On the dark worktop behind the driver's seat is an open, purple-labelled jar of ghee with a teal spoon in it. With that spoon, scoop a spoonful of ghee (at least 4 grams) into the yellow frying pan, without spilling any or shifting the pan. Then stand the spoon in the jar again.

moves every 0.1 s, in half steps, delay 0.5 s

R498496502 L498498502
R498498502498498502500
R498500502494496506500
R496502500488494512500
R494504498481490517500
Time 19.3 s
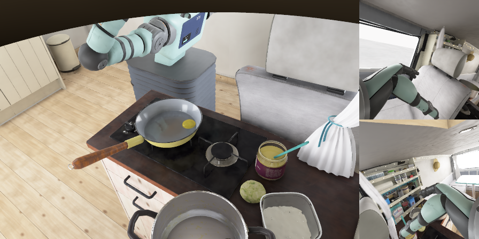C541 R503556426585546473476488404081t513490603i518589604m503590605e420589442 L588587503446547430425512565081t513510603i518411604m503411605e605604614

R492508496473484523500 L500496502
R492512494467480531500
R492514492463480535500
R494514490461480535500
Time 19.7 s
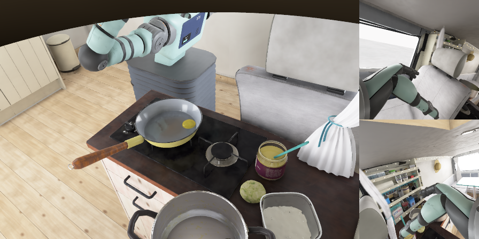C541 R502556426583549473480482404081t513490603i518589604m503590605e420591441 L588587503446547430425511565081t513510603i518411604m503411605e605604614

R496516488459480535500
R500518484457480537500
R503520482455480537500
R507520480455482535500
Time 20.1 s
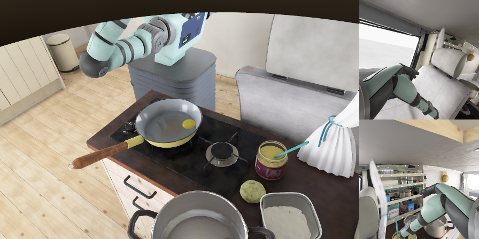C541 R501560424575560471499458409081t513490603i518589604m503590605e419597441 L588587503446547430425511565081t513510603i518411604m503411605e605604614

R511520476455484535500
R517524472455484535500
R523526469453484533500
R527528467453484533500
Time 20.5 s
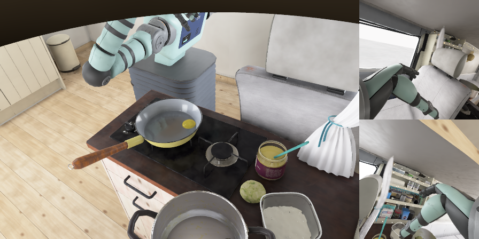C541 R500565420562568461527434429081t513490603i518589604m503590605e419606440 L588587503446547430425511565081t513510603i518411604m503411605e605604614

R535534463453486531500
R541538459451486531500
R545542457451486531500
R549546455451488531500
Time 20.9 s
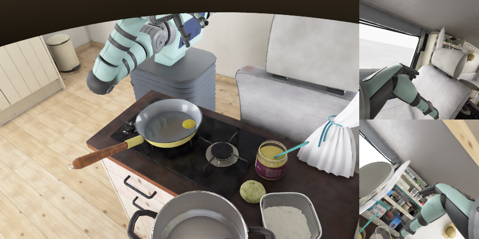C541 R504570412551566444552425459081t513490603i518589604m503590605e420614439 L588587503446547430425511565081t513510603i518411604m503411605e605604614

R551550455451490529500
R551554455451488529500
R549554457451488529500
R543554461451490527500
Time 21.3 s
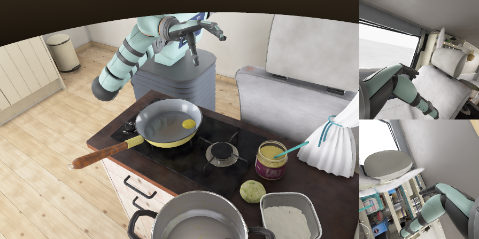C541 R513579403544553427572431492081t513490603i518589604m503590605e422620439 L588587503446547430425511565081t513510603i518411604m503411605e605604614

R539550465451490527500
R535546469451490527500
R529542473451490527500
R523538477451490527500
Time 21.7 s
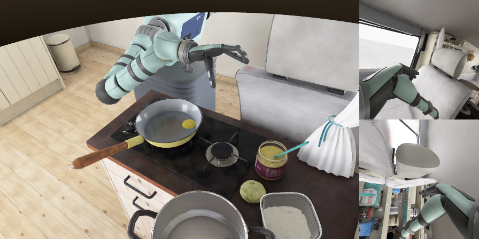C541 R525591392541533415585451521081t513490603i518589604m503590605e425622438 L588587503446547430425511565081t513510603i518411604m503411605e605604614

R519532481449488529500
R517528482449488529500
R508518488463492519500
R502506498486496508500
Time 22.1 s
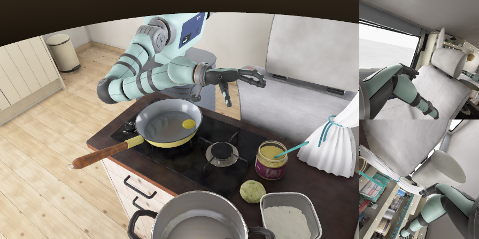C541 R533601384543508410589481541081t513490603i518589604m503590605e426619437 L588587503446547430425511565081t513510603i518411604m503411605e605604614

hold
R498496504500500500500
hold
hold
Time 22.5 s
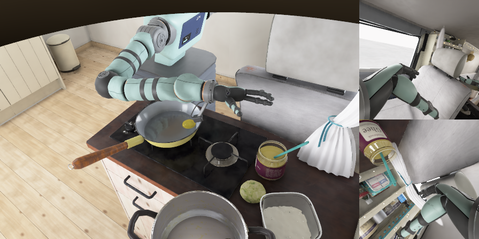C541 R537607380550486415586513549081t513490603i518589604m503590605e428613436 L588587503446547430425511565081t513510603i518411604m503411605e605604614

hold
R498494504
R498492506
R498492506
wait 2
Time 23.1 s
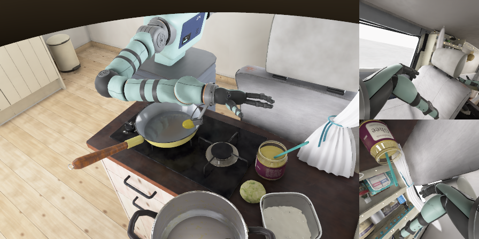C541 R537607380551485415586514549081t513490603i518589604m503590605e428612436 L588587503446547430425511565081t513510603i518411604m503411605e605604614

R502506496478494511500
R506514490455490523500
R506516490449488527500
R504514492449486527500
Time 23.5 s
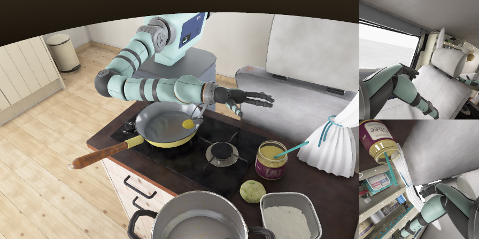C541 R537607380551485415586514549081t513490603i518589604m503590605e427612436 L588587503446547430425511565081t513510603i518411604m503411605e605604614

R500512494449486527500
R498510494449486527500
R496506494451486525500
R496506496451486525500
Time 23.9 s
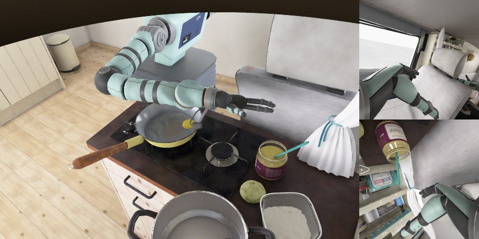C541 R539609379559472424579538548081t513490603i518589604m503590605e429608435 L588587503446547430425511565081t513510603i518411604m503411605e605604614

R494504498449486525500
R494504498449484525500
R492502496451484525500
R490500496451484525500
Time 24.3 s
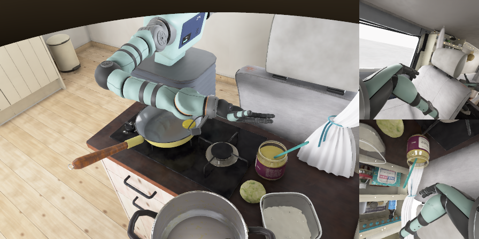C541 R539612377573459445564568535081t513490603i518589604m503590605e431603434 L588587503446547430425511565081t513510603i518411604m503411605e605604614

R488500496451484525500
R488500496451482525500
R486498496449482525500e512490498
R484498496449482527500
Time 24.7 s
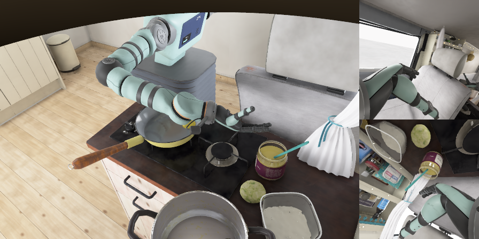C541 R539614376586458471547588511081t513490603i518589604m503590605e433600433 L588587503446547430425511565081t513510603i518411604m503411605e605604614

R482496493451482527500
R482498493453480525500 L498498504
R480496491453480525500
R478494491451480525500
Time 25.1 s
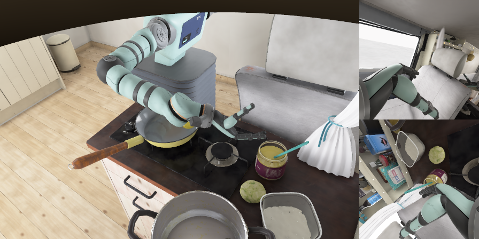C541 R537615376595469498530593481081t513490603i518589604m503590605e434598433 L588587503446547430425511565081t513510603i518411604m503411605e605604614

R476492491451478527500
R474492489453478527500
R472492489455478527500
R474492489457478525500
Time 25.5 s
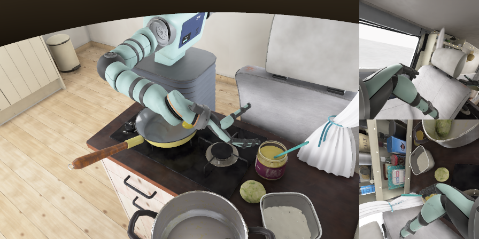C541 R533616374598492520517585451081t513490603i518589604m503590605e435596433 L588587503446547430425511565081t513510603i518411604m503411605e605604614

R478492491463482521500
R482494495469486517500
R486494498478490513500
R492494500488494508500
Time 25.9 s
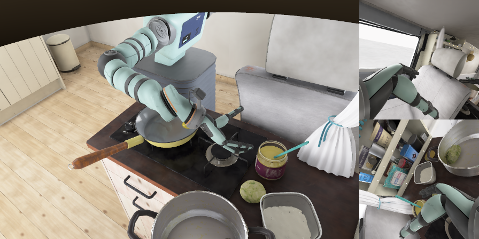C541 R527616372592521534512565425081t513490603i518589604m503590605e436594433 L588587503446547430425511565081t513510603i518411604m503411605e605604614

R496496502494498504500
hold
hold
R508500504t500502501i500498501m500497500
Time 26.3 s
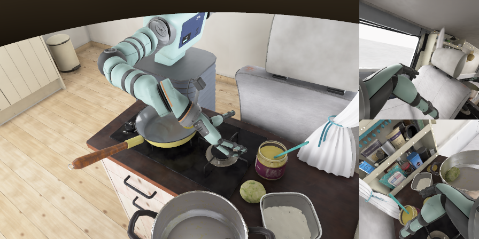C541 R523616370583542537514548414081t513490603i518589604m503590605e437593433 L588587503446547430425511565081t513510603i518411604m503411605e605604614

R522504505t500508501i500492501m500492500
R538510503t500511501i500489501m500488500
R552516501t500512500i500488500m500488500
R560520502t500511500i500490500m500488500
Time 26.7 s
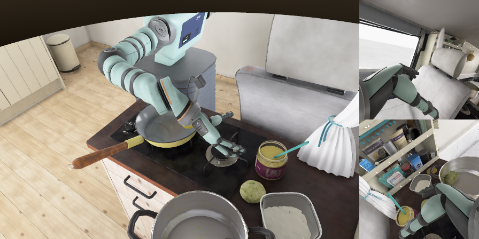C541 R523616369582544536514546412081t513490603i518589604m503590605e437592433 L588587503446547430425511565081t513510603i518411604m503411605e605604614

R564522504t500509501i500495501m500497500
R564522504t500503500i500499500m500499500
R564522502500500500500t500505500i500498500m500499500
R562522502t501516498i500490499m500493499
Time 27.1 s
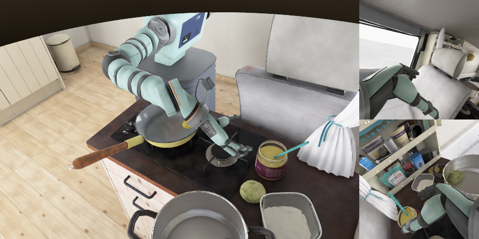C541 R531619369582544537514546413066t513500605i518578605m503579605e442596431 L588587503446547430425511565081t513510603i518411604m503411605e605604614

R556520504t500500499i500500499m500498500
R540512503t500497500i500501500m500499500
R526506503i500504500
R512500504
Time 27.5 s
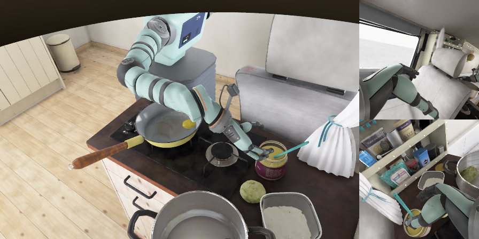C541 R545625369582544537514547413054t513507605i518573606m503574605e454602428 L588587503446547430425511565081t513510603i518411604m503411605e605604614

R502498504
hold
hold
hold
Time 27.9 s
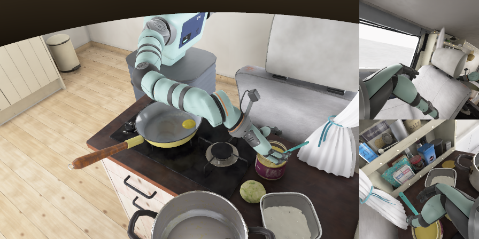C541 R555629369582544537514547413050t513509604i518572605m503571605e463605427 L588587503446547430425511565081t513510603i518411604m503411605e605603614

R504502500t500503500i500497500m500497500
R510510498500498500500t500505500i500495500m500495500
R518514499t500505500i500495500
R522516501t500505500i500495500m500495500
R520512503t500504500i500495500m500495500
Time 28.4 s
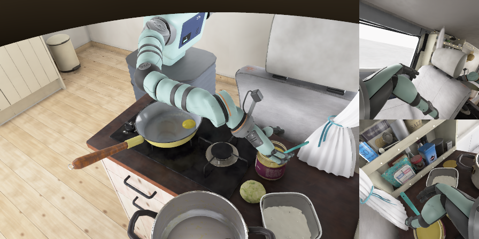C541 R555629369582544537514546413051t513508605i518571605m503571605e463605427 L588587503446547430425511565081t513510603i518411604m503411605e605604614

R514506504t500504500i500495500m500495500
R506502504t500504500i500495500m500495500
Rt500504500i500495500m500495500
Rt500504500i500495500m500495500
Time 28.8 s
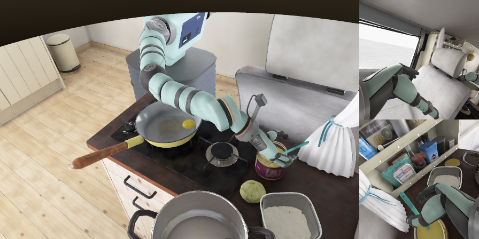C541 R559633368581544538515547413041t513513605i518566605m504566605e469607428 L588587503446547430425511565081t513510603i518411604m503411605e605604614

Rt500504500i500495500m500495500
Rt500505500i500495500m500495500
Rt500505500i500495500m500495500
Rt499505500i500495500m500495500
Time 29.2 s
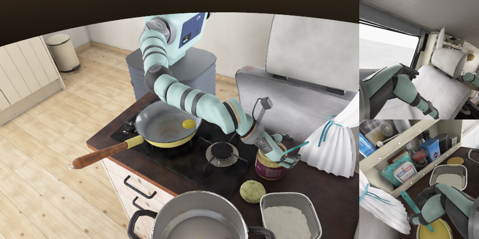C541 R561634368581544538515547413031t513517605i518560605m504560605e471608428 L588587503446547430425511565081t513510603i518411604m503411605e605603614

Rt499505500i500495500m500495500
Rt500505500i500495500m500495500
Rt500505500i500494500m500495500
Rt500505500i500494500m500495500
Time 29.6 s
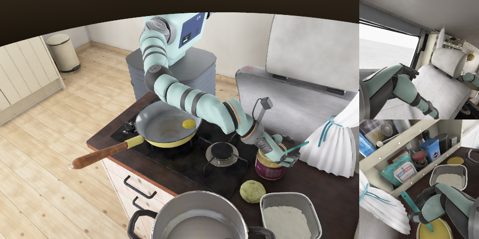C541 R561634368581544538515547413020t513522605i518555605m504555605e471608428 L588587503446547430425511565081t513510603i518411604m503411605e605604614

Rt500505500i500494500m500495500
Rt500506500i500495500m500495500
Rt500502499m500499499
Rt501514495i499491496m500496498
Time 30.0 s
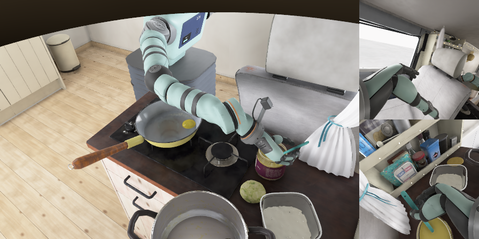C541 R561634368581544538515547413009t513527605i518549606m504549605e471608428 L588587503446547430425511565081t513510603i518411604m503411605e605604614

Rt503526487i498483491m500493495
Rt505534481i498478487m501490494
Rt505532482m501490494
R498494504i497478487
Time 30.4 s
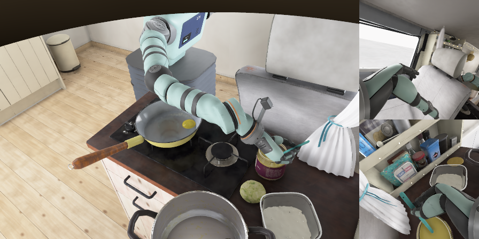C541 R561634368581544538515547413002t513530605i518545606m504545606e471608428 L588587503446547430425511565081t513510603i518411604m503411605e605604614

R496492502500504498500m499490495
R492492500502510494500
R484490496504518492500
R478486491506526488500
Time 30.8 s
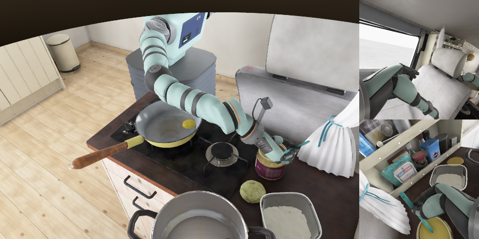C541 R561634368581544538515547413000t513533604i518543605m505544604e471608428 L588587503446547430425511565081t513510603i518411604m503411605e605604614

R474484491506528486500
R474486493506530486500
R476488493510530488500
R476490493512530488500
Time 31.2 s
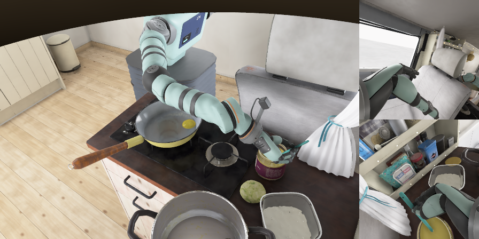C541 R560633367586541532510548413000t513533604i518543605m506544605e467608428 L588587503446547430425511565081t513510603i518411604m503411605e605604614

R476492491514530490500
R476496491516530492500
R476496493516530492500
R478498493516528492500
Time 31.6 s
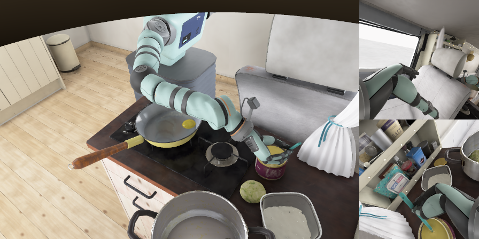C541 R555631364594531514495553415000t513533604i518543605m506544605e458606428 L588587503446547430425511565081t513510603i518411604m503411605e605604614

R478498491518526493500e500490500
R478500491522524493500
R480500489524520495500
R484500488526516495500
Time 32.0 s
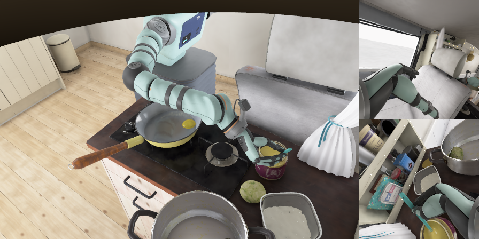C541 R550630361597524495481563425000t513533604i518543605m506543605e453603428 L588587503446547430425511565081t513510603i518411604m503411605e605604614

R488498484526510495500
R491496482522504495500t506531482i497479488m498490494
R492494484518502495500
R492490486516502494500
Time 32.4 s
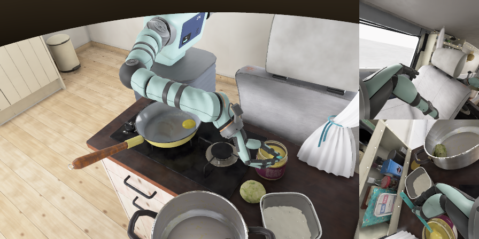C541 R545631358596521481472575440000t513533604i518543605m506543605e452601428 L588587503446547430425511565081t513510603i518411604m503411605e605604614

R494486490512500496500
R494480490510500496500
R496478492510500496500
R496478492510500498500
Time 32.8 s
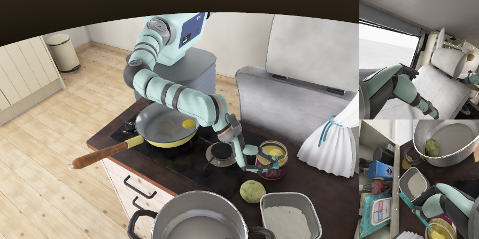C541 R543631354596520480473585456000t513533604i518543605m504543605e456602428 L588587503446547430425511565081t513510603i518411604m503411605e605604614

R496474492510500498500
R496472492510500496500
R496476496508502496500
R498482500504502498500
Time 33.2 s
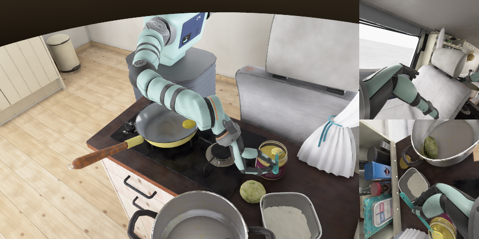C541 R542628351596519482475590464000t513533604i518543605m504543605e461602427 L588587503446547430425511565081t513510603i518411604m503411605e605604614

R498488502502500500500
hold
hold
hold
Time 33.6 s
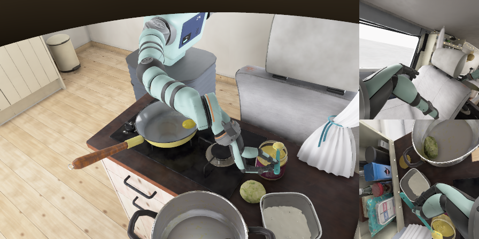C541 R542623348597519483477593471000t513533604i518543605m504544605e467600428 L588587503446547430425511565081t513510603i518411604m503411605e605604614

hold
hold
hold
hold
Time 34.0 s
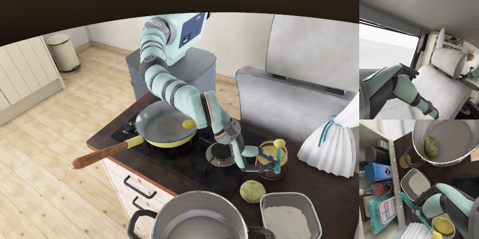C541 R542622348597519484477593472000t513533604i518543605m504543605e468600428 L588587503446547430425511565081t513510603i518411604m503411605e605604614

hold
hold
R484490514502504502500t507531482
R467482523502508506500
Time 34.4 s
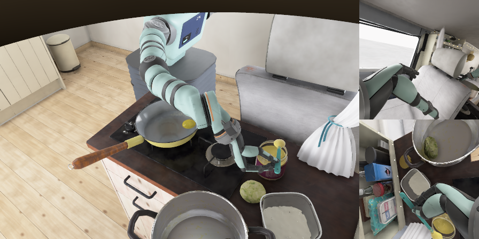C541 R542622348597519484477593472000t513533604i518543605m504543605e468600428 L588587503446547430425511565081t513510603i518411604m503411605e605604614

R445472536504514512500
R427466550506520516500
R416462556505524518500
R414462558505526518500
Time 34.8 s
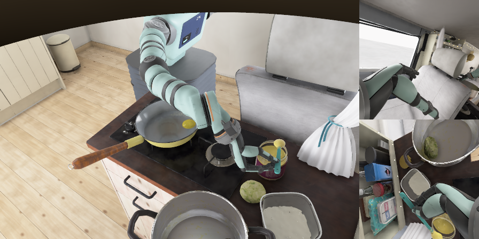C541 R541622349596520482476593473000t513533604i518543605m504543605e466599428 L588587503446547430425511565081t513510603i518411604m503411605e605604614

R416460558507524520500
R418462558509524520500
R424470552511526518500
R433482544514526514500
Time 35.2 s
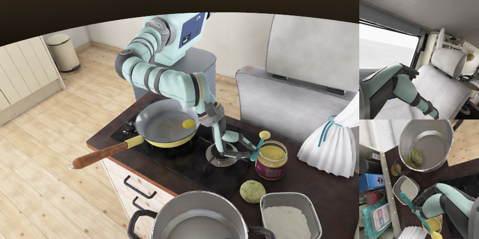C541 R526616357590531469462590480000t513533604i518543605m504543605e446591431 L588587503446547430425512565081t513510603i518411604m503411605e605604614

R443494538518528513500
R449504535522528511500
R451508535522528511500
R453508535522530511500
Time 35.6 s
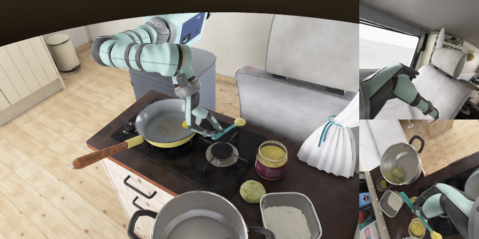C541 R508610368577545455447585494000t513533604i518543605m504543605e432582438 L588587503446547430425511565081t513510603i518411604m503411605e605604614

R455506537522530509500
R455506537524530509500
R455504537524530509500
R457504539522528509500
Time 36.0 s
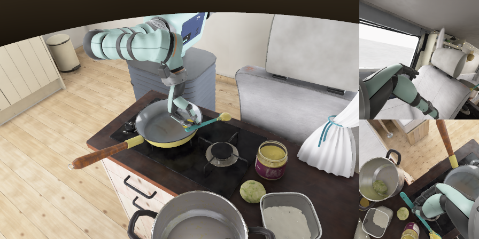C541 R496611376563557447442579517000t513533604i518543605m504543605e427579441 L588587503446547430425511565081t513510603i518411604m503411605e605604614

R459504539522528511500
R461502539522530511500
R461502541522530509500
R461500541522530509500
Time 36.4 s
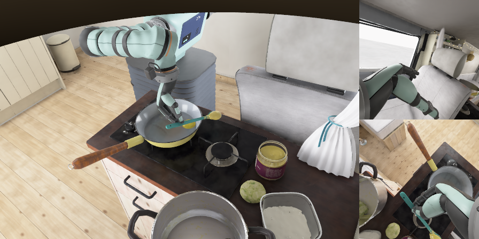C541 R485614383546570445443571543000t513533604i518543605m504543605e424578444 L588587503446547430425511565081t513510603i518411604m503411605e605604614

R463498541522530509500e496504502
R465498541522530509500i497478487
R467498541524528509500
R467498541524528509500
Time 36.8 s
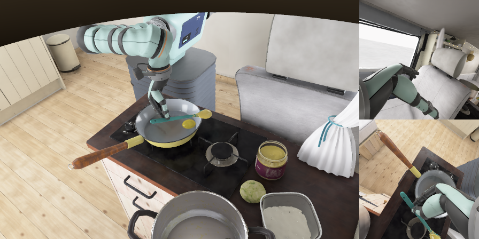C541 R476616391529581449451558565000t513533604i518543605m504543605e422576446 L588587503446547430425511565081t513510603i518411604m503411605e605604614

R467496541522530509500
R469496541520530509500
R471496539522528509500
R473494539522528509500
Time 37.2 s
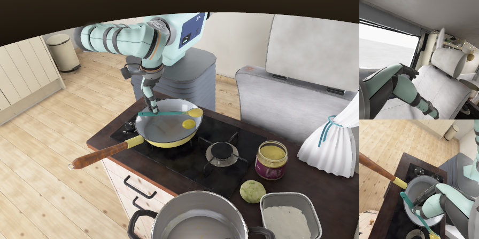C541 R467616400512590458464543583000t513533604i518543605m504543605e419575448 L588587503446547430425511565081t513510603i518411604m503411605e605604614

R473494537522530509500t507528485i498479489m500492496
R475494537522530509500t506522490i498483492m500494497
R477498533522528505500
R479502529524526501500i498482491
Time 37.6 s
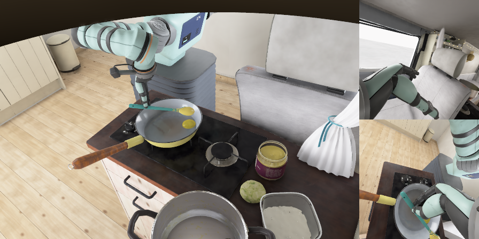C541 R460616409498596472481527594000t513533604i518543605m504543605e417573451 L588587503446547430425512565081t513510603i518411604m503411605e605604614

R483506528524526499500
R485508526524528497500
R483506524524528495500
R485506526524526495500
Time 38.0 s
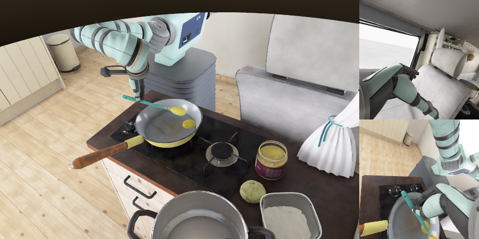C541 R454616417489599490502511599000t514533604i518543606m503543604e415571454 L588587503446547430425511565081t513510603i518411604m503411605e605604614

R487506526524526495500
R487504524524528495500
R487504524524528495500
R487504524524526497500
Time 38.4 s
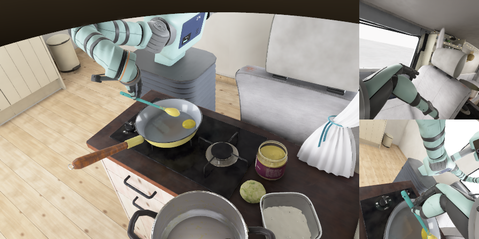C541 R451618423491599510523492597000t514533604i519543606m504542604e414571456 L588587503446547430425511565081t513510603i518411604m503411605e605604614

R487502524524526497500t504523489m500496498
R489502522524526495500
R489502522524526495500
R489502522524528495500
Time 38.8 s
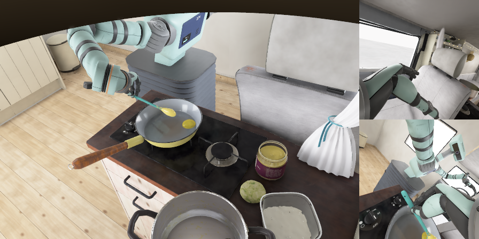C541 R448620429499595530541473587000t514533604i519543606m504542604e411572458 L588587503446547430425511565081t513510603i518411604m503411605e605604614

R491500522524528495500
R491500520524526497500
R491500520524526497500
R493500518522524495500
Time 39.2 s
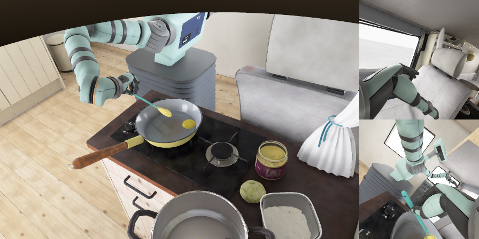C541 R446621434510588547556456570000t514533604i519543606m503542604e409572461 L588587503446547430425511565081t513510603i518411604m503411605e605604614

R494498514516518496500
R496496510510512498500
R498496506t503522489
hold
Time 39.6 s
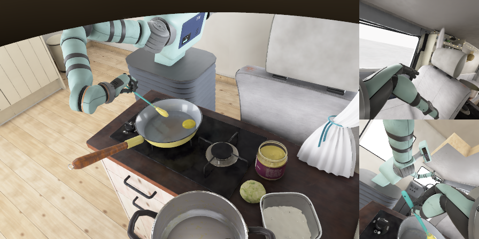C541 R445621438524577559567443548000t514533604i519543606m503542604e408571463 L588587503446547430425511565081t513510603i518411604m503411605e605604614

R500498502500500500500
hold
R498496502
hold
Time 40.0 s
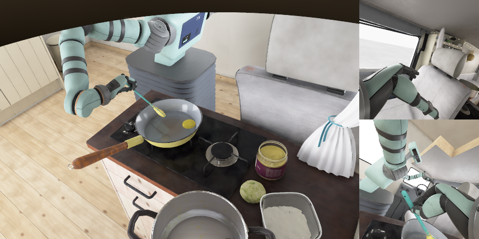C541 R444621440531571563570438536000t514533604i519543606m503542604e407570464 L588587503446547430425511565081t513510603i518411604m503411605e605604614

hold
hold
hold
hold
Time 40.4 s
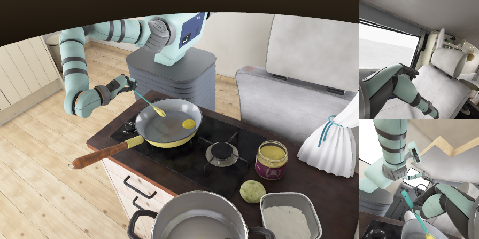C541 R444622440531571563570438535000t514533604i519543606m503542604e407570464 L588587503446547430425511565081t513510603i518411604m503411605e605604614

Rt503522490i497481490m501497498
hold
hold
hold
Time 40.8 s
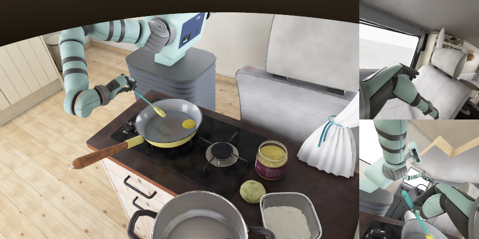C541 R444622440531571563570438535000t514533604i519543606m503542604e407570464 L588587503446547430425511565081t513510603i518411604m503411605e605604614

hold
hold
hold
hold
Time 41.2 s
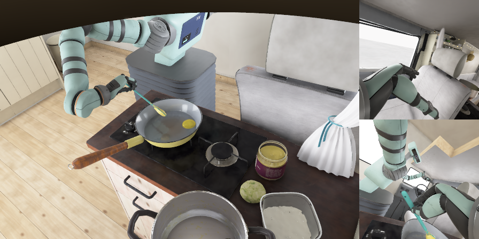C541 R444622440531571563570438535000t513533604i518543605m504543604e407570464 L588587503446547430425511565081t513510603i518411604m503411605e605604614

hold
hold
hold
hold
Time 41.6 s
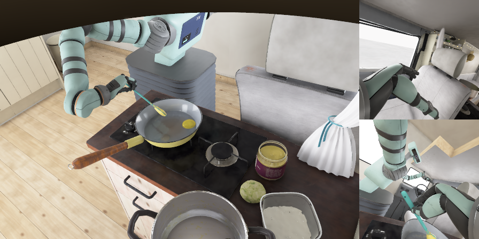C541 R444622440531571563570438535000t513533604i518543605m504543604e407570464 L588587503446547430425511565081t513510603i518411604m503411605e605604614

hold
hold
hold
hold
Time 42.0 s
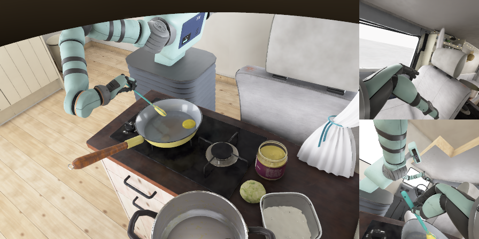C541 R444622440531571563570438535000t513533604i518543605m504543604e407570464 L588587503446547430425511565081t513510603i518411604m503411605e605604614

hold
R498500506502504498500
R498502508504510494500
R496504512508518490500
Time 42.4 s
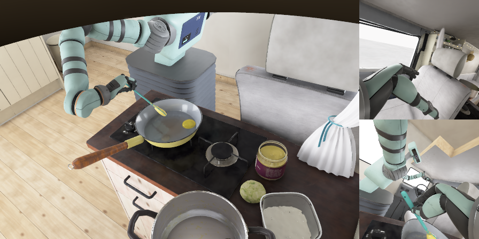C541 R444622440531571563570438535000t513533604i518543605m504543604e407570464 L588587503446547430425511565081t513510603i518411604m503411605e605604614

R494508514510524488500e492502510
R494510516512528486500e492504510
R496512516514530486500m500497500e494500508
R498512516514530486500e496498506
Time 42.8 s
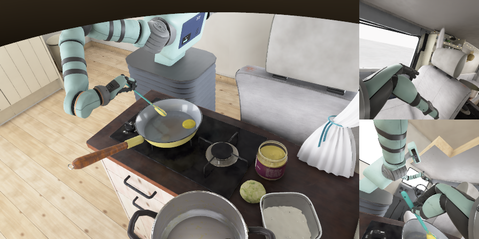C541 R444622440535570563570436532000t513533604i518543605m504543604e407570465 L588587503446547430425511565081t513510603i518411604m503411605e605604614

R498510516512528486500t504524489i498480489m500497499e504494500
R498508516512528486500t504522490i498481490e510492494
R500508516512528486500e508496494
R502508516512530486500e506498490
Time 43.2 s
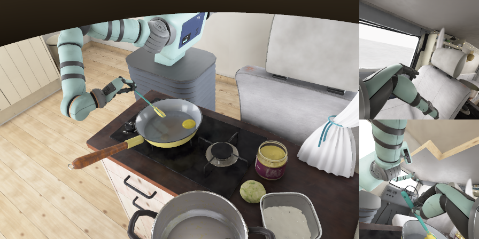C541 R444625443554559560568427511000t513533604i518543605m504543604e405570467 L588587503446547430425511565081t513510603i518411604m503411605e605604614

R502508516514530486500t504524488i498480489e508498486
R502506514514528486500e506502486
R502508512512526486500t505527486i498478487m500495497
R502510510508520490500t505529484i497476486m500494497
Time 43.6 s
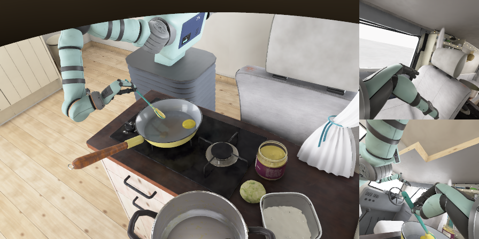C541 R445627446572547551560420489000t513533604i517543605m504543605e406569467 L588587503446547430425511565081t513510603i518411604m503411605e605604614

R502514508506512494500t505526486i498478487m500495497
R502516506t505525487i498479488m500496498
R500518502t504522490i498481490m500497499
R500520500
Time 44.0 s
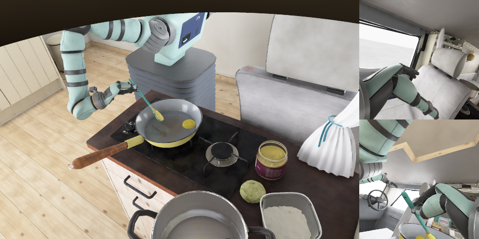C541 R446629448586533538546417468000t513533604i518543605m504543605e407570465 L588587503446547430425511565081t513510603i518411604m503411605e605604614

R500518500
R504514498500500500500
R506508492
R508502486502500502500
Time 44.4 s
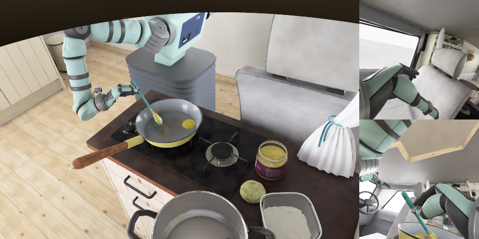C541 R446633448589530534542417463000t512533604i517543605m503543605e407573462 L588587503446547430425511565081t513510603i518411604m503411605e605604614

R513498482504500504500
R515494482
R515494480502502502500
R515494480504502502500
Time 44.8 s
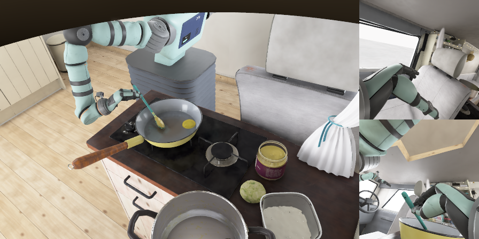C541 R447637447589530534542417463000t512533604i518543605m503543605e408576459 L588587503446547430425511565081t513510603i518411604m503411605e605604614

R515494480504500502500
R515494480504500502500
R515494482
R512490484502502502500
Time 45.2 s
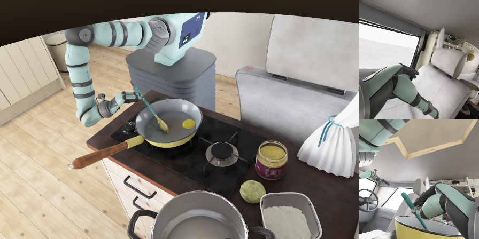C541 R450637443589531534543419461000t512533604i518543605m503543605e410576456 L588587503446547430425511565081t513510603i518411604m503411605e605604614

R510484484502500502500
R508472490
R506462494
R504458496
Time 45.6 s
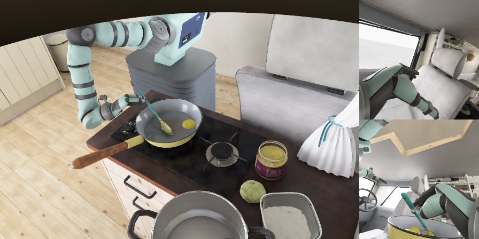C541 R454636438588531535545421458000t512533604i518542605m503543605e412575455 L588587503446547430425511565081t513510603i518411604m503411605e605604614

R502460496
R502468498
R502478500
R500488502
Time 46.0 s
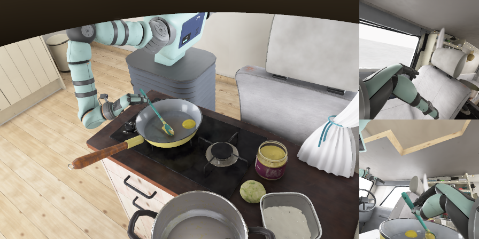C541 R456631435588532536546422458000t512533604i518542605m503543605e412572457 L588587503446547430425511565081t513510603i518411604m503411605e605604614

hold
hold
hold
hold
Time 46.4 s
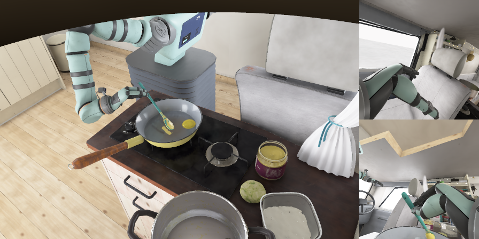C541 R456625434588532536546422458000t512533604i518542605m503543605e412568461 L588587503446547430425511565081t513510603i518411604m503411605e605604614

Rt505522490m501496498
hold
hold
hold
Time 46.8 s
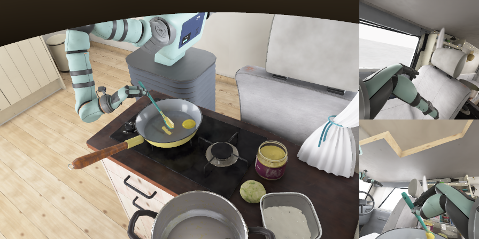C541 R456624434588532536545422458000t512533604i518542605m503543605e412568461 L588587503446547430425511565081t513510603i518411604m503411605e605604614

hold
hold
R492494502504498502500
R484488500508494506500
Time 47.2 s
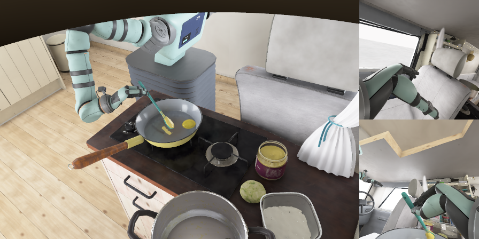C541 R456624434588532536545422458000t513533604i518542605m504543605e412568461 L588587503446547430425511565081t513510603i518411604m503411605e605604614

R476482497514486512500
R470478497518482517500
R466476497522480517500t506525487i498480488m500495497
R466476495522478517500t506528485i498478487m500494497
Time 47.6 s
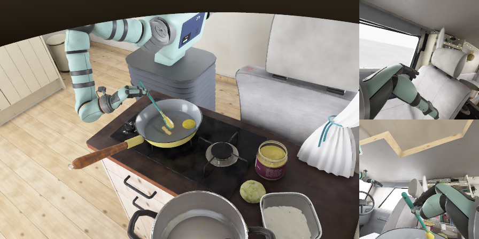C541 R456624434587532537546423457000t513533604i518542605m504543605e412567461 L588587503446547430425511565081t513510603i518411604m503411605e605604614

R470478493521478519500t506531483i498476485m500493496
R472482491521478519500
R474484491522478517500
R476486493522478517500
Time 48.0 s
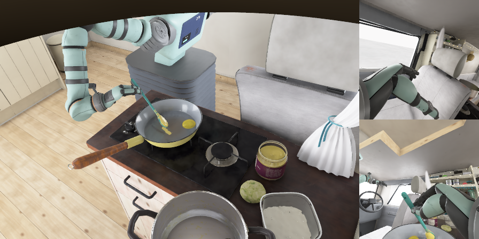C541 R449620433578535551560434454000t513533604i518542605m504543605e413565462 L588587503446547430425511565081t513510603i518411604m503411605e605604614

R478490495520482515500
R480496497516486512500t506528485i498478487m500494497
R484504502510490506500t506525487i498479488m500495497
R484510506t506521490i498482490m500496498
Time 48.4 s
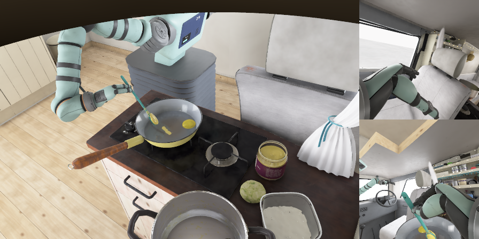C541 R443617431563535569576451456000t512533604i517542605m504543605e413566461 L588587503446547430425511565081t513510603i518411604m503411605e605604614

R484514506
R484514508t505522490
R486512512500504502500
R489510518500510502500
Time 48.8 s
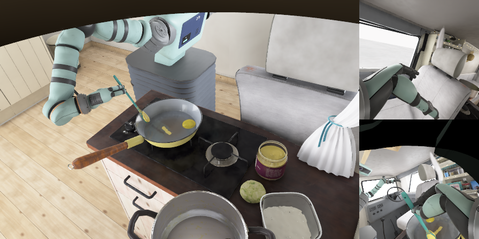C541 R438617431551531580584464460000t512533604i518542605m503543605e412570458 L588587503446547430425511565081t513510603i518411604m503411605e605604614

R497506530498518500500
R505502542498524500500
R509498550500530500500e507460528
R512498552500534500500t505524488i497481489m501495497
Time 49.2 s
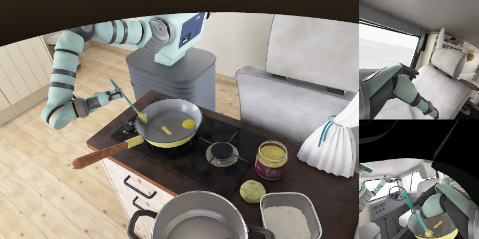C541 R435620432552531580584464459000t513533604i518542605m503543605e411572458 L588587503446547430425511565081t513510603i518411604m503411605e605604614

R517498550500534500500t506527486i497479488m501494497
R521496549500534500500t506530484i497477486m501493496
R523496547500534500500t507531482i497476485m501492495e532466509
R525496543500532500500e538472497
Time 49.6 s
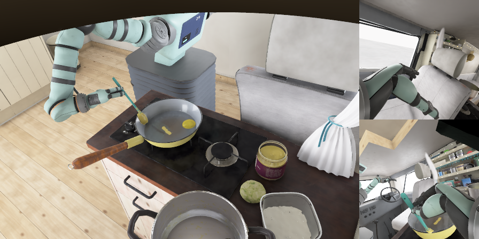C541 R436622440565531569575464445000t513533604i518542605m503543605e413565462 L588587503446547430425511565081t513510603i518411604m503411605e605604614

R527494531500528500500t506528485i498478487m501493496e536476493
R527488519500522500500t506528484i498477486e534480493
R526484505500516500500t505522489i498481489m500495497e536482491
R524482493500510500500t505521490i498482490m500496498
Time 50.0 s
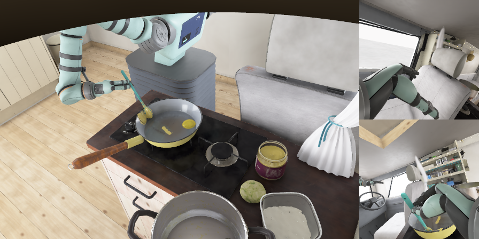C541 R441622449581531549558464427000t513533604i518542605m503543605e417556467 L588587503446547430425511565081t513510603i518411604m503411605e605604614

R518482491
R512486494500502500500
R506492498
R500496500
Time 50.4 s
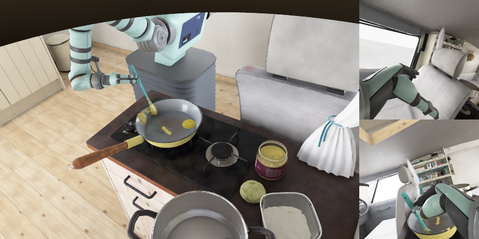C541 R448620453589532533544464417000t513534604i517542605m504543605e425552466 L588587503446547430425511565081t513510603i518411604m503411605e605604614

hold
hold
hold
hold
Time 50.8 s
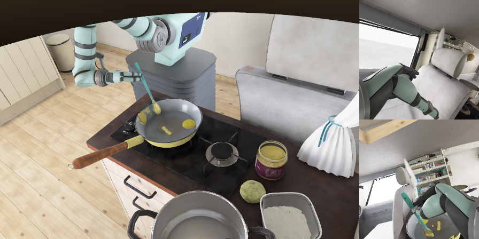C541 R451618451590532531542464416000t513533604i518542605m504543605e428549467 L588587503446547430425511565081t513510603i518411604m503411605e605604614

hold
hold
hold
hold
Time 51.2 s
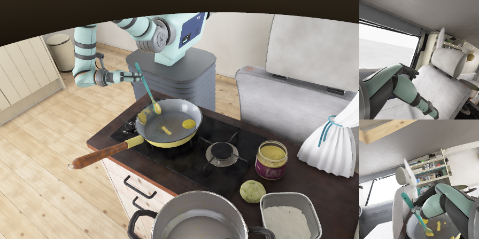C541 R451618451590532531542464416000t513533604i518542605m504543605e428549466 L588587503446547430425511565081t513510603i518411604m503411605e605604614

hold
hold
R496496498502498502500
R490496492504492504500
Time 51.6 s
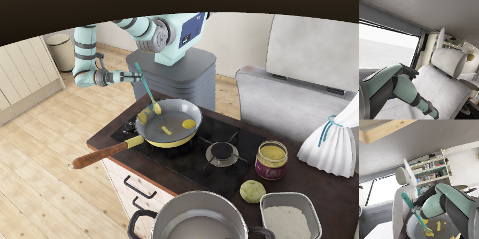C541 R451618451590532531542464416000t513533604i518542605m504543605e428549466 L588587503446547430425511565081t513510603i518411604m503411605e605604614

R484494486506484508500
R481494481510480510500
R478498483510482510500
R480502489508486510500
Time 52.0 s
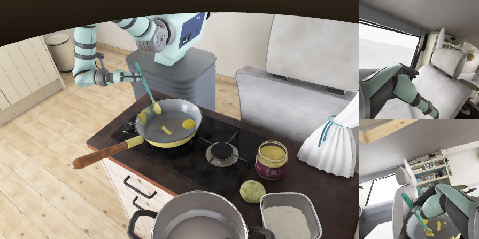C541 R451618450589532532542465416000t513533604i518542605m504543605e429549466 L588587503446547430425511565081t513510603i518411604m503411605e605604614

R484502502504492506500
R490504512500500502500
R499502522500508500500t506522490
R507498526500514500500
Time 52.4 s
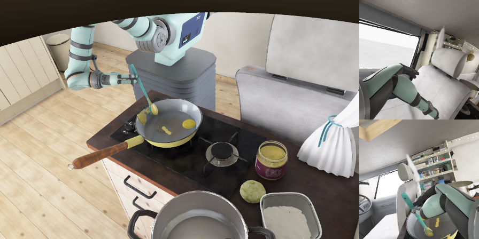C541 R447618447582536545555474421000t513533604i518542605m504543605e430550464 L588587503446547430425511565081t513510603i518411604m503411605e605604614

R513496528500516500500
R519494531500518500500e532492489
R519494529498518500500e543498475
R519496521496516498500e535504477
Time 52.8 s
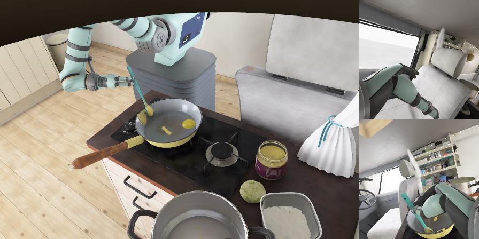C541 R445619448580537547557477421000t513533604i518542605m504543605e430550464 L588587503446547430425511565081t513510603i518411604m503411605e605604614

R514498510494510494500e510506486
R508498500490502490500
R504498494486496488500
R500500488486492490500
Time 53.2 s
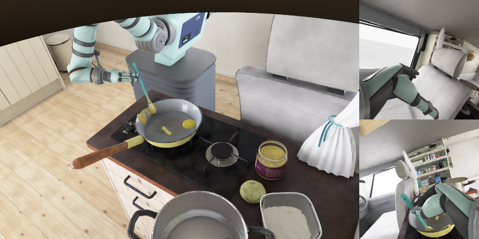C541 R449619454586538535545476414000t513533604i518542605m504543605e436549463 L588587503446547430425512565081t513510603i518411604m503411605e605604614

R500500488490494492500
R500500494492496494500
hold
hold
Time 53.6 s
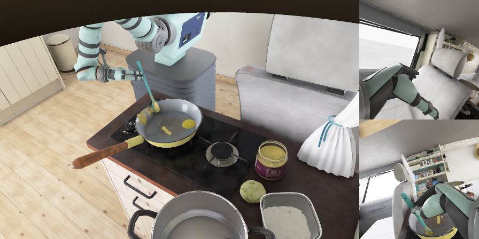C541 R452619454589534529541467415000t513533604i518542605m504543605e434550461 L588587503446547430425511565081t513510603i518411604m503411605e605604614

R498496502
hold
hold
hold
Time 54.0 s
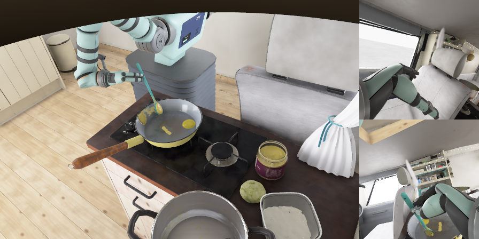C541 R452619452590532531542461418000t513533604i518542605m504543605e431552461 L588587503446547430425511565081t513510603i518411604m503411605e605604614

hold
hold
hold
hold
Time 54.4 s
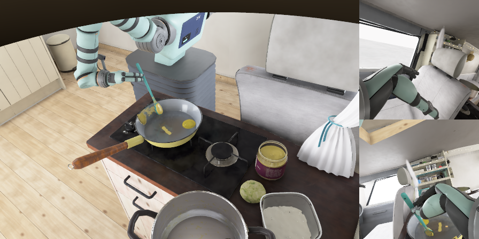C541 R452619452590532531542461418000t513533604i518542605m504543605e431552461 L588587503446547430425511565081t513510603i518411604m503411605e605604614

hold
hold
hold
hold
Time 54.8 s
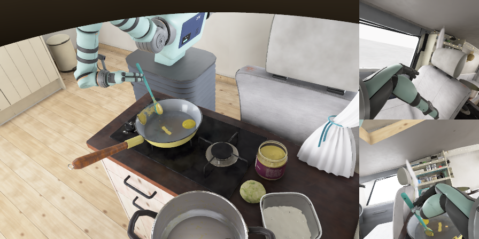C541 R452619452590532531542461418000t513533604i518542605m504543605e431552461 L588587503446547430425511565081t513510603i518411604m503411605e605604614

hold
R498498504496496498500t507523489i498482490
R496500504490492498500
R492502504484486498500
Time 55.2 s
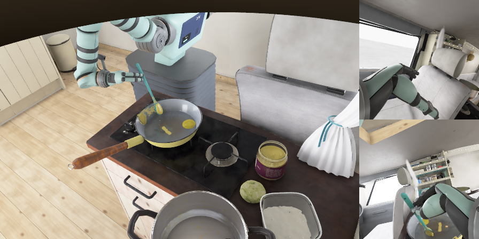C541 R452619452590532531542461418000t513533604i518542605m504543605e431552461 L588587503446547430425511565081t513510603i518411604m503411605e605604614

R490504506480480497500
R488504506476476495500
R488504504474474495500
R488506504474474495500
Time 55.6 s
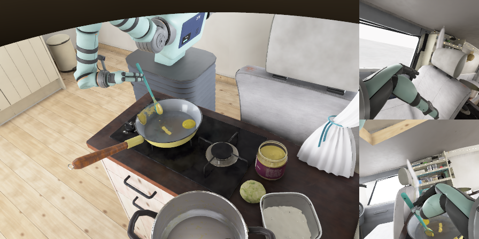C541 R452619452589532532544458421000t513533604i517542605m504543604e430552461 L588587503446547430425511565081t513510603i518411604m503411605e605604614

R486506502474476495500
R486506500474476495500
R488506498474474495500
R488506496474474495500
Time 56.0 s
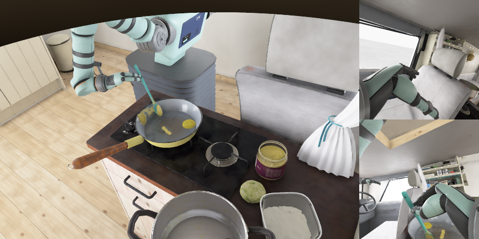C541 R449621453584536542555444438000t514533604i517542605m504542604e424555462 L588587503446547430425511565081t513510603i518411604m503411605e605604614

R488506496474476495500t505523489m500498499
R488506494474476495500
R488506492474476495500
R488506490474476495500
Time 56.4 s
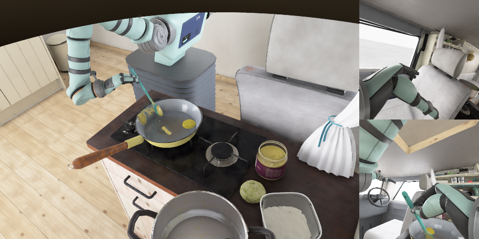C541 R446623453576542549562432462000t514533604i517543605m504542604e419558462 L588587503446547430425511565081t513510603i518411604m503411605e605604614

R490506488474474497500
R490506488474474497500
R490506486474476495500
R492504484474476495500
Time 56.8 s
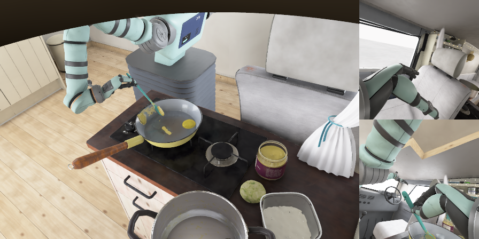C541 R444626451568550554564424488000t513533604i517543605m504542604e415562462 L588587503446547430425511565081t513510603i518411604m503411605e605604614

R492504484474476495500
R493502482474476495500
R495502480474474495500
R495502480474474495500
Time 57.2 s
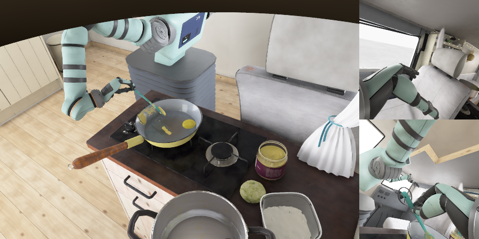C541 R441628448559558556562423516000t513533604i517543605m504542604e413566461 L588587503446547430425511565081t513510603i518411604m503411605e605604614

R497500478474476495500
R499500478474476495500
R499500478474474495500
R499498476474474495500
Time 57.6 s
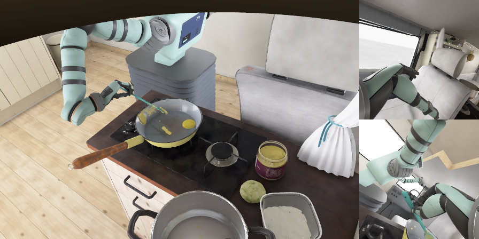C541 R440630443551567554553427542000t513533604i517543605m504542604e412569460 L588587503446547430425511565081t513510603i518411604m503411605e605604614

R501496474474476495500
R501496474474476495500
R503494474474476495500t504523489
R505492474474476495500
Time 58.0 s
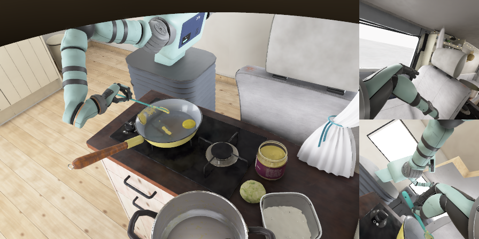C541 R439631437543576549540435565000t513533604i517543605m504542604e412571458 L588587503446547430425511565081t513510603i518411604m503411605e605604614

R505492474474474495500
R507492474474474495500
R509492474474476495500
R515490472474476493500
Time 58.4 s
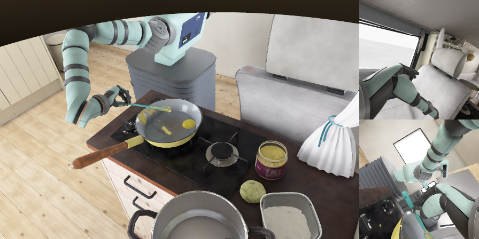C541 R439631431538583541524449582000t513533604i517543605m504542604e413572456 L588587503446547430425511565081t513510603i518411604m503411605e605604614

R519490473474476493500
R525490471474476491500t506524488i499481489
R527490473478476491500t505522489i499482490
R516492484486486494500
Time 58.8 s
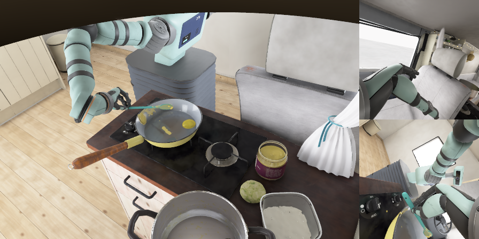C541 R441630424534589531506465594000t512533604i517542605m504543605e414573454 L588587503446547430425511565081t513510603i518411604m503411605e605604614

R504494496494496498500
Rt506522490
hold
hold
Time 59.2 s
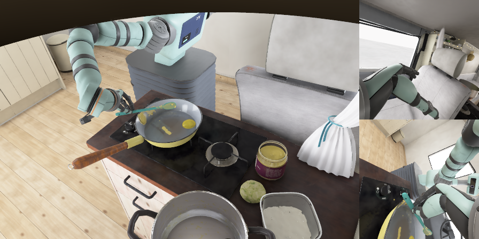C541 R446629417534592521486483598000t512533604i517542605m504543605e416574452 L588587503446547430425511565081t513510603i518411604m503411605e605604614

R514494488490490496500e504512490
R529490475480478491500e508516484
R535486471476474489500
R535484473476474489500
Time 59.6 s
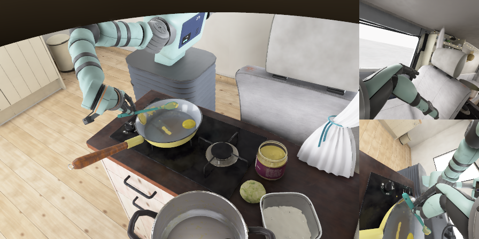C541 R447629416535592519484486598000t512533604i517542605m504543605e416574452 L588587503446547430425512565081t513510603i518411604m503411605e605604614

R535484473476474489500
R535482473474476489500
R537480473474476489500
R537480475476476491500
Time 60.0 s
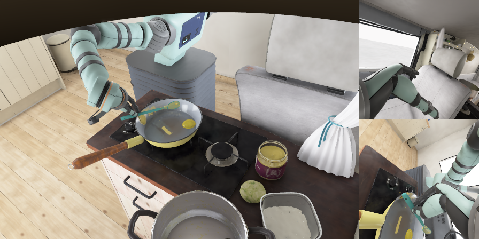C541 R452627411537592513471498596000t512533604i517542605m504543605e417576450 L588587503446547430425511565081t513510603i518411604m503411605e605604614

R539480477476476491500
R539478477474474489500
R541476479476474489500
R541476479476476489500
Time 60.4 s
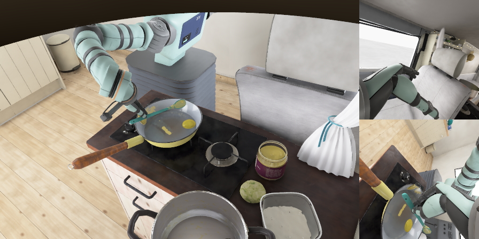C541 R460624404543590504454518587000t512533604i517542605m504543605e420577447 L588587503446547430425511565081t513510603i518411604m503411605e605604614

R541474481476476489500
R541474483476474489500
R541474483474474489500
R540472485474476489500
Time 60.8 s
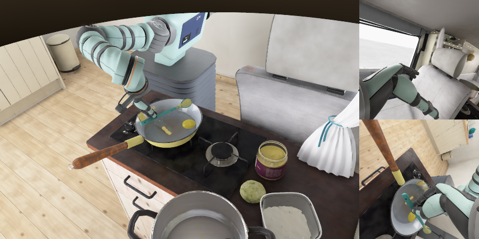C541 R469620398549587497440536571000t512533604i517542605m504543605e423578444 L588587503446547430425511565081t513510603i518411604m503411605e605604614

R540470487476476489500
R542472489476476489500
R542472491474476489500
R540470493474474489500
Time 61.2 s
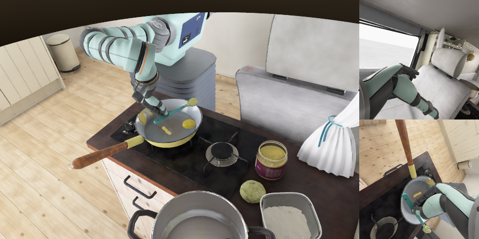C541 R479615393557582492431553550000t512533604i517542605m504544605e425579442 L588587503446547430425511565081t513510603i518411604m503411605e605604614

R540468493476474489500
R540470495476476489500
R540470495476476489500
R542470493476476491500
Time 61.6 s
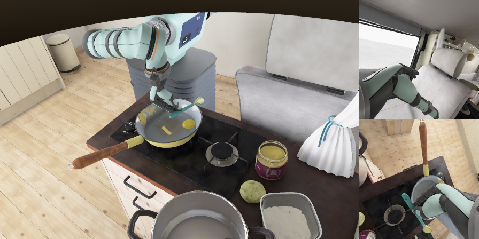C541 R488610390565575488429565526000t512533604i517542605m504544605e427579441 L588587503446547430425511565081t513510603i518411604m503411605e605604614

R552478486474478493500
R563486474474482495500
R575492460476484497500t507525487i498480489m500494497e563516470
R583498452474486499500t508528485i498479488m500493497
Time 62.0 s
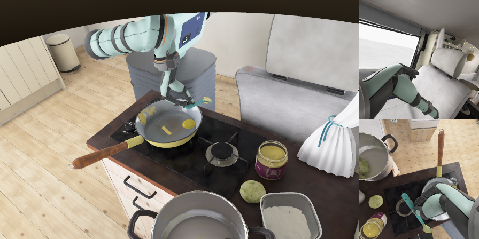C541 R498603388572568489431573500000t512533604i517542605m504544605e429580440 L588587503446547430425511565081t513510603i518411604m503411605e605604614

R585500450474488501500t508531482i498477486m500492496
R583502452474488501500
R583502454472488499500
R581504454472488499500m501494497
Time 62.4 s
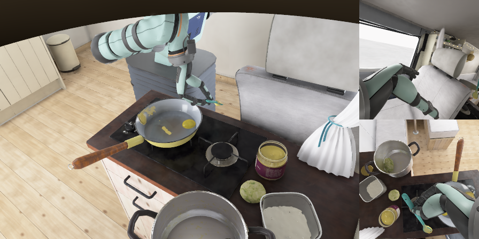C541 R512600382576564488436573476000t512533604i517542605m504543605e438582435 L588587503446547430425511565081t513510603i518411604m503411605e605604614

R579506454474488501500
R573508458476490501500
R555506472480494499500
R535502483486496500500
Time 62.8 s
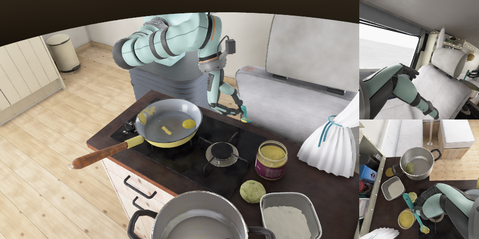C541 R531601371577562484439566456000t512535603i518542605m502543605e455586430 L588587503446547430425511565081t513510603i518411604m503411605e605604614

R514498492
Rt508526486i498478487
Rt508520491i498482490m501496498
R498498502
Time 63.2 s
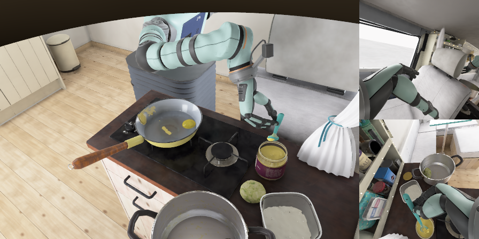C541 R546603362578559480442556441000t512535603i518542605m502543605e470588429 L588587503446547430425511565081t513510603i518411604m503411605e605604614

hold
Rt507521490
hold
hold
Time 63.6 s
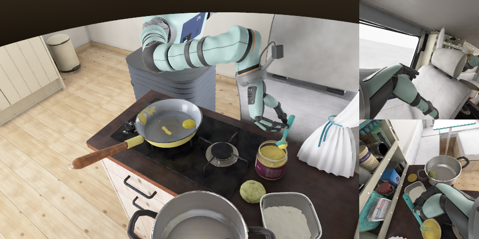C541 R548603360578559479443555439000t512535603i518542605m502543605e473589429 L588587503446547430425512565081t513510603i518411604m503411605e605604614

hold
hold
hold
hold
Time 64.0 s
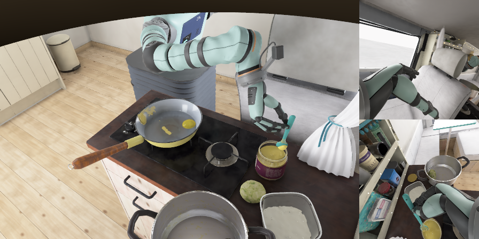C541 R549604360578559479443555439000t512534604i518542605m503543605e473589429 L588587503446547430425511565081t513510603i518411604m503411605e605604614

hold
hold
R500500504500494500500
R502504504500488500500
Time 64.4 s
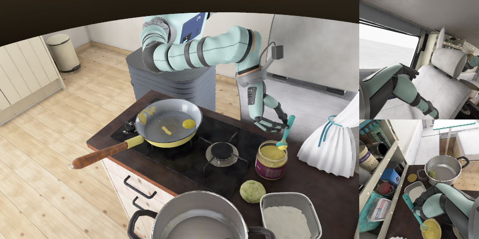C541 R549604360578559479443555439000t512534604i518542605m503543605e473589429 L588587503446547430425511565081t513510603i518411604m503411605e605604614

R502510502502478502500
R504516502502472502500
R506520506502468502500
R508522508504466502500
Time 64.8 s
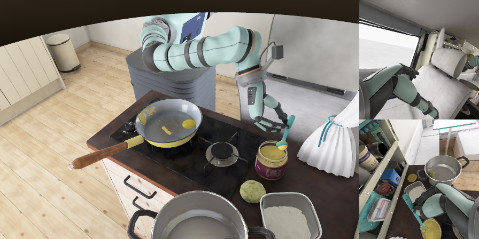C541 R549604360579559481444555438000t512534604i518542605m503543605e473589429 L588587503446547430425511565081t513510603i518411604m503411605e605604614

R508526508504470502500
R506532510502476500500
R504538510500480498500
R502538510500484498500
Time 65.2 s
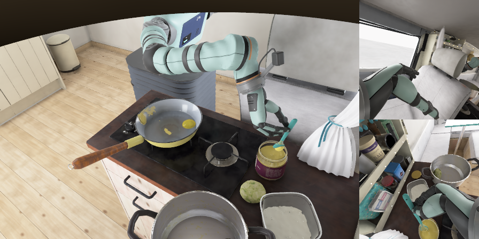C541 R550608361580560497456555429000t512534604i518542605m503543605e473591429 L588587503446547430425511565081t513510603i518411604m503411605e605604614

R502536508504488500500
R502532506504490500500
R502530504506490500500
R502528504506492500500
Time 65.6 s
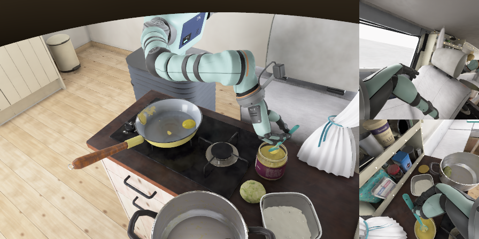C541 R552616363578561514471556423000t512534604i518542605m503543605e474595429 L588587503446547430425511565081t513510603i518411604m503411605e605604614

R502528502506492502500
R502526504504492502500
R502518504504494502500
R500510504
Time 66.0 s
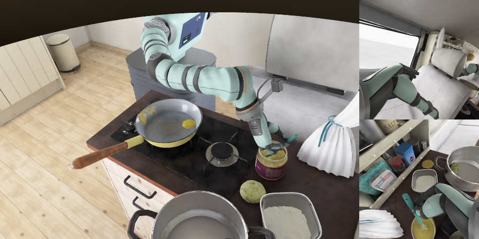C541 R553624364577560523477559422000t512534604i518542605m503543605e475599429 L588587503446547430425511565081t513510603i518411604m503411605e605604614

hold
hold
hold
hold
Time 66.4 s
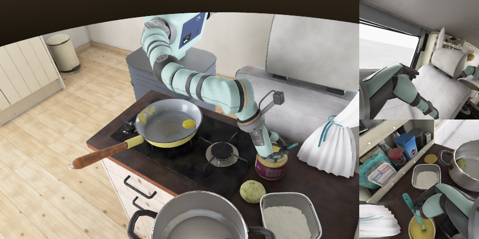C541 R553630364575560530481562424000t512534604i518542605m503543605e480600429 L588587503446547430425511565081t513510603i518411604m503411605e605604614

hold
hold
hold
hold
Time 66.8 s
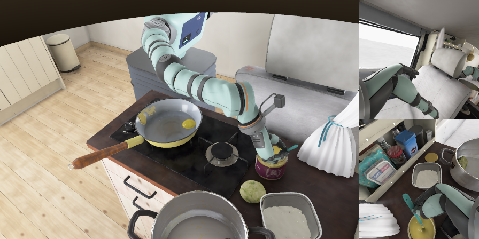C541 R553631364574560530481562424000t512534604i518542605m503543605e481601430 L588587503446547430425511565081t513510603i518411604m503411605e605604614

Rt507521490m501495497
hold
hold
hold
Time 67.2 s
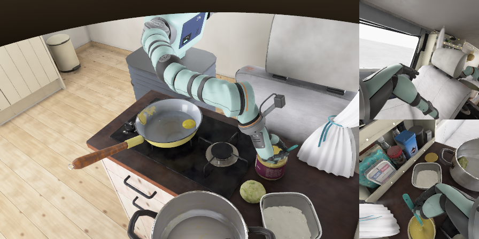C541 R553631364574560530481562424000t512534604i518542605m503543605e481601430 L588587503446547430425511565081t513510603i518411604m503411605e605604614

hold
Rt505514494i498488494m501497498
Rt501503499i500497499m500499500
Rt500499500i500501500m500501500
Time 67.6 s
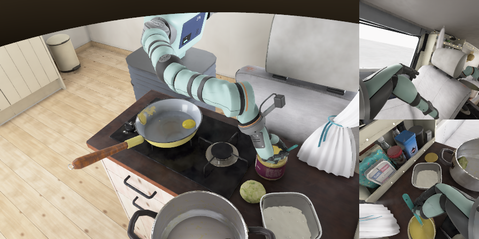C541 R553631364574560530481562424000t513534604i518542605m503543605e481601430 L588587503446547430425511565081t513510603i518411604m503411605e605604614

Rt500499500i497502500m499502500
Rt500498500i499502500m500503500
Rt500498500i499502500m500503500
Rt500493500i500508500m500508500
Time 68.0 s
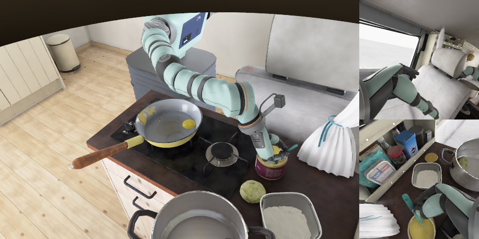C541 R553631364574560530481562424000t513533604i521542605m504543605e481601430 L588587503446547430425511565081t513510603i518411604m503411605e605604614

Rt500488500i499514500m500513500
Rt500484500i499518500m500516500
Rt500482500i499519500m500518500
Rt500481500i500519500m500519500
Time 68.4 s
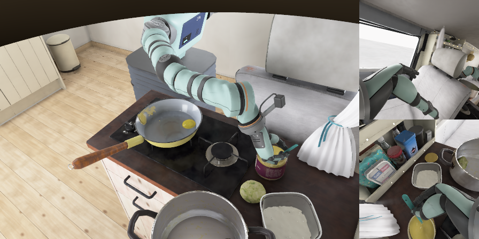C541 R553631364574560530481562424002t512531604i519545605m503546605e481601430 L588587503446547430425511565081t513510603i518411604m503411605e605604614

Ri500514500m500515500
hold
hold
hold
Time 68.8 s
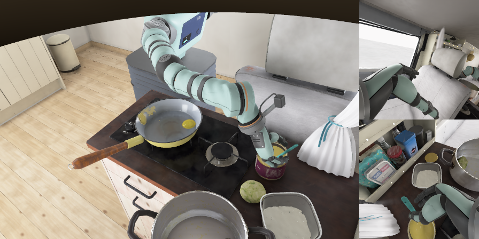C541 R553631364574560530481562424033t512516604i518562605m503562605e481601430 L588587503446547430425511565081t513510603i518411604m503411605e605604614

hold
hold
hold
hold
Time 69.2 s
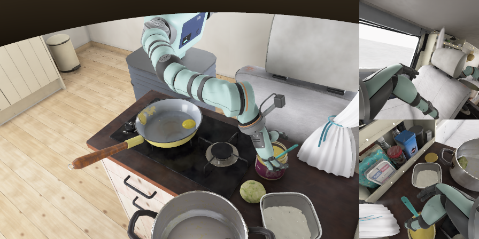C541 R553631364574560530481562424060t512503604i518576605m503576605e481601430 L588587503446547430425511565081t513510603i518411604m503411605e605604614

hold
hold
hold
R496496506
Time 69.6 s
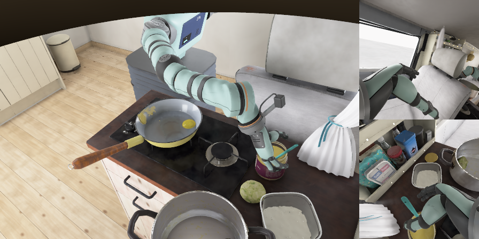C541 R553631364574560530481562424061t512502604i518576605m503576605e481601430 L588587503446547430425511565081t513510603i518411604m503411605e605604614

R492492506
R486484504
R478474503
R472464503
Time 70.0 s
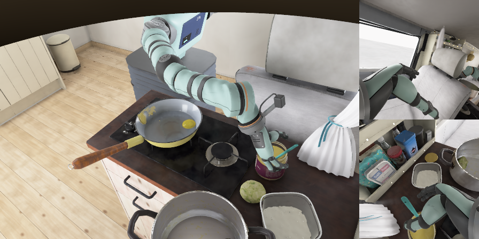C541 R553631364574560530481562424061t512502604i518576605m503576605e481601430 L588587503446547430425511565081t513510603i518411604m503411605e605604614

R466454505
R460444505
R456434507
R456428509
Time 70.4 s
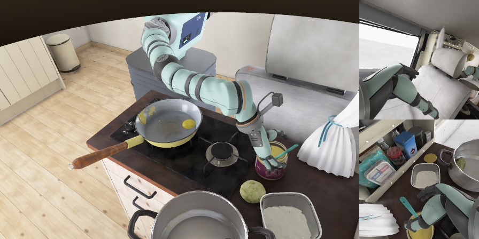C541 R551628364574560530481562424061t512502604i518576605m503576605e478599429 L588587503446547430425511565081t513510603i518411604m503411605e605604614

R456428509
R460434509
R472452507
R482470505
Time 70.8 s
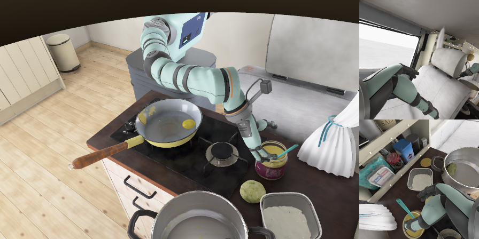C541 R543617364574560530481562424061t512502604i518576605m503576605e471594428 L588587503446547430425511565081t513510603i518411604m503411605e605604614

R490484504
hold
hold
R504506506498498496500t501502500i500499500m500499500
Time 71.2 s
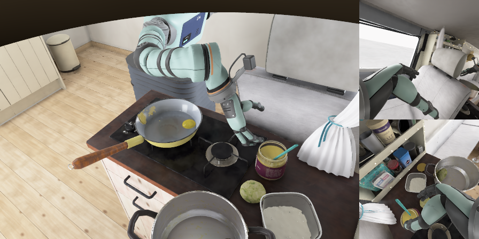C541 R535604365574560530481562424061t512502604i518576605m503576605e466588429 L588587503446547430425512565081t513510603i518411604m503411605e605604614

R508516506496498490500i499500500
R516528504492498484500t501511500i500494500m500496500
R522540507489498480500t500503500i500498500m500498500
R526548507487498476500t500506500i500497500m500498500
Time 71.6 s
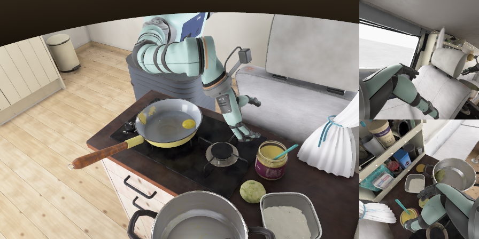C541 R534602365574560530481562424061t512502604i518576605m503576605e466587429 L588587503446547430425511565081t513510603i518411604m503411605e605604614

R528552507487498472500t501517498i500489499m500493500
R530552507487498472500t500499500i500499500m500497500e478560499
R530552509487498472500e486562500
R528552507487498474500e494560502
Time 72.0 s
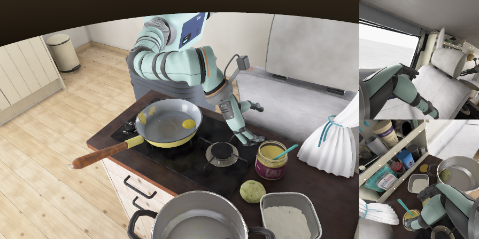C541 R537609365580553528489559420052t513509604i518572605m503574605e459594428 L588587503446547430425511565081t513510603i518411604m503411605e605604614

R526546507489498476500i500502500
R518532505493498482500
R510520504494500488500
R506506504
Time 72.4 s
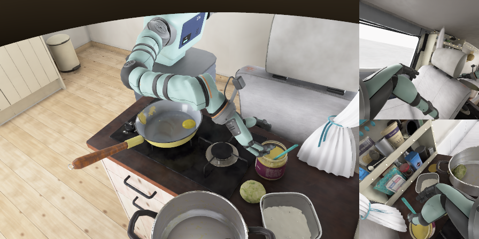C541 R544621366589538525501552414045t513512604i518569605m503570605e452605428 L588587503446547430425511565081t513510603i518411604m503411605e605604614

R502498504
hold
hold
R504500500t500506500i500495500m500495500
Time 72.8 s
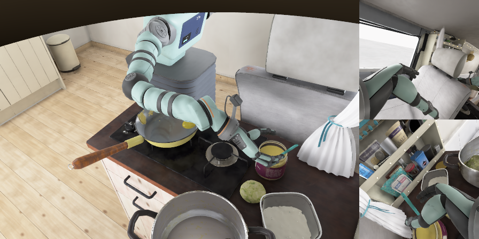C541 R549629367593527524509545411051t513508604i518571605m503571605e451614429 L588587503446547430425511565081t513510603i518411604m503411605e605604614

R512506496
R520510495498500500500i500495500
R524510497t500505500i500495500m500495500
R520506501i500495500m500496500
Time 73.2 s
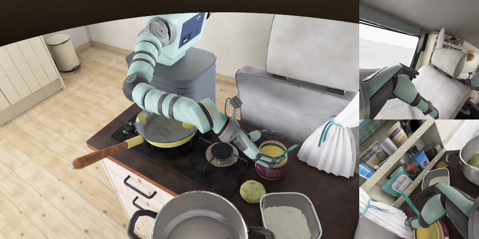C541 R549629367594527523509545411051t513508604i518571605m503571605e452615429 L588587503446547430425511565081t513510603i518411604m503411605e605604614

R514502502t500504500i500495500m500496500
R506498502t500504500i500494500m500496500
Rt500504500i500495500m500496500
Rt499504500i500494500m500496500
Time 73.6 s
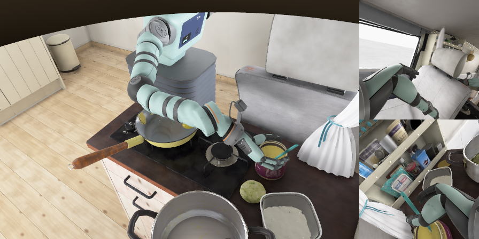C541 R553631365593527523510544411040t513513604i518566605m503565605e457617428 L588587503446547430425511565081t513510603i518411604m503411605e605604614

Rt499504500i500494500m500496500
Rt500504500i500494500m500496500
Rt500504500i500494500m500496500
Rt500504500i500494500m500496500
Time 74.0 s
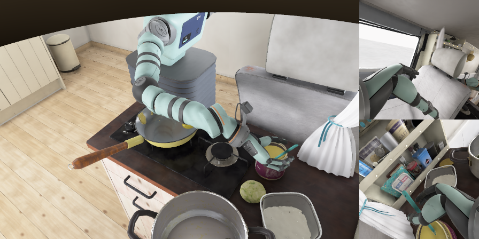C541 R555632365593527523509544411029t513518604i518559605m503560605e459617428 L588587503446547430425511565081t513510603i518411604m503411605e605604614

Rt500504500i500494500m500496500
Rt500504500i500494500m500496500
Rt500505500i500494500m500496500
Rt500505500i500494499m500496500
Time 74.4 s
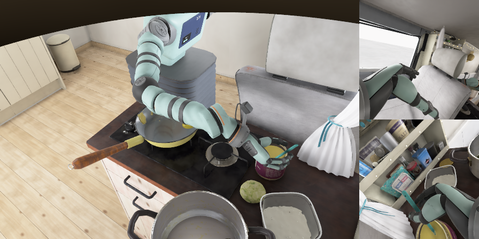C541 R555632365593527523509544411020t513522604i518552606m503556605e459617428 L588587503446547430425511565081t513510603i518411604m503411605e605604614

Rt500505500i500496499m500496500
Rm500496500
Rt500500499m500495501
Rm500495500
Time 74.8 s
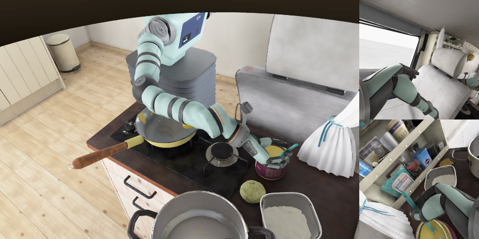C541 R555632365593527523509544411010t513526605i518546606m503551605e459617428 L588587503446547430425511565081t513510603i518411604m503411605e605604614

Rt500502500m500497500
Rt501516495i499491496m500497497
Rt503528488i498484492m501495495
Rt505535481i497478488m501491494
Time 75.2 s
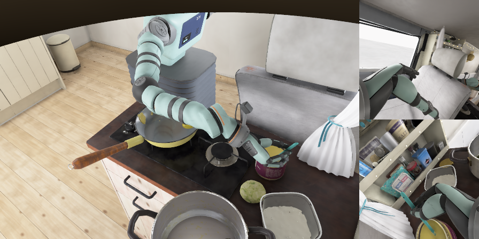C541 R555632365593527523509544411004t513529605i518544606m503546605e459617428 L588587503446547430425511565081t513510603i518411604m503411605e605604614

Rt505533482
R500496502t504531483i497477487
hold
hold
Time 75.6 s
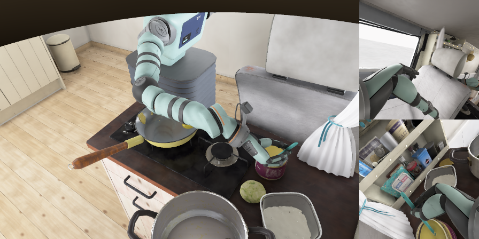C541 R555632365593527523509544411000t513530604i518543605m503544604e459617428 L588587503446547430425511565081t513510603i518411604m503411605e605604614

hold
R496494502502506498500
R494492502504512498500
R490492502508520498500
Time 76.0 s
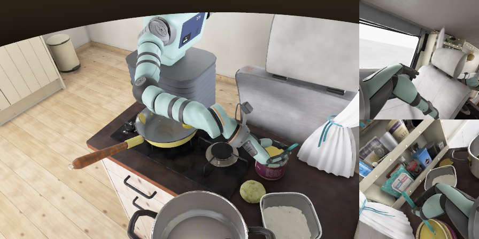C541 R555632365593527523509544411000t513532604i518543606m504544604e459617428 L588587503446547430425511565081t513510603i518411604m503411605e605604614

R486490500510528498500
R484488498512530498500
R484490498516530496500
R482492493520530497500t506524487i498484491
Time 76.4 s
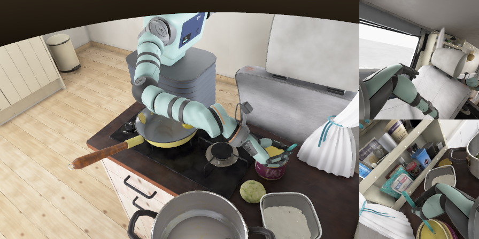C541 R555632365595526519506546411000t513532604i518543606m504545604e458617428 L588587503446547430425511565081t513510603i518411604m503411605e605604614

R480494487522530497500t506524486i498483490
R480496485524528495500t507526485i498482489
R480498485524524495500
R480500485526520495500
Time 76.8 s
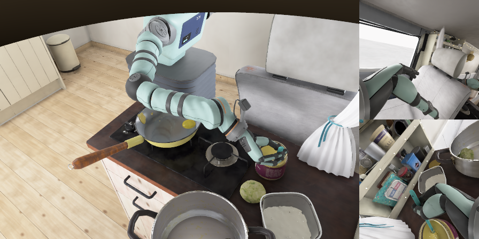C541 R552631363597523501488554417000t510538602i517538604m504543604e453613428 L588587503446547430425512565081t513510603i518411604m503411605e605604614

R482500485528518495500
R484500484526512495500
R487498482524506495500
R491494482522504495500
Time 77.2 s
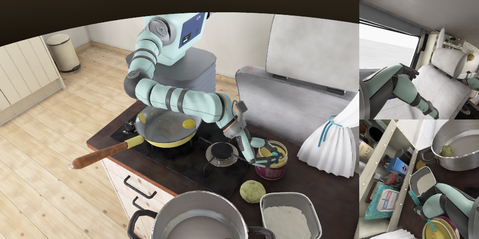C541 R548631359596521485474569432000t510538602i517539604m504543604e454611428 L588587503446547430425511565081t513510603i518411604m503411605e605604614

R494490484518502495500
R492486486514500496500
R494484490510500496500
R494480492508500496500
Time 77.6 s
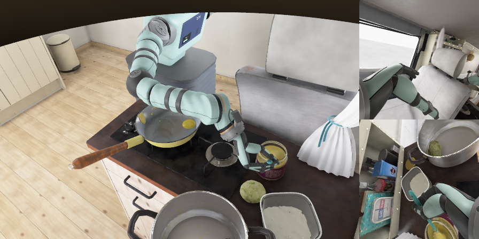C541 R545631355596521480472582450000t510538602i517539604m504543604e457610428 L588587503446547430425511565081t513510603i518411604m503411605e605604614

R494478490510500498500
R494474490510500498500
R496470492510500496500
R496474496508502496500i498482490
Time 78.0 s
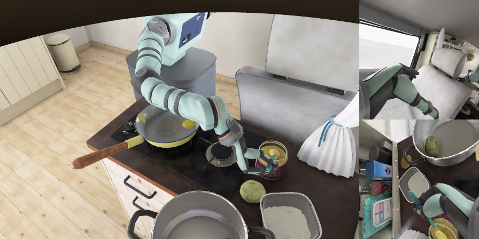C541 R544629351596520482474588461000t510539601i517538604m504543604e462609428 L588587503446547430425511565081t513510603i518411604m503411605e605604614

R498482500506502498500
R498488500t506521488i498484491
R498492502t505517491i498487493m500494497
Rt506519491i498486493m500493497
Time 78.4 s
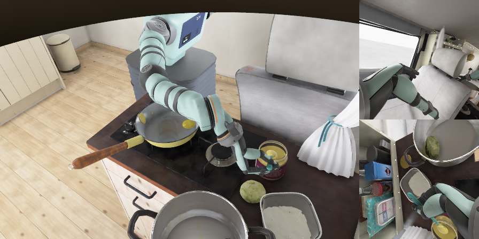C541 R543624348597519484477592468000t510539601i517538603m504543604e469605428 L588587503446547430425511565081t513510603i518411604m503411605e605604614

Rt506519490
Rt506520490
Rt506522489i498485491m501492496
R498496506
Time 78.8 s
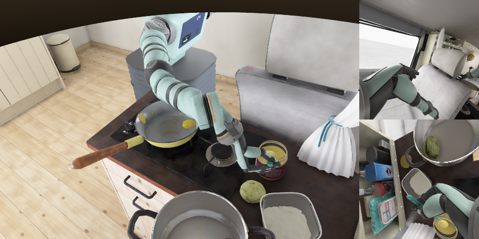C541 R543622347597519484477593471000t510539601i517537604m504543604e472603428 L588587503446547430425511565081t513510603i518411604m503411605e605604614

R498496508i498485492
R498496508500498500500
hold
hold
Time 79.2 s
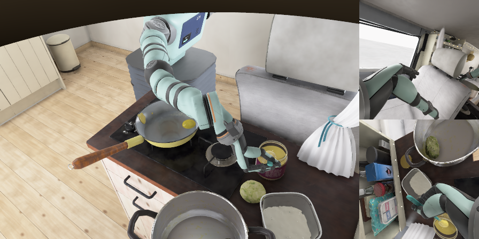C541 R543622347597519483477593471000t510539602i518537604m502542604e472603428 L588587503446547430425511565081t513510603i518411604m503411605e605604614

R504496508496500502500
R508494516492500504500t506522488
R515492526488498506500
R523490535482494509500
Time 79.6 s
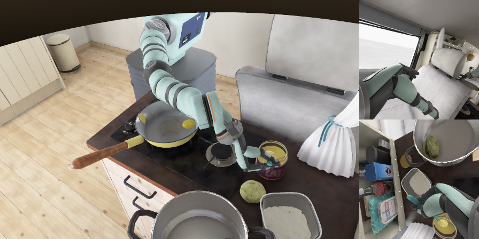C541 R543622348597519484477593471000t510539602i517538604m502541604e471603428 L588587503446547430425511565081t513510603i518411604m503411605e605604614

R525492537478492509500i498485492
R525498537480490509500
R523502535480488509500
R521506533480486507500
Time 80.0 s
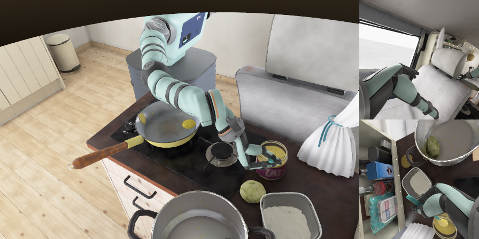C541 R545622350596521484475591466000t510540602i517537604m502541604e468604428 L588587503446547430425511565081t513510603i518411604m503411605e605604614

R517510527484484506500t506522488
R513516520490486506500i498486492
R510520516496488504500
R506520512500488500500
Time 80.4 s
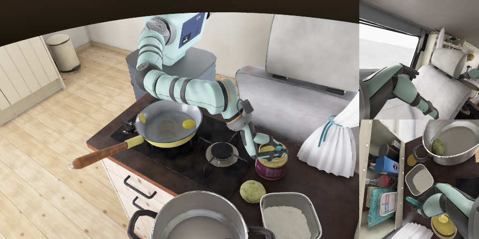C541 R551622358596526487471582450000t510540602i518537604m502542604e463605427 L588587503446547430425511565081t513510603i518411604m503411605e605604614

R504520508502488500500i498487493m503492496
R506520508502488500500
R504514508500492500500t506522488
R500506506500496500500
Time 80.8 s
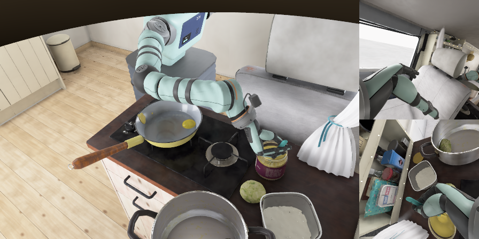C541 R554626362596529494474576441000t510540602i517537604m502542604e462607427 L588587503446547430425511565081t513510603i518411604m503411605e605604614

R500500504
Rt504522487
Ri497485492
Rt505523487m497489494
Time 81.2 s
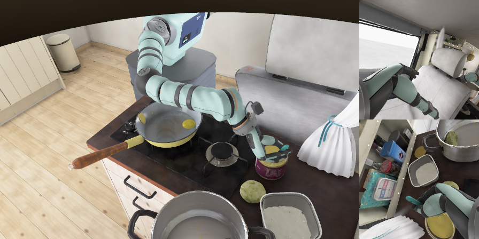C541 R555631364596529502479577439000t511540602i518538604m507543606e463609428 L588587503446547430425511565081t513510603i518411604m503411605e605604614

hold
hold
Rt505524486
Rt506524485m501489494
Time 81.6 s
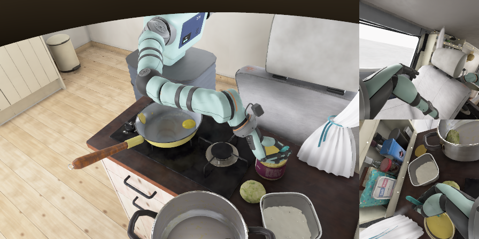C541 R555632364596529503479577439000t511541602i518538604m507544606e463610428 L588587503446547430425511565081t513510603i518411604m503411605e605604614

Rt506525485i497484491
Rt506525484
R500496502t505526483
Rt505527483m498488493
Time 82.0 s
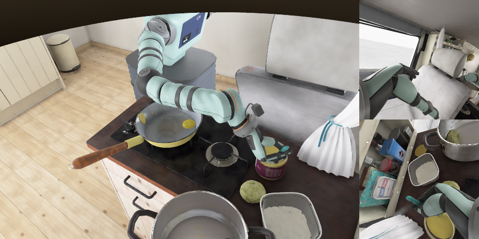C541 R556632364596529503479577439000t510541602i518538604m503543605e463610428 L588587503446547430425511565081t513510603i518411604m503411605e605604614

R498496502t503514493i498491496m498493496
Rt501500500i501500500m500499500
Rt501499500i500501500m502501500
Rt500498500i499501500m502502500
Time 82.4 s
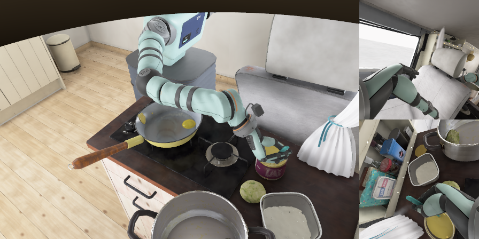C541 R556632364596529503479577439000t511541602i518538604m507544606e464610428 L588587503446547430425511565081t513510603i518411604m503411605e605604614

Rt500498500i499501500m501502499
Rt500497500i500502501m501502499
Rt501489502i500511501m500508500
Rt502481503i500519502m500510500
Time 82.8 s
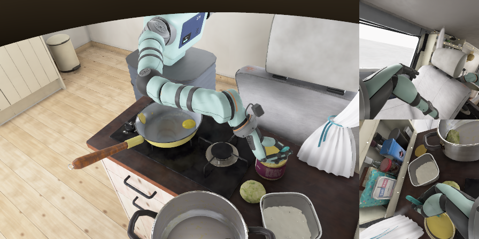C541 R556632364596529503479577439000t511540602i519539605m506545607e464610428 L588587503446547430425511565081t513510603i518411604m503411605e605604614

Rt502476502i501523501m498515499
Rt502476501i499519500m498514499
Rt501478500i499520499m497516500
Rt501484500i499515499m498516500
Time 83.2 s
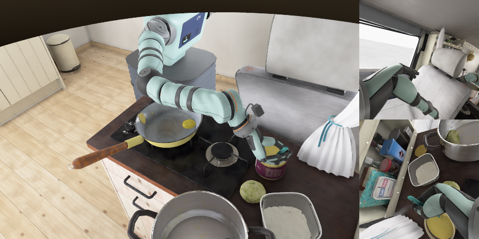C541 R556632364596529503479577439000t510537602i519541605m507549606e464610428 L588587503446547430425511565081t513510603i518411604m503411605e605604614

Rt500492500
Rt500497500
hold
hold
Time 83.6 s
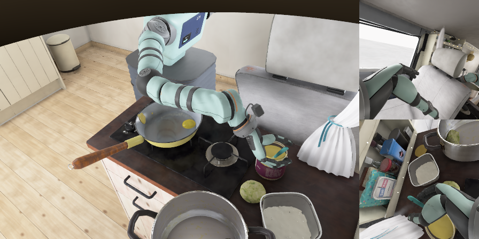C541 R556632364596529503479577439042t512511604i518566606m505565605e464610428 L588587503446547430425511565081t513510603i518411604m503411605e605604614

hold
hold
hold
hold
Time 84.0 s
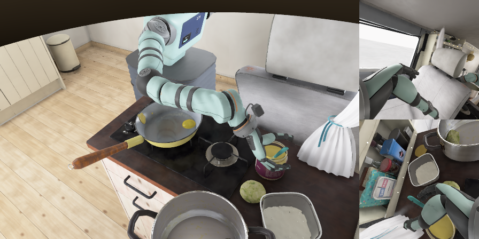C541 R556632364596529503479577439061t512502604i518576605m504577605e464610428 L588587503446547430425511565081t513510603i518411604m503411605e605604614

hold
hold
R496496504
R488492504
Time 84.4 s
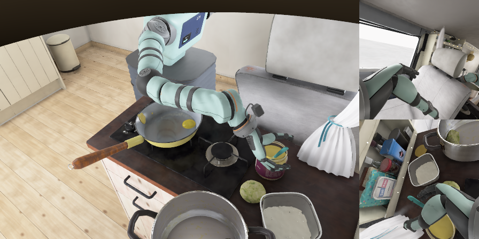C541 R556632364596529503479577439062t512502604i518576605m504577605e464610428 L588587503446547430425511565081t513510603i518411604m503411605e605604614

R478488503
R466484503
R458482505498498500500
R452480507494496498500
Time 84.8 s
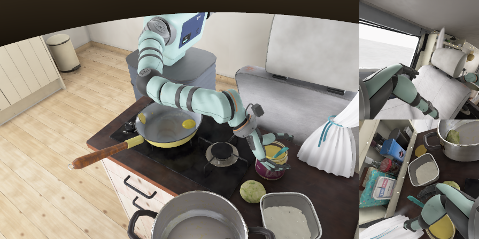C541 R555632364596529503479577439062t513502604i518576605m504577605e463610428 L588587503446547430425511565081t513510603i518411604m503411605e605604614

R450482511488492496500
R450484517480488491500
R449484523474484489500
R447484526470482489500
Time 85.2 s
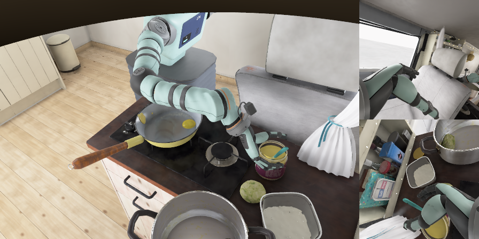C541 R549629364596529503479576439062t513502604i518576605m504577605e457608428 L588587503446547430425511565081t513510603i518411604m503411605e605604614

R447484526470482489500e437496520
R451484525472482487500e445498520
R457488521476486489500e458502517
R470492515484490494500
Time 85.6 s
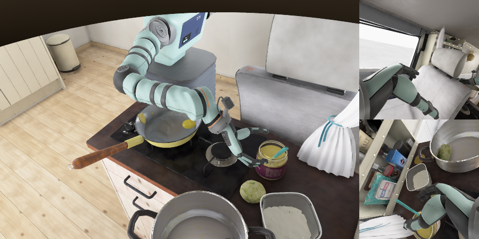C541 R538626367597524508489568427062t513502604i518576605m504577605e442606430 L588587503446547430425511565081t513510603i518411604m503411605e605604614

R482494509490494496500
hold
hold
R498496504
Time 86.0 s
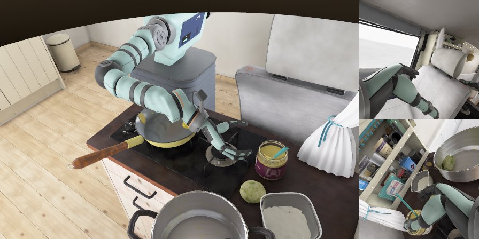C541 R528623372597518515503551414062t513502604i518576605m504577605e428603435 L588587503446547430425511565081t513510603i518411604m503411605e605604614

hold
R502498504t500505500i500495500m500495500
R508500502500502502500
R518502499500506504500m500495500
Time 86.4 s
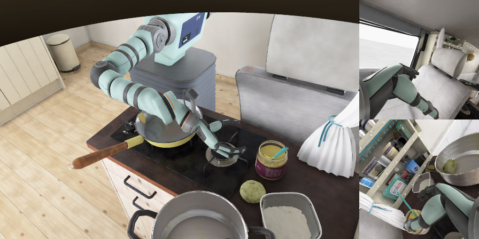C541 R526623373597517517507547412062t513502604i518576605m504577605e426605436 L588587503446547430425511565081t513510603i518411604m503411605e605604614

R530504495502510508500t500508500i500495500
R540506493502514510500t500501500i500499500
R546508491500514510500
R546510491500514510500
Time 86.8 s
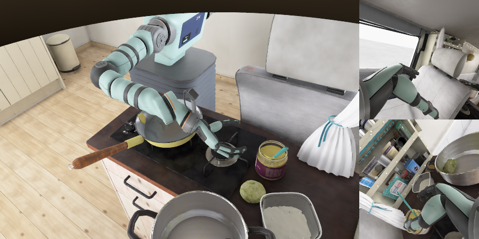C541 R527624373597518516506548412055t513505604i518573605m504574605e427604436 L588587503446547430425511565081t513510603i518411604m503411605e605604614

R544508491500514508500i500501500
R536504493500512506500
R524502497500508506500
R514500500500506504500
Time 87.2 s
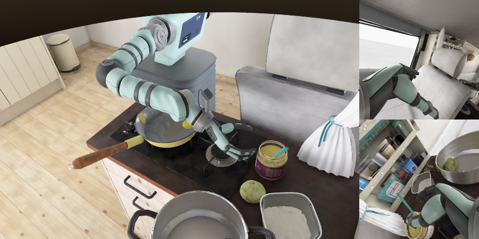C541 R535626370597524508495548413049t513509604i518570605m504571605e434603433 L588587503446547430425511565081t513510603i518411604m503411605e605604614

hold
hold
hold
R498496502
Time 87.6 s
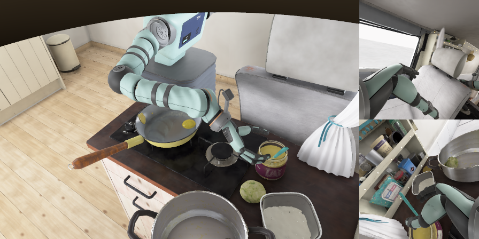C541 R543628368596529500485548414051t513508604i518571605m504571605e443607430 L588587503446547430425511565081t513510603i518411604m503411605e605604614

Rt500503500i500497500m500497500
R504502498t500505500i500495500m500495500
R510506492t500505500i500495500m500495500
R516510488t500505500i500495500m500495500
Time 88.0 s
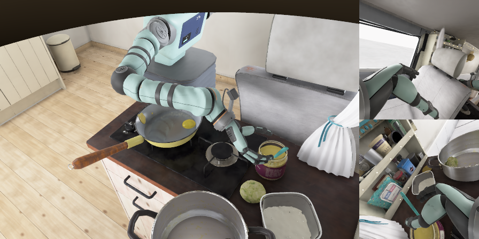C541 R544629368595530499484548414051t513508604i518571605m504571605e444607430 L588587503446547430425511565081t513510603i518411604m503411605e605604614

R520512489500498498500t500504500i500495500m500495500
R518508493t500504500i500495500m500495500
R514502496t500504500i500495500m500495500
R508498502t500504500i500495500m500494500
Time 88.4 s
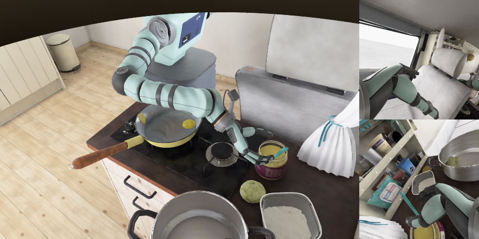C541 R545630367595530499484548414043t513511604i518567605m504567606e445609429 L588587503446547430425511565081t513510603i518411604m503411605e605604614

Rt500504500i500495500m500494500
R498496502t500504500i500495500m500494500
Rt500504500i500495500m500494500
Rt500504500i500495500m500494500
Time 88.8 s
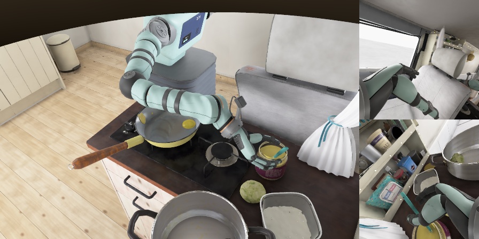C541 R550632364596529500485548414034t513516604i518561605m504562606e450612429 L588587503446547430425511565081t513510603i518411604m503411605e605604614

Rt500505500i500495500m500494500
Rt500505500i500495500m500494500
Rt500505500i500495500m500494500
Rt500505500i500495500m500494500
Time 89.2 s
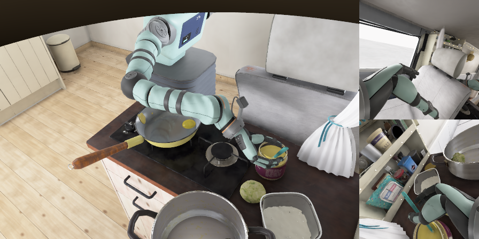C541 R550632364596529500485548414023t513520605i518555605m504555606e451612429 L588587503446547430425511565081t513510603i518411604m503411605e605604614

Rt500505500i500495500m500494500
Rt500505500i500494500
Rt500505500i500495500
Rt500507498i499496498m500497498
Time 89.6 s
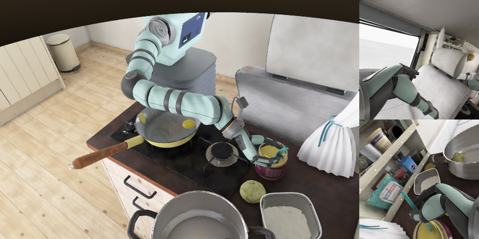C541 R550632364596529500485548414011t513525605i518550605m504548606e451612429 L588587503446547430425511565081t513510603i518411604m503411605e605604614

Rt502519492i499489494m500492495
Rt504530484i498482489m501488492
Rt504531482i498480488m501488492
Rt504531483i497480489m502487493
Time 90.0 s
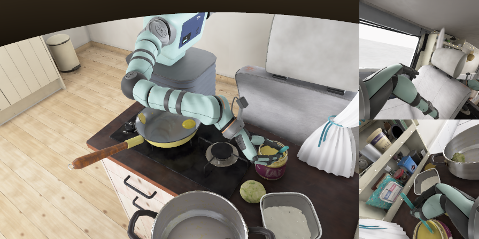C541 R550632364596529500485548414003t513529605i518544606m504544607e451612429 L588587503446547430425511565081t513510603i518411604m503411605e605604614

Rm503487493
hold
hold
hold
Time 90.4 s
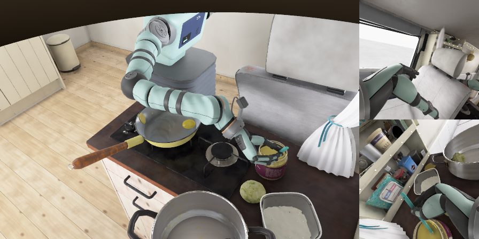C541 R550632364596529500485548414000t513532604i518543604m502542605e451612429 L588587503446547430425511565081t513510603i518411604m503411605e605604614

hold
hold
hold
hold
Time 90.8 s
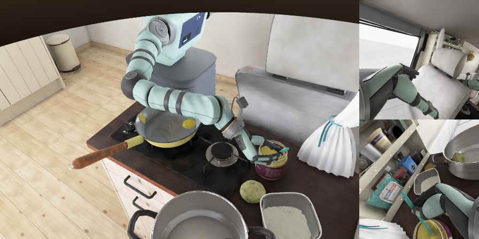C541 R550632364596529500485548414000t513532604i518543605m503542606e451612429 L588587503446547430425511565081t513510603i518411604m503411605e605604614

hold
hold
hold
hold
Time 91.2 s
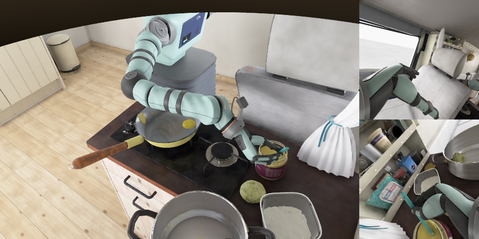C541 R550632364596529500485548414000t513532604i518543605m503542606e451612429 L588587503446547430425511565081t513510603i518411604m503411605e605604614

hold
hold
hold
Rm501486491
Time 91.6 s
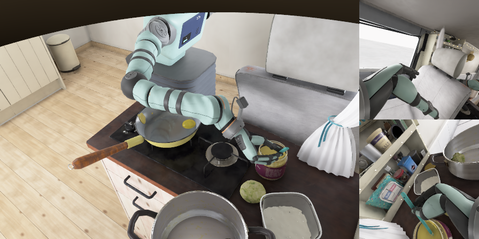C541 R550632364596529500485548414000t513532604i518543605m503542606e451612429 L588587503446547430425511565081t513510603i518411604m503411605e605604614

hold
hold
hold
hold
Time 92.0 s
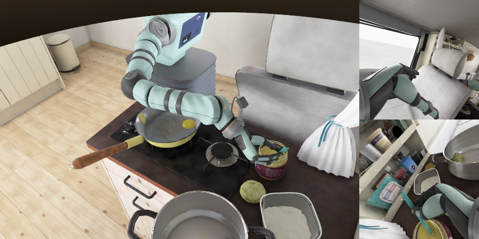C541 R550632364596529500485548414000t513532604i518543605m503542606e451612429 L588587503446547430425511565081t513510603i518411604m503411605e605604614

hold
hold
hold
hold
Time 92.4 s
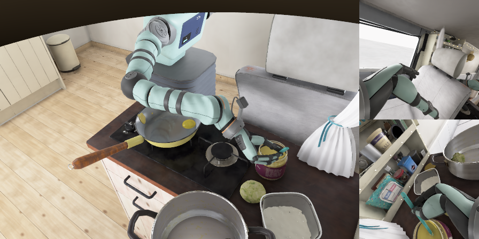C541 R550632364596529500485548414000t513532604i518542605m504542606e451612429 L588587503446547430425511565081t513510603i518411604m503411605e605604614

hold
hold
hold
hold
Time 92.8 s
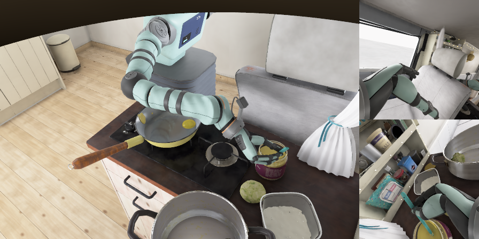C541 R550632364596529500485548414000t513532604i518542605m504542606e451612429 L588587503446547430425511565081t513510603i518411604m503411605e605604614

hold
hold
hold
hold
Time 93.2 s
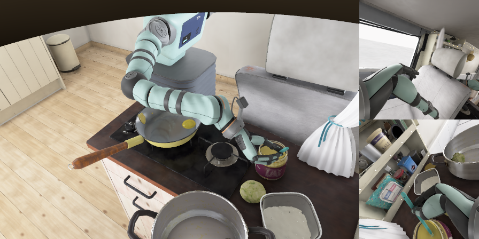C541 R550632364596529500485548414000t513532604i518542605m504542606e451612429 L588587503446547430425511565081t513510603i518411604m503411605e605604614

hold
hold
hold
hold
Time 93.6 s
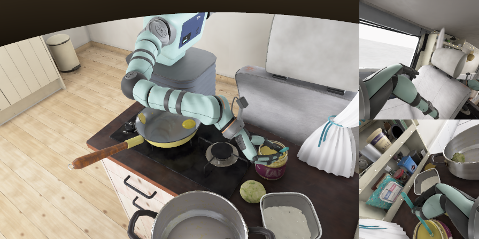C541 R550632364596529500485548414000t513532604i518542605m504542606e451612429 L588587503446547430425511565081t513510603i518411604m503411605e605604614

hold
hold
hold
hold
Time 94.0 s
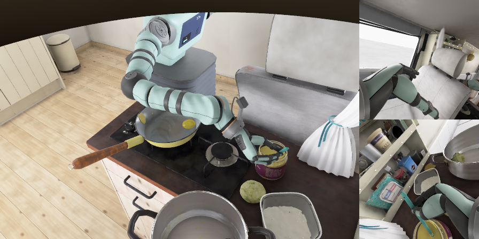C541 R550632364596529500485548414000t513532604i518542605m504542606e451612429 L588587503446547430425511565081t513510603i518411604m503411605e605604614

hold
hold
hold
hold
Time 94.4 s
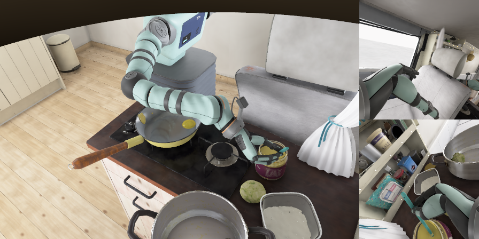C541 R550632364596529500485548414000t513532604i518542605m504542606e451612429 L588587503446547430425511565081t513510603i518411604m503411605e605604614

R500494502500502500500
R500490498
R498486496502504500500
R496484494504506500500
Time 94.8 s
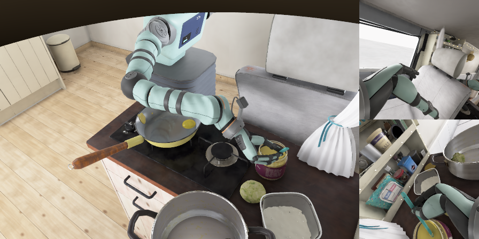C541 R550632364596529500485548414000t513532604i518542605m504542606e451612429 L588587503446547430425511565081t513510603i518411604m503411605e605604614

R496484490508506498500
R496488488514506496500
R494494490518508497500
R492496490520508497500t505530483i498481490
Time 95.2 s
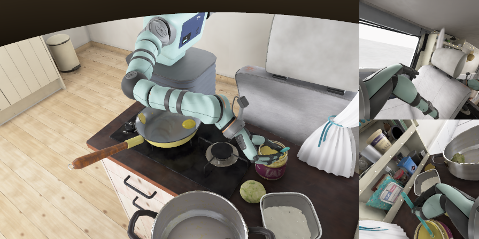C541 R550631363596529498483549414000t513532604i518542605m504542606e452611428 L588587503446547430425511565081t513510603i518411604m503411605e605604614

R490498490524508497500
R488500488526510495500
R488502486526512493500
R486502486524512493500
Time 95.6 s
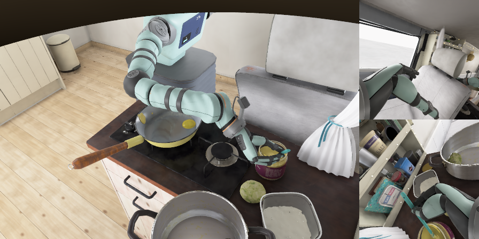C541 R549630360596528496480557420000t513532604i518542605m504542606e454611428 L588587503446547430425511565081t513510603i518411604m503411605e605604614

R486500488524512493500
R486498488522514495500
R486494488520514497500
R486490490518512497500
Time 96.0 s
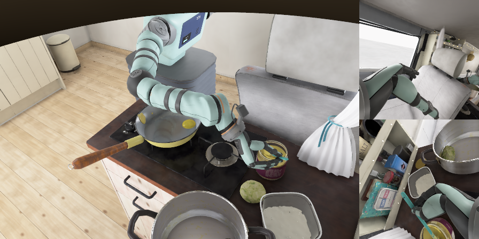C541 R547630357597525494477572435000t513532604i517543605m504542606e457610428 L588587503446547430425511565081t513510603i518411604m503411605e605604614

R490486492514510496500
R492484492512508498500
R492480492510506498500
R492478492510504496500m501485490
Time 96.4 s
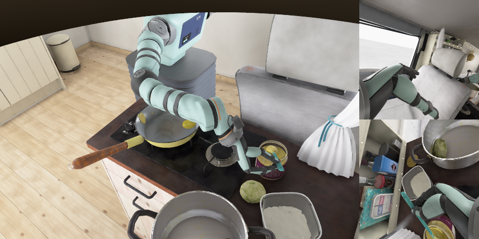C541 R544631353597522489475583450000t513532604i517543605m504542606e460610428 L588587503446547430425511565081t513510603i518411604m503411605e605604614

R492474492510502496500
R494470492510502496500
R496474494508500498500
R498480498506500498500
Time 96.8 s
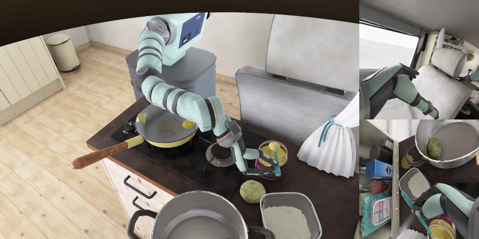C541 R543628350596521485474588460000t513532604i517543605m504542606e464607427 L588587503446547430425511565081t513510603i518411604m503411605e605604614

hold
hold
hold
hold
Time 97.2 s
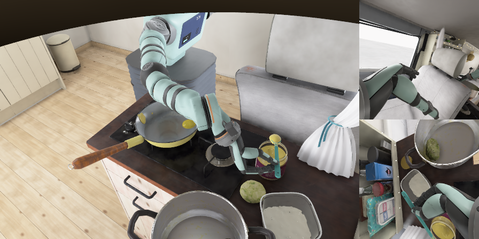C541 R541623347597520486476592468000t513532604i517543605m503541605e470603428 L588587503446547430425511565081t513510603i518411604m503411605e605603614

R498494506t503530484i498480489
R498494508
hold
hold
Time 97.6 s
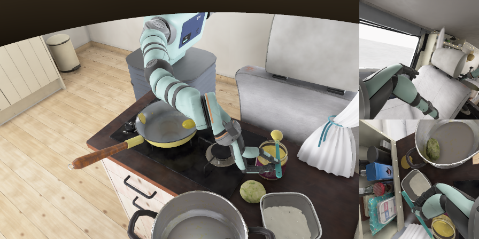C541 R542622347597520486477592469000t514532604i517543605m503541605e472602428 L588587503446547430425511565081t513510603i518411604m503411605e605604614

hold
hold
hold
hold
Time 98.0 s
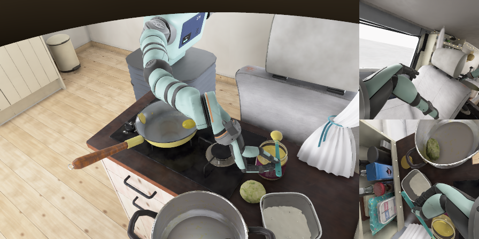C541 R542622347597520486476592469000t513532604i518543605m503541605e471603428 L588587503446547430425511565081t513510603i518411604m503411605e605604614

hold
hold
hold
hold
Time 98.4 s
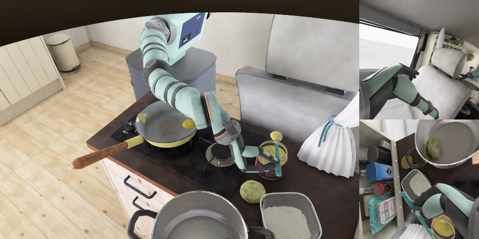C541 R542622347597520486476592469000t513532604i518543605m503541605e471603428 L588587503446547430425511565081t513510603i518411604m503411605e605604614

R484492514502504502500
R465484523502510506500
R441474534502520510500
R423468548504526512500
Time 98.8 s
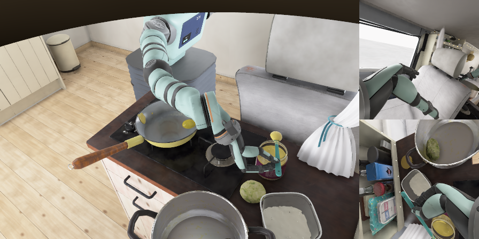C541 R542622347597520486476592469000t513532604i518543605m503541605e471603428 L588587503446547430425511565081t513510603i518411604m503411605e605604614

R412464557506528514500
R412462560506530516500
R414462560505532518500
R414462560508530516500
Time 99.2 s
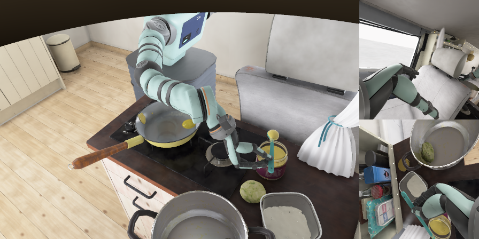C541 R535620351594524478470591472000t513532604i518543605m503541605e457602428 L588587503446547430425511565081t513510603i518411604m503411605e605603614

R420468556510530516500
R429478550514530514500
R437492542518530513500
R445504534520530511500
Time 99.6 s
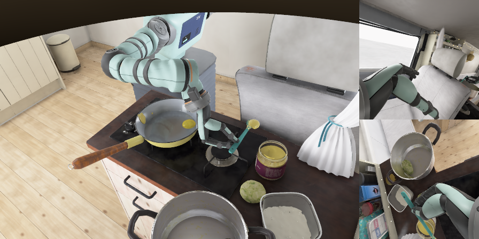C541 R515613362583536458454587484000t513532604i518543605m503541605e436589434 L588587503446547430425511565081t513510603i518411604m503411605e605604614

R451508533522530511500
R453508535522530509500
R453506537522530509500
R453506537524528509500
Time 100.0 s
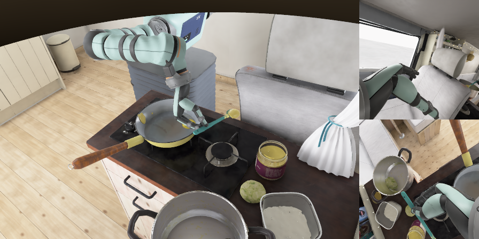C541 R499610372567548444443582503000t513532604i518543605m503541605e427578442 L588587503446547430425511565081t513510603i518411604m503411605e605604614

R455506537524528509500
R457504539522530511500
R459502539522530511500
R459502539522530509500t502530483m502486491
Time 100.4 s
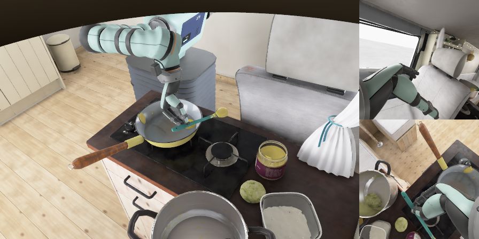C541 R488612379550561439442576529000t513532604i518543605m503541605e425574445 L588587503446547430425511565081t513510603i518411604m503411605e605604614

R459502541522530509500
R461502541522530509500
R463500541522530509500
R465498541522530509500e500500502
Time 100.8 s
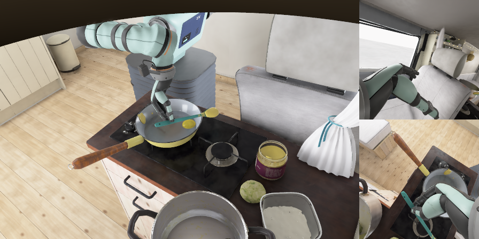C541 R479615387532574441445565553000t513532604i518543605m503541605e423572447 L588587503446547430425511565081t513510603i518411604m503411605e605604614

R465498541522528511500
R467498539522528511500
R467496541522530509500
R469496541522530509500
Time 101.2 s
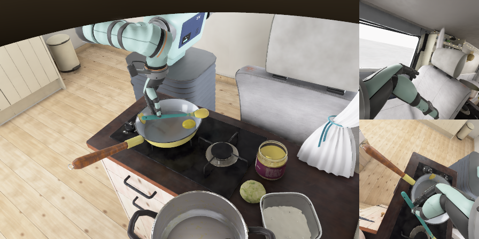C541 R470616396514585449456552573000t513532604i518543605m503542605e422569450 L588587503446547430425511565081t513510603i518411604m503411605e605604614

R471496539522530509500
R473496539522530509500
R473494539522530509500
R475494537522528509500
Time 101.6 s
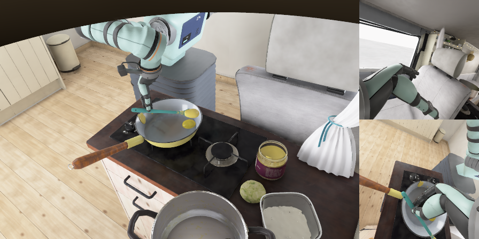C541 R462616404498592462471536589000t513532604i518543605m503542605e422567452 L588587503446547430425511565081t513510603i518411604m503411605e605604614

R477498533522528505500
R479502531524528501500
R481504527524528499500
R483506526524528497500
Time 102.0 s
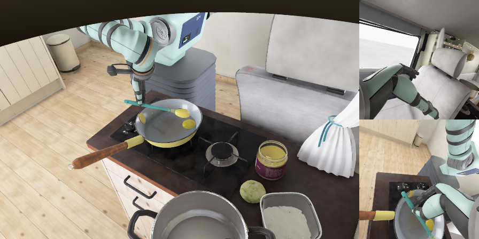C541 R456616413484597479491519598000t513532604i518543605m503542605e421564455 L588587503446547430425511565081t513510603i518411604m503411605e605604614

R485508526526526497500
R485508524524526495500
R485506524524528495500
R487504524524528495500e492510496
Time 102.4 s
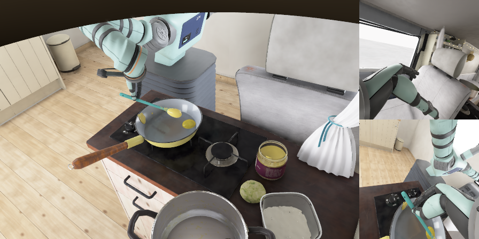C541 R451617420481598501512502599000t513532604i518543605m503542605e421563456 L588587503446547430425511565081t513510603i518411604m503411605e605604614

R487504524524526497500
R487504524524526497500
R489504524524526495500
R491504524524528495500
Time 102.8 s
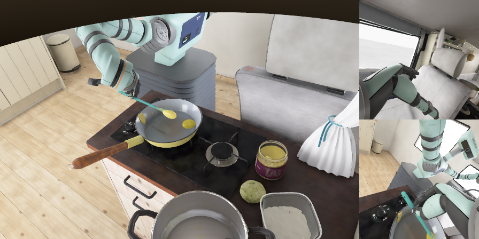C541 R448619426487596523532482593000t513532604i518543605m503541605e420563457 L588587503446547430425511565081t513510603i518411604m503411605e605604614

R489502522524528495500
R489500522524526495500
R491502520524526497500
R491502520526526497500
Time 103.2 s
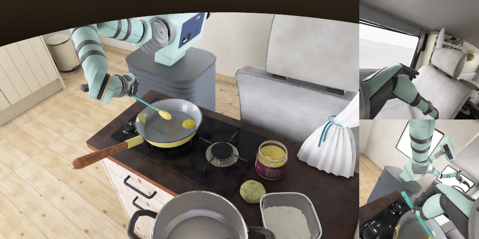C541 R446620431497590542549464580000t513532604i518543605m503541605e419564457 L588587503446547430425511565081t513510603i518411604m503411605e605604614

R491500520524526495500
R493498518522524495500
R494498514516518496500
R496498510510512498500
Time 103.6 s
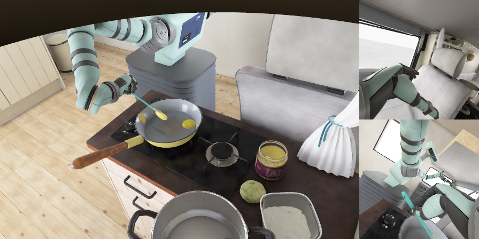C541 R444621436510581558562449560000t513532604i518543605m503541605e418564457 L588587503446547430425511565081t513510603i518411604m503411605e605604614

hold
R500496502502502500500
hold
hold
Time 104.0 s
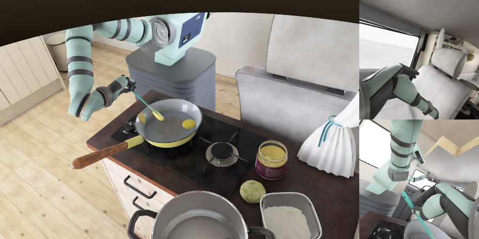C541 R443622439524570568569439539000t513532604i518543605m503541605e418564457 L588587503446547430425511565081t513510603i518411604m503411605e605604614

R498496504
hold
hold
hold
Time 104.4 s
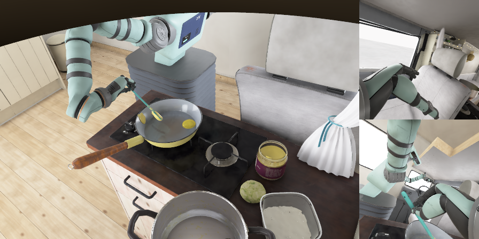C541 R443621440526568569570438535000t513532604i518543605m503541605e418564457 L588587503446547430425511565081t513510603i518411604m503411605e605604614

hold
hold
hold
hold
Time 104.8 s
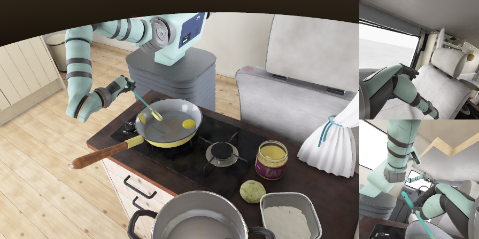C541 R443621440526568569570438535000t513532604i518543605m503541605e418564457 L588587503446547430425511565081t513510603i518411604m503411605e605604614

hold
hold
hold
hold
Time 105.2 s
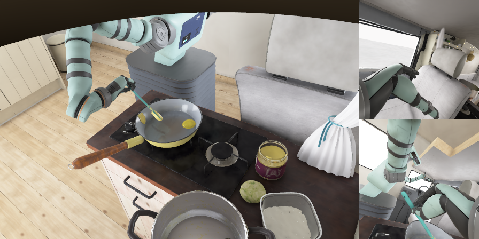C541 R443621440526568569570438535000t513532604i518543605m503541605e418564457 L588587503446547430425511565081t513510603i518411604m503411605e605604614

hold
Rt503530484i498480488
hold
R500496504502504500500
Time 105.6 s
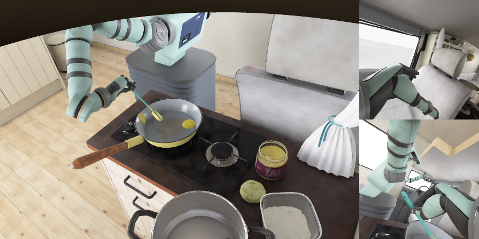C541 R443621440526568569570438535000t513532604i518543605m503541605e418564457 L588587503446547430425511565081t513510603i518411604m503411605e605604614

R500494508508508500500
R502492512514516500500
R504492514520522499500
R506492516524524499500
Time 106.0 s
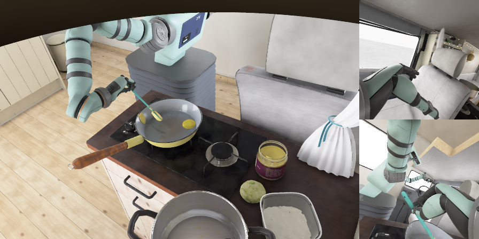C541 R443621440526568569570438535000t513532604i517543605m503541605e418564457 L588587503446547430425511565081t513510603i518411604m503411605e605604614

R506492516526526501500
R504492514526526501500
R504492512526526499500
R504492510526526501500
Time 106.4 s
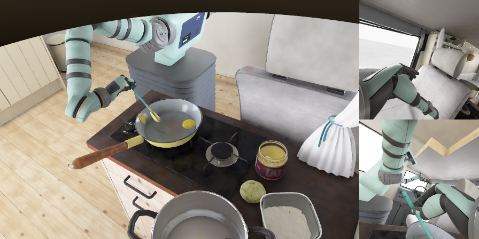C541 R444621442534561572573435520000t513532604i517543605m503541605e418563458 L588587503446547430425511565081t513510603i518411604m503411605e605604614

R504492510526526501500e500496504
R504494510524526501500e498498506
R502494510524526501500
R502494508526526499500
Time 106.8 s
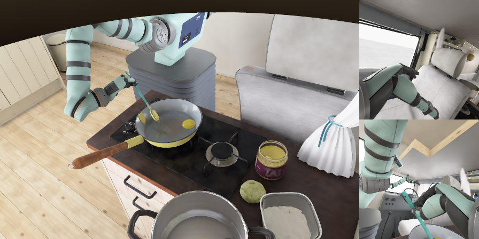C541 R446619444549546574574434492000t513532604i517543605m503541605e420562458 L588587503446547430425511565081t513510603i518411604m503411605e605604614

R502494506526526499500e502496500
R500496504526526501500
R498496506524526501500
R498498508520522501500
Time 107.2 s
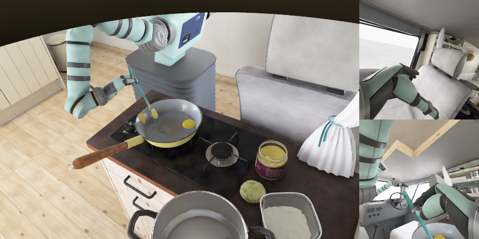C541 R448618446563532571570438465000t513532604i517543605m503541605e420561459 L588587503446547430425511565081t513510603i518411604m503411605e605604614

R496502510516516500500
R492506514510512500500e494504502
R489508518e488506506
R491506522500506500500
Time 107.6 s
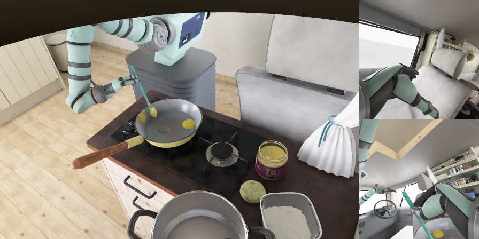C541 R448617446577518561561448440000t513532604i517543605m503541605e421560458 L588587503446547430425512565081t513510603i518411604m503411605e605604614

R497506524500510500500
R509504528500518500500
R519500533500524500500
R525498535498526500500
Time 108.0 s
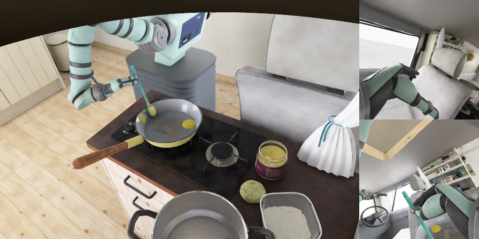C541 R447619448582514555554453430000t513532604i517543605m503541605e420561459 L588587503446547430425511565081t513510603i518411604m503411605e605604614

R529498533498528500500
R533498529500528500500t502530483i499481489
R533498525500528500500
R526498517496520498500
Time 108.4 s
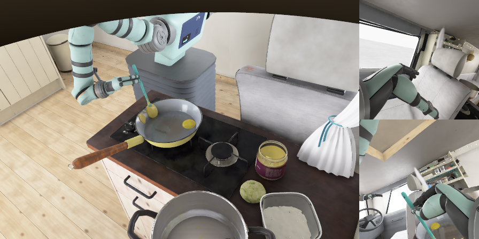C541 R449620454589513543544453423000t513532604i517542605m503541605e421560459 L588587503446547430425511565081t513510603i518411604m503411605e605604614

R516498504492508496500
R508498490488498494500
R503498482484492494500
R499500482486492496500
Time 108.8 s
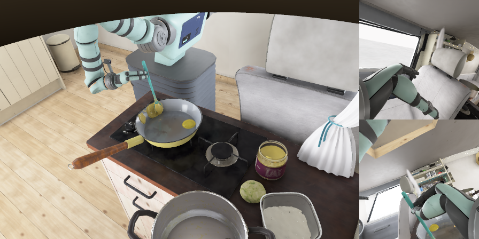C541 R457620459596513523526453416000t512532604i517542605m503541605e422558460 L588587503446547430425511565081t513510603i518411604m503411605e605604614

R496498488492494496500
R498498496496498498500
hold
hold
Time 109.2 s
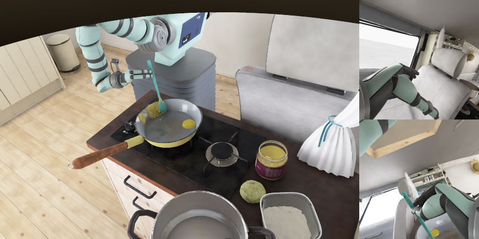C541 R460620457597511521523445420000t512532604i517543605m503541605e421560459 L588587503446547430425511565081t513510603i518411604m503411605e605604614

hold
hold
hold
R498498500
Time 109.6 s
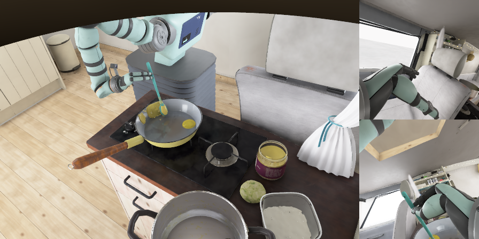C541 R460621455597511522524441423000t512532604i517543605m503541605e420561459 L588587503446547430425511565081t513510603i518411604m503411605e605604614

hold
hold
hold
R498498504496496500500
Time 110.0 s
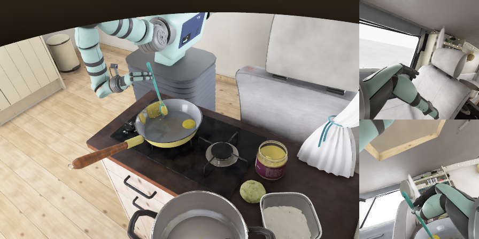C541 R460621455597511522524442423000t512532604i517543605m503541605e420561459 L588587503446547430425511565081t513510603i518411604m503411605e605604614

R496498506492490500500
R492498508484484502500
R490498510478478501500
R490498512476476501500
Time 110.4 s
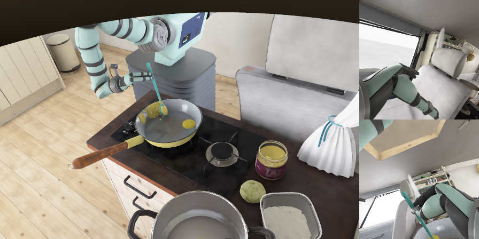C541 R460621455597511522524442423000t512532604i517543605m503541605e420561458 L588587503446547430425511565081t513510603i518411604m503411605e605604614

R488498510476474501500
R488500508474474501500
R488500506474474501500
R486500504474474501500
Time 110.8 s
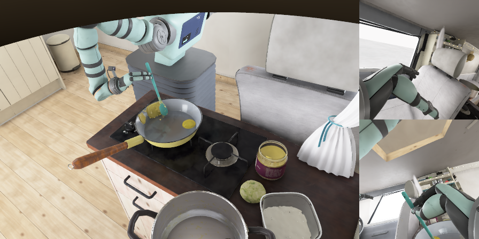C541 R458621456594514532533434433000t512532604i517543605m503541605e419562459 L588587503446547430425511565081t513510603i518411604m503411605e605604614

R486500504474474501500
R486500502476474501500
R486500500476474501500
R486500500474474501500
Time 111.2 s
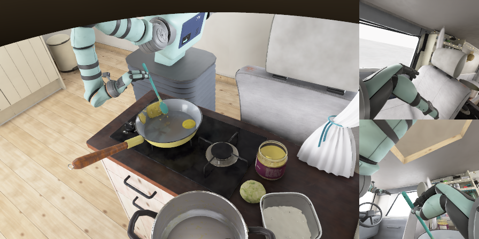C541 R456622458586523546545423455000t512532604i517543605m503541605e417562461 L588587503446547430425511565081t513510603i518411604m503411605e605604614

R488500498474474501500
R488500496474474501500
R486500494474474501500
R486500492476474501500
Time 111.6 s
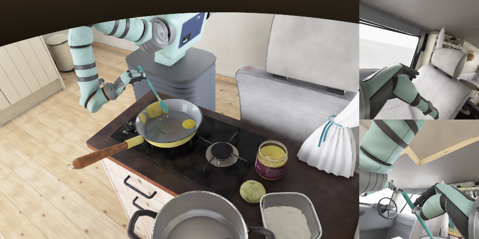C541 R452623458575534557553417480000t512532604i517543605m503541605e415563462 L588587503446547430425511565081t513510603i518411604m503411605e605604614

R488500492476474501500
R488498490474474501500
R488498488474474501500
R488496486474474501500
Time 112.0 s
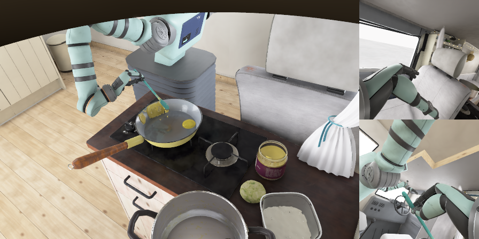C541 R449624457562547563555417507000t512532604i517543605m503541605e413563463 L588587503446547430425511565081t513510603i518411604m503411605e605604614

R490496486474474501500
R490496484476474501500
R490496484476472501500
R493494482474474501500
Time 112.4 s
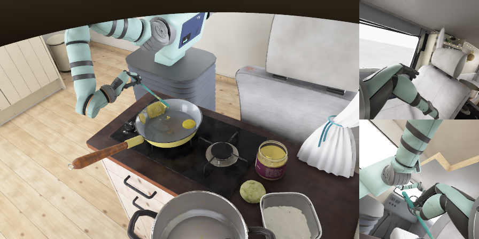C541 R446625454549560564552421534000t512532604i517543605m503541605e412564464 L588587503446547430425511565081t513510603i518411604m503411605e605604614

R493492482474474501500
R493492482474474501500
R495492480474474501500
R497490478476474501500
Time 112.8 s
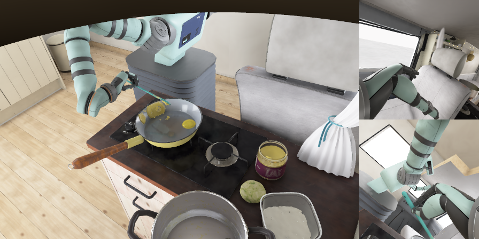C541 R444625450535572560543431558000t512532604i517543605m503541605e411565464 L588587503446547430425511565081t513510603i518411604m503411605e605604614

R497490478476474501500
R499488478474474501500
R501486478474474501500
R503488476474474501500
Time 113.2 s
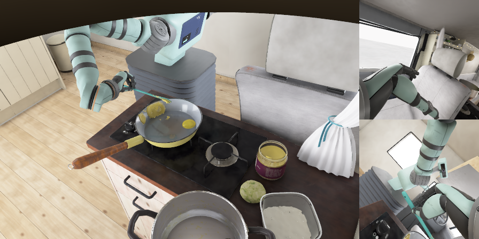C541 R442625445523583550530445578000t512532604i517543605m503541605e411565464 L588587503446547430425511565081t513510603i518411604m503411605e605604614

R507490472474474499500e502508490
R513492466474474497500
R517494462474474495500
R521494463474476495500
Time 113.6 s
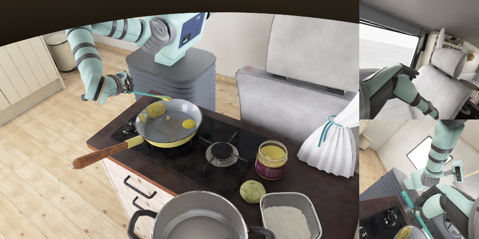C541 R442623439513592537513461591000t512532604i517543605m503541605e413564463 L588587503446547430425511565081t513510603i518411604m503411605e605604614

R521492467476478495500
R513494480484486496500
hold
hold
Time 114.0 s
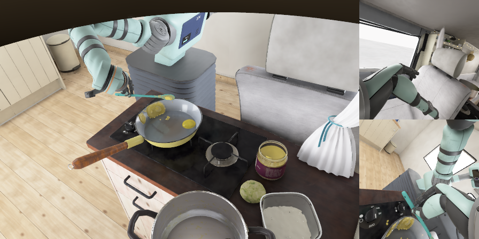C541 R444622431509597520493480598000t512532604i517543605m503541605e413565461 L588587503446547430425511565081t513510603i518411604m503411605e605604614

R498496504500500500500
R500496502
hold
hold
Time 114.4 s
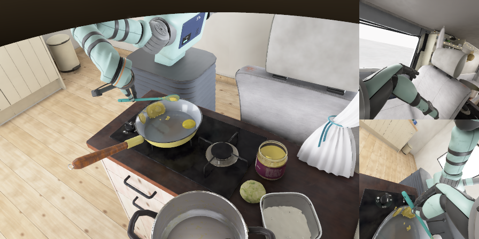C541 R447622425510599510482492598000t512532604i517543605m503541605e414566460 L588587503446547430425511565081t513510603i518411604m503411605e605604614

R510494486488488498500
R521490469478478495500
R527488463474474495500
R527488463474474495500
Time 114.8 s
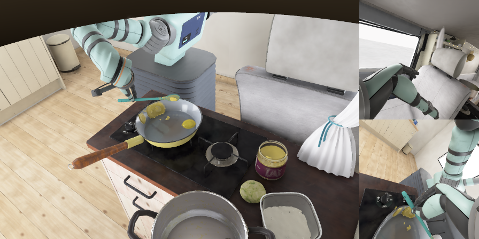C541 R447622425510599510482492598000t512532604i517543605m503541605e414566459 L588587503446547430425511565081t513510603i518411604m503411605e605604614

R527486463472474493500
R529486463472474493500
R529484465474476495500
R531484465474476495500e509516478
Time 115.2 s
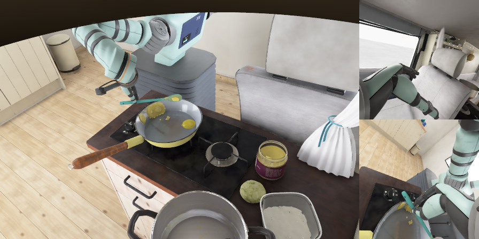C541 R451621419511599499469505595000t512532604i517543605m503541605e416567457 L588587503446547430425511565081t513510603i518411604m503411605e605604614

R533482465472474495500e507518480
R533480465472474493500
R533480467474474493500
R533480469474474495500
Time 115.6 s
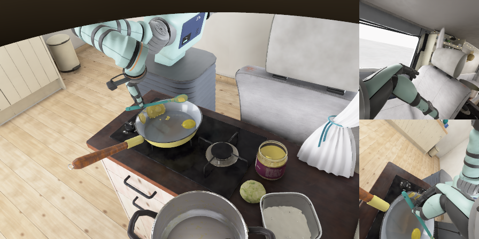C541 R458618410517597482452524584000t512532604i517543605m503541605e418568454 L588587503446547430425511565081t513510603i518411604m503411605e605604614

R535478471474476495500
R537478471474476493500
R535476471472474493500i499482490m502485490
R535476473472474495500
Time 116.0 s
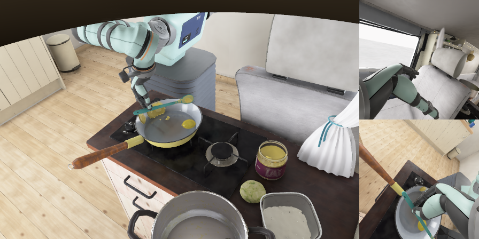C541 R466615401526591467438542567000t512532604i517543605m503541605e419571451 L588587503446547430425511565081t513510603i518411604m503411605e605604614

R537474475474474495500
R537474477474474493500
R539474477472474493500
R541476477474474495500
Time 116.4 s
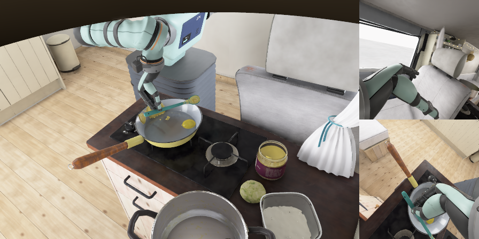C541 R474610393537582456429555544000t512532604i517543605m503541605e420572449 L588587503446547430425511565081t513510603i518411604m503411605e605604614

R547480475474474495500
R553486472476474495500
R563492466476472495500
R569496464476472497500
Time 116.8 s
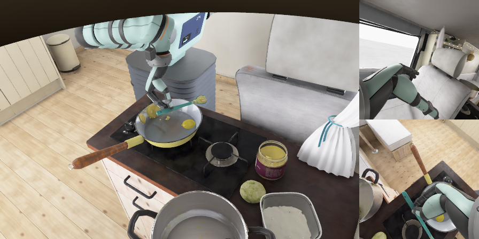C541 R483605387550571450426564518000t512532604i517543605m503541605e422574447 L588587503446547430425511565081t513510603i518411604m503411605e605604614

R573498466478472497500
R573498466478470497500
R571500468476470497500
R571500470476472497500e541528475
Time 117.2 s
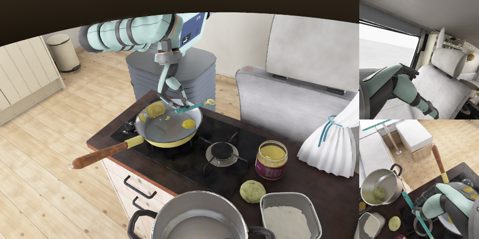C541 R496602380562560450427567490000t512532604i517543605m503541605e426577443 L588587503446547430425511565081t513510603i518411604m503411605e605604614

R571498472476472497500
R573498474476470497500
R571500476478470497500
R569500478478472499500
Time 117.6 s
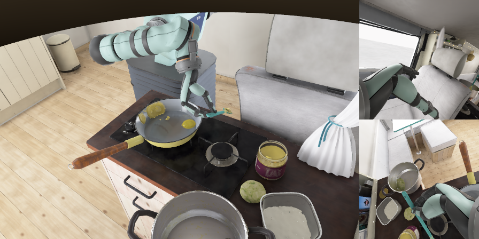C541 R512602372573551455433564463000t512532604i517543605m503541605e434584436 L588587503446547430425511565081t513510603i518411604m503411605e605604614

R569500480476472497500
R569500480476470497500
R565502482478472497500
R560502486480474497500
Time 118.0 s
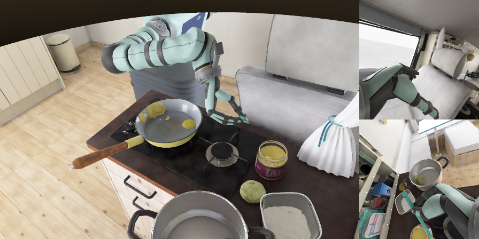C541 R529603366583544465444557439000t512532604i517543605m503541605e443590431 L588587503446547430425511565081t513510603i518411604m503411605e605604614

R544502491484480498500
R528500495488488500500
R512498498494494500500
hold
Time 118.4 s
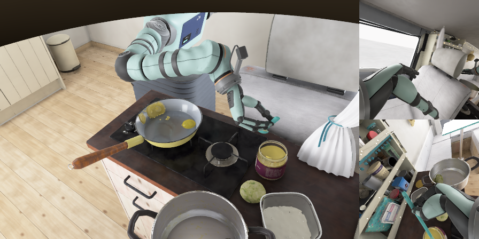C541 R544603361590538477461545420000t512532604i517543605m503541605e453596428 L588587503446547430425511565081t513510603i518411604m503411605e605604614

hold
hold
hold
hold
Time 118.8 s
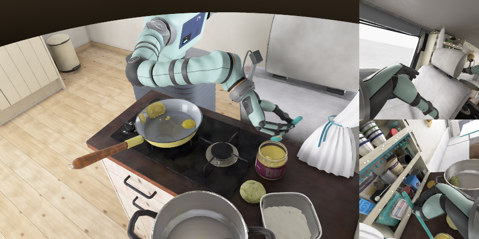C541 R552604360592536484470538413000t512532604i517543605m503541605e458599428 L588587503446547430425511565081t513510603i518411604m503411605e605604614

hold
hold
hold
hold
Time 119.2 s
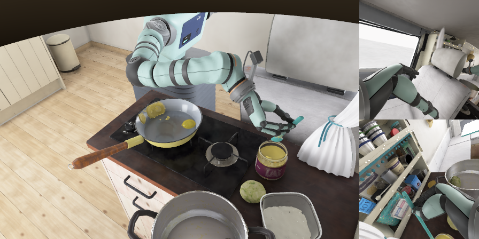C541 R552604360592536484470538413000t512532604i517543605m503541605e458599428 L588587503446547430425511565081t513510603i518411604m503411605e605604614

hold
hold
hold
R500504506498498500500
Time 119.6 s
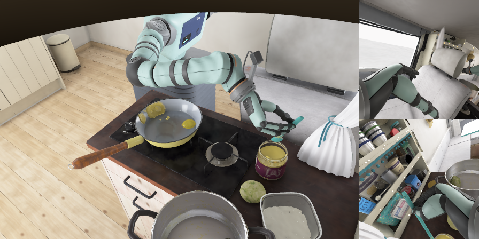C541 R552604360592536484470538413000t512532604i517543605m503541605e458599428 L588587503446547430425511565081t513510603i518411604m503411605e605604614

R500512508494496500500
R500522512492492498500
R500532514490488498500
R502540514490486498500
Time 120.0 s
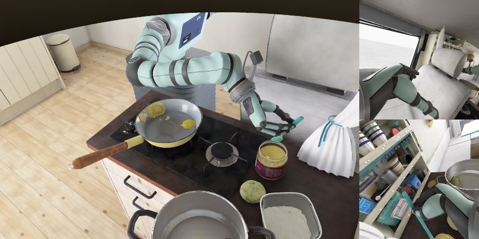C541 R552604360592536484470538413000t512532604i517543605m503541605e458599428 L588587503446547430425511565081t513510603i518411604m503411605e605604614

R502542514494486498500
R502540512498486498500
R502538510500486498500
R502536506502488500500
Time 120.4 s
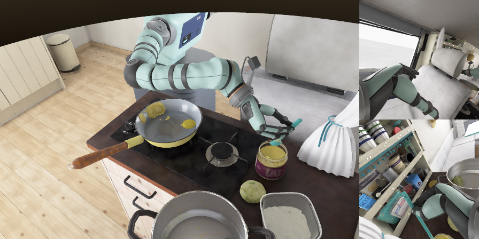C541 R552609362593534487475534409000t512532604i517543605m503541605e455602428 L588587503446547430425511565081t513510603i518411604m503411605e605604614

R502532504504490500500
R502528504506490502500
R502526502506492502500
R504526502506492502500
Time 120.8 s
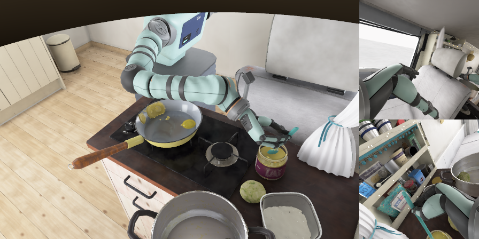C541 R553619364595532496486531406000t512532604i517543605m503541605e452606428 L588587503446547430425511565081t513510603i518411604m503411605e605604614

R502526504506492502500
R502516504
R502508504502498500500
R500502502
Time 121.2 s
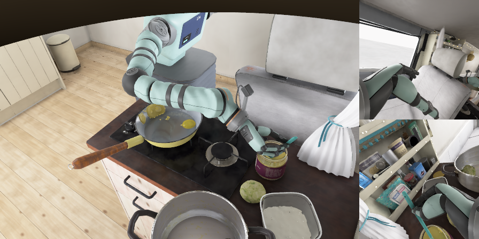C541 R553626364594533505492535407000t512532604i517543605m503541605e453609428 L588587503446547430425511565081t513510603i518411604m503411605e605604614

R498498502
hold
hold
hold
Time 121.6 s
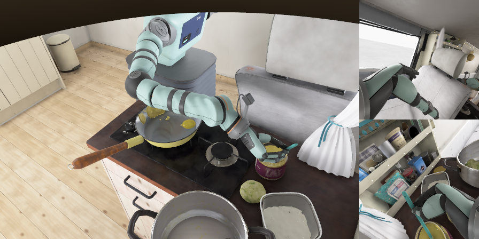C541 R554631365594534509496538408000t512532604i517543605m503541605e455612428 L588587503446547430425511565081t513510603i518411604m503411605e605604614

hold
hold
R498494504
hold
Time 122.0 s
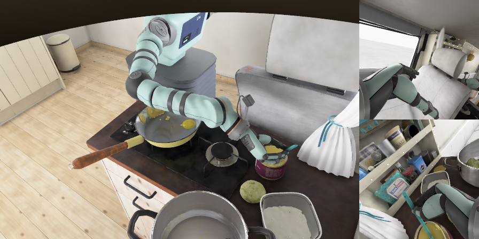C541 R554632365594534510496538408000t512532604i517543605m503541605e455612428 L588587503446547430425511565081t513510603i518411604m503411605e605604614

hold
hold
Rt501523489i500486493m501489493
Rt500508497i500495498m501496498
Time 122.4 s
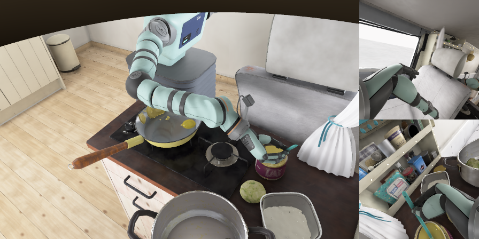C541 R554631365594534510496538408000t512532604i517543605m503541605e455612428 L588587503446547430425511565081t513510603i518411604m503411605e605604614

Rt500499500i500501500m500501500
Rt500499500i501501500m499501500
Rt500499500i500502500m500502500
Rt500499500i500502500m500502500
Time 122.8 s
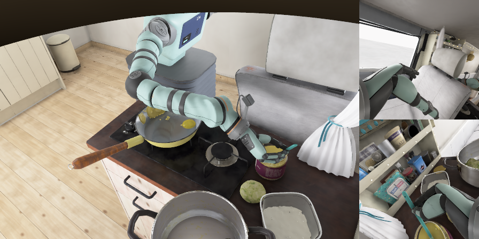C541 R554631365594534510496538408000t512532604i516543605m503541605e455612428 L588587503446547430425511565081t513510603i518411604m503411605e605604614

Rt500495500i500506500m500508500
Rt500489500i501511500m500513499
Rt500485500i501516500m500516499
Rt500482500i501519500m500517500
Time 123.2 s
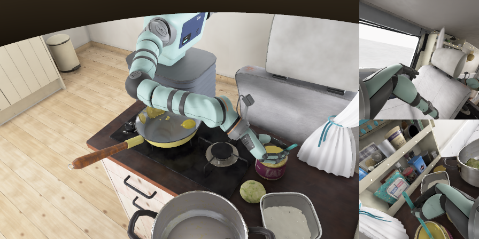C541 R554631365594534510496538408002t512530604i517545605m503543606e455612428 L588587503446547430425511565081t513510603i518411604m503411605e605604614

Rt500481500i500519500m500519500
Rt500485500i500516500m500517500
Rt500492500
hold
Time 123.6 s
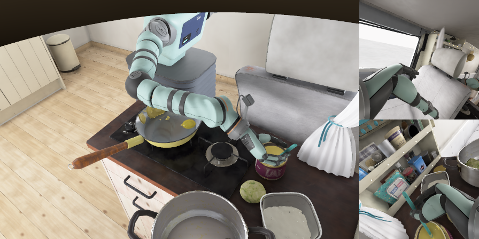C541 R554631365594534510496538408021t512521604i517555605m503555605e455612428 L588587503446547430425511565081t513510603i518411604m503411605e605604614

hold
hold
hold
hold
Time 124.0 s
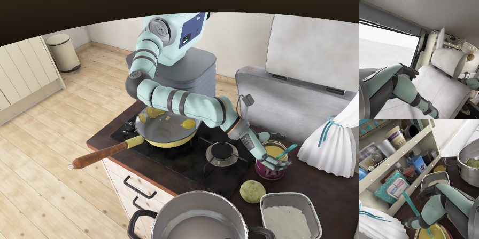C541 R554631365594534510496538408060t512503604i517575605m503575605e455612428 L588587503446547430425511565081t513510603i518411604m503411605e605604614

hold
hold
hold
hold
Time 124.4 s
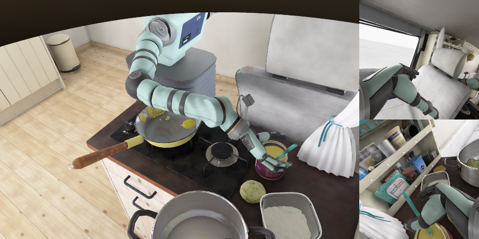C541 R554631365594534510496538408062t512502604i517577605m503576605e455612428 L588587503446547430425511565081t513510603i518411604m503411605e605604614

hold
R494494504
R486490506
R476484507
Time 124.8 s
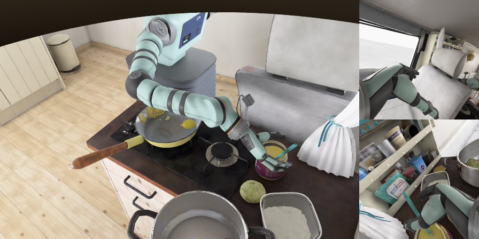C541 R554631365594534510496538408062t512502604i517577605m503576605e455612428 L588587503446547430425511565081t513510603i518411604m503411605e605604614

R468478511
R460468513
R452460515
R447452516500498500500
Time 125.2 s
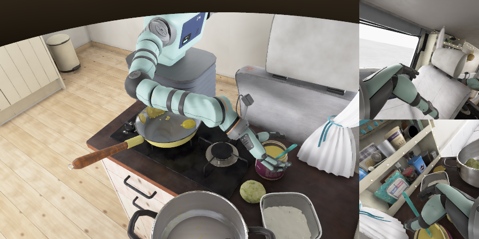C541 R553631365594534509496538408062t512502604i517577605m503576605e453611428 L588587503446547430425511565081t513510603i518411604m503411605e605604614

R443444518
R445440518
R449444519
R461456517
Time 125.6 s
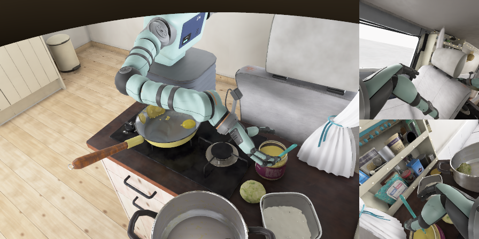C541 R544625367594534509495538408062t512502604i517577605m503577605e444605429 L588587503446547430425511565081t513510603i518411604m503411605e605604614

R476470511
R488484506
hold
hold
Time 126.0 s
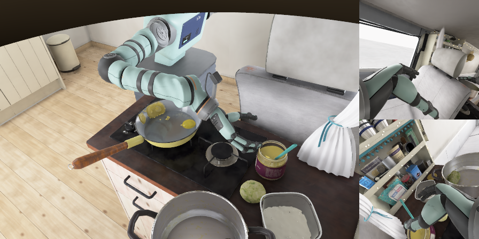C541 R533613370594534510496538408062t512502604i517577605m503577605e434594434 L588587503446547430425511565081t513510603i518411604m503411605e605604614

hold
hold
hold
hold
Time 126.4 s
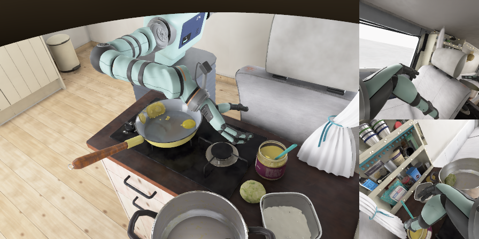C541 R530610371594534510496538408062t512502604i517577605m503577605e431589436 L588587503446547430425511565081t513510603i518411604m503411605e605604614

hold
hold
hold
hold
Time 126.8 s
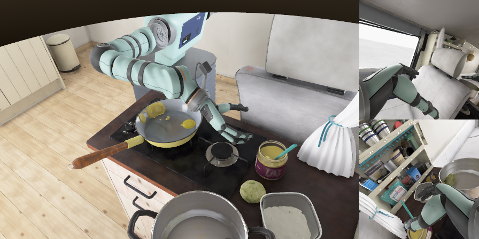C541 R529610371594534510496538408062t512502604i517577605m503577605e431590436 L588587503446547430425511565081t513510603i518411604m503411605e605604614

hold
hold
hold
hold
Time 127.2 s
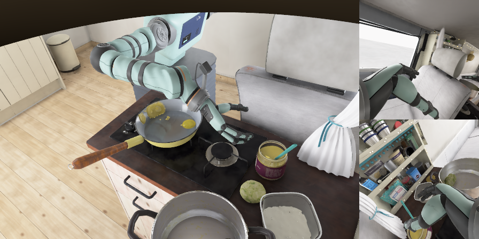C541 R530610371594534510496538408062t512502604i517577605m503577605e431590436 L588587503446547430425511565081t513510603i518411604m503411605e605604614

hold
hold
hold
hold
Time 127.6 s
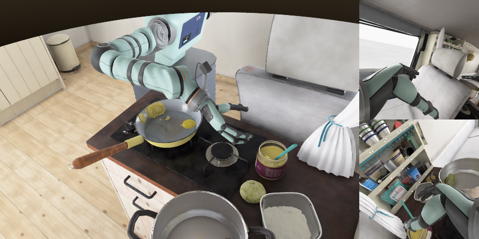C541 R530610371594534510496538408062t512502604i517577605m503577605e431590436 L588587503446547430425511565081t513510603i518411604m503411605e605604614

hold
hold
hold
hold
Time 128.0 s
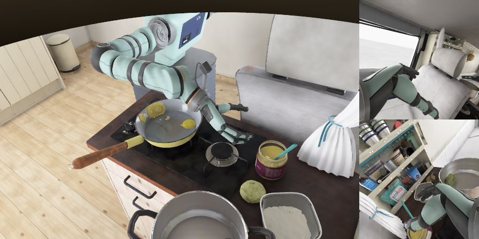C541 R530610371594534510496538408062t512502604i517577605m503577605e431590436 L588587503446547430425511565081t513510603i518411604m503411605e605604614

done
